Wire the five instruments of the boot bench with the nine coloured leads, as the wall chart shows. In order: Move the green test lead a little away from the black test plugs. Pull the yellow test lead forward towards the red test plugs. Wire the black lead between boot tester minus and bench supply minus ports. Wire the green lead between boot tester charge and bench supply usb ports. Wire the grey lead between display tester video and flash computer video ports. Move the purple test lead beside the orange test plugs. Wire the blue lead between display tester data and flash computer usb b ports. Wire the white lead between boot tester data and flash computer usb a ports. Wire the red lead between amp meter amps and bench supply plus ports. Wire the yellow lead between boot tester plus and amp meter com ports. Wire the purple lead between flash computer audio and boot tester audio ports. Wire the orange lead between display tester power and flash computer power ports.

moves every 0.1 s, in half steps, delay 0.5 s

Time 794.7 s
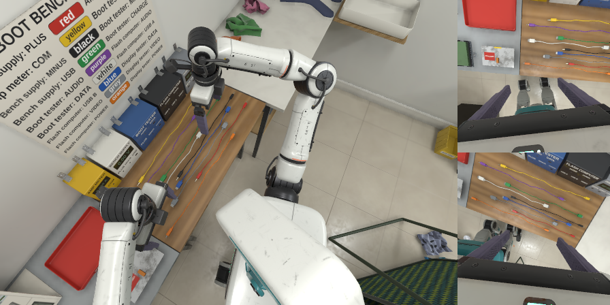C567 R483654350500600500527500596128e554612351 L450667268500600500527500596128e454613194

hold
R500496500 L500496500
R500484500e500484500 L500484500e500484500
R500466500e500466500 L500466500e500466500
R500454500e498456499 L500454500e500456500
R500450500e497454497 L500450500e502456501
R500452500e498456499 L500452500e502458501
R500456500e500458500 L500456500e502458501
R500460500e500460500 L500460500e500458500
R500460500e500460500 L500460500e500460500
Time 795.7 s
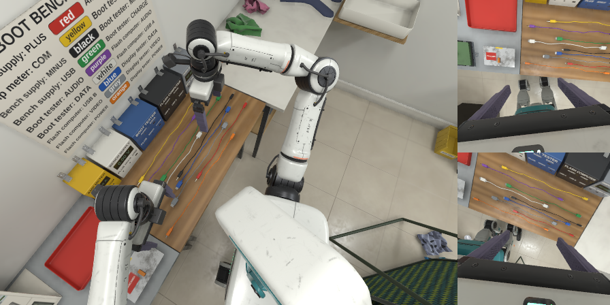C567 R483647350500600500527500596128e554606351 L450660268500600500527500596128e454607195

R500464500e502462501 L500462500e498462499
R500468500e502462501 L500466500e498462499
R500478500e503468505 L500478500e497466497
R500490500
hold
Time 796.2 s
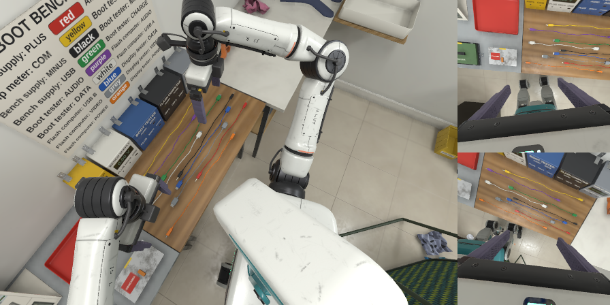C567 R483635350500600500527500596128e554596350 L450649268500600500527500596128e454597195

hold
hold
hold
B500500499
B500500496
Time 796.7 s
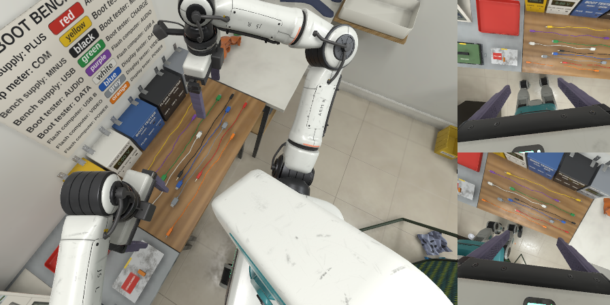C567 R483630350500600500527500596128e554588351 L450643268500600500527500596128e454589194

B500500489
B500500482
B500500475
R502500501 B500500468
B500500462
B500500456
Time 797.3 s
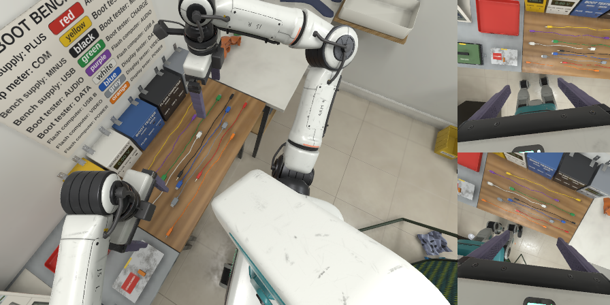C567 R484629351500600500527500596128e555588351 L450643269500600500527500596128e453589195

L502500501 B500500450
B500500445
R503500500 B500500440
B500500435
B500500430
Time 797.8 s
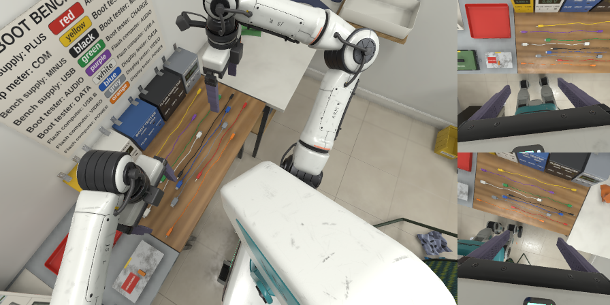C567 R496629356500600500537500593128e567588349 L454643278500600500537500593128e450589204

B500500427
B500500424
L502498501 B500500422
B500500420
L500500500 B500500418
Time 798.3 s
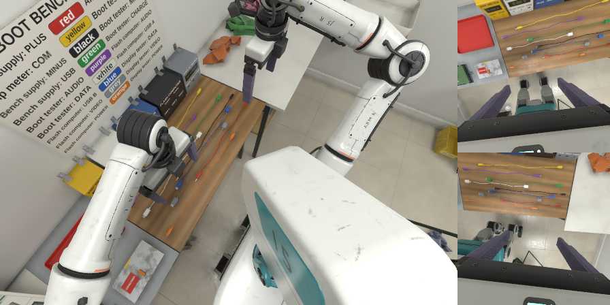C567 R524630362500600500556500583128e591588340 L465643295500600500556500583128e445589224

B500500417
L500500500 B500500416
B500500417
B500500418
B500500419
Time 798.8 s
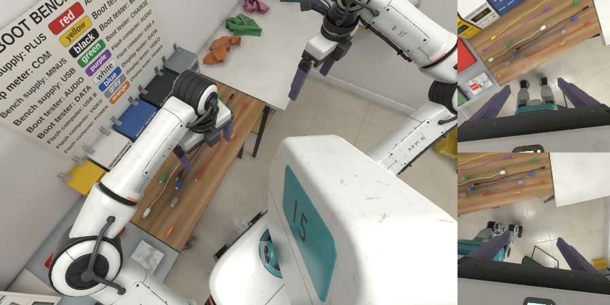C567 R561630360500600500578500563128e619588319 L486643313500600500578500563128e446589251

B500500421
B500500424
B500500427
B500500431
B500500435
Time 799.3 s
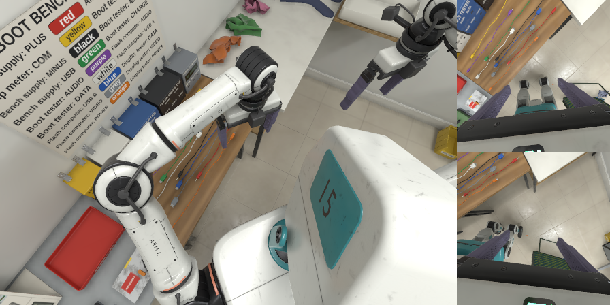C567 R599630346500600500594500535128e641588289 L513643325500600500594500535128e456589279

B500500439
B500500444
B500500450
B500500456
L497500500 B500500461
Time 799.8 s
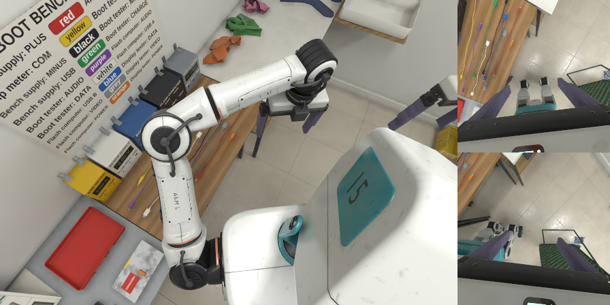C567 R630630322500600500600500504128e653588252 L542643328500600500600500504128e475589303

R499500502 B500500468
B500500475
B500500481
B500500488
R499500502 L499500502 B500500495
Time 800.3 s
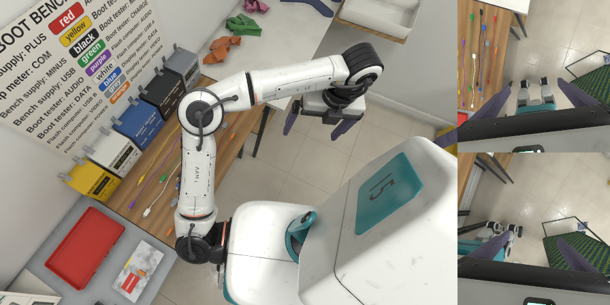C567 R645630302500600500599500485128e654588230 L560643325500600500599500485128e488589314

B506500499
B517500500
B530500500
B542500500
B551500499
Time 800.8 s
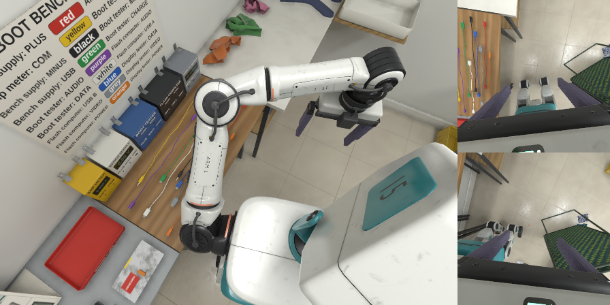C567 R650630293500600500597500477128e654588223 L567643323500600500597500477128e493589317

R500500503 B558500499
B561500500
B562500500
B560500499
B556500499
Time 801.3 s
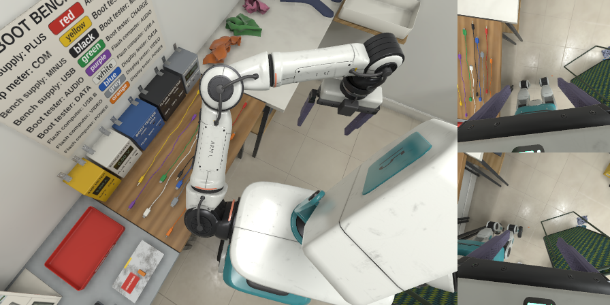C567 R653629308500600500597500477128e658588240 L570643338500600500597500477128e497589334

B548500500
B538500500
B527500500
B514500500
B504500502
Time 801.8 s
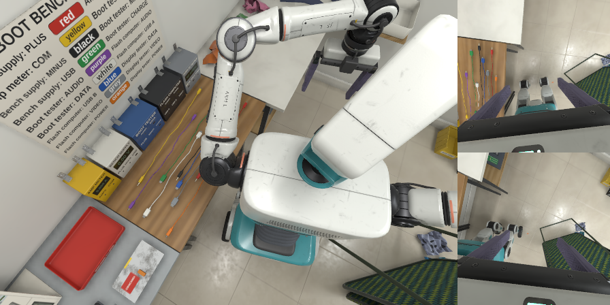C567 R660629337500600500597500477128e664588266 L577643368500600500597500477128e503589361

B499500507
B499500515
B500500524
B501500532
R499500502 B501500540
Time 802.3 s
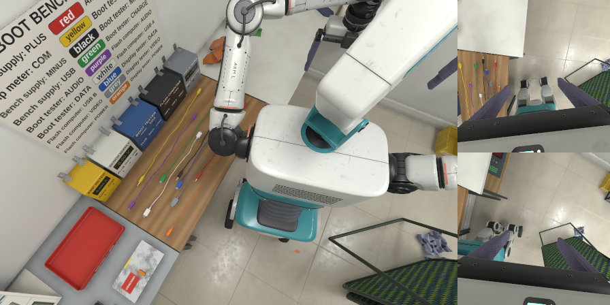C567 R665630356500600500597500477128e668588285 L581643386500600500597500477128e508589379

L498500499 B500500547
R499500502 B500500553
B500500559
L499500502 B500500565
R499500502 B500500570
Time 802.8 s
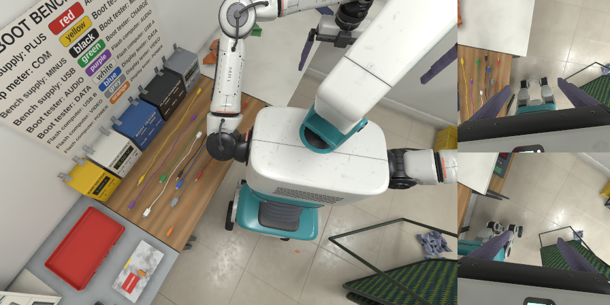C567 R659629365500600500599500485128e669588297 L574643388500600500599500485128e500589374

B500500573
B500500577
B500500579
B500500581
B500500582
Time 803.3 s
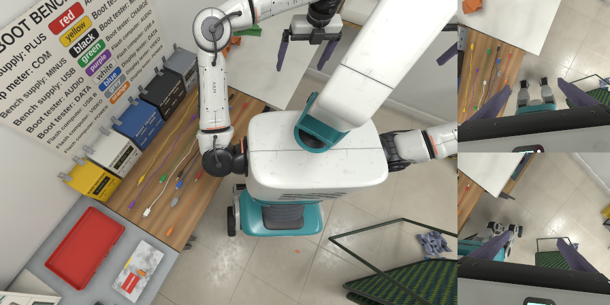C567 R644630384500600500600500505128e667588318 L555643390500600500600500505128e486589363

B500500582
B500500580
B500500578
B500500576
B500500573
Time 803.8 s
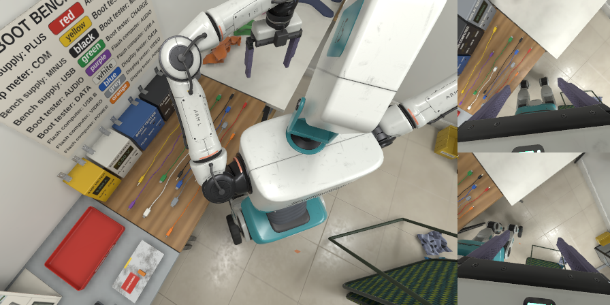C567 R614629408500600500594500534128e655587351 L528643387500600500594500534128e470589341

B500500569
B500500564
B500500558
B500500551
B500500545
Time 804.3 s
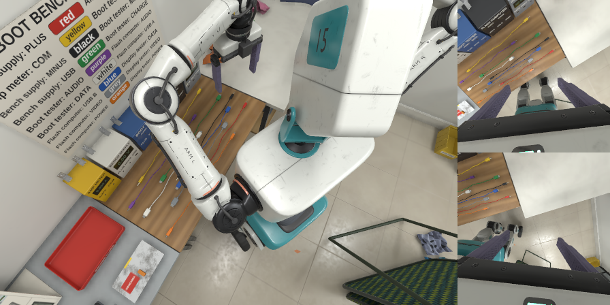C567 R574629422500600500578500563128e630587384 L500643374500600500578500563128e459589309

R502500501 B500500538
B500500530
R503500500 L502500501 B500500522
B500500514
R503500500
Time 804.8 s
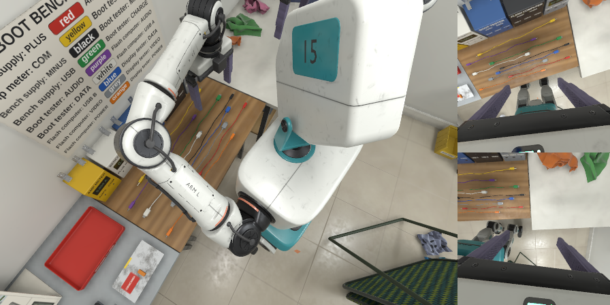C567 R546629424500600500562500579128e610587398 L484643361500600500562500579128e459589289

R502500501
hold
hold
L500500500
hold
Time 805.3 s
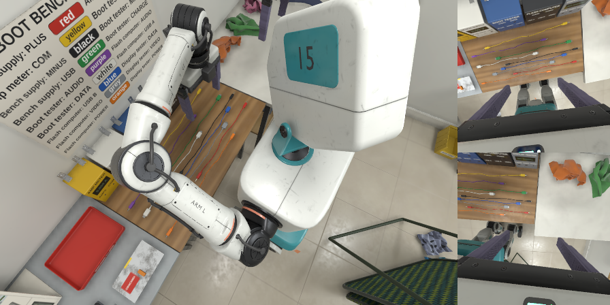C567 R535629423500600500554500584128e602588403 L478643354500600500554500584128e460589283

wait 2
R502500501500502500500
R507502504499504502500
R513504506497508503500
R519508505496512505500
R522512508494516508500
R525514508492518509500e534526502
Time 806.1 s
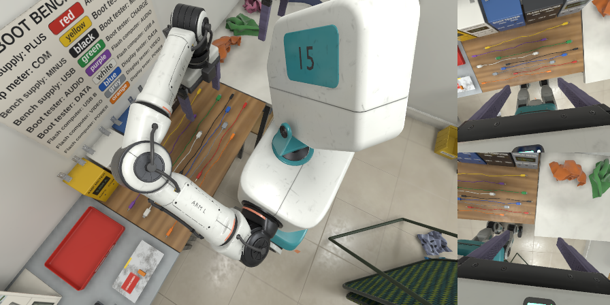C567 R535629423500600500555500584128e602588403 L478643355500600500554500584128e460589283

R528518507492520509500e536528501
R526520506490520510500e537536505
R523526504488522511500
R520532501487522510500
R515536497484522510500
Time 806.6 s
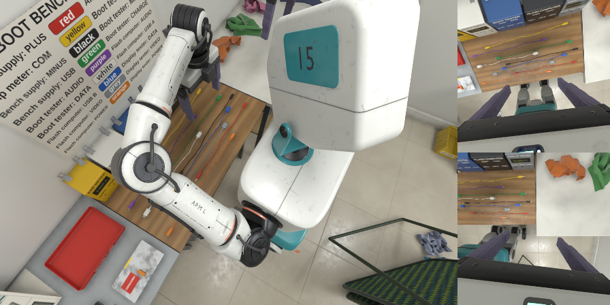C567 R539632425495600496563506577128e608592404 L478643355500600500554500584128e460589283

R509540495481522510500
R501544493480520509500
R492546491479520506500e509566523
R486548489479522503500e500570528
R479550488477522499500e489570532
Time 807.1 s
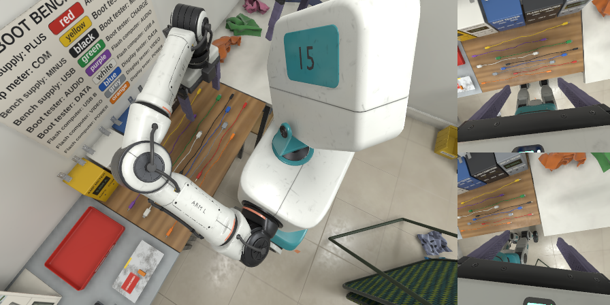C567 R546639426483598488576521561128e618604406 L478643355500600500554500584128e460589283

R472552490478522495500e480566533
R465554489482524490500e472560534
R459554490485524487500e462552536
R455552489487524481500
R452548489491524480500e445540535
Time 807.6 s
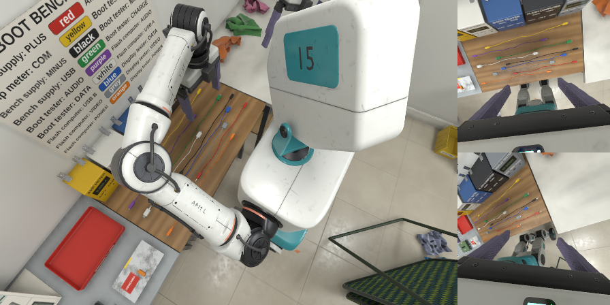C567 R543653423472592472586537536128e622626413 L478643355500600500554500584128e460589283

R448542488495524478500e442524532 Le502498501
R449536486501522477500e439512530
R445532485508524475500e430500531 Le500500500
R449528489512522476500e434490523 Le502500501
R457520496515522479500e441484518 Le500502500
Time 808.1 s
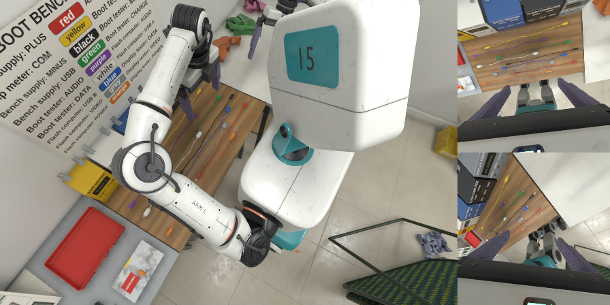C567 R532667420477591465596528510128e611640423 L478643355500600500554500584128e460589283

R463516501518524481500e443476512
R468512504521524481500e448470509
R474506510524524484500e454468506
R479502513524522486500e459466502
R483500514525522489500e466468500
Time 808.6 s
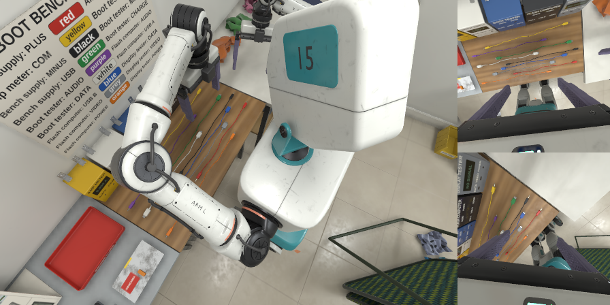C567 R520675417490596473599508492128e597641429 L478643355500600500554500584128e460589283

R485496518525520492500e470470499
R488494518524518494500e474468497
R490494518521516494500e480470496
R493492515518514497500e483476496
R494492513514512499500e488480495
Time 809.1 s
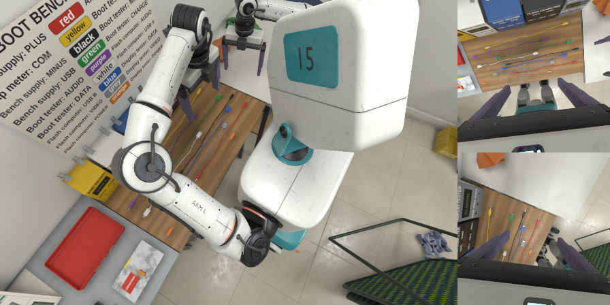C567 R512677419503600495595496470128e582633431 L478643355500600500554500584128e460589283

R497494510511508499500e493484496
R499496507508504499500e494490498
R499498504
hold
hold
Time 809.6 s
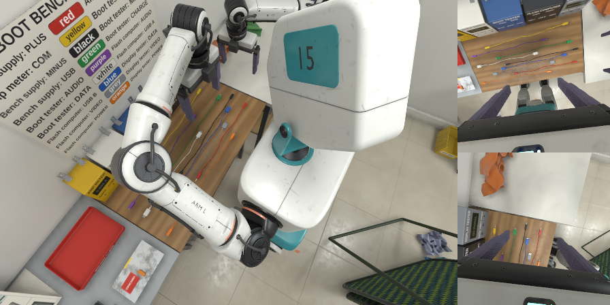C567 R509675424509598515589499454128e575624430 L478643355500600500554500584128e460589283

hold
R496506499500502500460 L489512494500492500460
R492514501500502500460 L477526487502482501460
R484526500500500500460 L462548477502466504460
R477536499 L449564468502454507500
R472542500 L439576460502446507460
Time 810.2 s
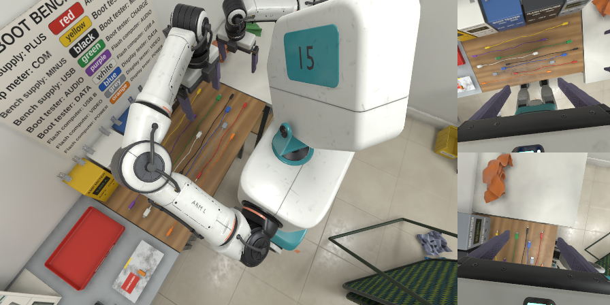C567 R509674425510598518588500452128e574623430 L478643355500600500554500584128e460589283

R470544501500500500460 L436582458502444507460e474510456
R470546501500500500460 L435586459501444506460e479510462
R470548501500500500461 L435586459499442507463
R472550500 L436586458499442507500
R472550500 L438586456499444507500
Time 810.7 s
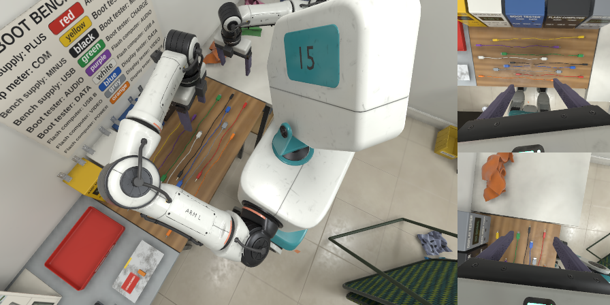C567 R504682425510598518587500451088e570625430 L467657347495600501522500597086e453591274

R472552500 L439586457496446507500
R472552503 L441588459496446507500e486520501
R473554501 L441588459496446507500e480530502
R473554501 L441588459496448507500e467552496
R473554501e473514495 L442588460496448505500e460570492
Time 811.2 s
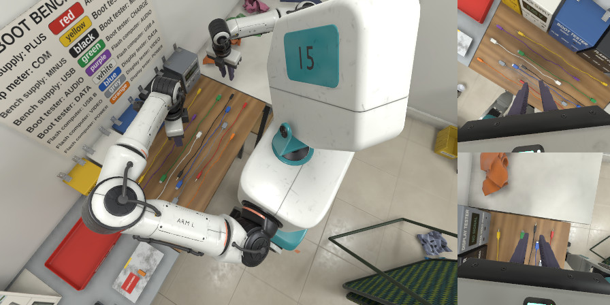C567 R497694426511598518587499451029e564628430 L451679337490599497473500596028e448594267

R474554500 L448586462496452505500e462576492
R479552501 L459578468496460505500e470568493
R486548501 L469566477497472503500e477560496
R493540499 L483550489499484502500e484550497
R497534500 L494538495e490536500
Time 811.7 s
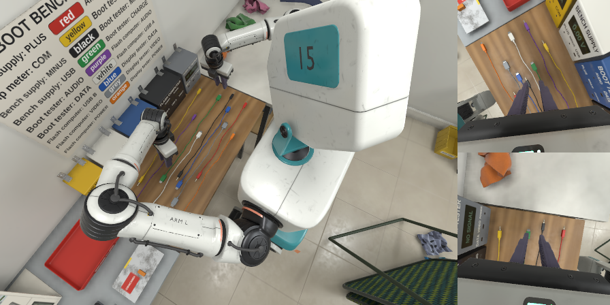C567 R489709426511598518587499451029e556633429 L435703325488599488430500571028e442603266

R500524500 L498526499
R500516500 L499516502
R500508500
L500502500
R500500500
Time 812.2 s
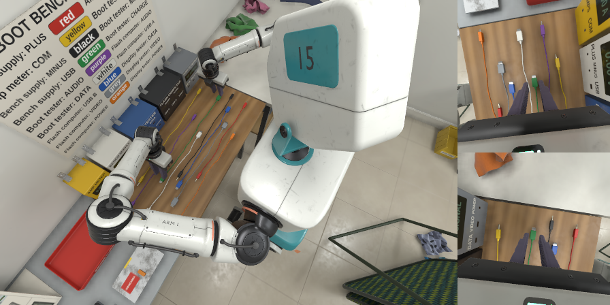C567 R485722426511598518587499451029e550638428 L426722319491598482412501548028e434621264

hold
hold
R500506500 L502506501
R500514500 L500516503499498502500
R500524500 L499526502
R500530500 L497530500
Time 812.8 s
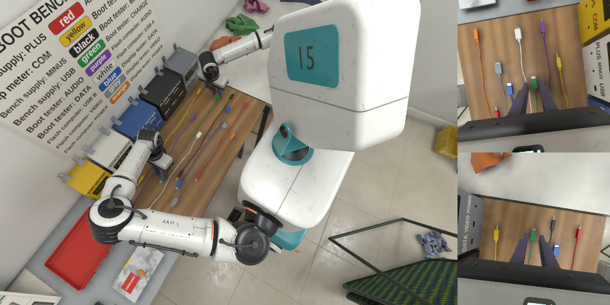C567 R485725426510598518587500451029e549640428 L426725319490598482413500548028e433624265

R500528500 L500526500
R498520499 L502518501
L500510500
R500502500
hold
hold
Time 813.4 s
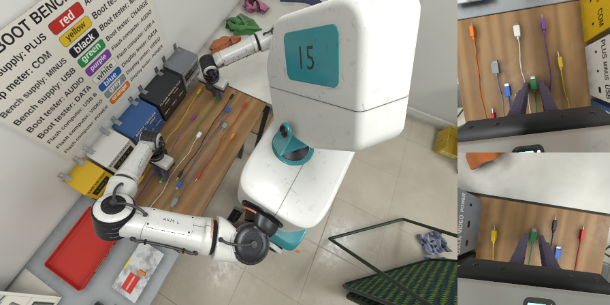C567 R485730426511598518587499451029e548643428 L426730319490598481412500548028e433628267

R500500500500500500472 L500502500500500500472
hold
hold
hold
hold
hold
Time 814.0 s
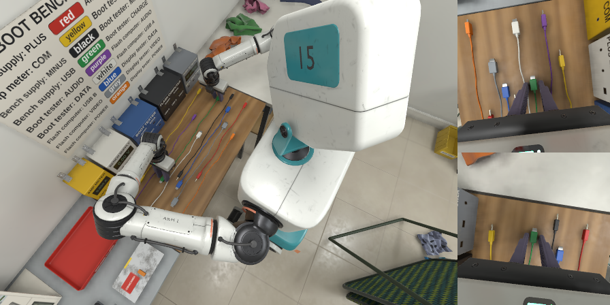C567 R485732426510598518587500451029e548643428 L426732319490598481412500548028e433628267

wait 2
R499496502 L498496499
R500486503 L498486499
R498472496 L495472493
R494460485 L491460480
R486462467 L482462462
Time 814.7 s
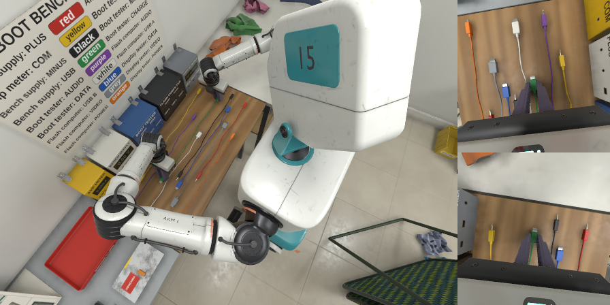C567 R485732426510598518587500451017e548643428 L426732319490598481412500548017e433628267

R477474450 L475474446e497492435
R475496446 L473496441e495510437
R480516455 L477516452500502500500e496518455
R489530473 L486528470
R495536491 L495534488
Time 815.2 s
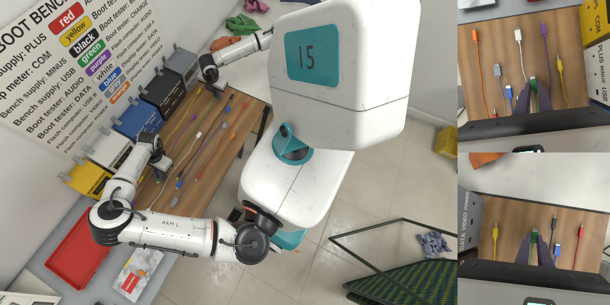C567 R484725424510598518587500451017e548641428 L425725317490598482412500548016e433625263

R500534500 L497532497
R500524503 L500522500
R502514501 L501512498
hold
hold
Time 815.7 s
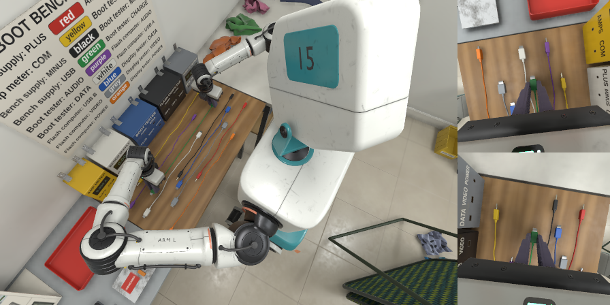C567 R479729412510598518587500452017e540642424 L419729305490598482413500549016e432628250

hold
R500500503500500500510 L498500499499500502510
hold
hold
hold
hold
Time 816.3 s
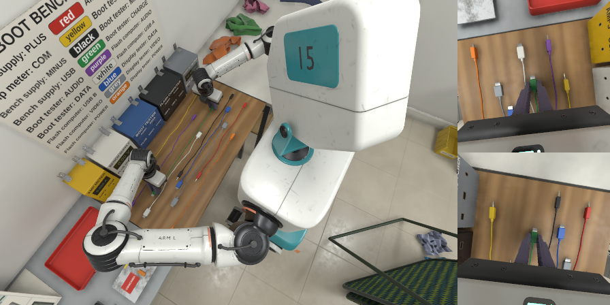C567 R479732412510598518587500451017e540644424 L419732305490598482413500549016e432630251

hold
R500496497 L500494503
R498486496 L502484504
R492470501500500503500 L501470508
R484456510 L494456513
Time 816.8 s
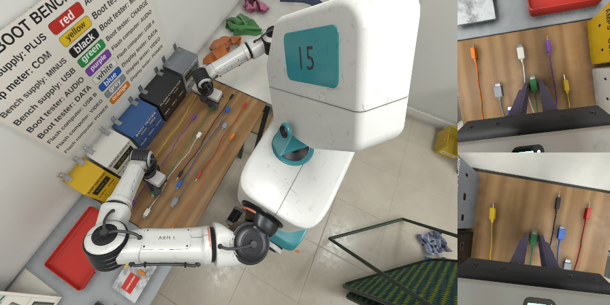C567 R479732413510598518587500451027e540644424 L419732305489598482413499549026e432629251

R473450527501498508500 L479452522498498499500
R456454550500496516500 L463454529498494499500
R444466571500494518500 L452466536500494500500
R435476581501492521500 L444478539500494500500
R443492575501494521500 L448496532500496500500
R456510560502496517500e504506501 L458510525502496501500
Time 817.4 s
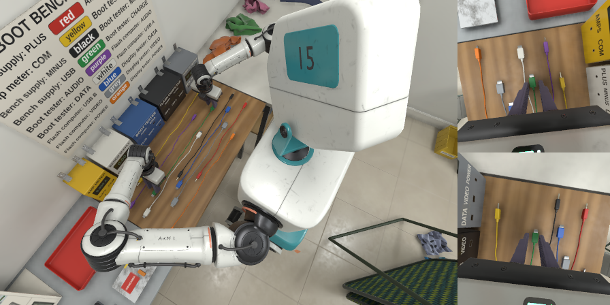C567 R477726413509598518587501452027e540641424 L419726306489598482413499549026e432627251

R471522538501496511500 L473522517
R486528517 L485528509
R496528505 L496528502
R499520502 L500520500
R500512500 L500512500500500500500
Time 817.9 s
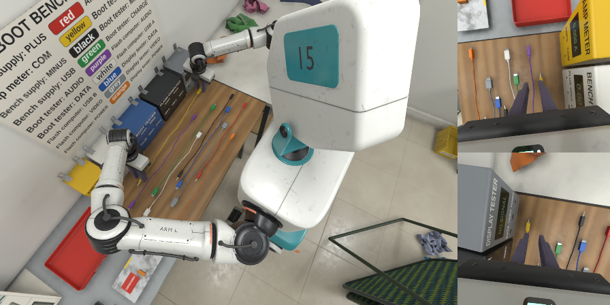C567 R463718431491598518588516456027e543640425 L406718316491598481410500544026e432627260

hold
hold
hold
R500502500500500500492 L500502500
R501504498500502497500 L499506502
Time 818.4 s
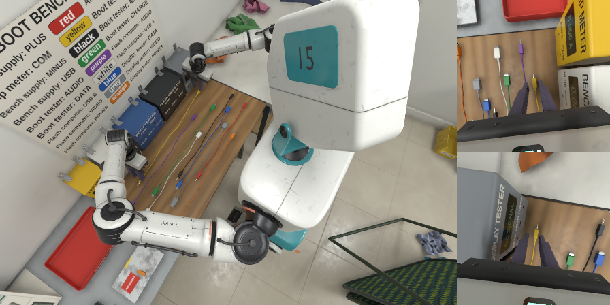C567 R459724436486597518588520458027e542643425 L402724318491598481410500543026e432632264

R501508498 L499508502
R501512498500504497500 L497512500
R502518501501504496500 L497518500500502500500
R501522498 L500522500
R503524497500500497500 L500524500
R505524497499500494500 L500522500e501504508
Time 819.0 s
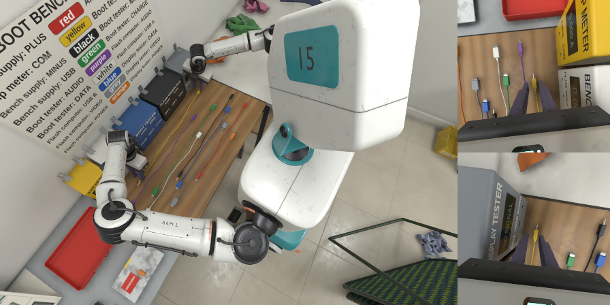C567 R459725436487598518588519457019e541643425 L402725318491598481410500543026e432632265

R509516495500502490500 L500516500e501504506
R514506493500502484500 Le500500503
R516500490500500482500 L500502500
R516500490500500482500
R515502491500500484500
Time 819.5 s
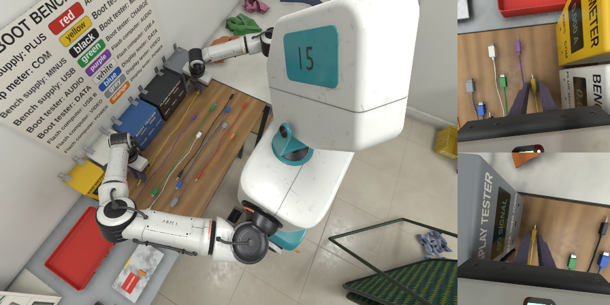C567 R459730436491598519588517455019e539646423 L402730318491598481410500544026e432635266

R509500495500500490500
R507500498499500494500
hold
hold
hold
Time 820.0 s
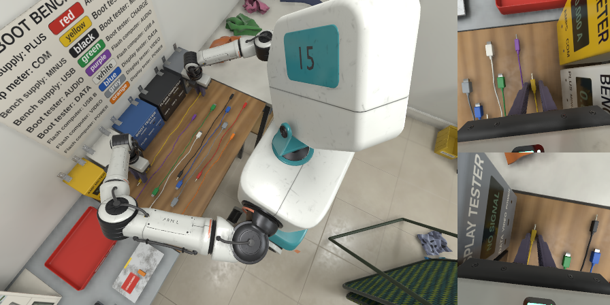C567 R463732433506598518589503455019e531646419 L402732318491598481410500544026e432635267

R500500500500500500481 L500500500500500500473
hold
hold
hold
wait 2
R500494500 L500494497
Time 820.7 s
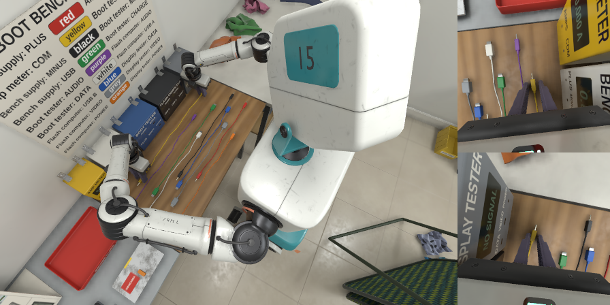C567 R464732433509598518589500455019e531646419 L402732318491598481410500544026e432635267

R500484503 L500484497
R510470500 L505470491
R526460493 L518460481
R548458483500502500500 L540458471
R570464469 L563464459
R587472458501502498500 L580472450497502500500
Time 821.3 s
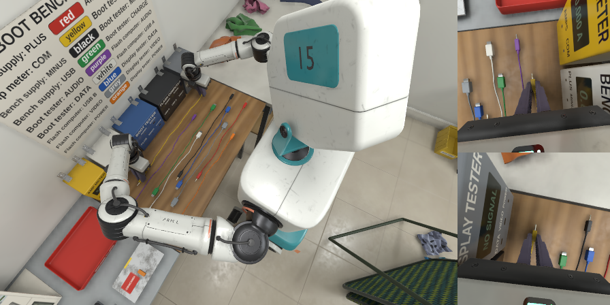C567 R464732433509598518589500455011e531646419 L402731318491598481410500544010e432634266

R596480453 L589480446
R599486452500504497500 L590486445498502499500
R599494452 L593492444498502499500e508482452
R599500449e565492512 L594500443497502497500e508486462
R600506451 L594508443496502499500e506494471
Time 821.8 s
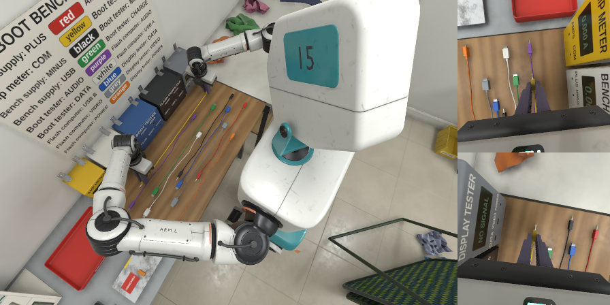C567 R476722427508598518589501455011e545639427 L413722311490598482410499544010e432625253

R598512451500504497500 L593514444e500516469
R595518451 L589518446498502499500e499530470
R583526459 L576526452
R564532470 L560532462
R541536482 L539536475496500499500
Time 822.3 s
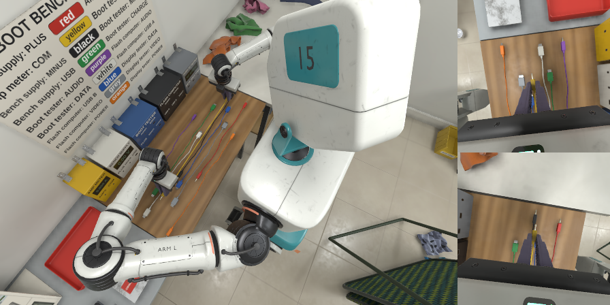C567 R502719413508598518588501453011e565637431 L438719297490598483412499547010e434621241

R521540494 L516540487e493540512
R508536499 L502536494e493540499
R503526503 L499526494e497526503
R503514503 L498516496
R502506504
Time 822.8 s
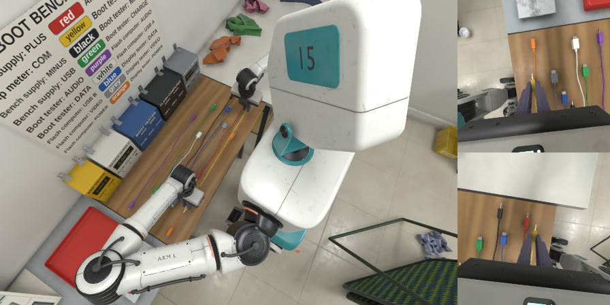C567 R523725402509598518588501452011e576641432 L458725286490598483412499548010e433628238

hold
R502502504
hold
R500500500500500500500 L500500500500500500500
hold
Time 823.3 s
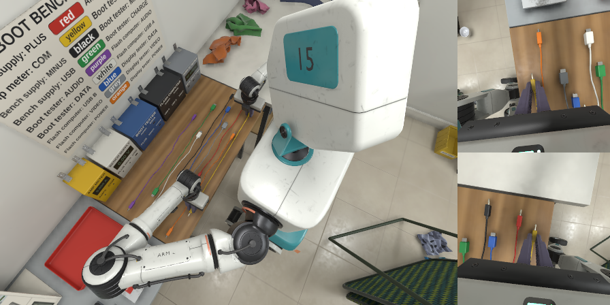C567 R524732401509598517588500452011e576643432 L460732285490598482412500548010e433634238

hold
hold
R500500500500500500500 L500500500500500500500
hold
hold
hold
hold
R500500500500500500511 L500500500500500500511
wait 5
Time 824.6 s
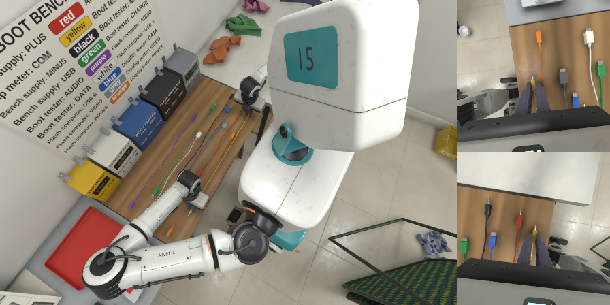C567 R524732401509598517588501452011e576643432 L460732286490598483412500548010e433634238

R500496500501500498500 L500496500
R502488501 L500488497497500500500
R496474505501502498500 L499474504
R488460508 L496460520
R475454518 L488454542
R461458535 L477456562
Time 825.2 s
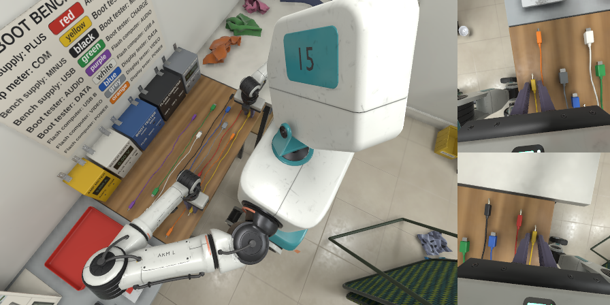C567 R524732401509598517588500452022e575643432 L460732286490598483412500548021e433634238

R451466550 L468466580
R443474562500498500500 L460476592499498502500
R441484568 L459484596e500488578
R442492567 L459492596e503494572
R448502556 L464502582e505506563
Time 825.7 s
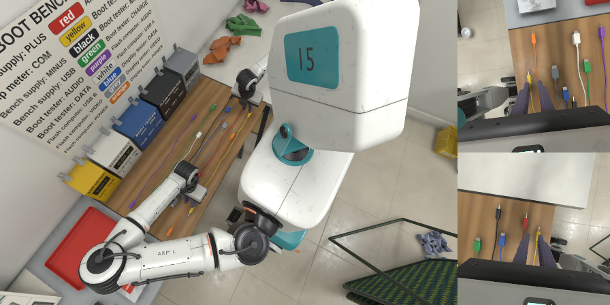C567 R520723404510598518587500451022e575640432 L458723292490598482412500548021e433630240

R461514541 L473516561e503514547
R477524525 L482524537502498501500e501518530
R490528512 L492528516e500516516
R497526503 L496526505e499510504
R500518500 L500520500
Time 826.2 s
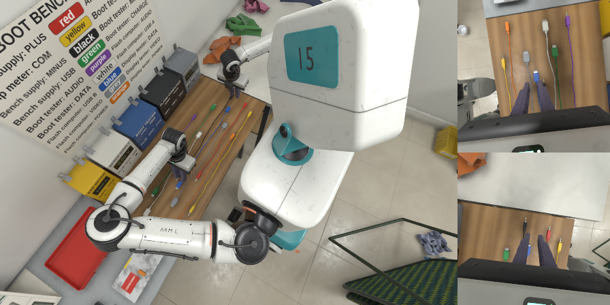C567 R505718421510598517588499452022e569638432 L447717317490598481412500547021e433626260

R500512500 L501512498
hold
hold
hold
R503506505500502500500 L499506502501502498500
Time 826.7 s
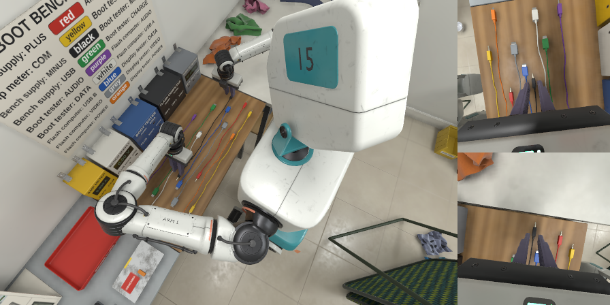C567 R500724426510598518588500452022e565640431 L444724324490598481411500547021e433631269

R507516511500504500500 L500514503501504498500
R507526511500504500500 L502524501500504500500
R506530508500504500500e497506500 L502530501500504500500
R503526503 L500528500
R500518500 L500520500
R500510500 L500510500
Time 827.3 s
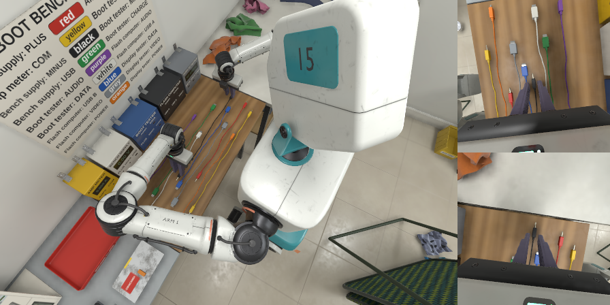C567 R501726427510598518587500451022e565641432 L444726324490598482412500548021e433632269

hold
hold
R500500500500500500478 L500502500500500500478
hold
hold
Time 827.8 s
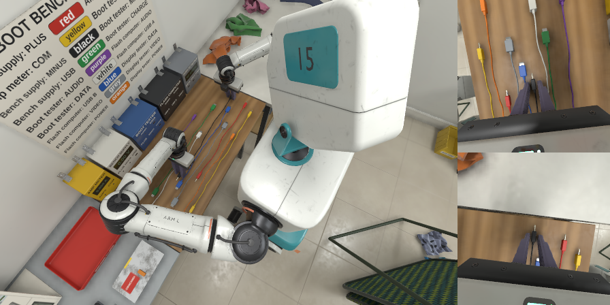C567 R502732428510598518586500449022e564643431 L444732324490598482413500550022e433635270

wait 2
L500500500
R500498500 L500498500
R498490499 L500490500
R497476497500498500500 L499478502
R489458491502494501500 L496458502500506500500
R478442479502488501500 L490442502500512500500
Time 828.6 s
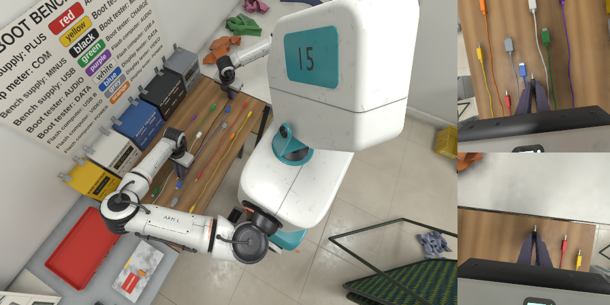C567 R502732428510598518586500449011e565643431 L444732324490598482413500550011e433635270

R461430465502476501500 L480430502500522500500
R445424454502466501500 L472426500500532500500
R431428445502460504500 L464428499499540502500
R426436439501456506500e446464484 L462436499497544500500
R420448434501452506500 L459448502498546499500
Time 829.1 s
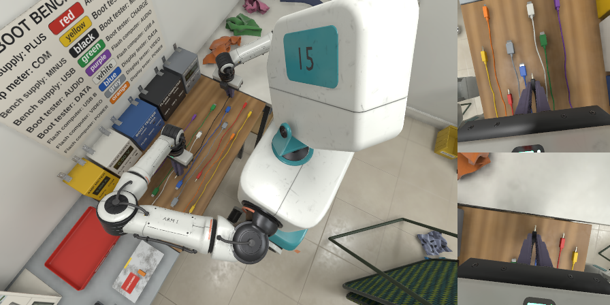C567 R499724426508598519589501453011e564640431 L443724324489598483416500553010e433631268

R414460429501450506500 L456458503500548500500
R410472423499448507500 L453472500500552500500e501486470
R409482422498446509500 L452482502500554500500
R407492421498444509500 L453492503500554503500
R407500421496444507500 L453500503500554503500
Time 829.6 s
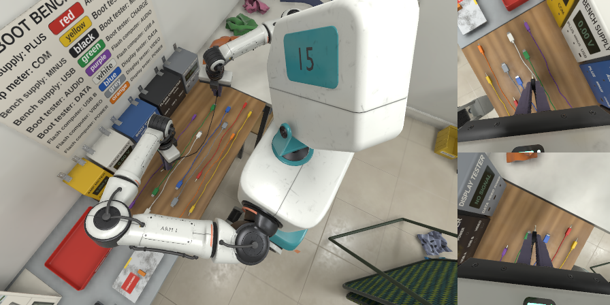C567 R483706412498598521599505486011e554633429 L435707324484598487438500578010e433624262

R407504421496444507500 L453504500500554500500
R409506419496444507500 L455506501500554500500
R408508416496444507500 L455508501500556500500
R411510419495446506500 L453508503500554500500
R420518431495452506500 L458516504502548501500
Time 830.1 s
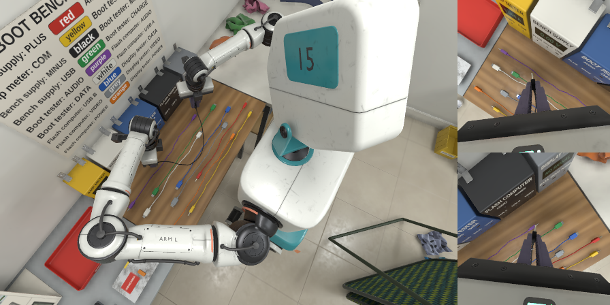C567 R458701391483597516593510536011e535630421 L422701325479598497483500599010e433622254

R428528446495462506500 L461528507502540501500
R443546471497476503500 L464544509499526502500
R458560494499488502500 L469558513499512502500e495522522
R470564509 L473562514
R477560515 L479554513
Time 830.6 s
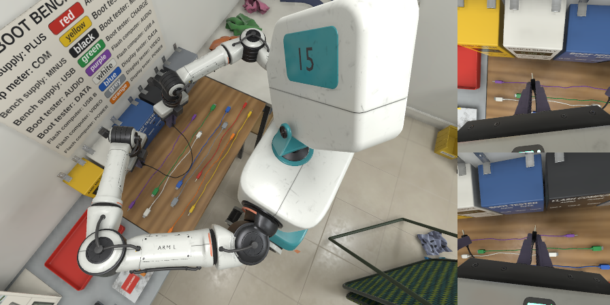C567 R432704367474597498558517580011e515636405 L408704326481598508537500593010e432627247

R481550513 L482544509
R484538510 L485534509
R491524508 L491522505
R493514505 L495512503
hold
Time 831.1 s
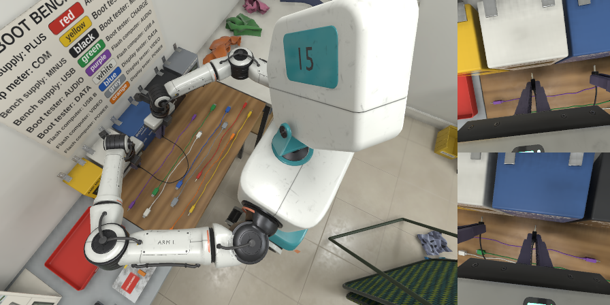C567 R421717364473596494548519586011e509644397 L401717328482598510548500588010e431633250

hold
hold
R497500503 L499500502
R493502505500500503500 L496500502
R491502505 L493500505502502501500
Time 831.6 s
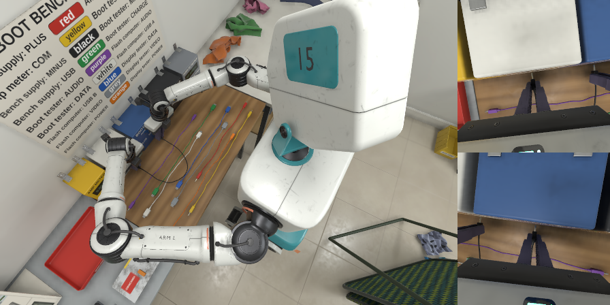C567 R418725366473596494548519586011e507650393 L398724330481598510548500588010e431637254

R491500505 L491500505
R489498507502500501500 L491500505
R488498508 L489498507
R485498509 L486498507502500501500
R484498510 L484498510
R485498509 L485498509
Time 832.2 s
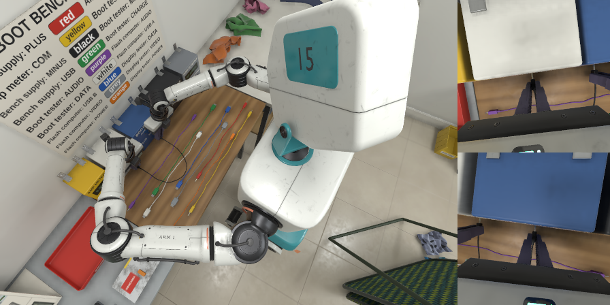C567 R417725367472596494548519586011e507650393 L397724331481598510549500587010e431637254

R484498510502500504500 L484498510
R480498512 L480498512
R476498514 L479498513503500505500
R474498515502502507500 L474500515
R479498513 L480498512
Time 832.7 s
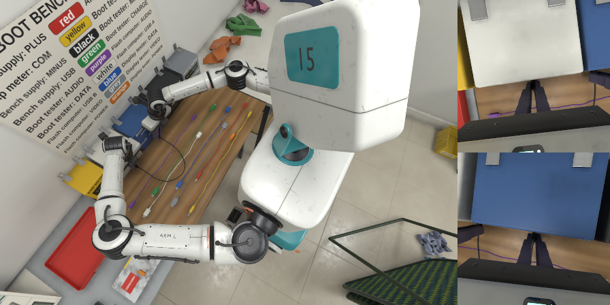C567 R415725368473596494548519586011e505651390 L395724332482598510549500587010e431638256

hold
hold
R485498509 L485498509
R492498506502500504500 L491500505503500503500
R499498502 L499500502502500501500
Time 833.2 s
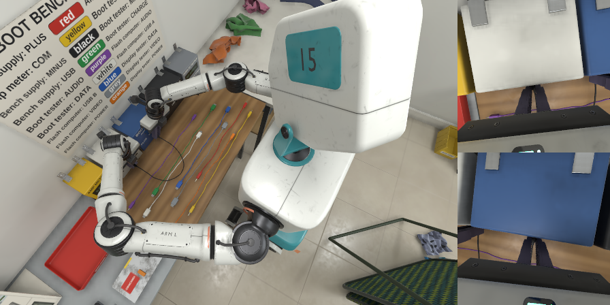C567 R414725368473596494547519586011e504651387 L394724332482598510549500587010e431639258

R504498498502500501500 L503500500
R504498498500500500500 L504500498500500500500
R504498498
hold
hold
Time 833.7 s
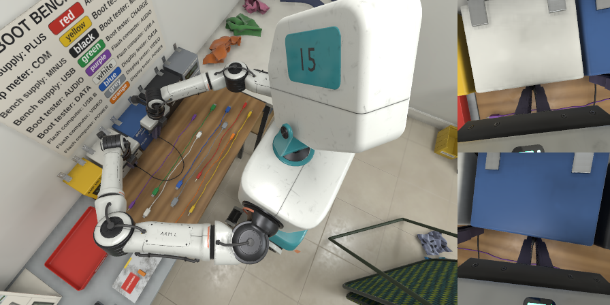C567 R414725368473596494547519586011e505651389 L394724332482598510549500587010e431638257

R501498498500500500500
hold
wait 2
R500498500
hold
hold
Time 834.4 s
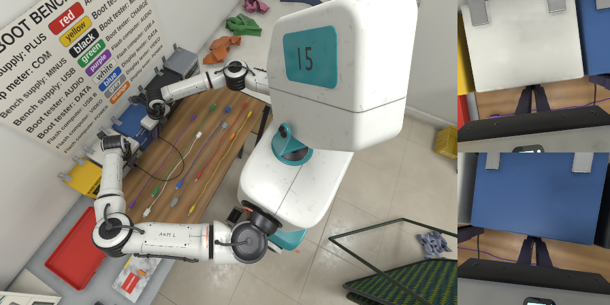C567 R414725368472596494547519586011e505651389 L394724332481598510549500587010e431638257

hold
R500500500500500500517 L504498498500500497517
hold
hold
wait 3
R503498500 L501498498
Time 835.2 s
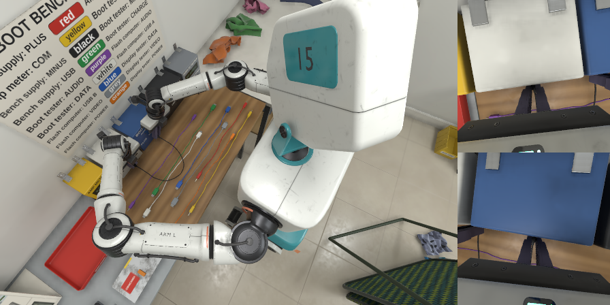C567 R414725368473596494547519586011e505651389 L394724332482598510549500587010e431638257

R507488501 L501490498
R513476503500502500500 L505476497500498500500
R525464510500510500500 L512464492500490500500
R541460523501522498500 L518460484500478500500
R561466543504540495500 L524468474500460500500
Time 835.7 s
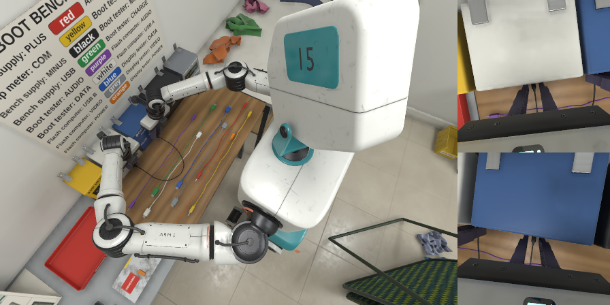C567 R414725368473596494547519586028e505651389 L394724332482598510549500587027e431638257

R579478558505556494500 L528480466500444500500
R592488568505566494500 L533490463500434500500
R598494573504572493500 L536496460498430499500
R599500574503574490500 L537500458498428499500
R601502573502574488500 L539504457498426499500e502488494
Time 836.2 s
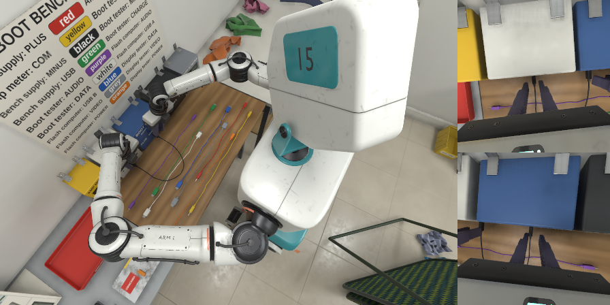C567 R419718371472596497554519582028e509646397 L397717330482598509541499591027e431634254

R602504571502572488500 L539506457498426499500
R602508569500572490500 L539508459500428500500
R601512566499572489500 L538512461500428500500
R595514561496568489500 L536516462498432499500
R576520550498556490500 L530522470500446497500
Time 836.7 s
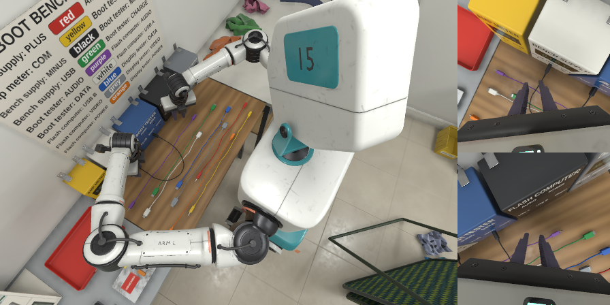C567 R444715389482597516593512536028e522639412 L406714320479598497482499598027e432631250

R554526535498540493500 L522528479501460498500
R529530519500522497500 L512532489500478500500
R511532506 L504530495500492500500
R503526503 L501524498
R500514500 L501516498
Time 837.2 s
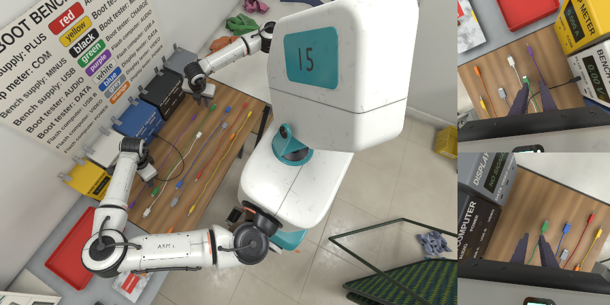C567 R471717407503598520595504470028e537639423 L416716309486598484424500565027e432631247

R498506499 L500508500
hold
hold
hold
R500506497 L498506499
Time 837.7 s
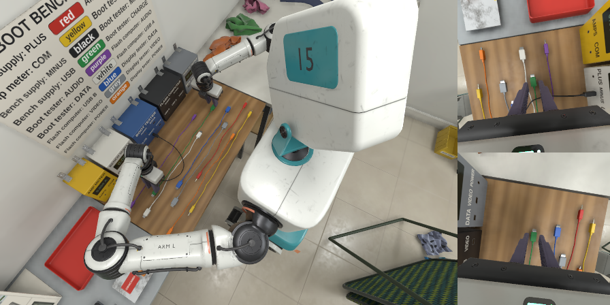C567 R479724412509598518588501452028e541643425 L419724305490598482413500549027e431635246

R498516496500498497500 L498514496
R498526496 L497524495
R500530497 L498530496
R501524498 L501526498e499506507
R501518498e498504499 L500518500
R498510499e498498499 L500508500499500502500
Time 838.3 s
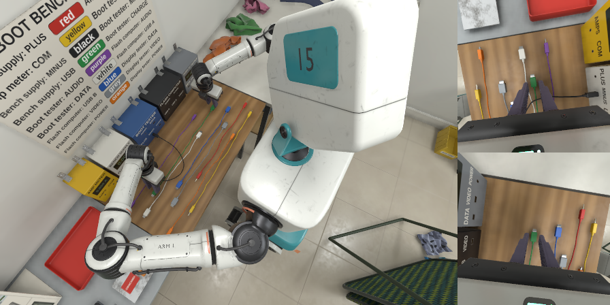C567 R478725412509598518588501452028e541643425 L419725305490598482413500549027e431635246

Re500496500 L500504500
hold
hold
R500500500500500500472 L500500500500500500472
R500500500
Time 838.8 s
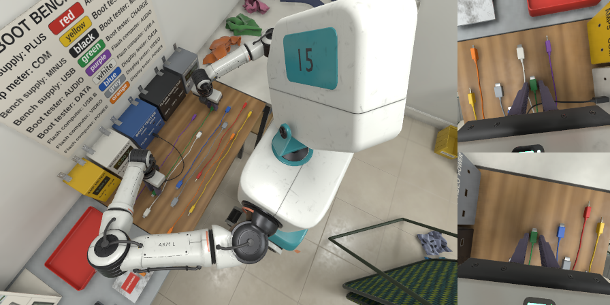C567 R478732411510598518588500453028e539646424 L419732305490598482413500549027e431637248

hold
hold
hold
hold
R500498500
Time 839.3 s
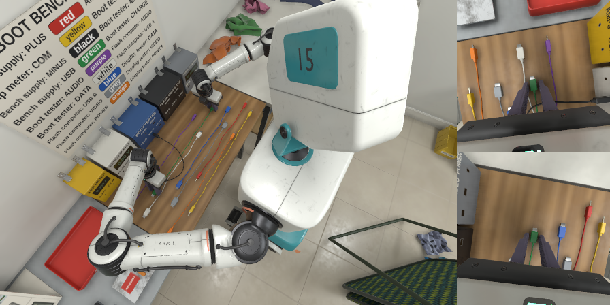C567 R478732411510598518588500453028e539645424 L419732305490598482413500549027e431637248

R500490500 L500490500
R503478497 L503480500
R515468489 L515468494
R529464480 L533462486
R552468468 L557468472
R570476456 L576476462498502499500
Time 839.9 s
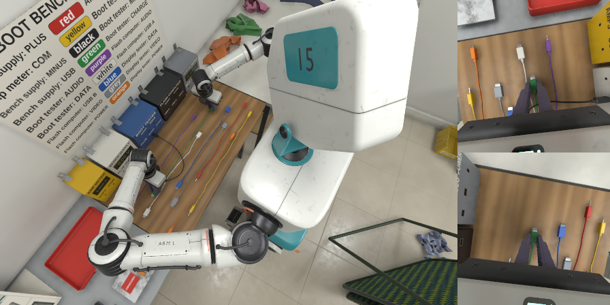C567 R478731411510598518588500453017e539645424 L419731305490598482413500549016e431637248

R565474453498494499500 L573474465498506499500
R548466454498486499500 L559468476500512497500
R505450460498474499500 L526450500500526497500
R463436467500462497500 L495436525498540499500
R429430470500448497500 L471432544498552499500e503462521
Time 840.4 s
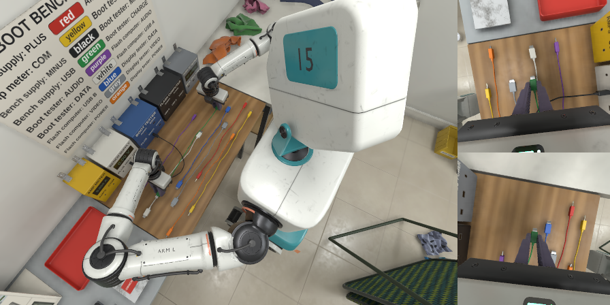C567 R489723404509598519588501453017e547641427 L431723299489598482413499550016e432633240

R411436470500440500500 L457436555498560499500
R397450467500434500500e437468463 L452448564500566500500
R389466465500430500500 L448464569502570501500
R386482463499428502500 L446484572502574501500
R384496461500426503500 L447498573502576501500
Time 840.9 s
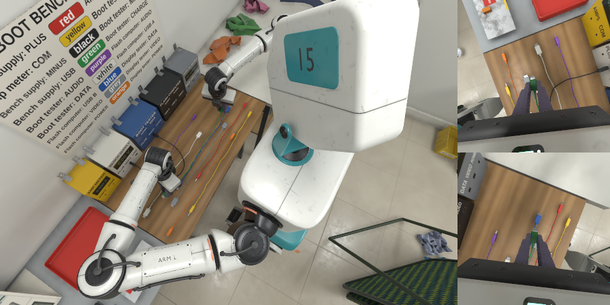C567 R486709394504598520598499482017e543634425 L435709301485598486432500573016e434626239

R383506460500424503500 L447504573502578501500
R384512461500424503500 L449510572502576501500e495510535
R395522467499432504500 L451520566502566501500
R408534476499446504500 L456530557502554501500
R431552489500464503500 L460548542502536501500
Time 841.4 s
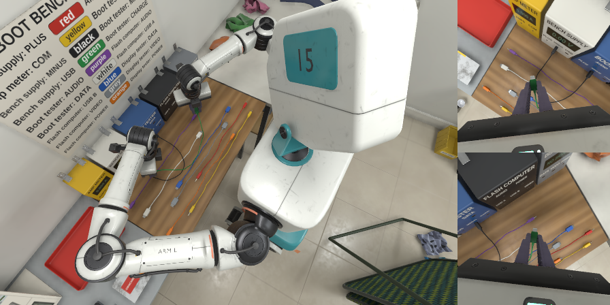C567 R460700385493598519592499539017e528630416 L423701318480598496485501599016e433624245

R452564502500482503500 L466562529502520501500
R467568512500494503500 L473566520
R476564514 L477560512
R481554513 L481548507
R485540511 L485536509
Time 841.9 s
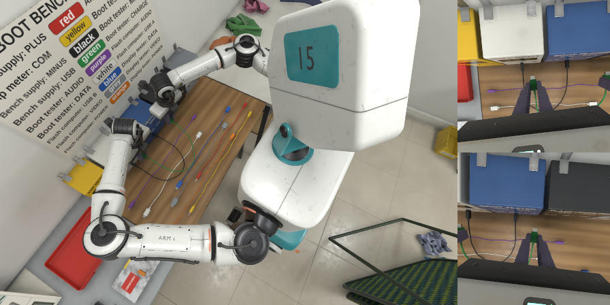C567 R431708376483598510551500586017e511637399 L409707336482598509546500589017e432630257

R489526507 L491522505
R493516502 L495512503
L499506502
hold
hold
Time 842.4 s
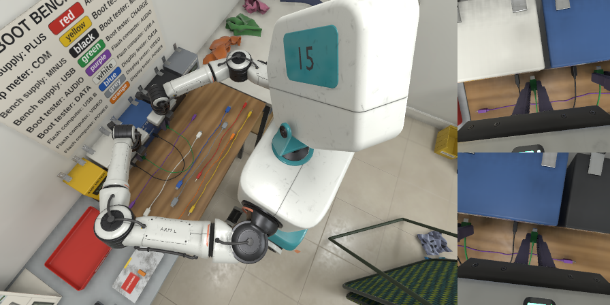C567 R424722379482598510549500587017e508645395 L403721340482598510549500587017e431637262

R499500502
R497500503 L497500500
R495500503 L495500503500500503500
R492500504502500501500 L493500505
R491500505 L491498505
R488500505 L488500505
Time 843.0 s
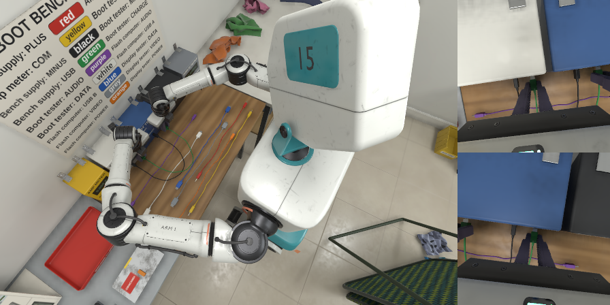C567 R423725379482598510549500587017e507647393 L402724341482598510549500587017e431639263

R486500507500500503500 L486500507502500501500
R484500510 L485500509503500503500
R480500512502498504500 L481500510
R479500513 L480498512
R476500514503500505500 L476500514503500505500
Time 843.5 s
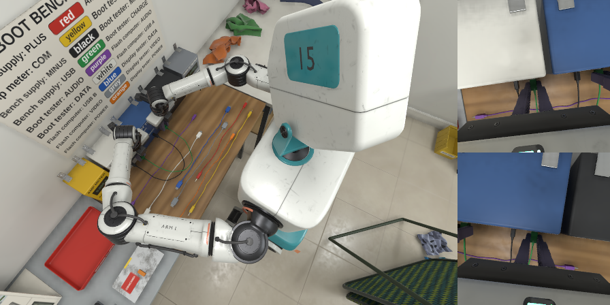C567 R422725380482598510549500587017e506648391 L401724341481598510549500587017e432640265

hold
hold
R487500510 L489500507
R493500505500500503500 L493500505503500503500
R499500502 L499500502502500501500
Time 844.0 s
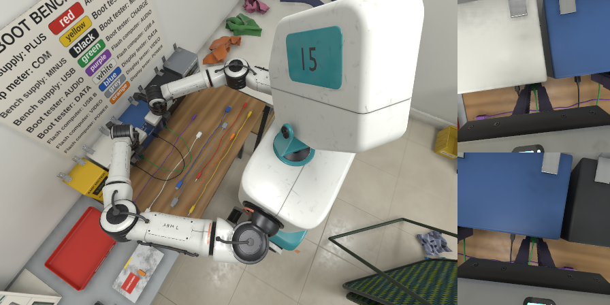C567 R420725381482598510548500588017e505648389 L399724342482598510549500587017e432640266

R503500500499500502500 L504500498500500500500
R503500500
hold
R503500500
hold
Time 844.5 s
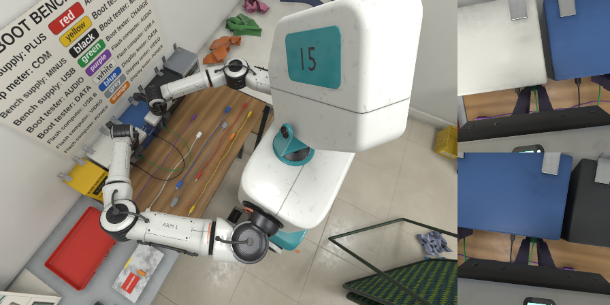C567 R420725381482598510548500588017e505648389 L399724342481598510549500587016e432640266

R504500498501500498514 L504500498500500497514
hold
hold
hold
R504500498
hold
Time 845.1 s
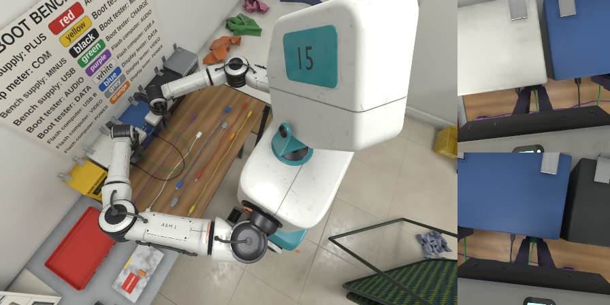C567 R420725381481598510548501588017e506648391 L399724342481598510549500587016e432640265

hold
hold
R500498500 L500498500
R503490500 L501488498
R507478498498502499500 L505478497500498500500
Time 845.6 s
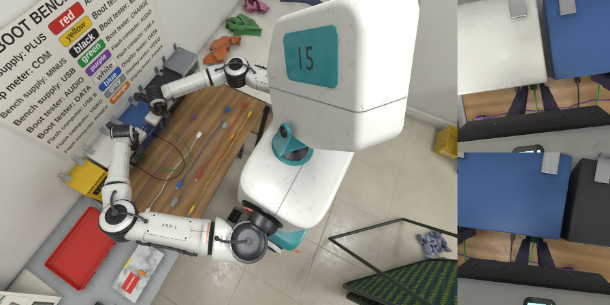C567 R420725381481598511548500588017e505648390 L399724342482598510549500587030e432640265

R520466498498510499500 L515466489500490500500
R538460501500520500500 L523460475500480500500
R564464504500538500500 L537466455500462500500e499466463
R589476509500554500500 L550478440500446500500
R606486510500566500500 L559488429500436500500
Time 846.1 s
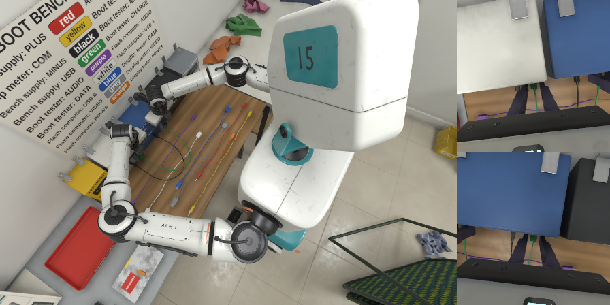C567 R421724380482598510548500587031e506647391 L400722342482598510548500587030e432639265

R612492509500572497500 L561496423498430499500
R614498509500574497500 L562500422498428499500
R616502510500574497500 L563504420498426499500
R618504512498574499500 L563506420498426499500
R616508510498576499500 L565508421498428499500e505496463
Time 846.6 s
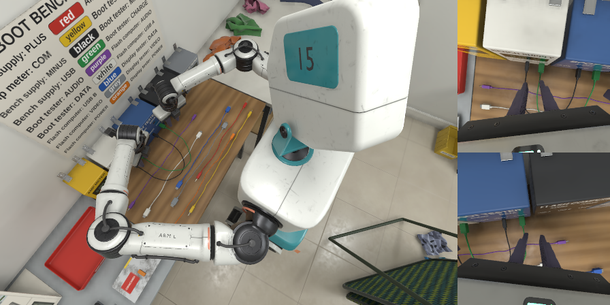C567 R441715381486598517579501561031e516639406 L411714329479598503510500599030e431631254

R614512509498574496500 L565512424500428497500e506496461
R610514505498570496500 L563516427500432497500
R590520504500558497500 L551522441498444499500
R567526504500542497500 L539528457498458499500
R537532502500524497500 L520532475498476499500
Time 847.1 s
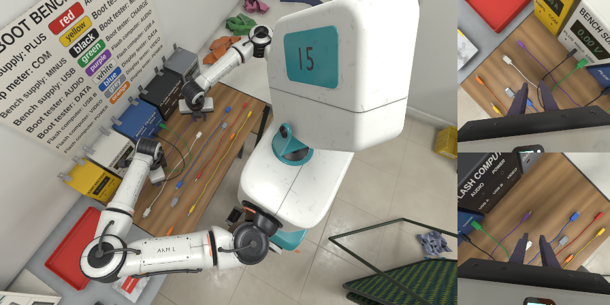C567 R469715384498598521600502503031e526638415 L427714309481598490451499587030e432630244

R516532500500510497500 L509532489
R503526500 L501524498498498499500
R500516500 L500516500
R500508500 L500508500
hold
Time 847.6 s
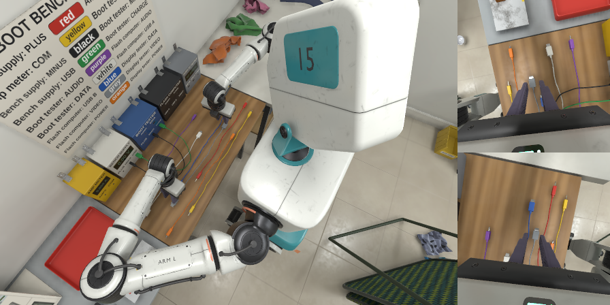C567 R492720385509598518588501453031e539641424 L440720294489598482414499551030e433632235

hold
R500508497 L502508501
R499516494499498502500 L502516504
R500524497 L500526503500502500500
R501530498500498500500 L500530503
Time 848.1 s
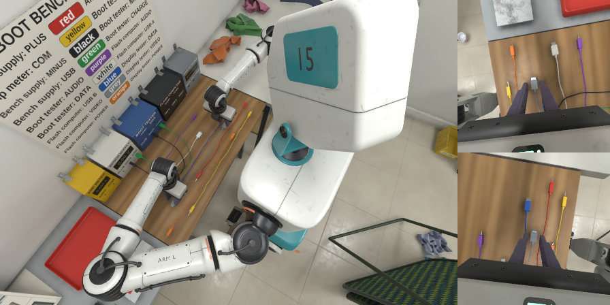C567 R493725385511598518587500451031e539644424 L441725293490598481413500550030e433635236

R500526497 L500526500
R498518499e494500498 L500518500
R500510500e498498499 L500510500e500502500
Le499492502
hold
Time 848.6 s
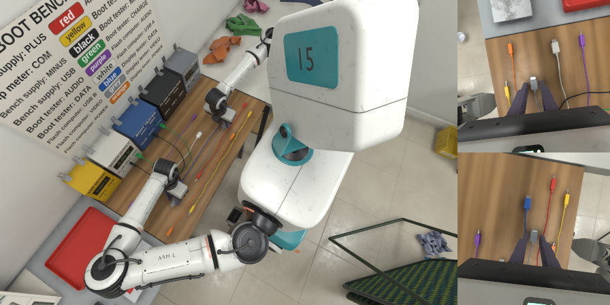C567 R493730385510598518588500452031e539646423 L441730294490598481414500550030e432637238

hold
hold
hold
R500500500500500500469 L500498500500500500469
hold
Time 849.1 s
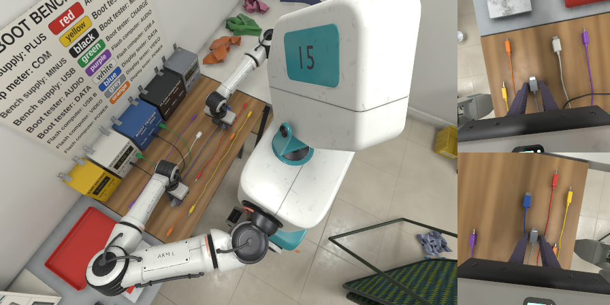C567 R493732385510598518588500452031e538646423 L441732294489598482414500550030e432638238

hold
hold
hold
hold
R500496500 L499496502
R500486500 L500486503
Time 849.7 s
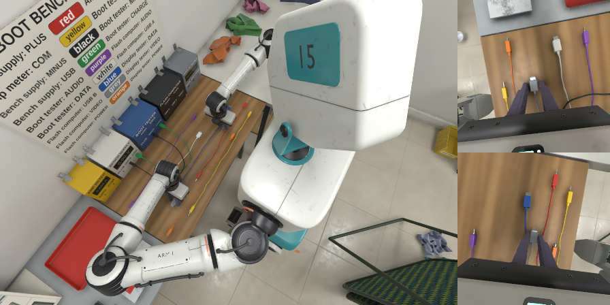C567 R493732385510598518588500452020e538646423 L441732293490598482414500550027e432638238

R493466502500494500500 L501466508500504500500
R486444504500484500500 L502444520500512500500
R475430511500468500500 L499428538500522500500
R459422518500450500500 L498422558500532500500
R450426523501438498500 L498428574500542500500
R443438525500430500500 L498438581500548500500
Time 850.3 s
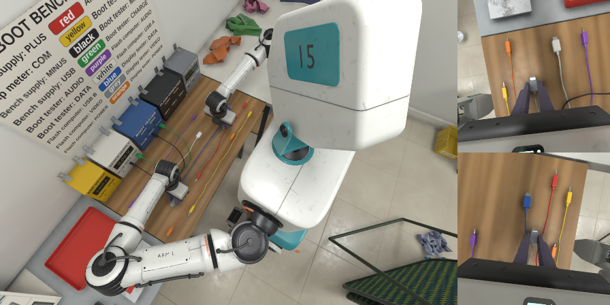C567 R493730384510598518588500453020e538644423 L441730294489598482414500551020e432636238

R439454527500426500500 L498454584500550500500e503468565
R440470528500424500500 L500470588500550500500e503480565
R440484526502424501500 L499484590500550500500e505492566
R440494526502424501500 L499496590501550498500
R438502524502422501500 L499504590503552500500
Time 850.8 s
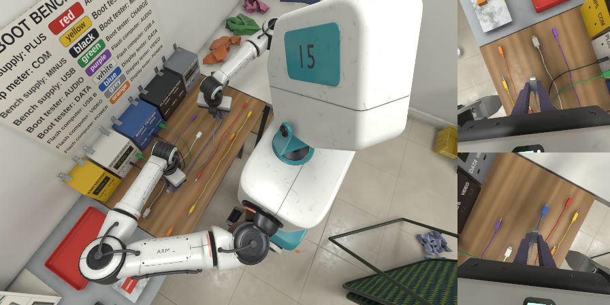C567 R484712388503598520599500487020e538636423 L441712306485598485429500570020e432629246

R438506524500422500500 L500506588502552501500
R442508522500426500500 L500508585502550501500
R445506522500430503500 L499508582502548501500
R455506517500440503500 L499506570503540500500
R470504511502456501500 L502504548503528500500
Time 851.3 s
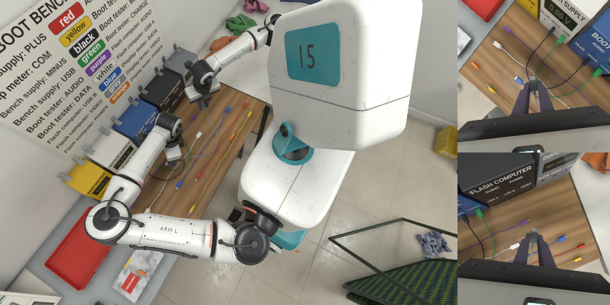C567 R468705395489598517584500555020e539633423 L440705330481598493469501595020e433625264

R482502506502476501500 L501502527502516501500
R493500502500490500500 L500500510
R499500502500498500500
hold
hold
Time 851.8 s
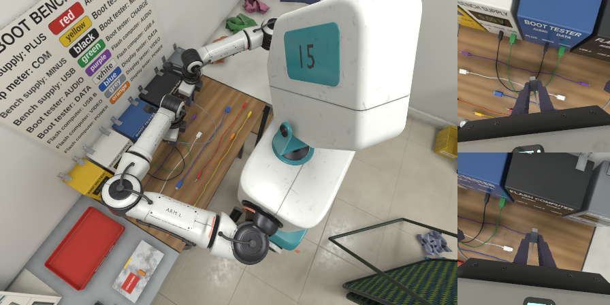C567 R452707402480598505528500596020e536637422 L440707354480598503516500599020e437628280

B502500495
B506500482
R502500501 B513500465
L500500503 B518499450
R502502504 L502502504498502499500 B522499441
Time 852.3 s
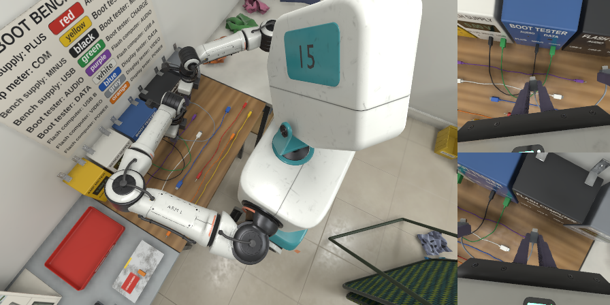C567 R450707402479598504521500598020e536637422 L440707356479598504521500598019e437628281

B522499438
B521499442
B517499453
B511499469
L498498499503500500500 B504500487
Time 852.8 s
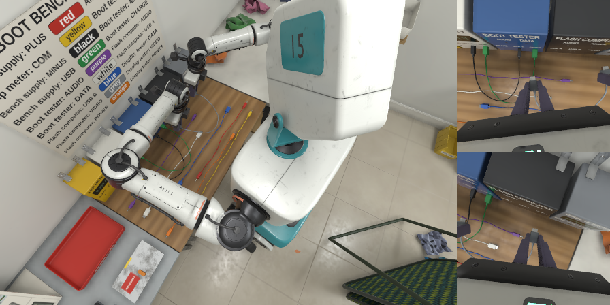C567 R459707417480598507532500595020e544637426 L443707373480598507532500595019e432628295

R498498496 L498498496
hold
hold
R500500503
hold
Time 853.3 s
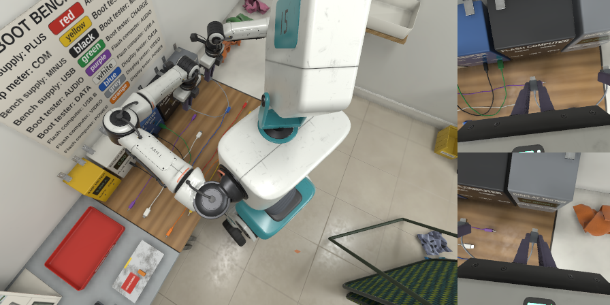C567 R474707437481598510548500588020e561637431 L451707396482598509549501587019e426629325

hold
hold
hold
R486502507 L489500507
R473508514 L479500516
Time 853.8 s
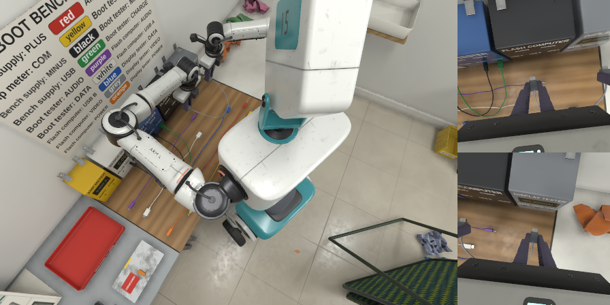C567 R474707437482598510548500588020e561637431 L451707395482598511549500587019e426629324

R459524521 L473500520
R454538527 L473500520
R460548524 L484500513
R468552517
R476546514 L500500500
R483536512
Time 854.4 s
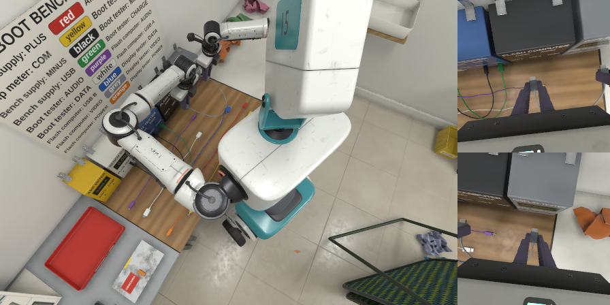C567 R468709439482598510548500588020e555639430 L447707398482598510549500587019e426629325

R489526507
R493516502
R496506502
hold
R500500500
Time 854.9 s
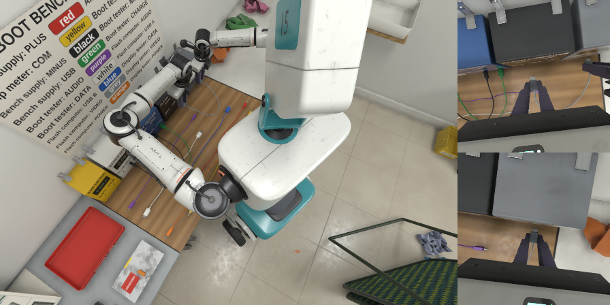C567 R460721444482598510548500588020e546646426 L445707400482598511549500587019e426630325

hold
hold
R497500503
R493500505
R491500505502500501500
R491500505
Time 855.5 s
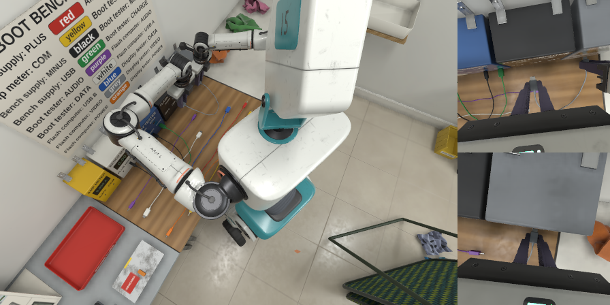C567 R459724444482598510548500588020e545647425 L445707400482598511549500587019e426630325

R488500508
R485500509500502503500
R484500510
R483500512
R479500513503500505500
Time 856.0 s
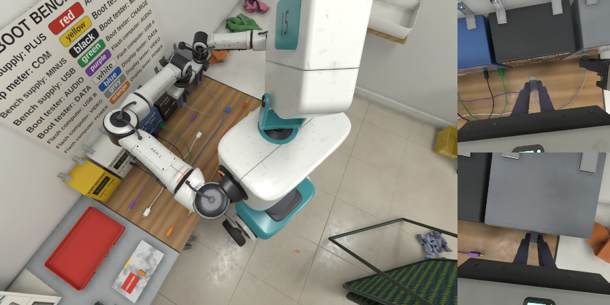C567 R458724445481598511548500588020e544647425 L445707400482598511549500587019e426630325

R480500512
R481500513
hold
hold
R488500508503500505500
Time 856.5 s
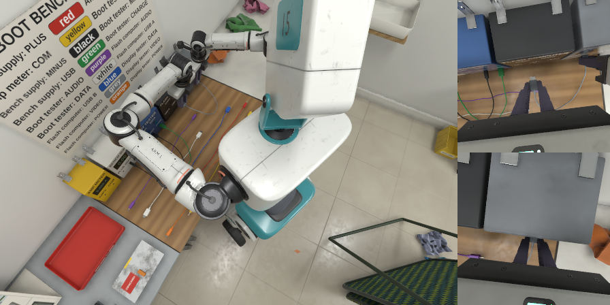C567 R456724446482598510549500587020e541647423 L445707399482598511549500587019e426630325

R493500505502500504500
R499500502502500501500
R503500500
R504500498
hold
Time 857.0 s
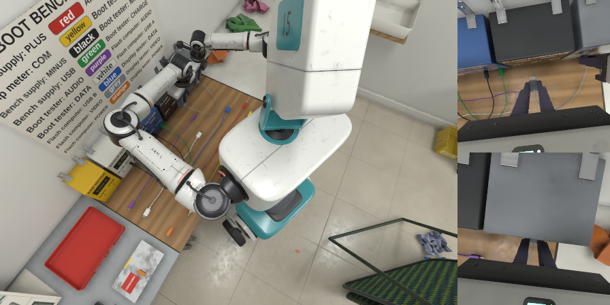C567 R456724446482598510549500587020e540647423 L445707399482598511549499587019e426630325

hold
R500500500500500500500
hold
hold
hold
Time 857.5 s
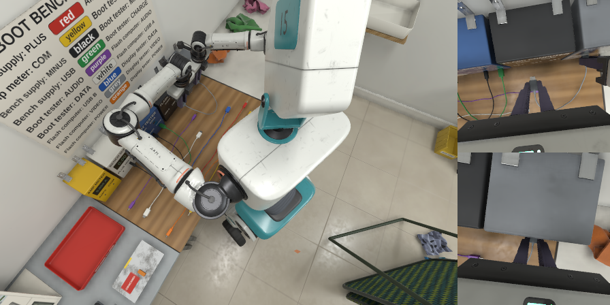C567 R456724446481598511548500588020e542647424 L445707400482598510549500587019e426630325

R503500500500500500510
hold
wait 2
R500498500
R501492498
R507482495498500499500
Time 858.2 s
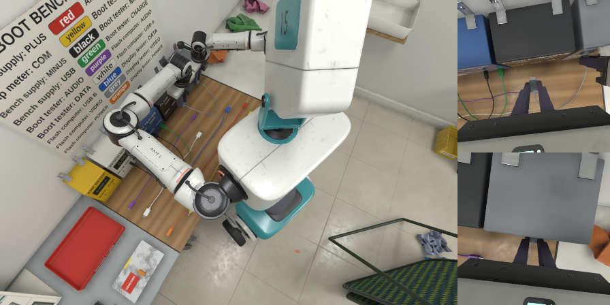C567 R456724446481598511548500588020e542647424 L445707400482598511549500587019e426630325

R518470500 L504502508
R532462508 L510508519
R553468521 L521516541
R571480533 L527522559
R578490534498500499500 L523530566
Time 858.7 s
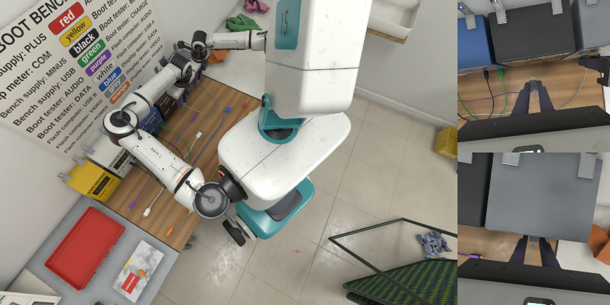C567 R457722446481598510548500588030e543646424 L445707400482598511549500587019e426630325

R575492528 L513538563
R562488513 L498542550502500501500
R548486498 L485542534
R536484488 L481538520
R530484486 L483534512
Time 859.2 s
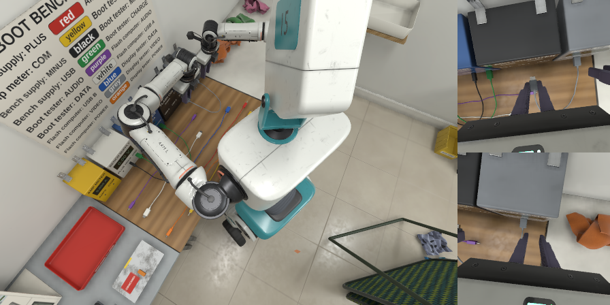C567 R473715452481598510549500587030e559642430 L450712411482598510549500587019e435634336

R523488488 L486524507
R515492491 L492516504
R507496495
hold
L500500500
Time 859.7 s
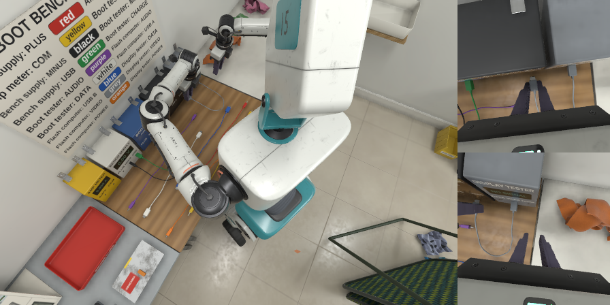C567 R485711452481598510548500587030e570641433 L448722420482598510549500587019e442641341

hold
hold
hold
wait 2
R497500500
hold
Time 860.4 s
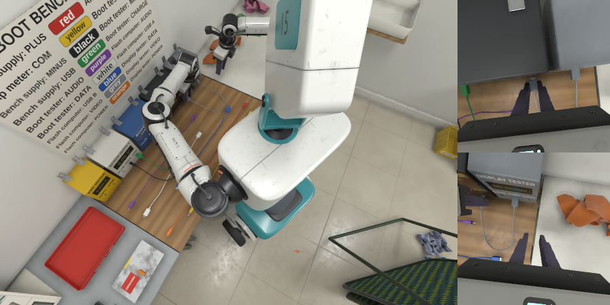C567 R487710451482598510548500587030e574640433 L446725421482598510549500587019e443643342

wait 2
L499500502
L496500502
L492500504
L491500505500500503500
L491500505
L489502507
L486502507
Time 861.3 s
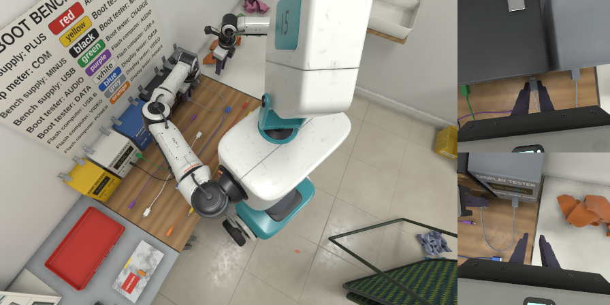C567 R487710451482598510548500587030e573640433 L446725421482598510549500587019e443644342

R500502500 L485500509
L481502510503500503500
L477502512
L477502512
L477502512
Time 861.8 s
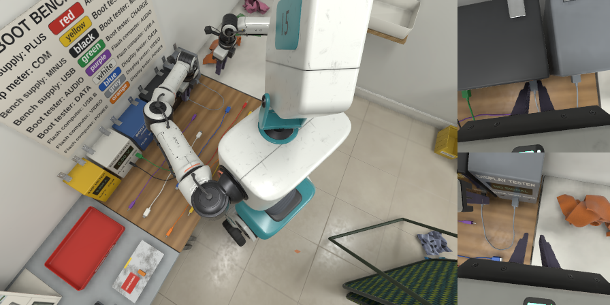C567 R487710450482598510548500587030e574640433 L444725421481598510549501587019e444644343

L485502509505500504500
hold
hold
L489502507503500503500
L495502503502500501500
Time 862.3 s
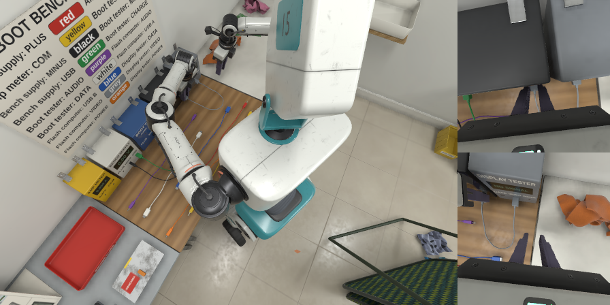C567 R487710450482598510549500587030e574640433 L443725422482598509549501587019e445645343

L500502500500500500500
L504502498
hold
L504502498500500497500
hold
hold
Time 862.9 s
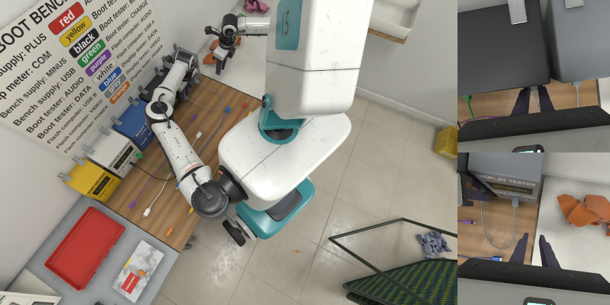C567 R487710450482598510549500587030e574640433 L443725422481598510548500587019e445644343

L504502498498500499510
hold
hold
hold
hold
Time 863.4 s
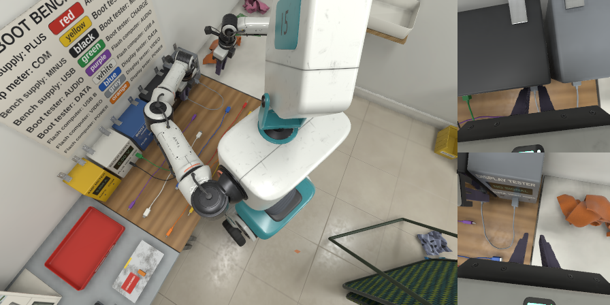C567 R487710451482598510548500587030e574640433 L443725422482598510548500588019e444644343

hold
L501496498
L504486498
L508476496
L516468490
R500500497 L528466485
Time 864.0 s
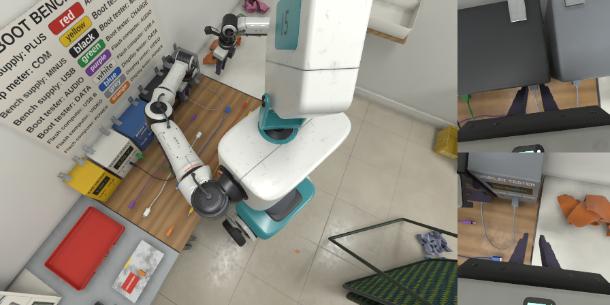C567 R487710451482598510548500587030e574640433 L443725422482598510548500588029e444644343

R498500496 L539470478
R497500495 L540482476
L534494481
L520498488
L509500495
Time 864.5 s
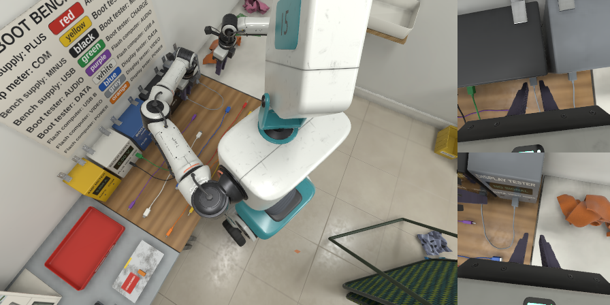C567 R487710450482598510548500587030e574640433 L446720420482598510548500588029e443641342

R498500499
hold
R500500500
B497500505
B487500519
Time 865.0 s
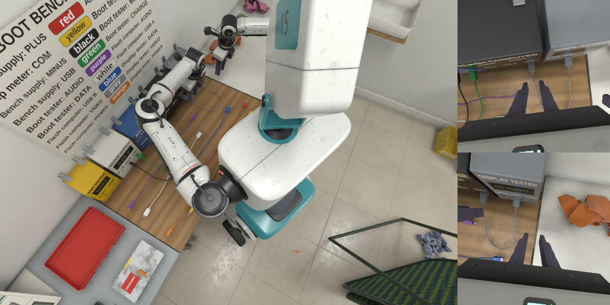C567 R487710450482598510549500587030e573640433 L454716416482598510548500588029e440637340

R500498497 L500498497 B475499534
R499496494 L499496494 B470499541
B474499535
B486500519
R501504506 L501504506
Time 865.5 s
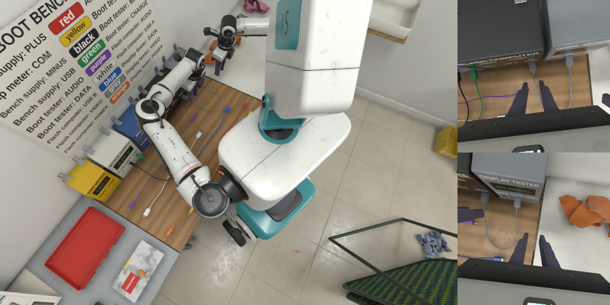C567 R486710448482598509547500588030e573640433 L454717414482598509547500588029e441637339

hold
hold
hold
hold
hold
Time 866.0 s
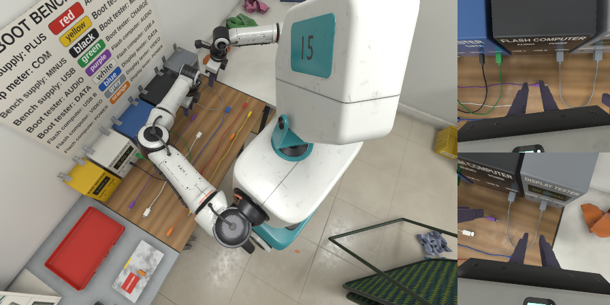C567 R478710432481598508538500593030e566640427 L451716395481598508537500593029e446637318

R497500495500508500492 L491500485500494500492
R492500488500516500500 L481498463500486500500
R484500479500528500500 L465494435500474500500
R479500472500540500500 L453494412500466500500
R476500467500546500500 L445494400500460500500
R474500466500548500500 L443496393498458499500
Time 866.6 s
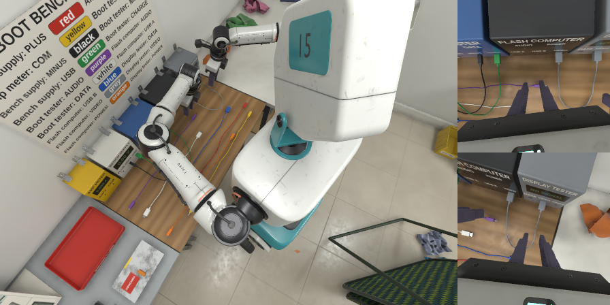C567 R478710433481598507538500593030e566640427 L451716396481598507538500593029e446637319

R474502466500550500500 L441496389498458499500
R477502465500550500500 L441496389498456499500
R475504464500550500500 L443498390498456499500
R475506464500550500500 L443500390497456500500
R477508462500548500500 L443500390497456500500e481490407
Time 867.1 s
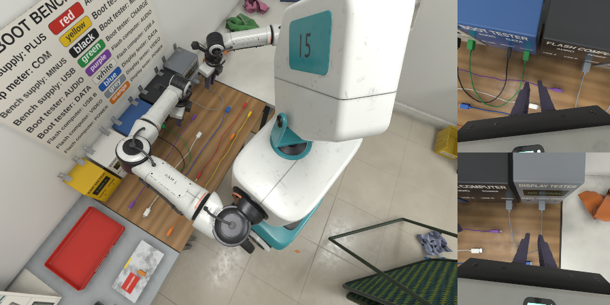C567 R473710426484598513567501574022e557639425 L439715374479598502509499600021e431633300

R477508462500548500500 L443502390500458500500
R477510465500550500500 L444502392500458500500
R475510464500550500500 L444504392497456500500
R477512462500550500500 L444506392497456500500
R477512462500550500500 L444508392497458500500
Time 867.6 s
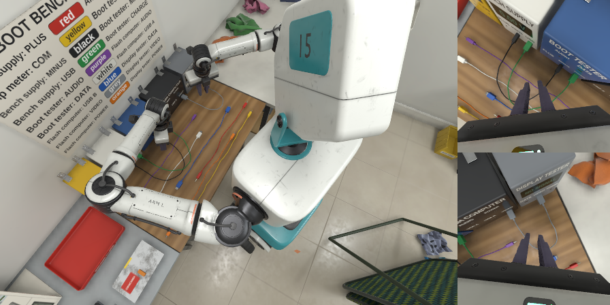C567 R467711417492598519592500540022e546639420 L425714347480598495472500596021e423632279

R475514461502548501500 L446508393498458499500
R477516462502546501500 L448510397500458500500
R481520469500540500500 L456514412499466502500
R485524477500530500500 L467520434499474502500e513504462
R490532487500516500500 L479528462499484502500
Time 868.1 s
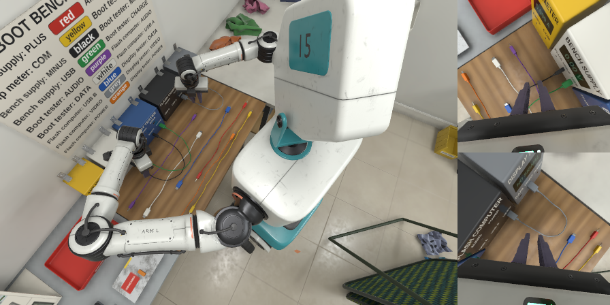C567 R460714406503598520599500488022e530641409 L408715314485598486433500574021e423634247

R495534496502506501500 L491532485
R499526502 L498526496
R500516500499500502500 L500516500500500500500
R498508499 L500508500
hold
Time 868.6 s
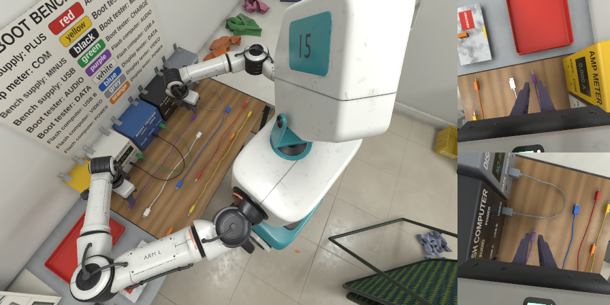C567 R455719398510598518589499454022e521646400 L396720291490598483413500549021e427637233

hold
hold
hold
hold
R502498501
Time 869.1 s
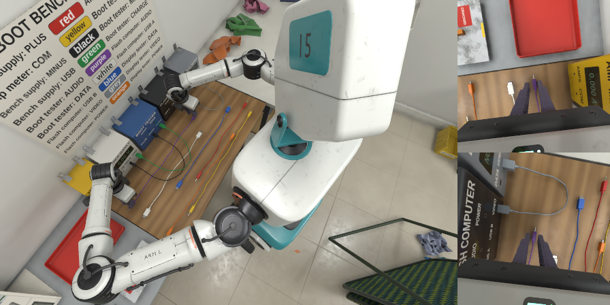C567 R454725398510598518588500452022e521648400 L396725290490598482412500548021e426638234

L499500502
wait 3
R501508498 L502506501
R504516498 L500516503500502500500
R504526498 L499526502
R501530498 L499530502500502500500
R501528498 L502526501
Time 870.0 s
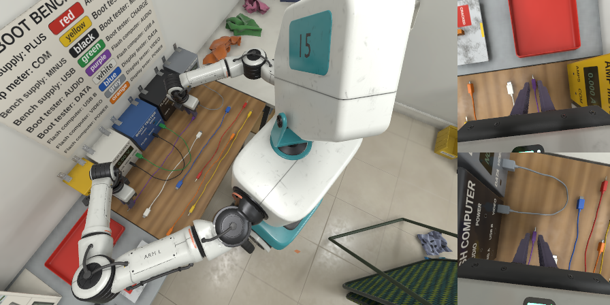C567 R455724398510598518588500452022e521648400 L396725290490598482412500548021e426638234

R500520500 L500518500500502500500
R500510500 L500510500
hold
L500500500
hold
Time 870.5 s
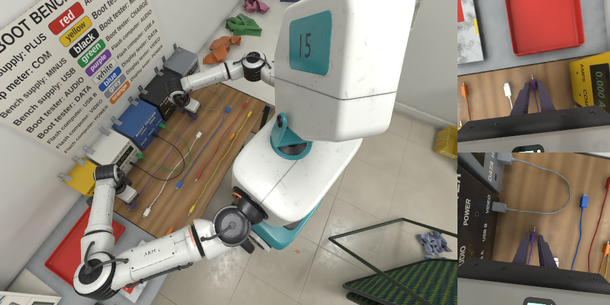C567 R455730397510598518588500452022e521650400 L396730290490598482413500549021e426639235

R500500500500500500478 L500500500500500500478
hold
hold
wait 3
R500498500 L500498500
R500488500 L500488500
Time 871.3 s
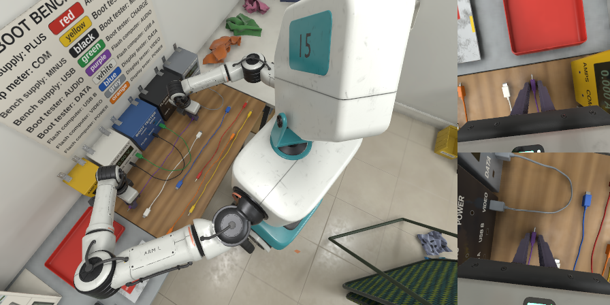C567 R455732397510598518588500452022e521652399 L396732290490598482413500550021e426640236

R503478497 L503478500
R515470489 L516468493
R532466480 L534464484
R555470468 L558470470
R575480456 L578482458
R586488449 L591490453
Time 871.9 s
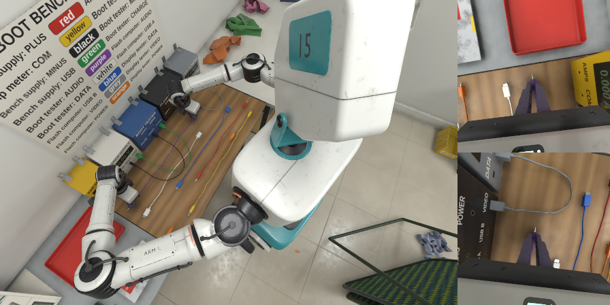C567 R455730397510598518588500452011e521650400 L396731291490598482413500550010e426639235

R592492449500502497500 L592492452
R588496453 L585496454
R577502463 L571502458498498499500
R557514482 L547514469
R533528498 L524526481498498499500
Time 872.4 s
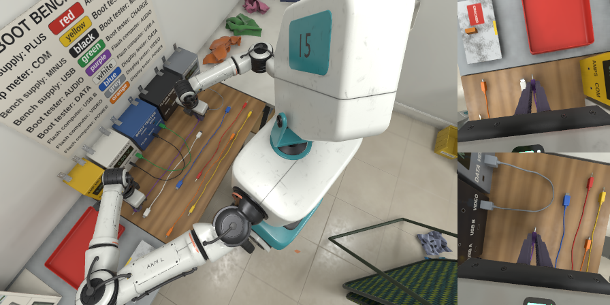C567 R469723389509598519588501453011e531646410 L410723283489598482413499550010e432640222

R513536503 L509534492
R503536503 L503536497
R502530501 L498530499
R500520503 L498520499
hold
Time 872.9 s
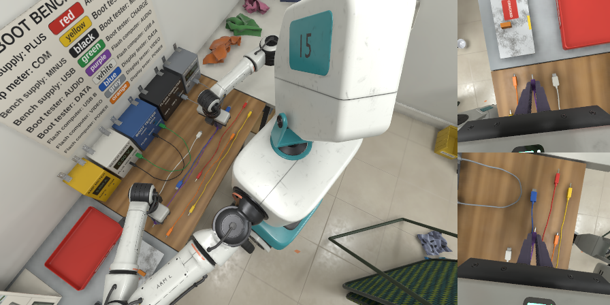C567 R488724380510598519588501452011e539648416 L429724273489598482413499549010e440642212

R500502500
hold
hold
R502500501500500500510 L498500499500500500510
hold
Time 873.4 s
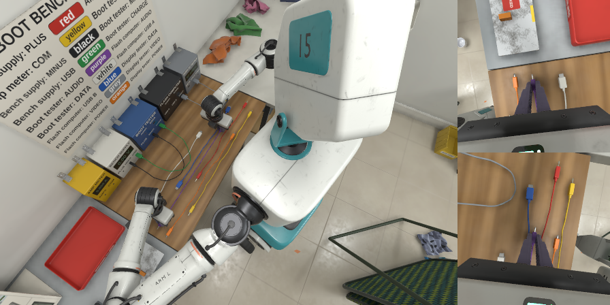C567 R489732380510598518588500452011e539651415 L429732272490598482413500549010e439643213

hold
R499500502
hold
hold
R500498500 L502498501
R500488497 L503490503
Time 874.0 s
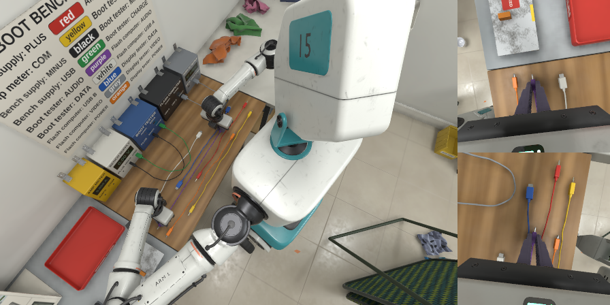C567 R489732380510598518588500452015e539651415 L429732272490598482413500549016e439643213

R498476496 L502476504
R495458493 L502458507
R495446493 L504446508
R497450495 L503452505
R500464497 L500464503
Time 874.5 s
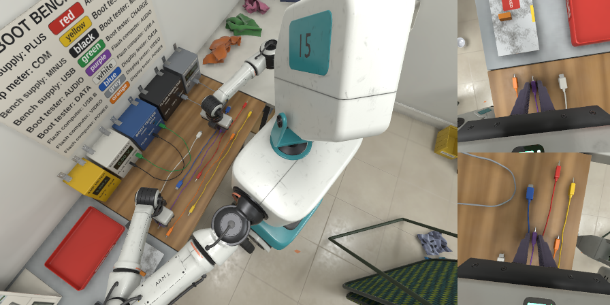C567 R489731380510598518588500452021e539651415 L429731272490598482413500549020e439643213

R500482497 L500482500
L500494500
R500500500
hold
B501500499
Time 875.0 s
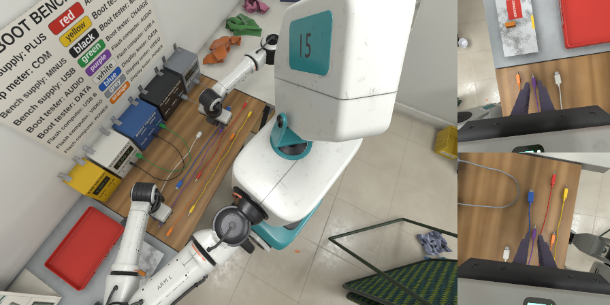C567 R488719379510598518588500452021e538645415 L430719274490598482413500549020e440641212

B508500495
B518500488
B523500485
B516500489
hold
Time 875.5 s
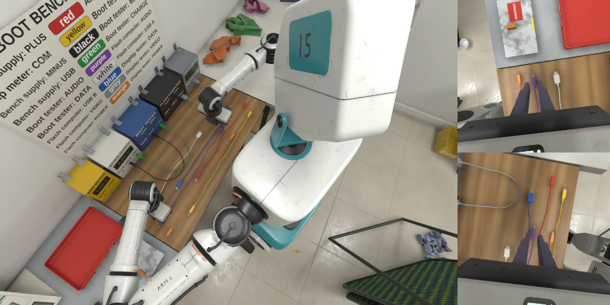C567 R488718379510598518588500452021e538645415 L430718274490598482413500549020e440641212

hold
hold
hold
hold
hold
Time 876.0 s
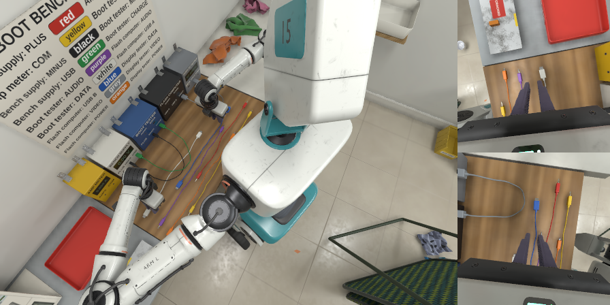C567 R486719386511598517586500448021e537645421 L423719284489598482415500552020e431641221

R505496509500500500507 L510496513500500500507
R512492523 L521492531500498500500
R521488543500498500500 L538488555
R530488558 L553488575500496500500
R535494565500498500500 L562492588500496500500
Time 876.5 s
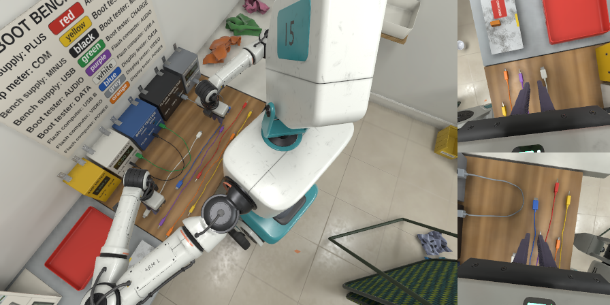C567 R486719386511598518586500449021e537645421 L424719283489598482415500552020e431641221

R535502568500496500500 L564502589500496500500e452488627
R530512558 L553514575501496498500e469492607
R522522542 L538524555
R512530523 L521530531
R505532509 L510532513
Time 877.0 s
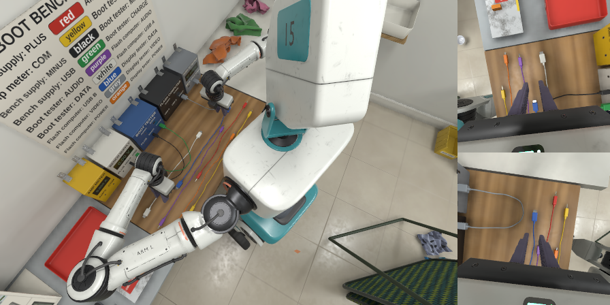C567 R492716398510598518587500450028e548643427 L435716299489598482413500550027e420639241

R500526503 L503526503
R500516500 L500516500
R500508500 L500508500
hold
hold
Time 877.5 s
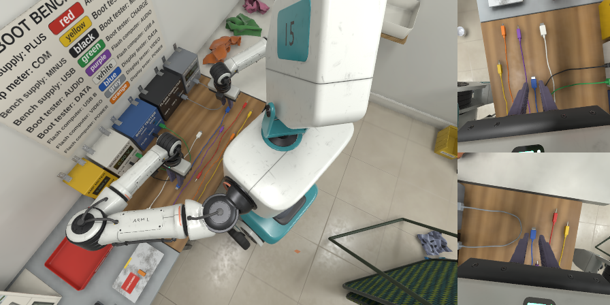C567 R497721408510598518587500451028e557644429 L444721312490598481412500548027e415639260

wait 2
R500506500500498500500 L498508499
R500516500500496500500 L498516499500502500500
R500526500500496500500 L498524499
R500530500500496500500 L500528500
R500526500 L500526500
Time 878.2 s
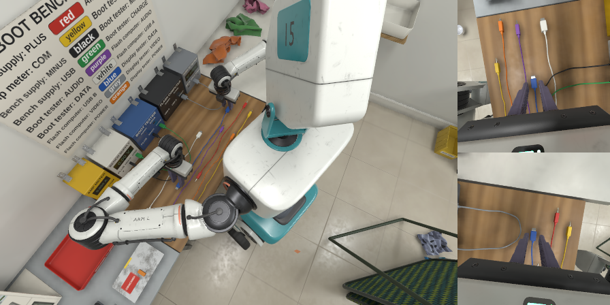C567 R497725408510598518587500451028e557646429 L444725312490598482412500548027e415641261

R500518500 L500520500
R499510502
L500502500
hold
L500500500
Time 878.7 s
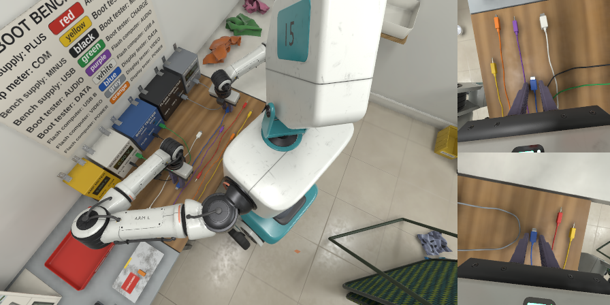C567 R497730408510598518589500454028e556649429 L444730312490598482413500549027e415643261

hold
hold
hold
L501500498
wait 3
R500500500500500500472 L500500500500500500472
hold
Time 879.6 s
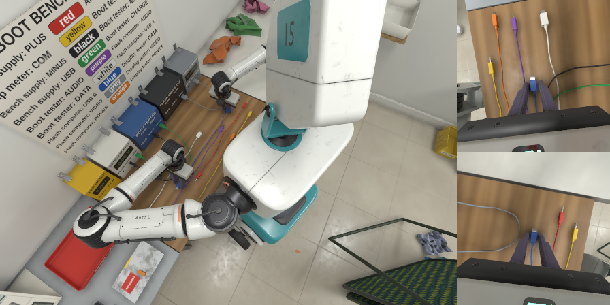C567 R497732408510598518589500454028e556650429 L444732312490598482413500549027e415645262

hold
hold
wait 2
R498494499 L500496500
R500484497 L500486500
R496468499500496500500 L499468507500504500500
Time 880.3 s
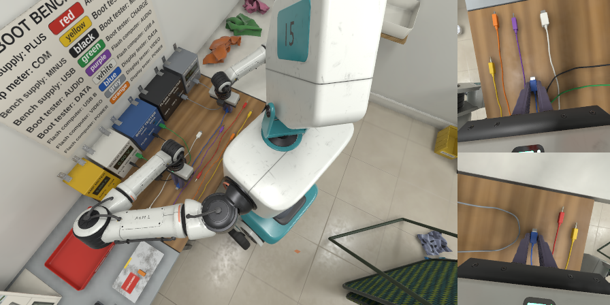C567 R497732408510598518589500454017e556650429 L444732312490598482413500549017e415645262

R491450505500490500500 L501448521500512500500
R483434512500480500500 L498434540500522500500
R473426517500466500500 L497426560500534500500e499458548
R465428523501456498500 L495428579500546500500e502454564
R459434528500448500500 L493434590499554502500
R453446531500442500500 L492446600499558502500
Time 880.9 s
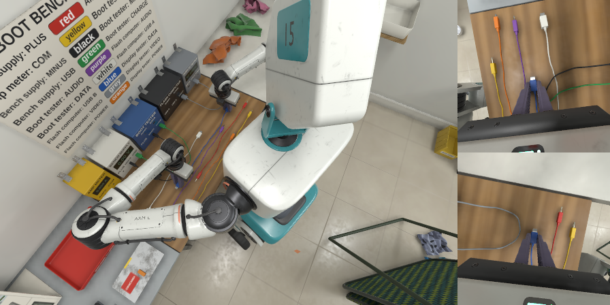C567 R496727408509598519590500456017e556647429 L444727313489598483414500551016e415642262

R449460533500436500500 L492460610500562500500
R446476533500434500500 L492478616500566500500
R445492535502432501500 L493490619503570500500
R445500535502430501500 L491500620503570500500
R446504533502430501500 L493506621503570500500
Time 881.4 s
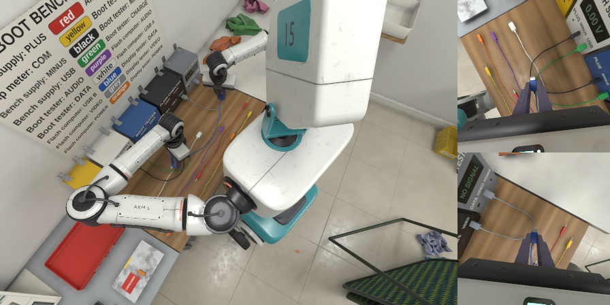C567 R489710413503598521599500488017e556639429 L443710330484598487437500577016e415633276

R446510533502432501500 L493510619502568501500
R448516532500436500500 L493510611502564501500
R452524530500448500500 L494508591503554500500
R458538525502464501500 L495506563504538501500
R462550521502480501500 L496504536504520501500
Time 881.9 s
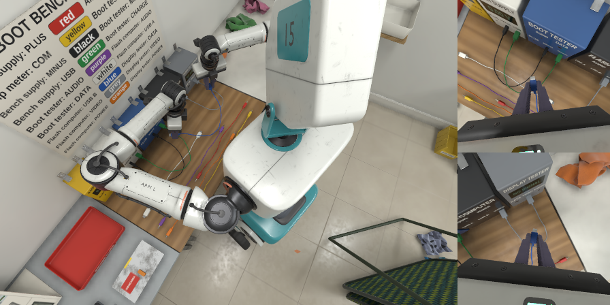C567 R473704423489598517584500554017e553637428 L441704365480598499501501600016e421631300

R469556516502492501500 L500504513502508501500
R476552514 L499502502
R483542512
R486528507
R492518504
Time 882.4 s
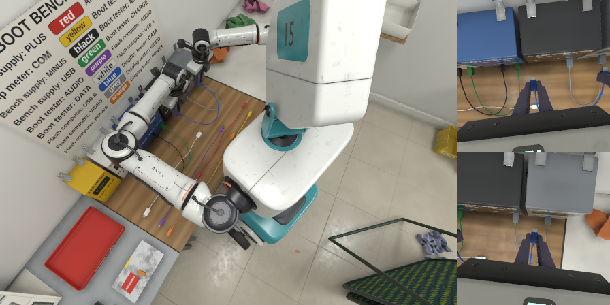C567 R461710431483598510552500586017e548641426 L440705388482598509545501589016e427634311

R496510502
hold
hold
R500500500
hold
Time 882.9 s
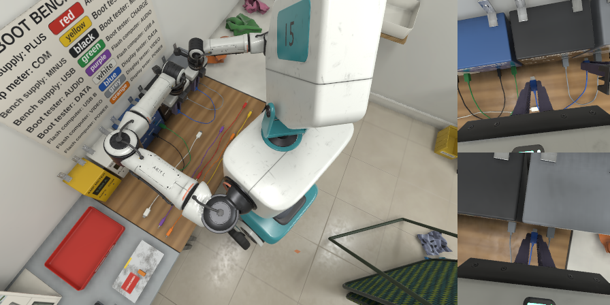C567 R455722434482598510549500587017e541648423 L440706389481598510549500587017e427634312

R499500502
R495500503
R491500505500500503500
R489500504
R489500507502500501500
R488498505
R486498507
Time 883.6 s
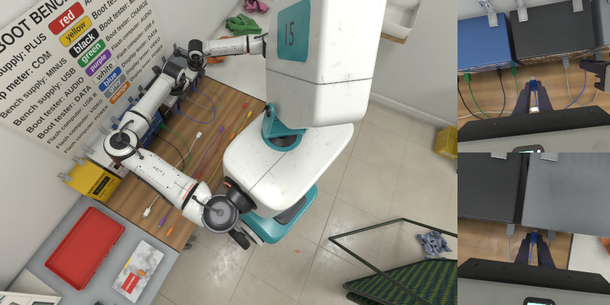C567 R454724435482598510549500587017e540648423 L440706389481598510549500587017e427634312

R482498509502500504500
R481498510
R477498512
R481498510503498505500
hold
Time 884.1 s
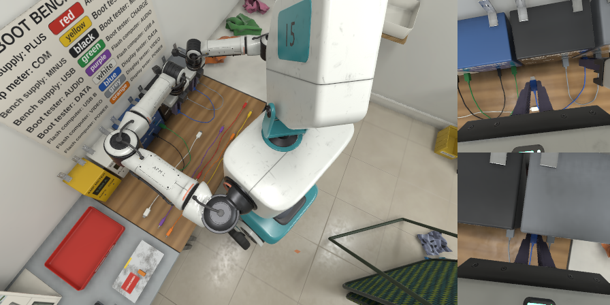C567 R452724436482598510549500587017e538649422 L440706389481598510549500587016e427634312

hold
R488498505502502504500
R492498504
R497498500500500503500
R503498497
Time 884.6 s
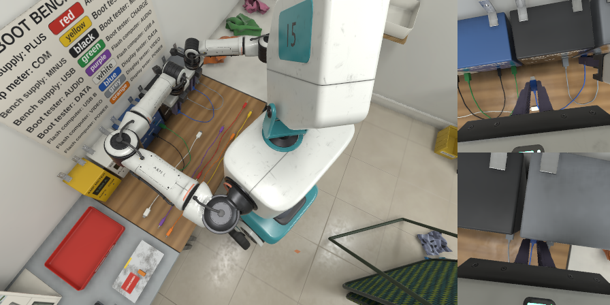C567 R451724436482598510548500588017e536649420 L440706389481598510549500587016e427634312

R503498497
R503498497500500500500
hold
hold
R500500500500500500500
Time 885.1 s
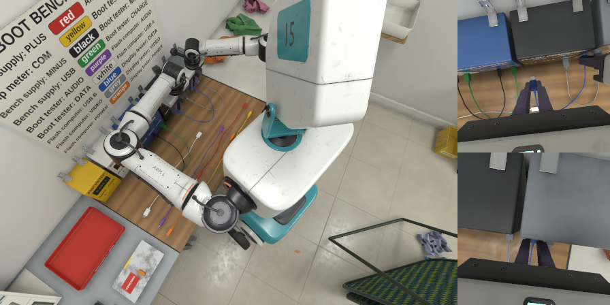C567 R451724436482598510548500587017e537649421 L440706389481598510549500587016e427634312

hold
L500500500
hold
R501500498500500500510
R501500498500500500509
hold
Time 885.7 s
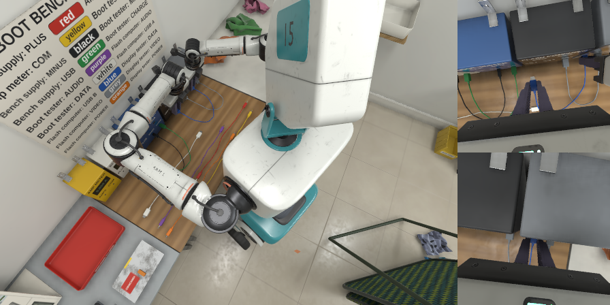C567 R451724436481598511548500587017e537649421 L440706389481598510549500587016e427634312

hold
R502496501
R504486498
R511474496498500499500 L502502504
R523466501 L505506509
R539466509 L511512522
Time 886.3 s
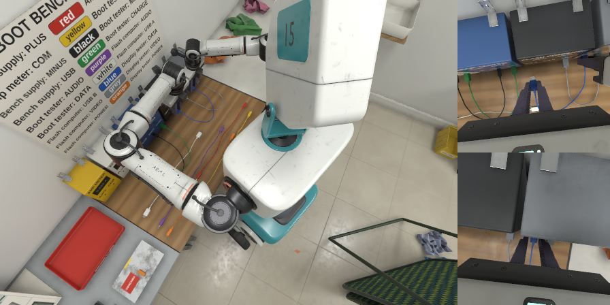C567 R451724436481598511548500587027e538649421 L440706389481598510549500587016e427634312

R558472517 L517522542
R572482523 L518532554
R574488520 L511540556
R566490511 L499544548
R552488499 L488544534
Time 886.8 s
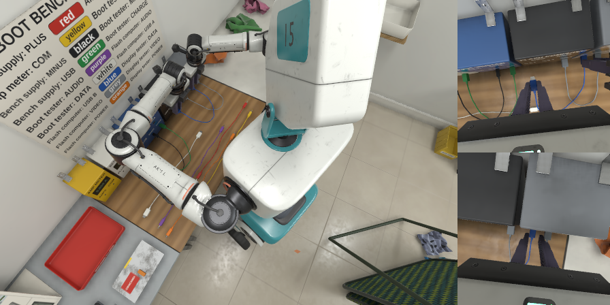C567 R455718436482598510548500587026e540646423 L440707391482598510549500587016e428634313

R539486491 L481540523
R530486486 L483534514
R524488486 L486526507
R516490490 L492518504
R509494495 L495510503
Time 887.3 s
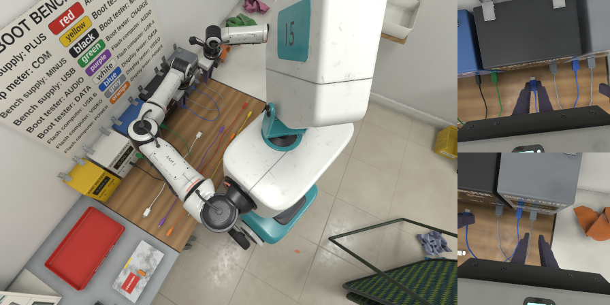C567 R474713440481598510548500587026e561643431 L442718405482598509548501587016e438642326

R505498497
L500502500
hold
L500500500
hold
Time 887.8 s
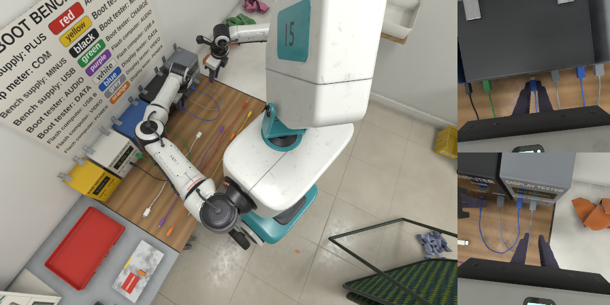C567 R480710438482598510549500587026e567642432 L439724407481598510549500587016e440646327

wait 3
L499500502
L496500505
L493500505
L491500505502500501500
L491500505
L489500507
L486498507
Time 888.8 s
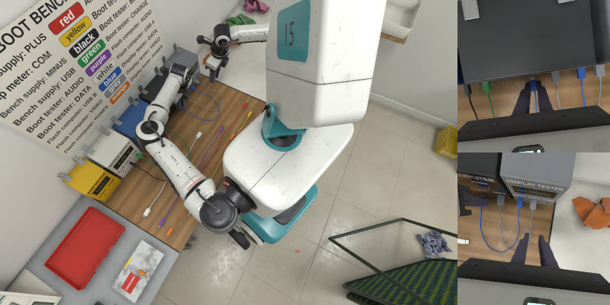C567 R480710437482598510548500587026e567641432 L439725407481598510549500587016e440646327

L484498510503500503500
L480498512
L479498513503500505500
L477498512
L479498513
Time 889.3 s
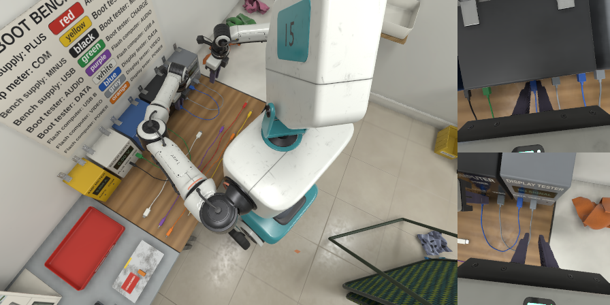C567 R480710437482598510548500587026e567641432 L437725408482598510549500587016e442647328

hold
hold
L489498507505500504500
L493498505503500503500
L499498502502500501500
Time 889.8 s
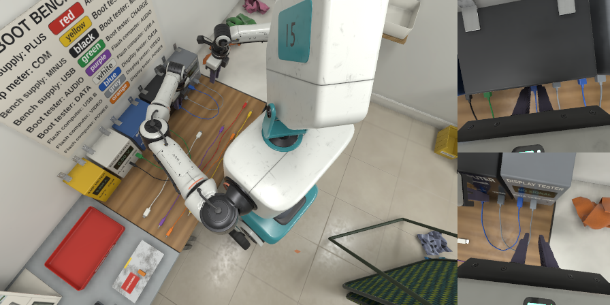C567 R480710437482598510548500587026e567641432 L435725409481598510549501587016e442647329

L503498500501500498500
L504498498
hold
hold
L500500500500500500500
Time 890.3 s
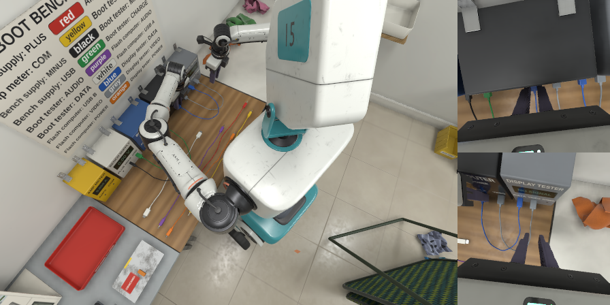C567 R480710437482598510548500587026e567641432 L435725409482598510549500587016e442647329

hold
hold
hold
R500500500500500500503 L501500498500500500511
hold
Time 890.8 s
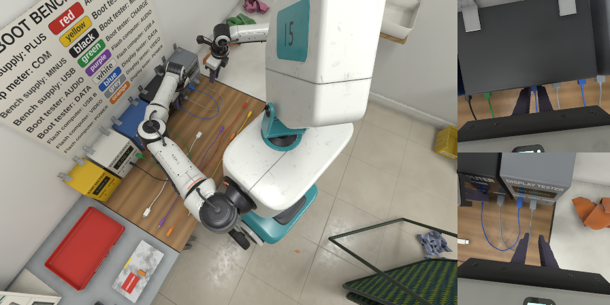C567 R480710437482598510548500587026e567641432 L435725409482598511549500587016e442647328

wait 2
L500498500
L501490498
L505478497
R498500493500504500500 L506468484500494500500
R494500485500510500500 L502460466500488500500
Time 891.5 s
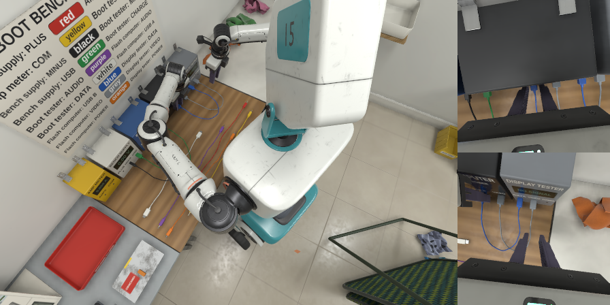C567 R480710437482598510548500587029e567641432 L436725409482598511549499587027e441647328

R491500470500522500500 L491466438500480500500
R487500456500532500500 L485478412498470499500
R484500448500536500500 L479488394498462499500
R483500442500540500500 L475492386498458499500
R484502440500542500500 L476496382498458499500
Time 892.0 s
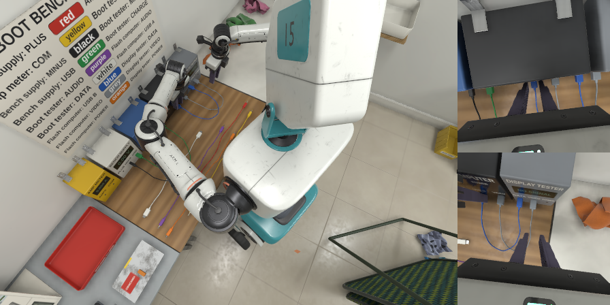C567 R480710437482598510549500587029e567641432 L437721407482598510547499588027e440644327

R484502440500542500500 L476498379497458500500
R484502440500542500500 L476498379496456499500
R483504439500542500500 L476500382497456497500
R483506439500542500500 L476502382498456499500
R484506440500542500500 L477502380498456499500
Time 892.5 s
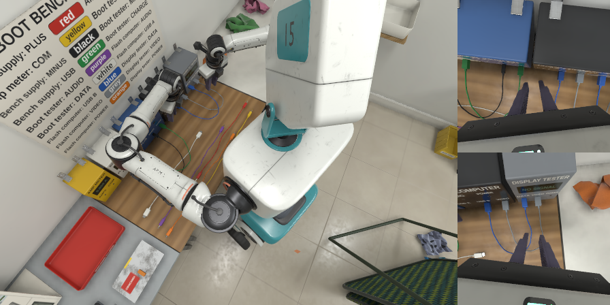C567 R476710423486598516575500566029e557641430 L432714380479598505516499599027e422638304

R486508439500542500500 L476502379498458499500
R484508438500542500500 L476504382498458499500
R483508439500542500500 L476504382496456499500
R483510439499542502500 L477506380496456499500
R486512439499542502500 L479506381498458499500e524502393
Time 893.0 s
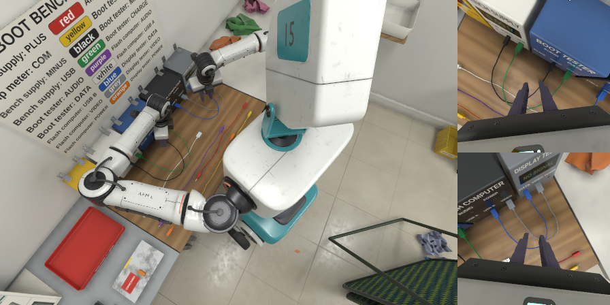C567 R472711408493598520594500535029e545641425 L426714351479598497480499598027e416637283

R486512439500542500500 L479508381498458499500
R483512439500542500500 L476508384498458499500
R484514440500540500500 L478510386497458500500
R488520449499534502500 L483514405499464502500
R491524461499526502500 L489520429499474502500
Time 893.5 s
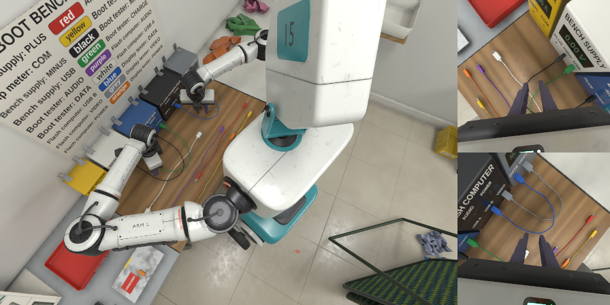C567 R467713390502598521600500491029e528644415 L419715315484598488439500580027e417639247

R492530478500516500500 L492526457497486500500
R496532492500506500500 L495530481498494499500
R498526499 L498526496
R500518500 L500518500
R500510500 L500510500
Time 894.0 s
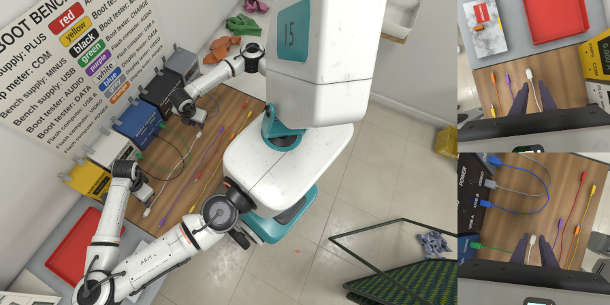C567 R464717375509598519591500459029e519648406 L414718288489598483416500554027e428641225

R500504500
L500500500
hold
hold
R498506499500502500500 L500506500500494500500
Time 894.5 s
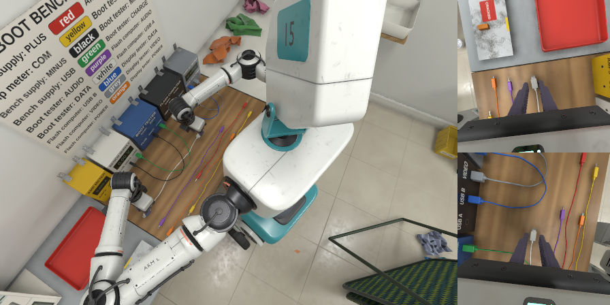C567 R463724372510598518588500452029e517651403 L413724282490598482413500548027e430642222

R498514499500504500500 L500512500500490500500
R498522499 L500522500500492500500
R498528499502502501500 L499530502500494500500
R500528500 L500528500500496500500
R500522500 L500520500
R500512500 L500510500
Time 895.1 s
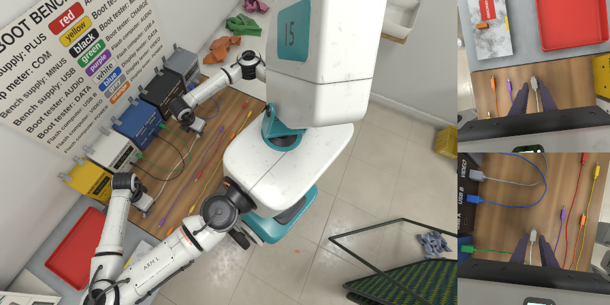C567 R463726372511598518587500451029e517652402 L413726282491598482411500546027e430642223

L500504500
hold
hold
R500498500499500502471 L500500500500500500472
hold
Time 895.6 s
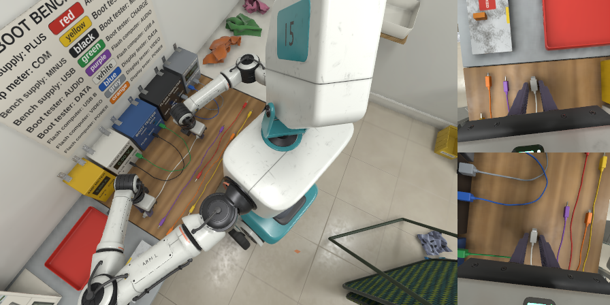C567 R462732372510598519587500450029e517655401 L413732282492598481409500542027e429643224

R500500500
hold
hold
hold
R500496500 L500496500
R500486500 L502486501
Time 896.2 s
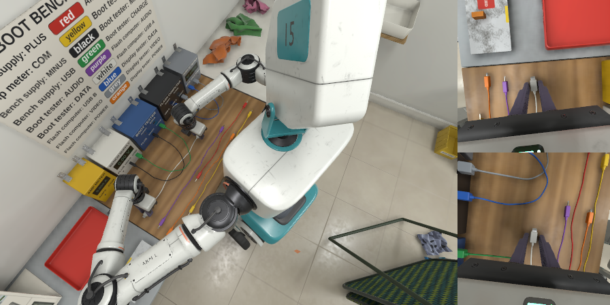C567 R462732372510598518587501450029e517655402 L413732282491598481409500542017e429643224

R507474495 L507474498
R520466485 L520464491
R536462475 L541462482500500497500
R559468463500500497500 L564468470497500495500
R566472461500494497500 L571472473495506493500
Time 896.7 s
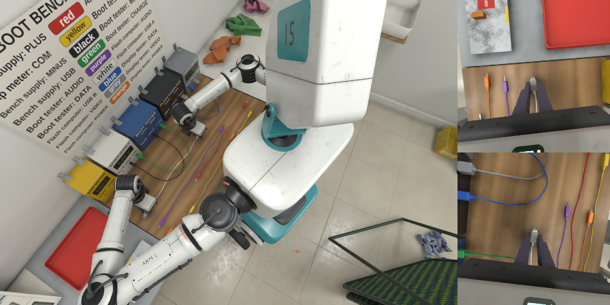C567 R462731372510598518587501450017e517655402 L413731282491598481409500542017e429643224

R547468474500482497500 L557468497497518495500
R515458497500468497500 L533458530497532497500
R479446519500454497500 L505448566498550499500
R454444534500442500500e497476500 L486444595500562500500e442480579
R442452542500434500500e506464508 L478450609502568501500e445472595
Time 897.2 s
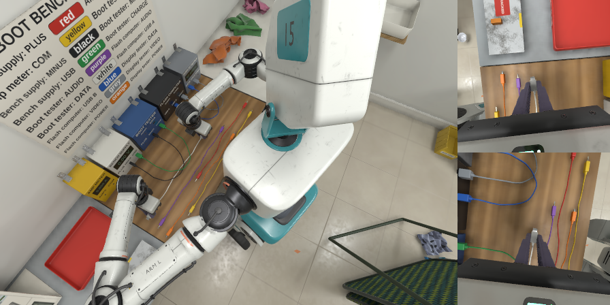C567 R472723365509598518587501451017e520651406 L424723278493598480410502543017e434642217

R439464546500432500500 L475462615502570501500e452472595
R435476547500428500500 L476474620503574500500
R432490548500426500500 L476484623504576501500
R434502549502424501500 L475490625504576501500
R433506546500424503500 L475492625504576501500
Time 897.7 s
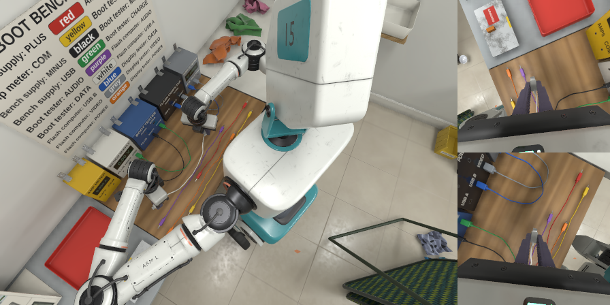C567 R471711367503598521599500483017e521645408 L428711290488598483431504572017e426640228

R435510545499428502500 L477492621506574499500e491490570
R439518543500436500500 L480494608506568499500e496490561
R444532537502450501500 L485494581504552501500
R453546529502466501500 L491496552503532500500
R462556521500484503500 L495500525503514500500
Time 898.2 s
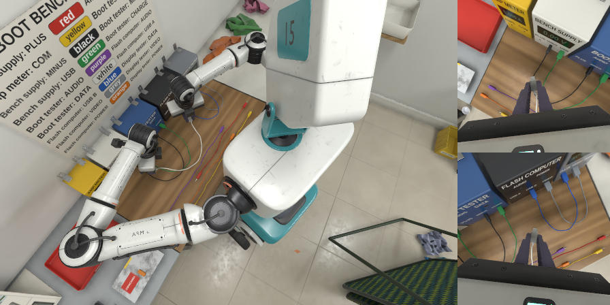C567 R452706381489598517583499556017e523640410 L421704326479598498502503600017e415635258

R470556514
R477548509 L498500499
R484536507502500501500 L498500499500500500500
R491524505
R495512503
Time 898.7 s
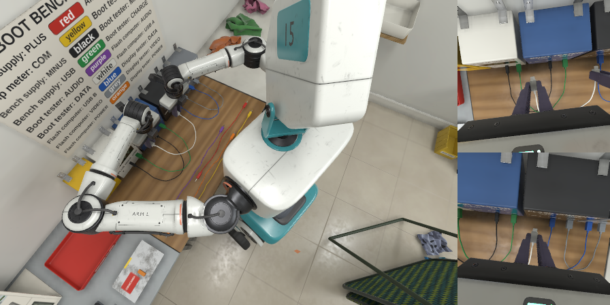C567 R437714392483598510549500587017e520646407 L417702349482598509548500588017e415633269

R497504500
hold
hold
hold
R499500502
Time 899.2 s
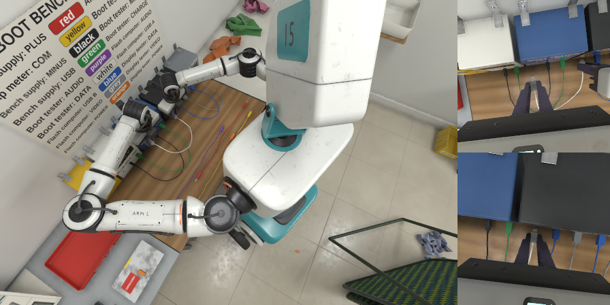C567 R432724394482598510549500587017e517650403 L417702349482598510548500588017e415633269

R495502503
R492502504
R492500504502500501500
R491500505
R486500507 L500500500
R485500509500500503500
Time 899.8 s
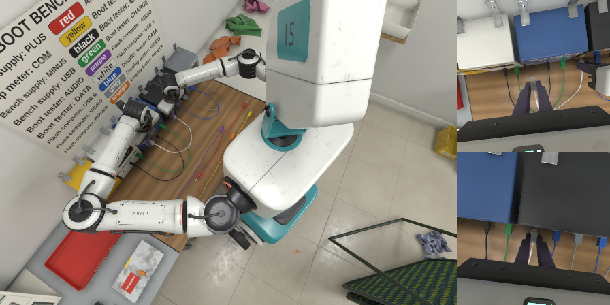C567 R431725394482598510549500587017e517650402 L417702349482598510548500588017e415633269

R482500509
R481500510
R477500512503500505500
R481500510503500505500
R481500510
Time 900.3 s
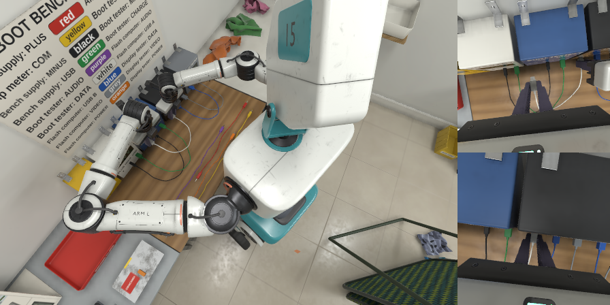C567 R430725395482598510549500587017e515650401 L417702349482598510548500588017e415633269

hold
hold
R486500507502500507500
R493500505502500504500
R499500502500500503500
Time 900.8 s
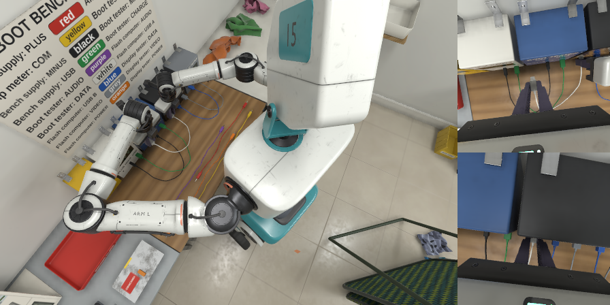C567 R429725396483598510549499587017e514651399 L417702349482598510548500588017e415633269

R503500497
R504500498500500500500
hold
hold
hold
R500500500500500500500
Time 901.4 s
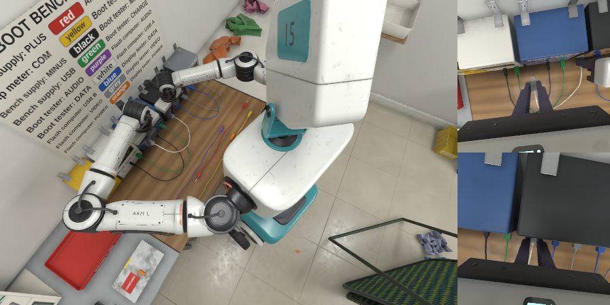C567 R429725396482598510549500587017e515650400 L417702349482598510548500588017e415633269

hold
hold
hold
R502500501500500500510
R502500501500500500509
hold
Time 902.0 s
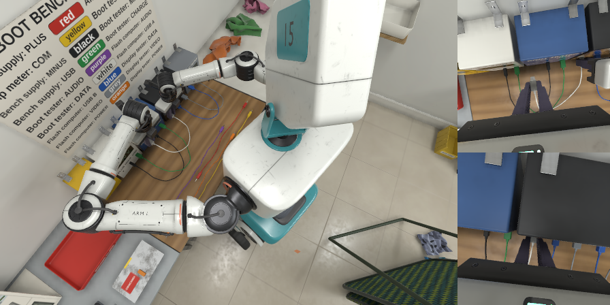C567 R429725396482598510549500587017e515650400 L417702349482598510548500588017e415633269

hold
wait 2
R500498497
R503490497
R508480496
R520468504 L505498509
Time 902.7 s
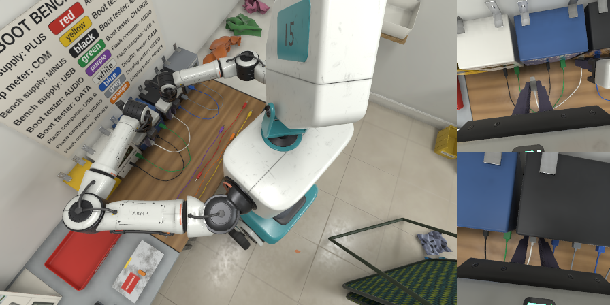C567 R429725396482598510549500587026e515650400 L417702349482598510548500588017e415633269

R532460511 L512498526
R554466529498500499500 L525496549
R575478547 L534496569
R586486550 L530500580
R584490543 L523508579
R569488523 L506522559
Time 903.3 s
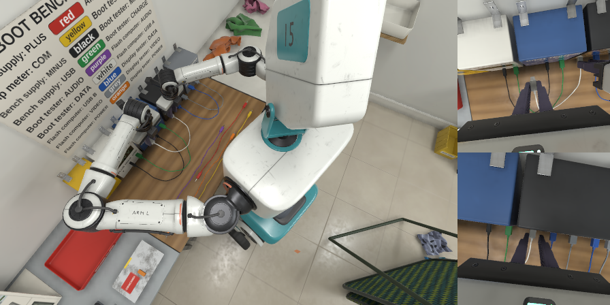C567 R433718396481598511549500587026e519647406 L418702352482598510548500588017e415633271

R553486505 L490534541
R540484492 L481536523
R533484486 L483534512
R524488486 L486526507
R516492493 L492518504
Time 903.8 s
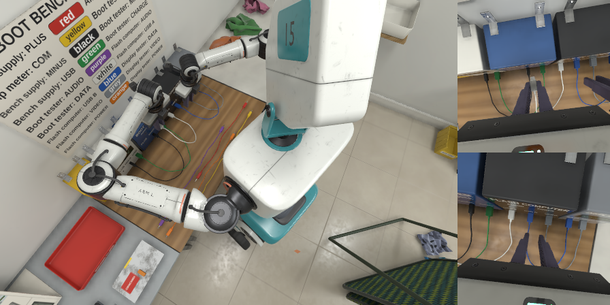C567 R452714407481598510549500587026e535644420 L425703369482598509548500588017e417633289

R508496496 L496508502
hold
L500500500
hold
hold
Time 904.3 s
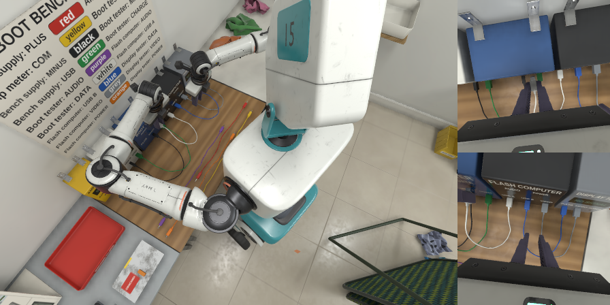C567 R461710405482598510549500587026e544642425 L421712374482598510548500588017e418638294

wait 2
L497500503
L493500505500500503500
L492500506
L491500505
L489500507502500501500
L486498507
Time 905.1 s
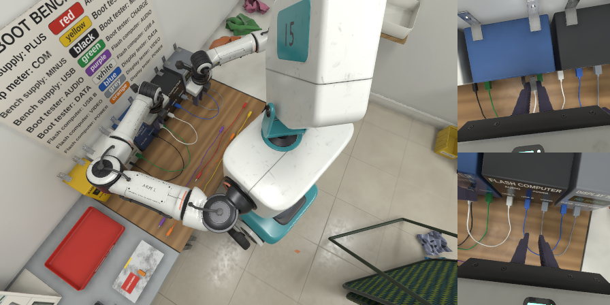C567 R462710404482598510549500587026e544642425 L420712375482598510548500588017e418638294

L485498509
L481498510
L480498512503500505500
L479498513
L484498510
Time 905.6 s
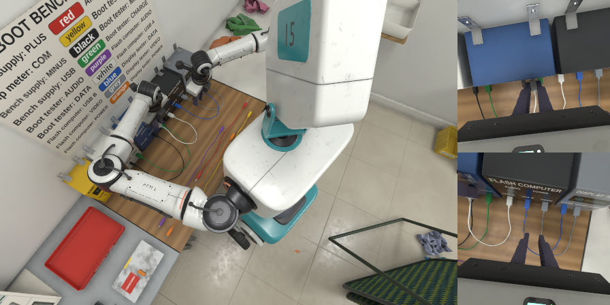C567 R462710404482598510549500587026e544642425 L419712376481598510548500588017e419638295

hold
hold
L489498507
L493498505503500503500
L499498502503500500500
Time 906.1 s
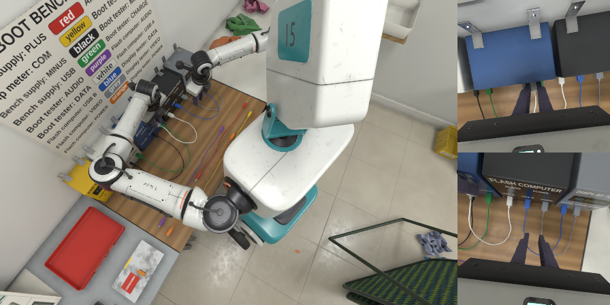C567 R462710404482598510549500587026e544642425 L417712376481598509549501587017e419639296

R500500500 L503498500501500498500
hold
hold
R500500500500500500496 L503498500500500500510
L503498500500500500509
hold
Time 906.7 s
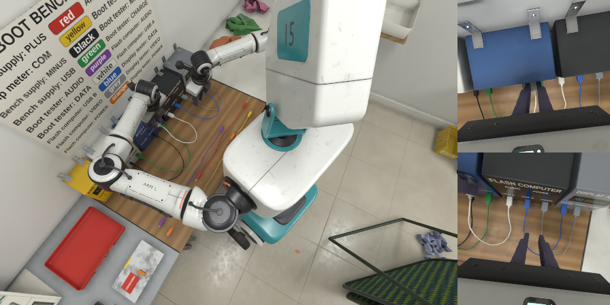C567 R462710404482598510549500587026e544642425 L417712376482598510549500587016e419639296

hold
R500500500 L501500498
L501490498
R503500500500502500500 L504478495500498500500
R512498502500510500500 L516468484500490500500
R526500506500520500500 L529466472500480500500
R548500511500538500500 L542476452500462500500
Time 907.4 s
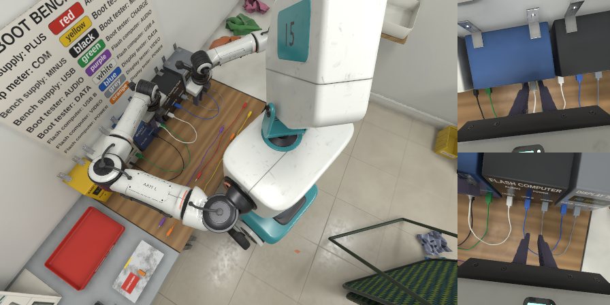C567 R462710404482598510549500587022e544642425 L418712376482598510549500587025e419638296

R568502515500554500500 L555488434500446500500e495484481
R581502518500566500500 L565502421498436499500e495488481
R588504519501572498500 L570512415498430499500e496496483
R591508518500574497500 L574520413498428499500
R593510517498574499500 L574524413498426499500
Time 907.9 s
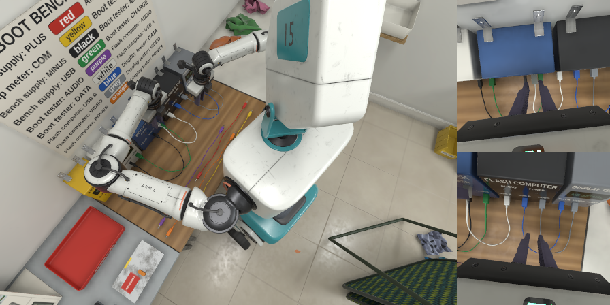C567 R465710405483598511555500583022e546641426 L421706373481598509542500591025e418635294

R593514517500574500500 L575528412498426499500
R591516516500574500500 L574528413498428499500
R589520514498572499500 L573530415498430499500
R585524513500568497500 L572534419498432499500e498518496
R569526511500556497500 L559536435498444499500
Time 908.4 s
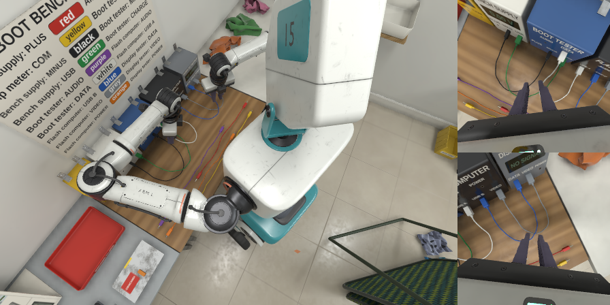C567 R487711410492598520593500536022e559642430 L439707352479598497483499599025e417633288

R550530508498542499500 L542536452498458499500
R527532505500524500500 L524536474500476497500
R512532502 L512534489500490497500
R504526501501502498500 L503526497
R502518501 L500516500
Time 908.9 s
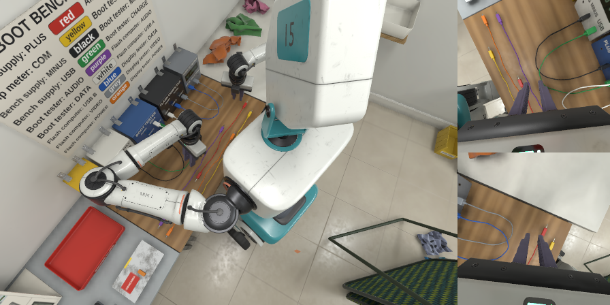C567 R511716414506598520595501469022e575645432 L459715329485598485426499567025e416638286

L500508500
hold
hold
hold
R498508499 L500508500
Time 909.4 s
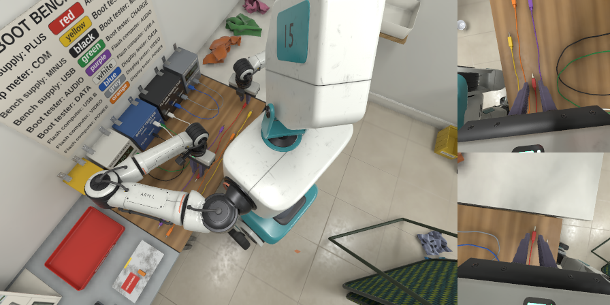C567 R519724415511598518587500450022e580649432 L465724322490598482413500550025e416645286

R500516497499500502500 L498516499
R501524498 L498524499500502500500
R503530500 L498530499
R500528500 L501526498
R500520500 L500518500
L500510500
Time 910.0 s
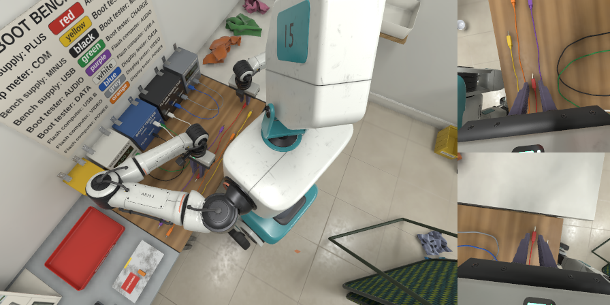C567 R519725415511598518587500450022e580650432 L465725322490598482413500550025e416645286

hold
hold
hold
hold
R500500500500500500478 L500500500500500500474
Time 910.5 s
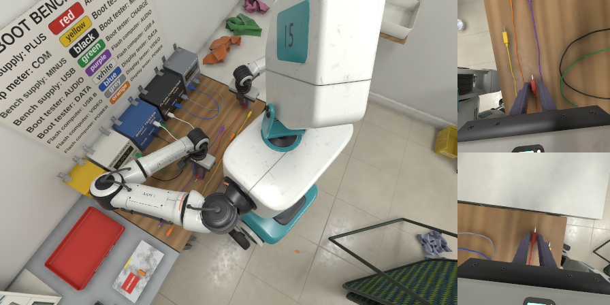C567 R519732415510598518587500450022e580653431 L465732322490598482414500551025e416649286

hold
hold
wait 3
R500494500 L500494500
R498486499e494486501 L502486501
R493470496500498500500 L496470505500504500500
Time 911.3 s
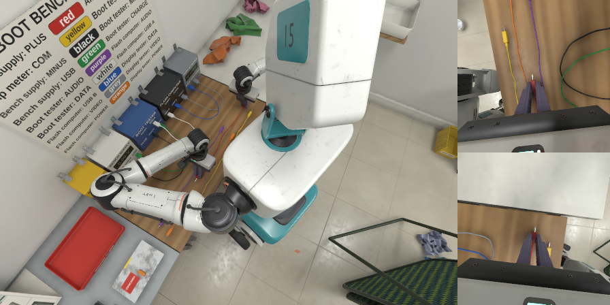C567 R519732415510598518587500450011e580653431 L465732322490598482414500551011e416649286

R480452489500494500500 L488452505500512503500
R462438484502486501500 L475438508500526503500
R442430476502476504500 L462430515502542501500
R425430469502470507500 L449432520502552501500
R411438463502466507500 L442438522502560504500
R404448459502462507500 L436448525503568505500
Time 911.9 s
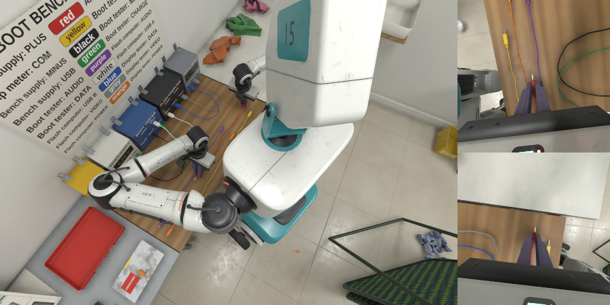C567 R518727414510598518587500451011e580650432 L464727322489598483415500553011e416647286

R401460457502460510500 L434460526505572504500e499476442
R398474454501458511500 L433474528504572501500e500486435
R395484455500458510500 L433486528504574501500e502498434
R395492455500458510500 L433494528504574501500
R396498453498458512500 L437500526506574499500
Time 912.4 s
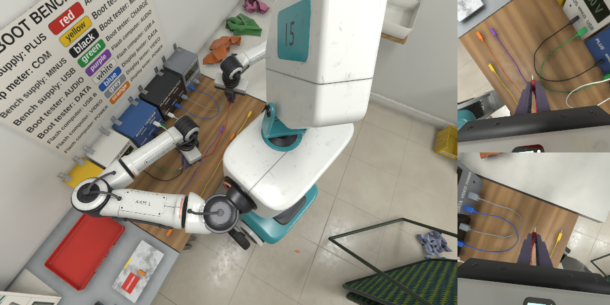C567 R498709406500598521597506475011e565643431 L452709327480598492448496585010e415636279

R396502453498458512500 L439504527506574499500
R396504453497458510500 L439506527506574499500
R399504453497460510500 L440508526506572499500
R405502455497462510500 L442506522506568499500
R423502462495468509500 L455504517504558498500
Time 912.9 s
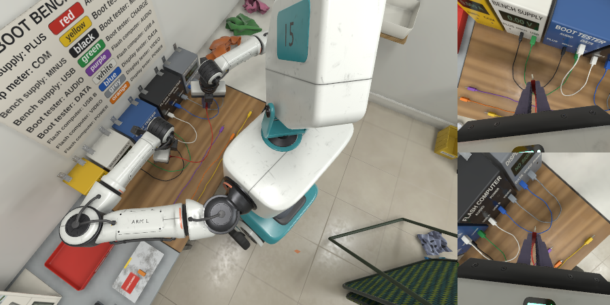C567 R467704392482597517597514519011e541641423 L432704335482598512521492597010e415634258

R446502474496476507500 L469502513501540498500
R469502487499486504500 L484502507500524500500
L493500502
R498500499 L498500499502502501500
L500500500
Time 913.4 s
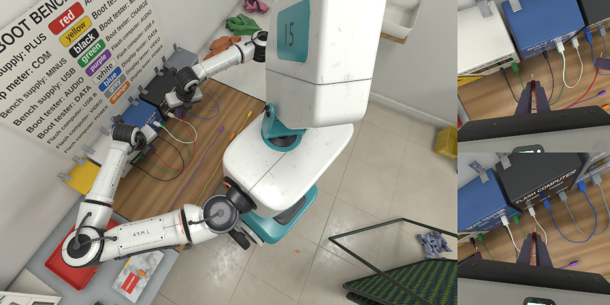C567 R442704380471595506583522551011e526643413 L416706342497597524575486565010e417638250

hold
B501500504
B502500515
B503500530
L500500497 B505500544
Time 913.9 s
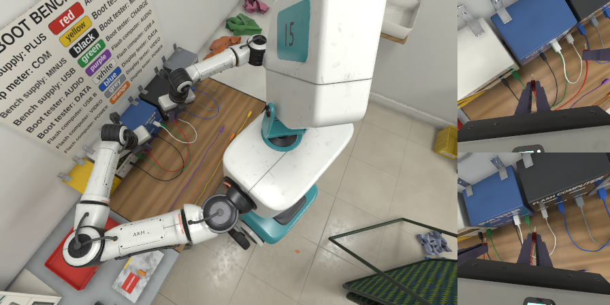C567 R437705378469595503579524556011e524644412 L414706343499597525581486557011e417638251

R498500499 L498500496e501492498 B506501556
R498500499 B507501565
R500500497 B508500569
R500500497 B508500569
B508500566
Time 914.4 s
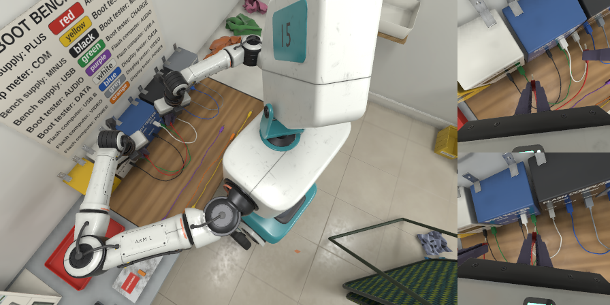C567 R432705372468595501576524561011e519644411 L411706335497597525577486562010e418638246

B507501560
B505501549
B504500536
R500498503 B502500521
L500500503
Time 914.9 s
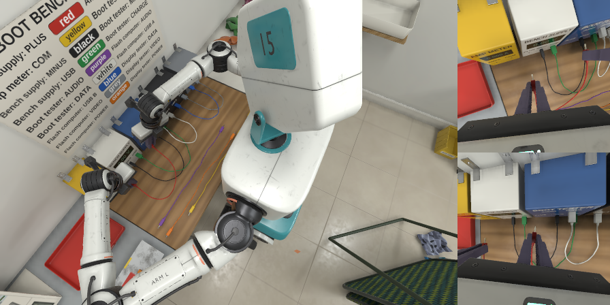C567 R415705344469595494558524578011e490644404 L404706303491597524559486579010e433637219

R500500503 L500500503
hold
hold
hold
R493502489 L483500504
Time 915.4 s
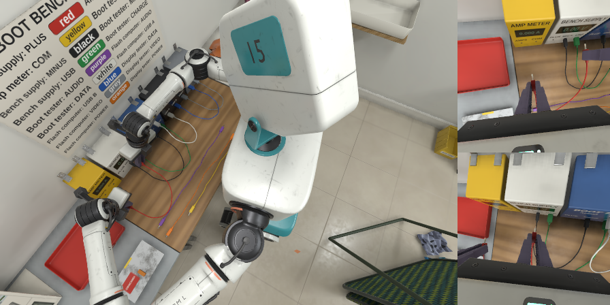C567 R409705327471595489546524585011e472644396 L404706285488597522548486587010e447637204

R484504476 L465500510
R469510462 L442506517
R459518456 L427512523
R457532464 L427526525
R460544482 L437540523
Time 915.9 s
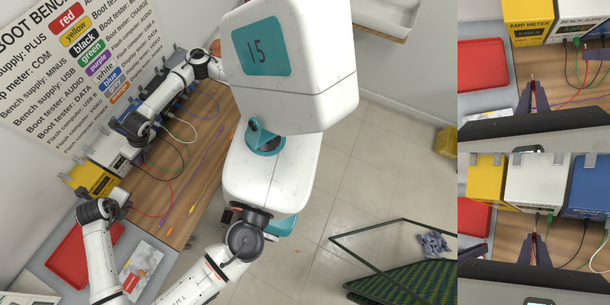C567 R409705327470595489547524585011e472644396 L403706286488597522548486587010e446637204

R464552499 L455550520
R471552510 L469552516
R480544512 L478546511
R484534510 L484536507
R491524505 L489524507
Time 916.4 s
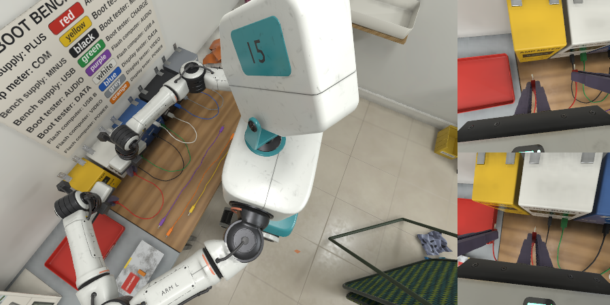C567 R399712318471595489547524585011e468647381 L385712292489597522548486587010e438640217

R493514502 L495514503
L497506500
R499502502
hold
hold
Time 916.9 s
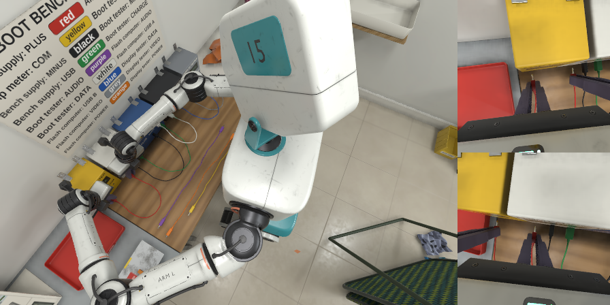C567 R393722320471595489547524585011e468652378 L379722294488597522548486587010e435644222

hold
R497500500500502500500 L496500502
R493500502 L491500505
R489500504502502501500 L489500507502500501500
R488498505 L491500508
R491498505 L491500505
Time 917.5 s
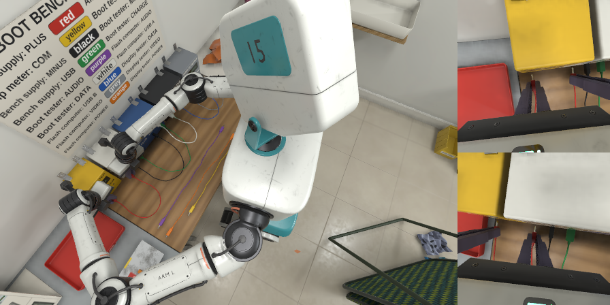C567 R393724320470595489547524585011e468653377 L379724295488597522548486587010e435645223

R489500507500500503500 L491498505
R488498508 L489498507
R485498509 L487498510500500503500
R484498510 L484498510
R485498509 L485498509
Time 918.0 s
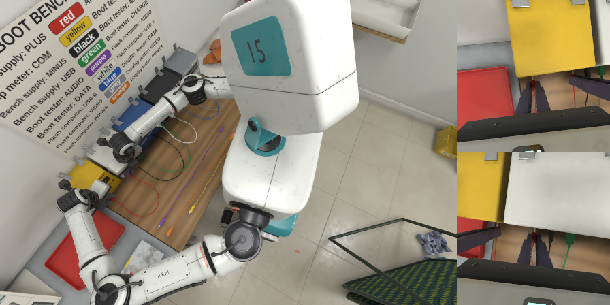C567 R391724321470595490548524585011e468653376 L376724296488597523548486587010e434646225

R483498512502502504500 L484498510503500503500e495494512
R479498513e498502493 L480498512
R476498514e500504497 L479498513503500505500
L480498512e498498506
R484498510
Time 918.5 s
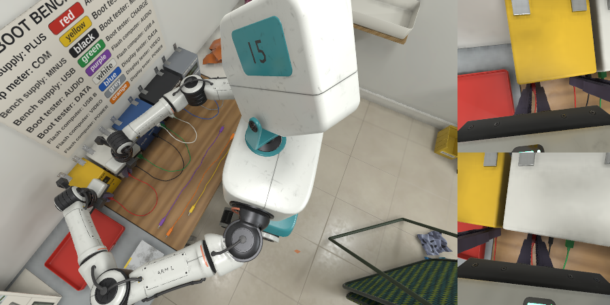C567 R389724322470595490547524585011e468653374 L375724297488597522548486587010e433646228

hold
hold
R489498507502500504500 L489498507
R493500505 L495500503502500504500
R499500502500500503500 L500500503502500501500
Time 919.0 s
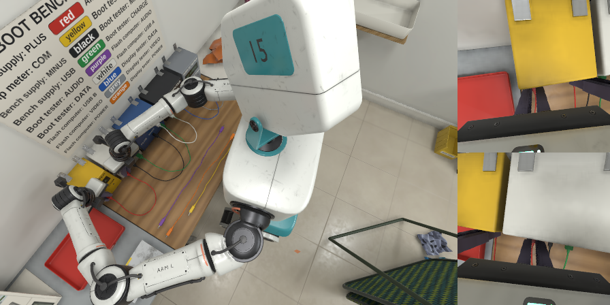C567 R388724323471595490548524585011e468653373 L373724297489597522548486587010e432646230

R503500500500500500500 L503500500500500500500
R506498499 L504500501
hold
hold
R502498501500500500500
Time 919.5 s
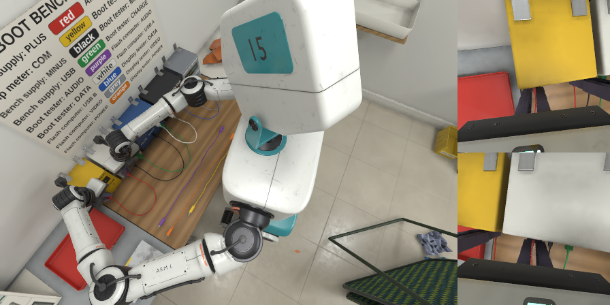C567 R388724323470595490547524585011e468653373 L373724297488597522548486587010e432645229

hold
hold
hold
R500498500 L506498499
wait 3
R500500500500500500510 L506498499501502498510
R500500500500500500509 L506498499500502497509
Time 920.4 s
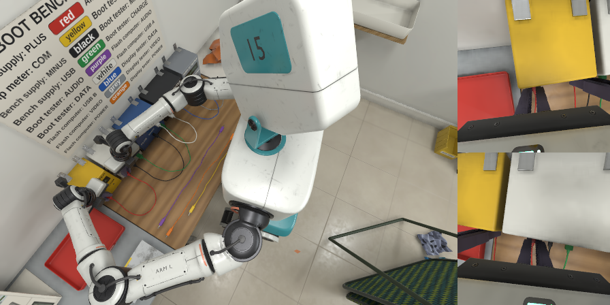C567 R388724323470595489547524585011e468653374 L374724297488597522548486587010e432645229

hold
L503498500500500500500
hold
hold
hold
hold
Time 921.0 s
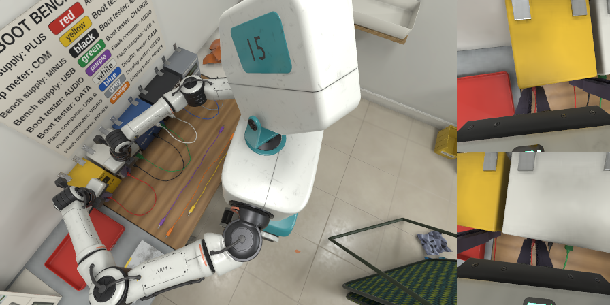C567 R388724323470595490547524585011e468652374 L374724297488597522548486586016e432645229

hold
R504494501 L501494498
R510484500 L503486497
R520472504 L508472491
R530466507 L518464484
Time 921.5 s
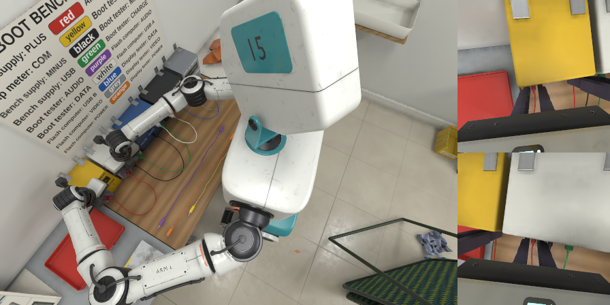C567 R388724323470595490547524585020e468653374 L374723297488597522548486586019e433645228

R547468513 L529466477
R563476515 L539476475
R561488514 L540488476
R546496510 L531496481
R529502506500500497500 L519500490
hold
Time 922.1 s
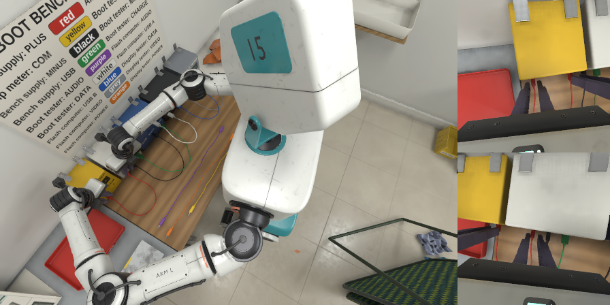C567 R393717324470595490547524585020e469649383 L377717295488597522548486586019e435642223

L501500498
hold
hold
B495500494
B484500479
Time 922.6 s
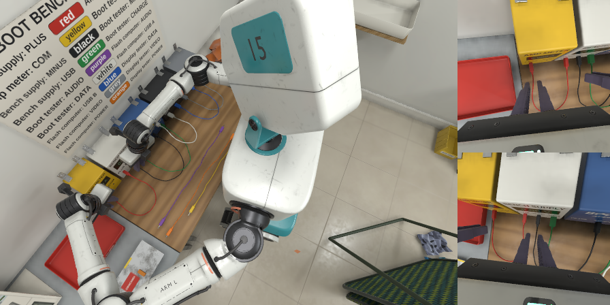C567 R405715326470595490547524585020e472648393 L385715290488597522548486587019e438641216

R502498501 L503498503 B472501461
L505496504 B463502450
R503498503 B463502450
B471501461
R498502499 B485500480
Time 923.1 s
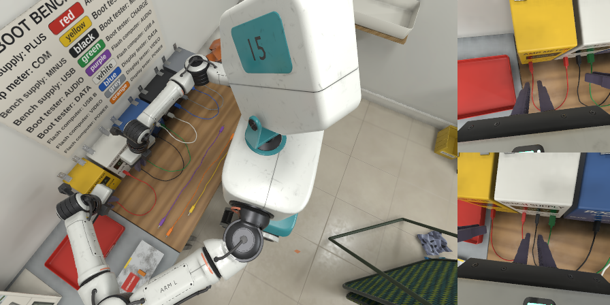C567 R407715328471595490548524584020e476648393 L386715291489597522549486586019e438641217

L496504499
R496502499
L498502499
L501498498
hold
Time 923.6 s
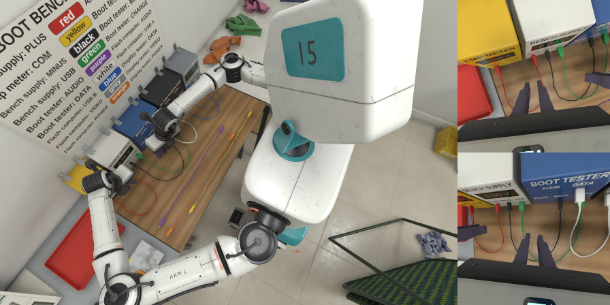C567 R428715342469595495561524575020e505648396 L402714310492597524563486577019e441641227

hold
R514498509501506498503 L508500496500492500503
R532496521501514498500 L519498493499484502500
R555492537503524497500 L531496487499472502500
R577490551504532495500 L544496482497460500500
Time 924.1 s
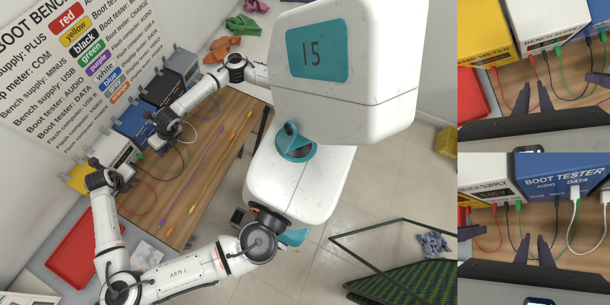C567 R428715342469595495561524575020e504648396 L401715309492597524562486577019e441641227

R592492558504538495500 L555496478496452502500
R598496563505540494500 L559496476496448502500
R600500564504542493500 L559496476496446499500
R603504564502542491500 L559498473496446499500
R604506565503542490500 L560500474496448499500
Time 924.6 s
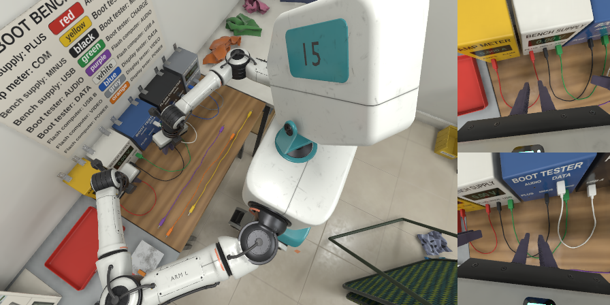C567 R435714346470595499569522569023e507647401 L405714308489597522553487584022e442640224

R604504565503542490500 L560502474496448499500
R604504563503544490500 L560504474494446498500
R604506563500544490500 L563504474494446498500e492492519
R604506563500542490500 L564504475495448496500
R605506561500542490500 L564506475497448497500
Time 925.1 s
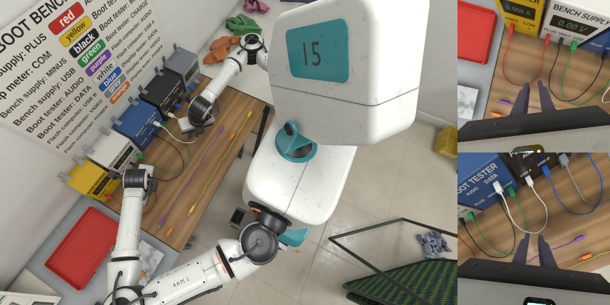C567 R461713363476596512590517539023e521645416 L421713301479597511507491599022e444639220

R604508560500542490500 L563508474497446497500
R604510560498542490500 L563508474495446496500
R604510560498542490500 L563510477497448495500
R598512555499540492500 L559512479498452496500
R579518542498532493500 L549518481498460496500
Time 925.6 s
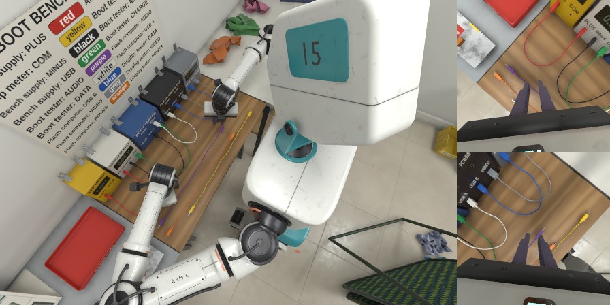C567 R492714382492597521600509497023e543645430 L440714293479598495454495589022e442639224

R555524530499524494500 L537524487497470497500
R532528518501514496500 L521528494498484499500
R512530507 L507530498500494500500
R502524501 L501524498
R500516500500500500500 L500516500
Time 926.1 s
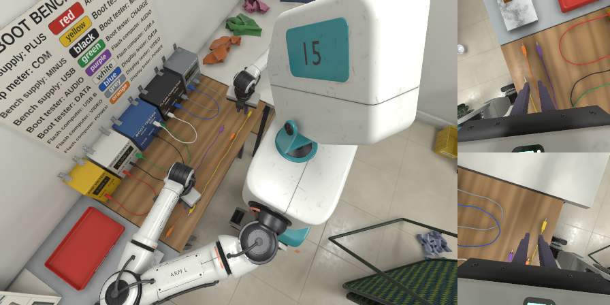C567 R517717397505598520593503463023e567646435 L455717287486598485421498561022e441641227

R500508500 L500508500
hold
hold
R497506500500502500500e502514501 L499506502
R497514500e497514500 L497516503501500498500
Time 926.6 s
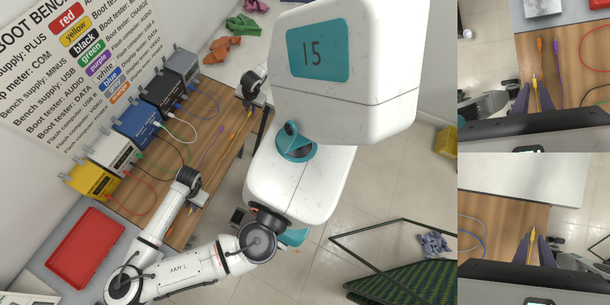C567 R525724401510598519588500452023e576648435 L460724285489598482413500549022e440645229

R498524499498502499500 L499524502
R498528499500502500500 L497528500
R500526500 L499526502
R500518500 L500520500
R500510500
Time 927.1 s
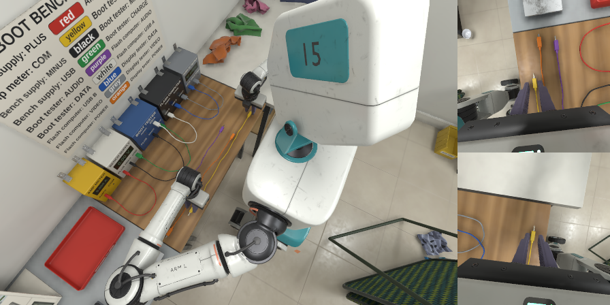C567 R525725401510598518587500451023e576649435 L460725285489598482413500549022e440647229

L500504500500500500500
R500500500
L500500500
R500500500500500500477 L500498500500500500477
hold
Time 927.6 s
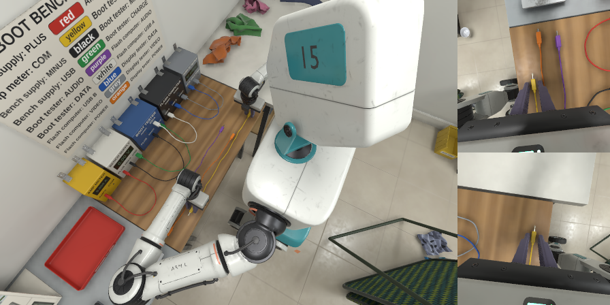C567 R524732401511598518587500450023e575652435 L460732286490598482413500549022e441650229

L500500500
hold
hold
hold
R500498500 L500498500
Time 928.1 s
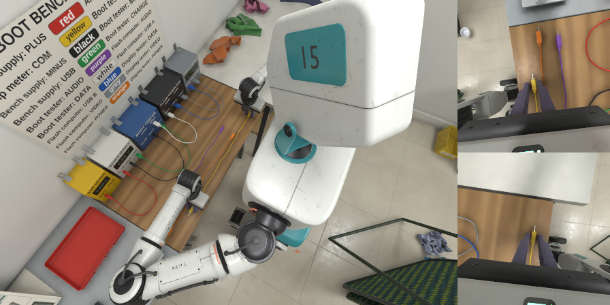C567 R524732401510598518587500450023e575652435 L460732286490598482413500549022e441650229

R500488500 L500490500
R497476497 L499476502
R484456492500494500500 L492456504500506500500
R469438484502488501500 L482438506500514500500
R449424476502478504500 L467424509500522500500
R432420470502470504500 L455420510498528499500
R416424464501464506500 L447424511498534499500
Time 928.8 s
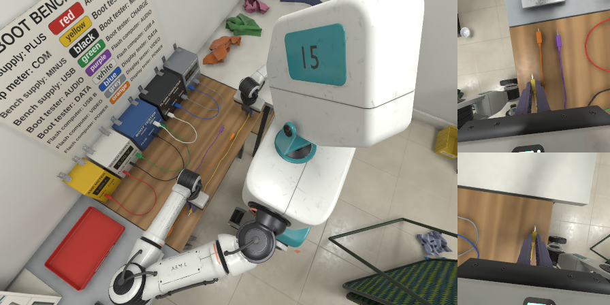C567 R524731401510598518587500450011e575652435 L460731286490598482413500549010e441650229

R407430459502462507500 L440430513499538502500
R400442454502458510500e409468479 L436442515499542502500
R395454452502454510500e416470472 L433454515500546500500e504488498
R390466451500452510500e422480469 L429466514502546501500e507486488
R387476448497452510500 L428478515502548501500e506484489
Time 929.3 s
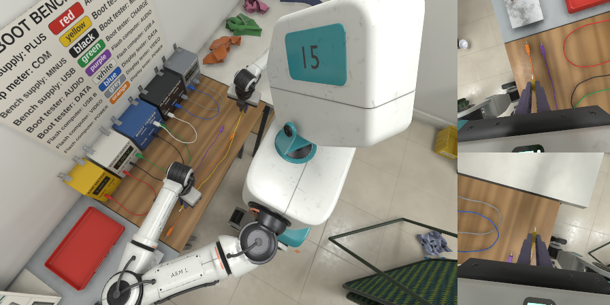C567 R514714396505598520594503465011e563647435 L453714288488598484421500562010e441641226

R385486444497452510500 L426486517502550501500
R384494443498450512500 L426494517500550503500
R384500443495450512500 L426502517500550503500
R384504443495450512500 L428506518500550500500
R385508444494450511500 L428506518500550500500
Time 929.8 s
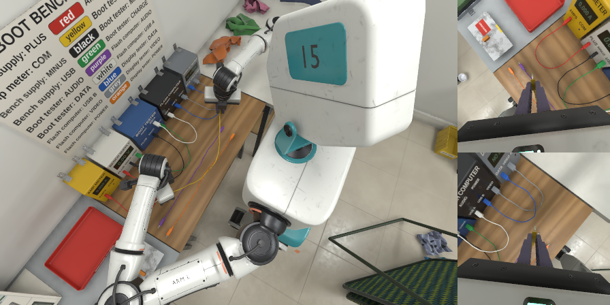C567 R486699383489597520599510505011e539640428 L435699291483598490452501588010e442635223

R385508444494450511500 L428508518500550503500
R387508443492450509500 L428508518500550503500
R389512442492452509500 L431510518502548501500
R402524455492460509500 L438520516502540501500
R421538471494468508500 L448534516502532501500
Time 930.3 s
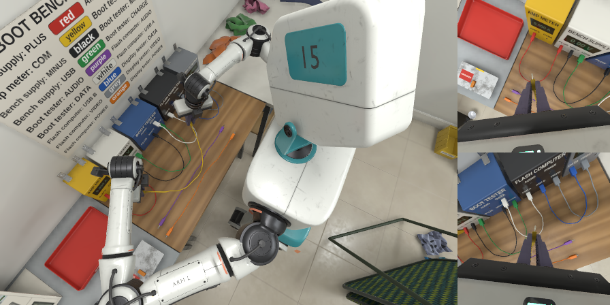C567 R451697366473596507583519553011e519641415 L413698297481598500502500600010e442636223

R442556488496482505500 L460554517500520503500
R462572502499492504500 L469568516500508503500
R473574511500498503500 L474570512
R479570516 L480564512
R481556513 L484550510500500500500
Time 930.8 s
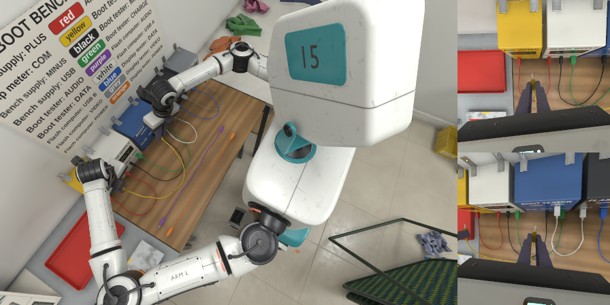C567 R425701352469595489555527579011e508644401 L396701301482598508540500592010e441638227

R485542511 L485538509e497506516
R489528507 L489522507e498502512
R493518505 L495510503
L500506500
hold
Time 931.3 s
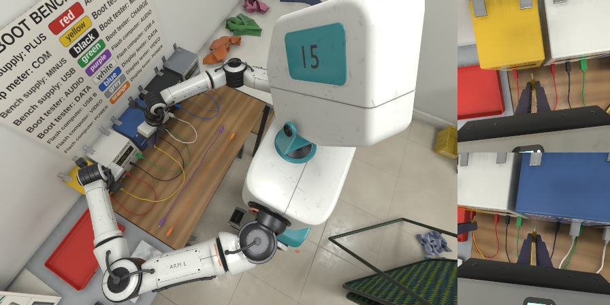C567 R414718352468594485546529584011e504653393 L387718305482598510548500588010e439645234

hold
hold
R499500502 L497498500
R492500504 L493498502500500503500
R489500504500500503500 L491498505
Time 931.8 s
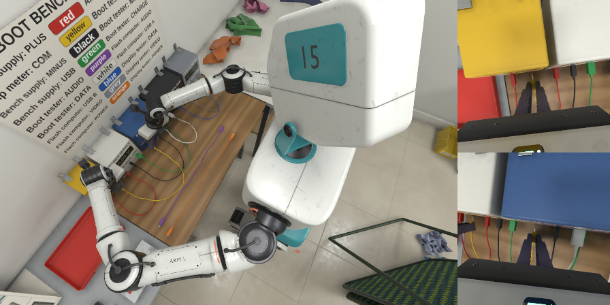C567 R412725354468594485546529584011e503656390 L385724306482598510548500588010e438647237

R491500505 L489500507
R491500508502502501500 L489500507502500501500
R489498507 L492500506
R488498508 L489500507
R485498509 L486500507
R484498510 L485500509
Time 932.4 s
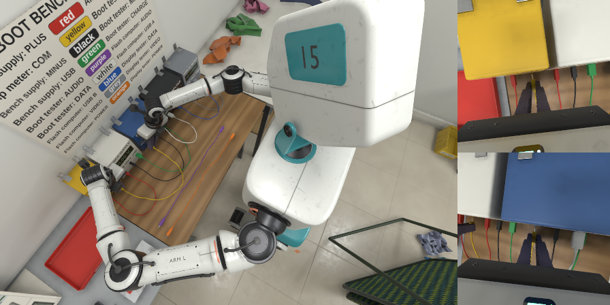C567 R410725354467593485546530584011e503656390 L384724306481598510548500588010e438647238

R485498509502500504500 L486500507
R483498512 L484500510502500504500
R480498512 L480500512
R476498514 L477500512
R476498514 L480500512
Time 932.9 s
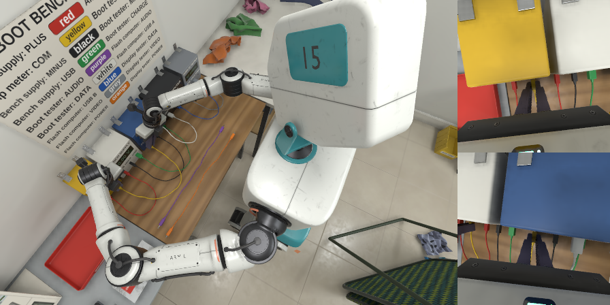C567 R408725355468594485547529583011e501656387 L382724308481598510548500588010e438647240

hold
R481498510502502507500
hold
hold
R485498509 L485500509
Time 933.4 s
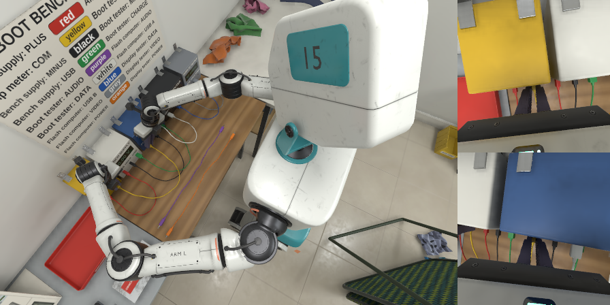C567 R407725356468594485546529584011e500656384 L380724308482598510548500587010e437647243

R491498505502502504500 L491500505505500504500
R497498503500500503500 L496500502503500503500
R503498500 L503500500502500501500
R504498498500500500500 L504500498
L504500498500500500500
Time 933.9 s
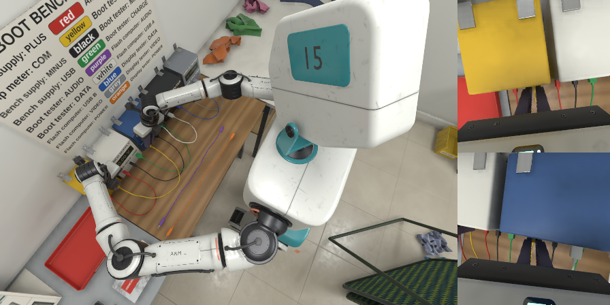C567 R407725356468594485547529584011e500656384 L380724308482598509548500588010e437647243

hold
hold
R500498500500500500500
hold
hold
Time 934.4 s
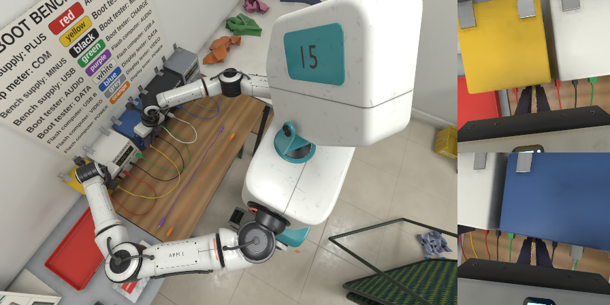C567 R407725356468594485546529584011e501656386 L380724308481598510548500587010e437647241

hold
R503498500500500500511 L504500498498500499511
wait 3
R500500500
hold
R501500498
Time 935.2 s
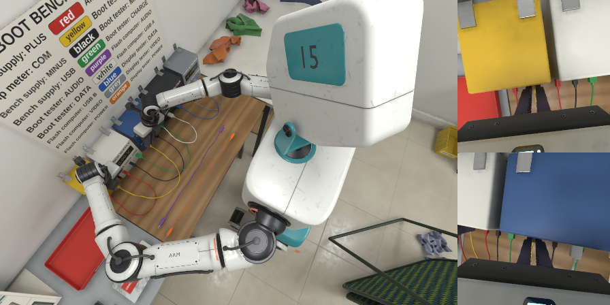C567 R407725356468594485547529584011e501656385 L380724308481598510548500588010e437647242

R506492499 L501490498
R510480503 L505480497
R522462508500506500500 L512468492500494500500
R534444512501514498500 L520460485500486500500
R552436519504524498500 L532464477500474500500
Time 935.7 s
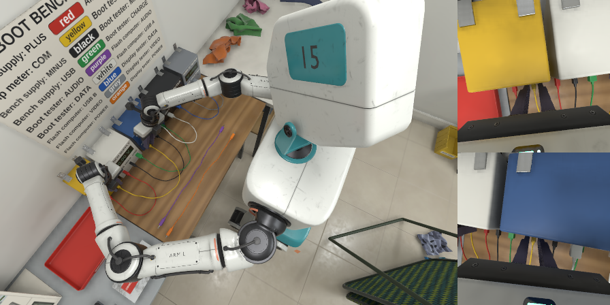C567 R407725356468594485547529584022e501656385 L381724308482598510548500588021e437647242

R571436525507536495500 L541478469500462500500
R587450530506550492500 L550488461500452500500
R598468532506558489500 L560494456501444498500
R607492534506562487500 L564496451501438498500
R611510535506564487500 L565498450500436497500
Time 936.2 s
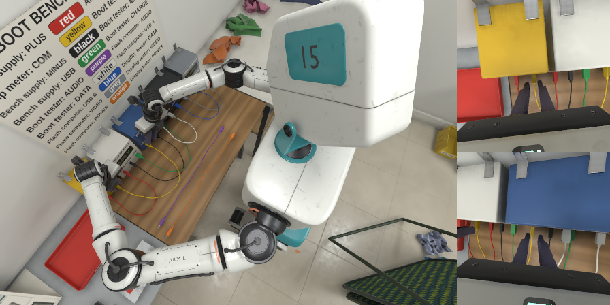C567 R415713359467594490555528579022e505650397 L385715305481598508538500592021e438643236

R615522533504566485500 L568502450500434497500
R618526533504566485500 L569504451498434499500
R618528533501566486500 L569506451498434499500
R618528530500566484500 L569510451500434497500
R615528527497566485500 L569512451500436497500e514498470
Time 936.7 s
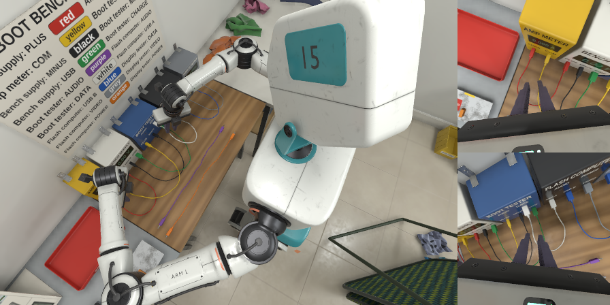C567 R442706367475596512590518540022e514643410 L401713293479598498486499599021e442642224

R610530524497562485500 L565514453498438499500
R591532521497552487500e540500530 L555518462498448499500
R568534515498538490500 L540526473500462497500
R539532506498522493500 L524530484501478498500
R516532503498510496500 L511532493500492500500
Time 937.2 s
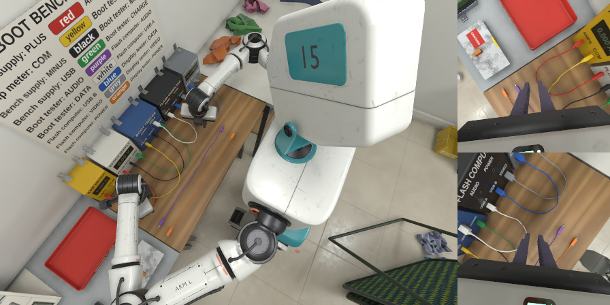C567 R473713376497598521598507480022e524647419 L421716279485598486431500573021e446643215

R504528501 L503526500
R500520500 L499516502
L498508499
hold
R500500500
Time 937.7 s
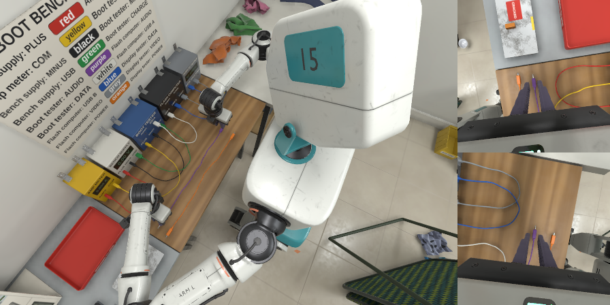C567 R489722379510598518588500452022e531650424 L430722273490598482413500548021e448645211

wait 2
R503506500500498500500 L500506500
R504514501502494501500 L499514502
R505524504502494501500 L499524502
R503530503500496500500 L500530500500502500500
R502528501 L500526500
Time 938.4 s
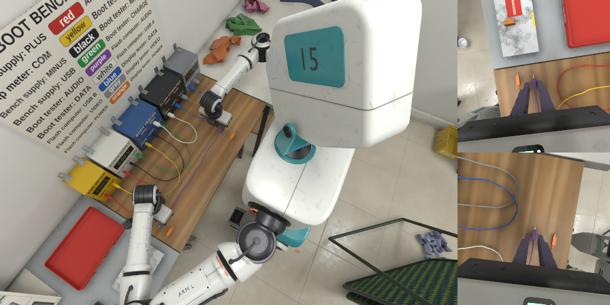C567 R489725379510598518588500452022e531651424 L430725273490598482413500549021e448646212

R500520500 L500520500
R500510500 L500510500
hold
R500500500
L500500500
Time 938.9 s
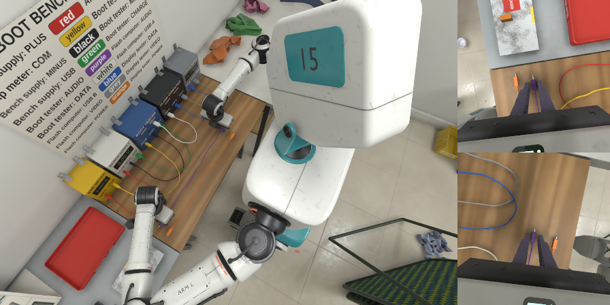C567 R490730380510598519589500455022e532653424 L430730273490598482413500549021e448648212

R500500500500500500478 L500500500500500500478
hold
hold
hold
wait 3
R500492500 L500492500
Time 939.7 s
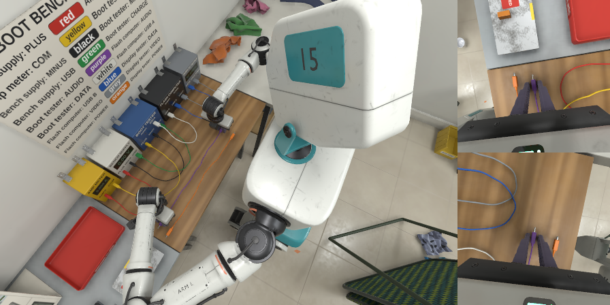C567 R490732380509598519589500455014e532655423 L430732273490598482413500549021e448649213

R498480499500498500500 L500480503
R493458499500494500500 L498460512500504500500e495478506
R487440503500488500500 L498440524500512500500e490472515
R476428506500478500500 L497426544500524500500
R467422512500468500500 L494420560498532499500
R458422517500460500500 L492422576498540499500
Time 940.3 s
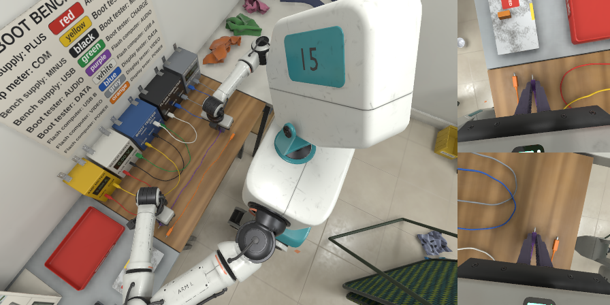C567 R490731380509598519589500455011e532654424 L430731273490598482413500550011e448648212

R451428519500454500500 L490430588500548500500
R445442519501448498500 L489442598500554500500
R439456520501442498500 L487456606500558500500
R437474520500440500500 L487474613502560501500
R435486522499438502500 L488486618502562501500
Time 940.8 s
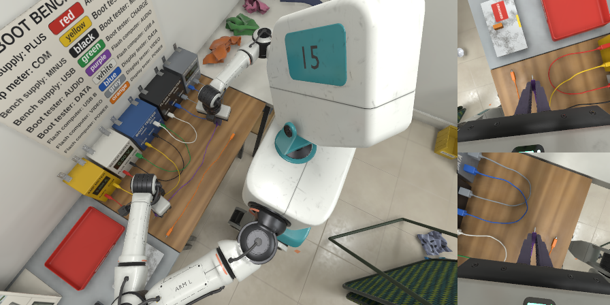C567 R485715381506598520596500471011e531645424 L429715282487598484422500563011e444642218

R434496520500436503500 L490496619502564501500
R434504520502436501500 L489504620503566500500
R434508520502436501500 L490508619503566500500
R434508520499438502500 L488510618502564501500
R435512522499444502500 L483514608503556503500
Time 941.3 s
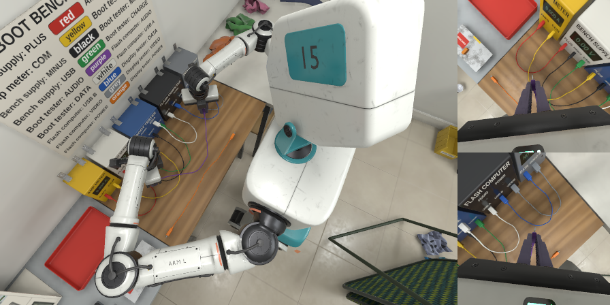C567 R469701386496598520598499521011e528638422 L426701309481598492464501593010e438637240

R438518524502454501500 L476520595503546503500
R445526522502470501500 L470528568502532501500
R455532520502484501500 L466534544502516501500
R469534516502492501500 L471536525
R478532511 L479534513502502501500
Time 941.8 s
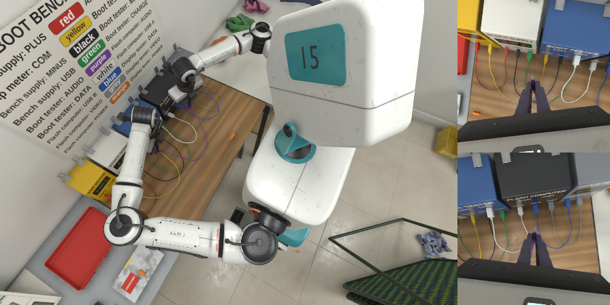C567 R449702393485598513565500576011e525639420 L423701345481598505530501596010e438638269

R488522505 L485526506
R495514503 L490514502
R497508503 L496506499
hold
hold
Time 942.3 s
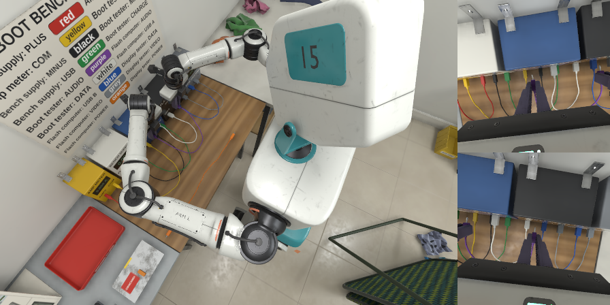C567 R438709398482598510548500588011e520642416 L416708359482598509548500588010e441642279

hold
R500500500 L499500502
R495500503499502502500 L496502502502498501500
R491500505 L495502503
R489500504500500503500 L492500504
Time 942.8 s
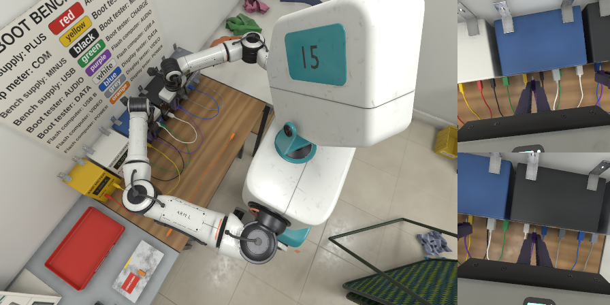C567 R436712399482598510548500588011e519644415 L414712360482598510549500587010e441644280

R489500504 L491500505
R489500507 L489500507
R488498508502500501500 L488500505500500503500
R485498509 L486500507
R484498510 L482500509
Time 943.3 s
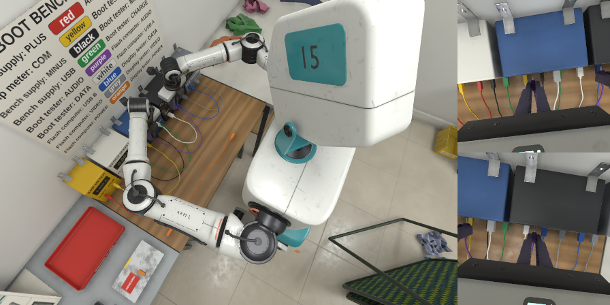C567 R434712400481598510549501587011e519644415 L413712361481598510548500588010e441644280

R484498510502500504500 L484498507
R481498510 L482500509502500504500
R479498513 L478500511503500505500
R476498514 L477500512
hold
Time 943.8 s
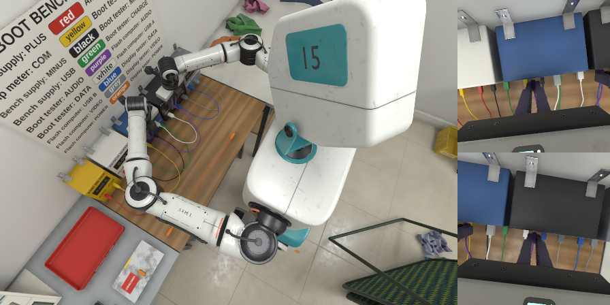C567 R432712401482598510549500587011e517645413 L411712362481598510548500588010e442644282

hold
R489498507 L488500505
R495498503502500504500 L493500502503500503500
R500498500500500503500 L498500499502500501500
R504498498500500500500 L503500497500500500500
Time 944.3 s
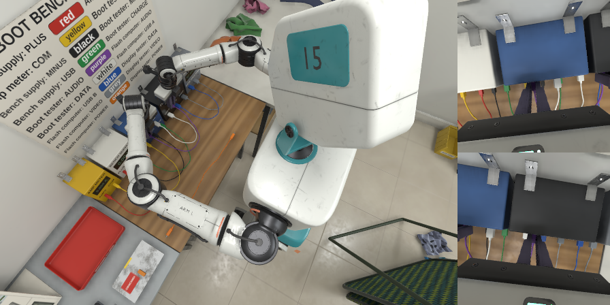C567 R431712401482598510549500587011e516645411 L410712363482598510548500588010e443644284

R504498498
hold
hold
R501498498500500500500
hold
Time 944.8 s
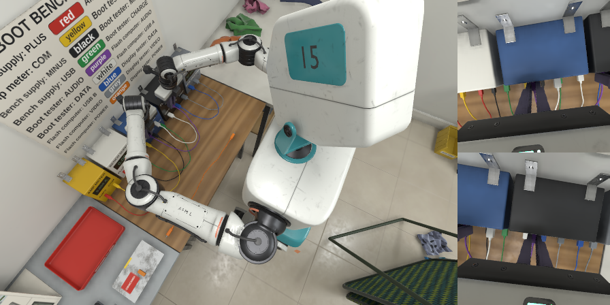C567 R431712401481598510549500587011e517644413 L410712362481598510548500587010e442644283

hold
hold
R500498500
hold
hold
hold
R501500498500500500511 L504500498498498499511
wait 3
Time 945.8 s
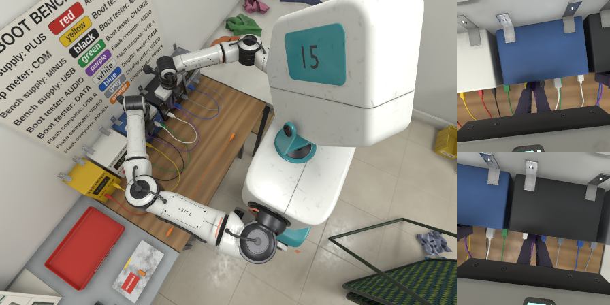C567 R431712402481598510548500587011e517644412 L410712362481598511549500587010e443644283

hold
hold
R502496501 L500496500
R504486498 L501486498
R509476495500502500500 L505476494
R520468491500508500500 L512468479500494500500
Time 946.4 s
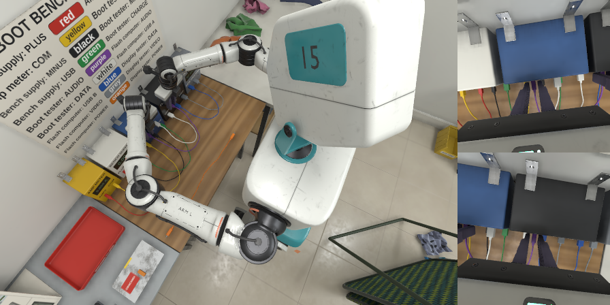C567 R431712401481598510548500587022e517644412 L410712362482598510548500588021e443644283

R533464486500518500500 L516464459500484500500
R552474478500532500500 L520476431500470500500
R565490471498542499500 L525492407501458498500
R575502469498550499500 L528502391500452497500
R581508465498554499500 L530508385498448499500
R583512465498554499500 L532512383498446499500
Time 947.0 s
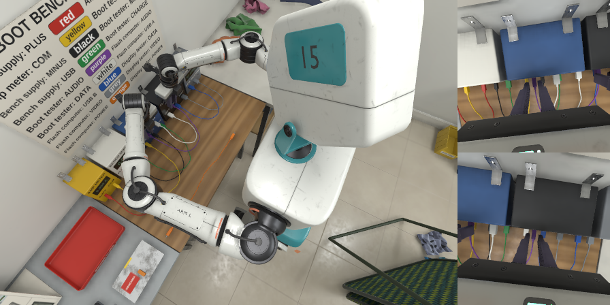C567 R435707400482598511552500585022e519641415 L412707359481598509545500589021e441640278

R583514465500554497500 L531514381497446497500
R582516464500554497500 L531516381498448496500
R582518464500554497500 L532518383500448497500
R583520465498556499500 L532520383498446499500
R582520464498556499500 L532520383497446497500
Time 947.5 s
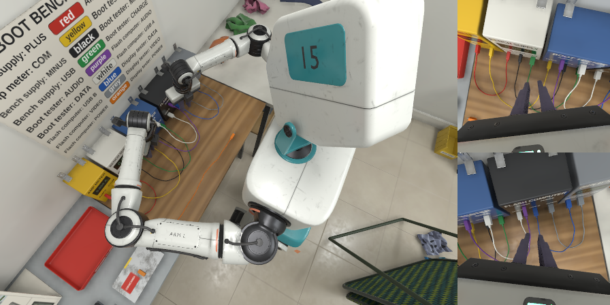C567 R452705393486598517581501559022e525640420 L418705335478598503509499600021e437639258

R580522463498554499500 L533522382497448497500
R580524463500554497500 L533524385498448499500
R580524463498552499500e506498505 L533524387498448499500
R576524464498550499500e505490504 L531526393498452499500e549500419
R561526473500542497500 L526528412498460499500e546496432
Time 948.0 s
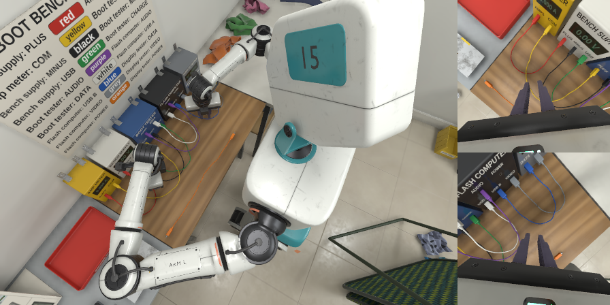C567 R476710382497598521600501507022e529644423 L428710300481598492456499590021e440642228

R545532480500530497500 L518530437498472499500e535502454
R526536488498516499500 L511536465498484499500
R509532495500508500500 L504534485
R501524498500502500500 L500524497
R498516499 L500514500
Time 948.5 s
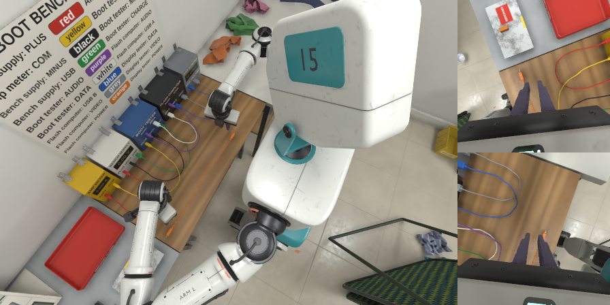C567 R496715373507598519593501463022e531645424 L436716273486598484422499563021e450644208

R500508500 L500508500
hold
hold
hold
R500508500 L500506500500498500500
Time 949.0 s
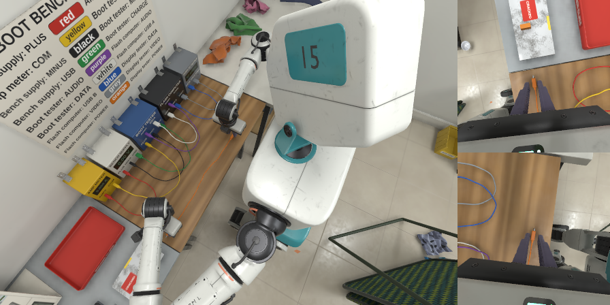C567 R502724370510598518586500449022e531650423 L438724263489598482414500551021e455645202

R500516500500502500500 L500514500
R500524500 L500524500500498500500
R500528500 L500530500500498500500
R500526500 L500526500
R500520500 L499518502
L500510500
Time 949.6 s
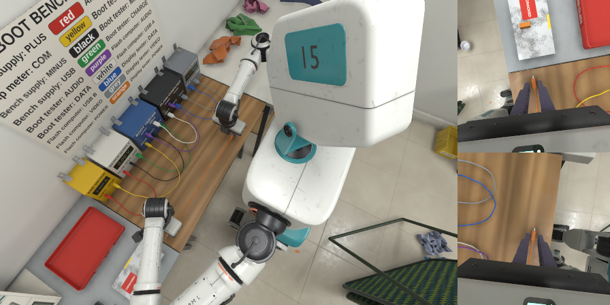C567 R502726370510598518586500449022e531651423 L439726263489598482414500551021e455646202

R500502500
L500500500
hold
R500500500498500499478 L500500500500500500478
L500500500
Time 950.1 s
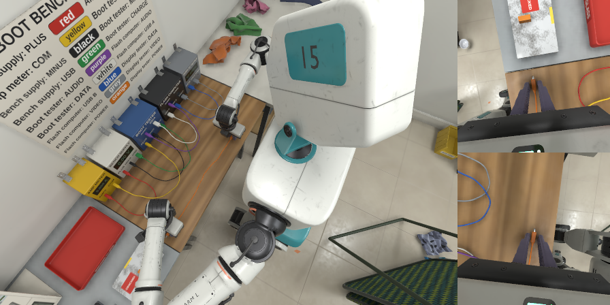C567 R502732370511598518586500449022e531654423 L438732263490598482413500550021e454648203

R500500500500500500500
hold
hold
hold
R500498500 L500498500
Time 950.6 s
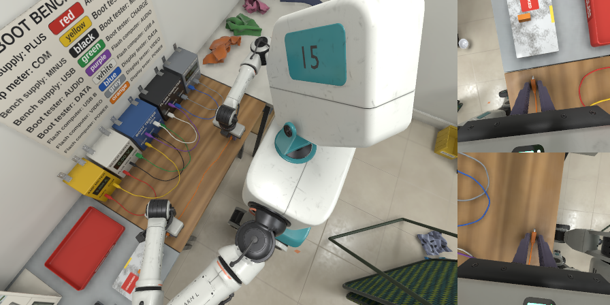C567 R502732370511598517586500449022e531654423 L438732263489598482413500550021e454648203

R498490499 L500490500
R497478500 L500478503
R496462505500496500500 L503460515500504500500
R494446513500490500500 L506446531500510500500
R490436525500480500500 L508436553502516501500
R485432537500472500500 L508432572502522501500
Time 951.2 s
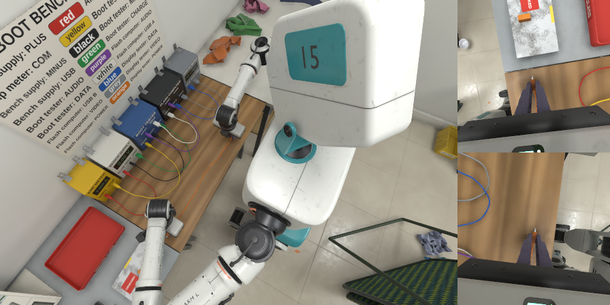C567 R502731370511598518586500449011e531654423 L438731263489598482413500550010e455648203

R483434546501466498500 L511434587500528503500
R480438549501464498500 L513438594502532504500e454476581
R479446550500462500500e516482508 L514446600503534503500e460472586
R478456552500460500500e538472516 L514454605504534501500e466474591
R478466557500458500500 L515466611506534502500
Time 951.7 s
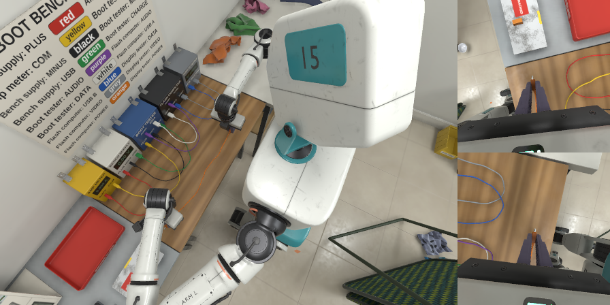C567 R500716375507598519592500462011e535645426 L440716274487598485420498560010e449645210

R478472557500456500500 L516472612505536504500
R477480556502456501500 L517480615506538502500
R476486558502456501500 L515488616506538502500
R476492558500454500500 L517494618506538502500
R474498556500454500500 L520498617509540502500
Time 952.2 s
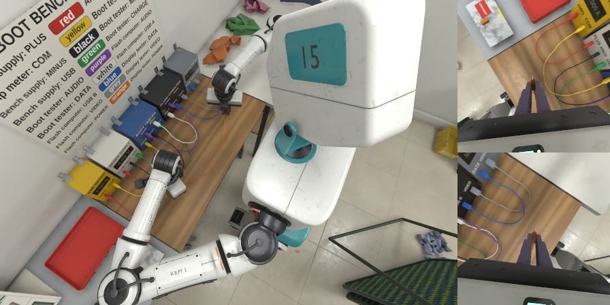C567 R495704388501598520600500494011e542639430 L443703299481598491440495580010e440639230

R476504558502454501500 L520502617509540502500
R476506558502454501500 L517504618507538501500
R477506556500454500500 L518506619507538501500
R475506555500454500500 L518506619507538501500
R475506555502454501500 L518506616508538499500
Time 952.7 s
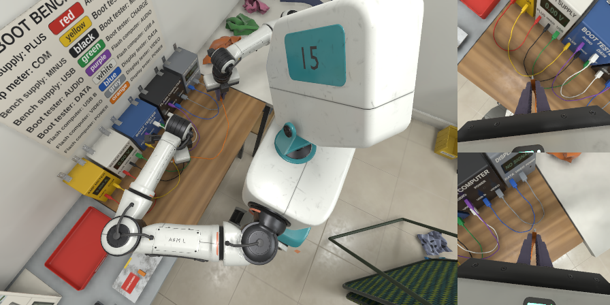C567 R488699405492598518592500540011e555637434 L449699334478597504476490597010e437637261

R477506556502456501500 L519506615508538499500
R479504553502458501500 L518506611508536499500
R482504547502460501500 L515506601506534499500
R486504535500470500500 L511506574506526499500
R491502524500482500500 L507504548506516499500
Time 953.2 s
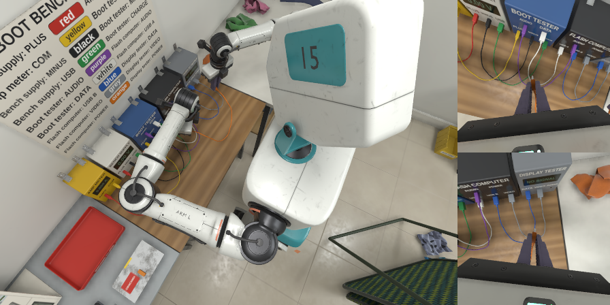C567 R481701421485598513566500575011e562639435 L454701367482597516512486598010e443639284

R494500511502490501500 L501502524
Re503492500 L499500507
hold
hold
hold
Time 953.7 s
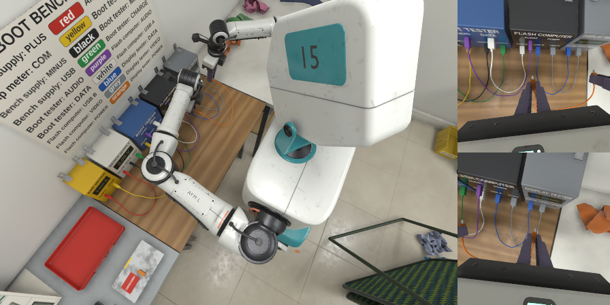C567 R477702431481598508542501591011e564640435 L458702389488596524536482591010e451641298

hold
B504500495
B515500482
B527499468
R499504504 B532499462
L500502503 B526499470
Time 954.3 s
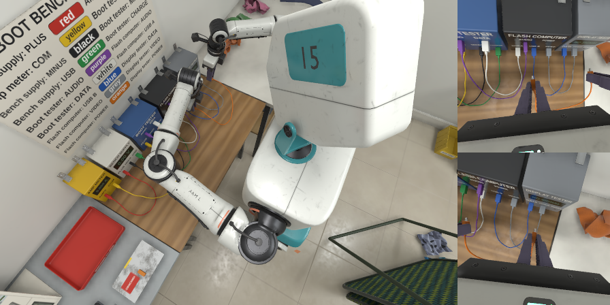C567 R476702432480598508539500592011e564639435 L458702391489596525538481591010e453641300

R501498498 B512500486
R499496494 L501496496
L501496496502500501500
hold
L499502502
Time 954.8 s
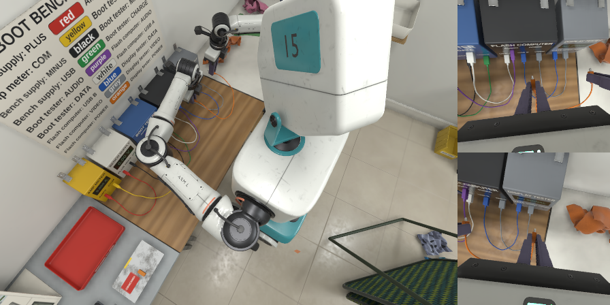C567 R479702443481598510546500589011e567639439 L458702404491596526545481587010e445641313

hold
hold
hold
hold
hold
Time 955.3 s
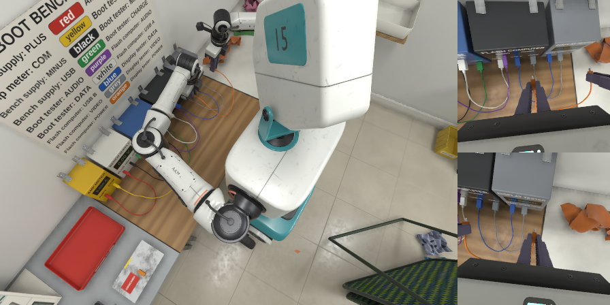C567 R480702446481598510548500587011e567639440 L458702407491596527547481586010e442641317

hold
R489502507 L489500507
R477506512 L476504514
R465518518 L461512522
R459530521 L453520526
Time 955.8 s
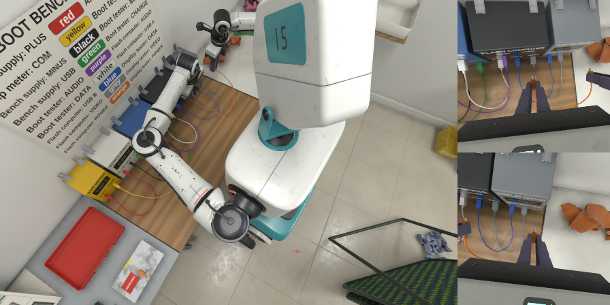C567 R480702446481598510548500587011e567639440 L458702407491596526547481586010e442641317

R465548520 L454526524
R470560517 L462532521
R476558514 L476530514
R480550512 L485526509
R485540509 L491518505
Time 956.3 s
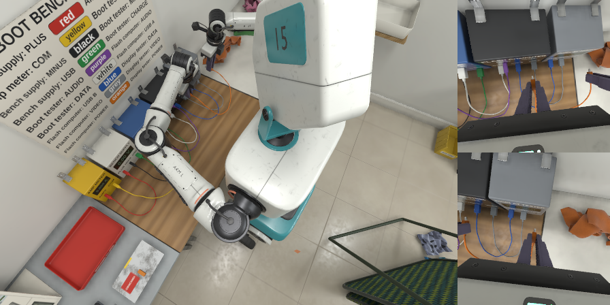C567 R473706450482598510549500587011e560641440 L450705411492596526547481586010e444642319

R488532508 L495512503
R491520505
R495512503501500498500
hold
R498502499
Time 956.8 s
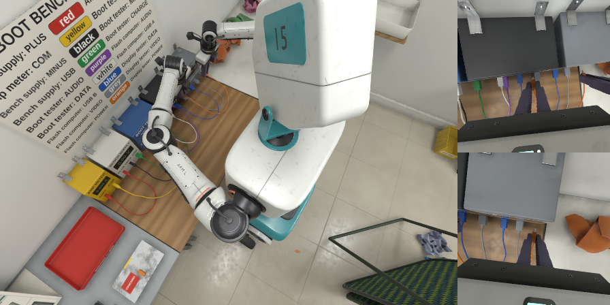C567 R467719453482598510548500587011e554646439 L444711415491596526547481586010e447646322

hold
R500500500
L498500499
R497500503499500502500 L494500501502502501500
R492500504500500503500 L493500502
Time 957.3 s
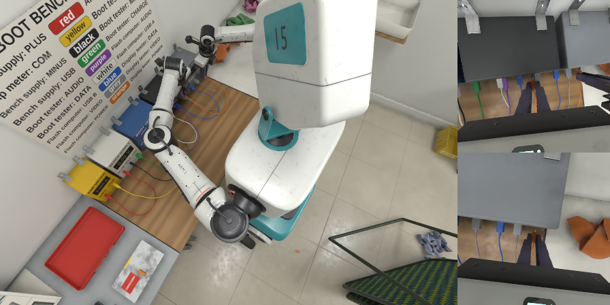C567 R465724454482598510549500587011e551648438 L443712415491596526547481586010e447646322

R491500505 L492502504500500503500
R491498505 L491500505
R491498505 L489500507
R488500508502500501500 L486498507
R485500509502500504500 L484498507
R484500510 L481498510503498503500
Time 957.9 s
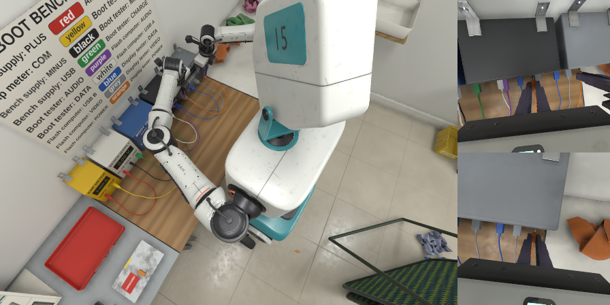C567 R464724455481598510548500588011e551648438 L442712415491596527548480586010e447646322

R483498512 L478498511503498505500
R479498513 L476498514
R479500513 L474498512
R484498510
hold
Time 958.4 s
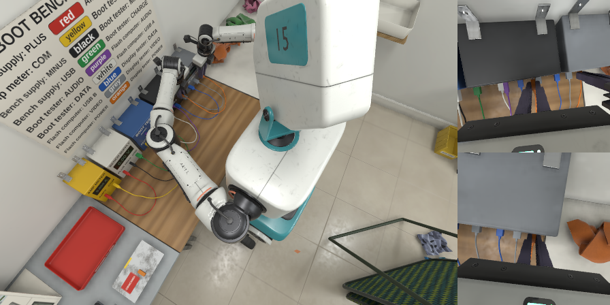C567 R463724455481598510548500588011e549648438 L441713416491596526548481586010e449646323

hold
R489500507 L486498507
R495500503503500503500 L492498504503500503500
R499500502502500501500 L497498500502500501500
R504500498500500500500 L503500497500500500500
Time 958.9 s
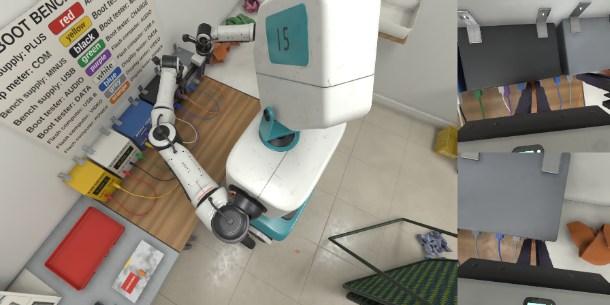C567 R462724456482598509548500588011e547649437 L440713417491596526548481586010e450646324

hold
hold
R504500498498500499523 L503500497500500500523
hold
hold
R504500498
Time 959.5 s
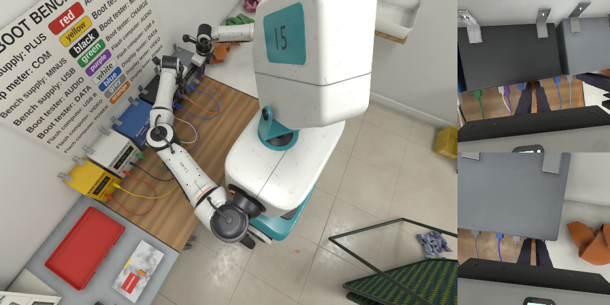C567 R462724456481598510548500588011e548648438 L440713417491596527548481586010e449646323

hold
hold
hold
L500498500
hold
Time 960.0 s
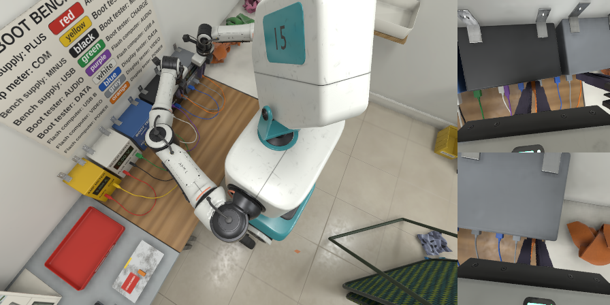C567 R462724456481598510548500588011e548648438 L440713417490596527548481585012e449646323

L500500500
R500498500 L500500500
R501488498 L501490496
R504476498 L502478494
R509456492 L506466487
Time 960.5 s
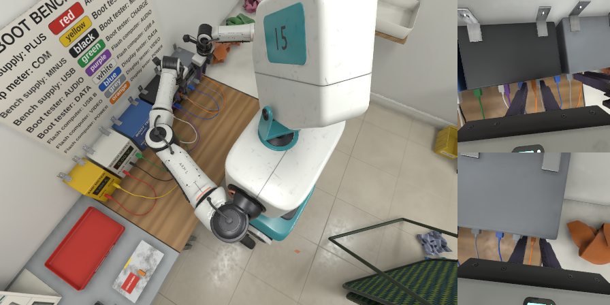C567 R462724456482598510548500588034e548648438 L441712416491596527548481586033e449646323

R516440487 L511458478498500499500
R525430476500502497500 L516456462496500499500
R534432466498502496500 L525458448493502499500
R544442453497502495500 L533460432491504498500
R556454442495502493500e540476505 L540464417488504498500
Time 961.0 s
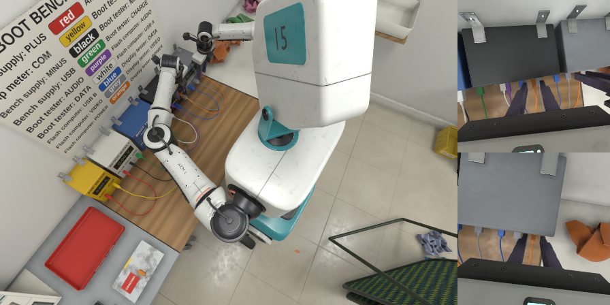C567 R463718455482598510548500588034e550646438 L441708415491596527548481586033e447644321

R562464434495502493500e546478504 L544468406486502499500
R566470433496502492500 L548472402484502497500
R567472428495504491500 L550480399484504497500
R567474428494504492500 L550488399484504497500
R563478433494502492500 L548494402487504497500
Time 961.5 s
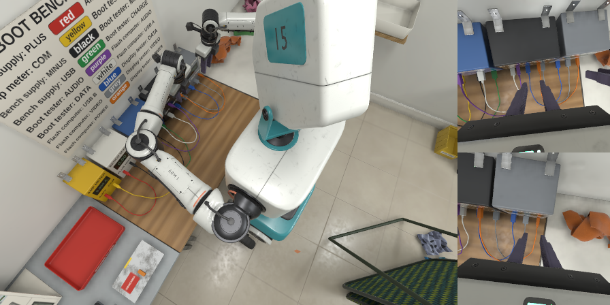C567 R474701445485598509550500587034e559639440 L449697399491597521550486586033e437637311

R558482439494502492500 L543500411487502497500
R544488453495502493500 L531502435488502498500
R528494469 L520502460491502498500
R513500485 L512502479
hold
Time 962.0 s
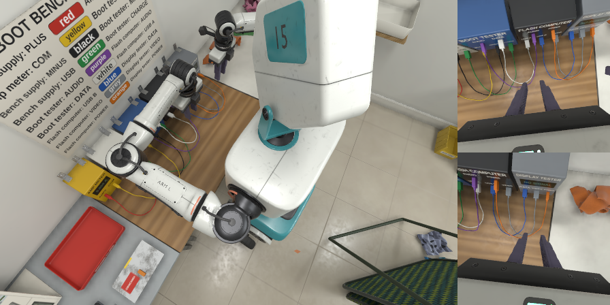C567 R492694426491599506552500585034e570636440 L462692372493599510552495585033e430633300

hold
R500500500
hold
hold
R500500500
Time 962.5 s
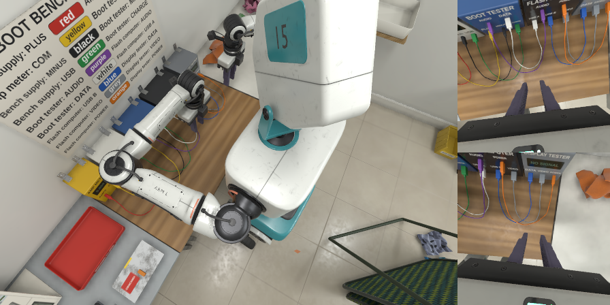C567 R498692419493600504553500585034e573636440 L467692361494600504553500585033e429633297

hold
hold
hold
hold
hold
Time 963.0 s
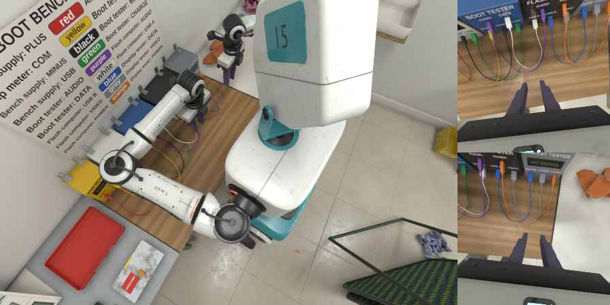C567 R498692419494600504553500585034e573636440 L467692362494600504553500585033e429633297

hold
hold
hold
hold
hold
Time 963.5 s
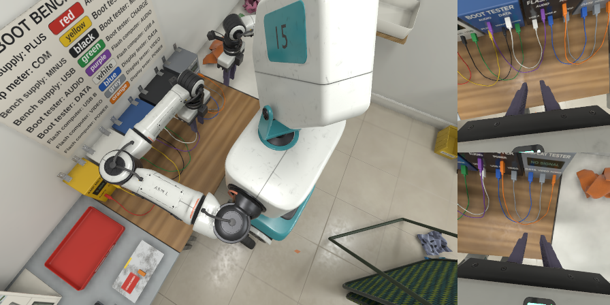C567 R498692419494600504553500585034e573636440 L467692362494600504553500585033e429633297

done
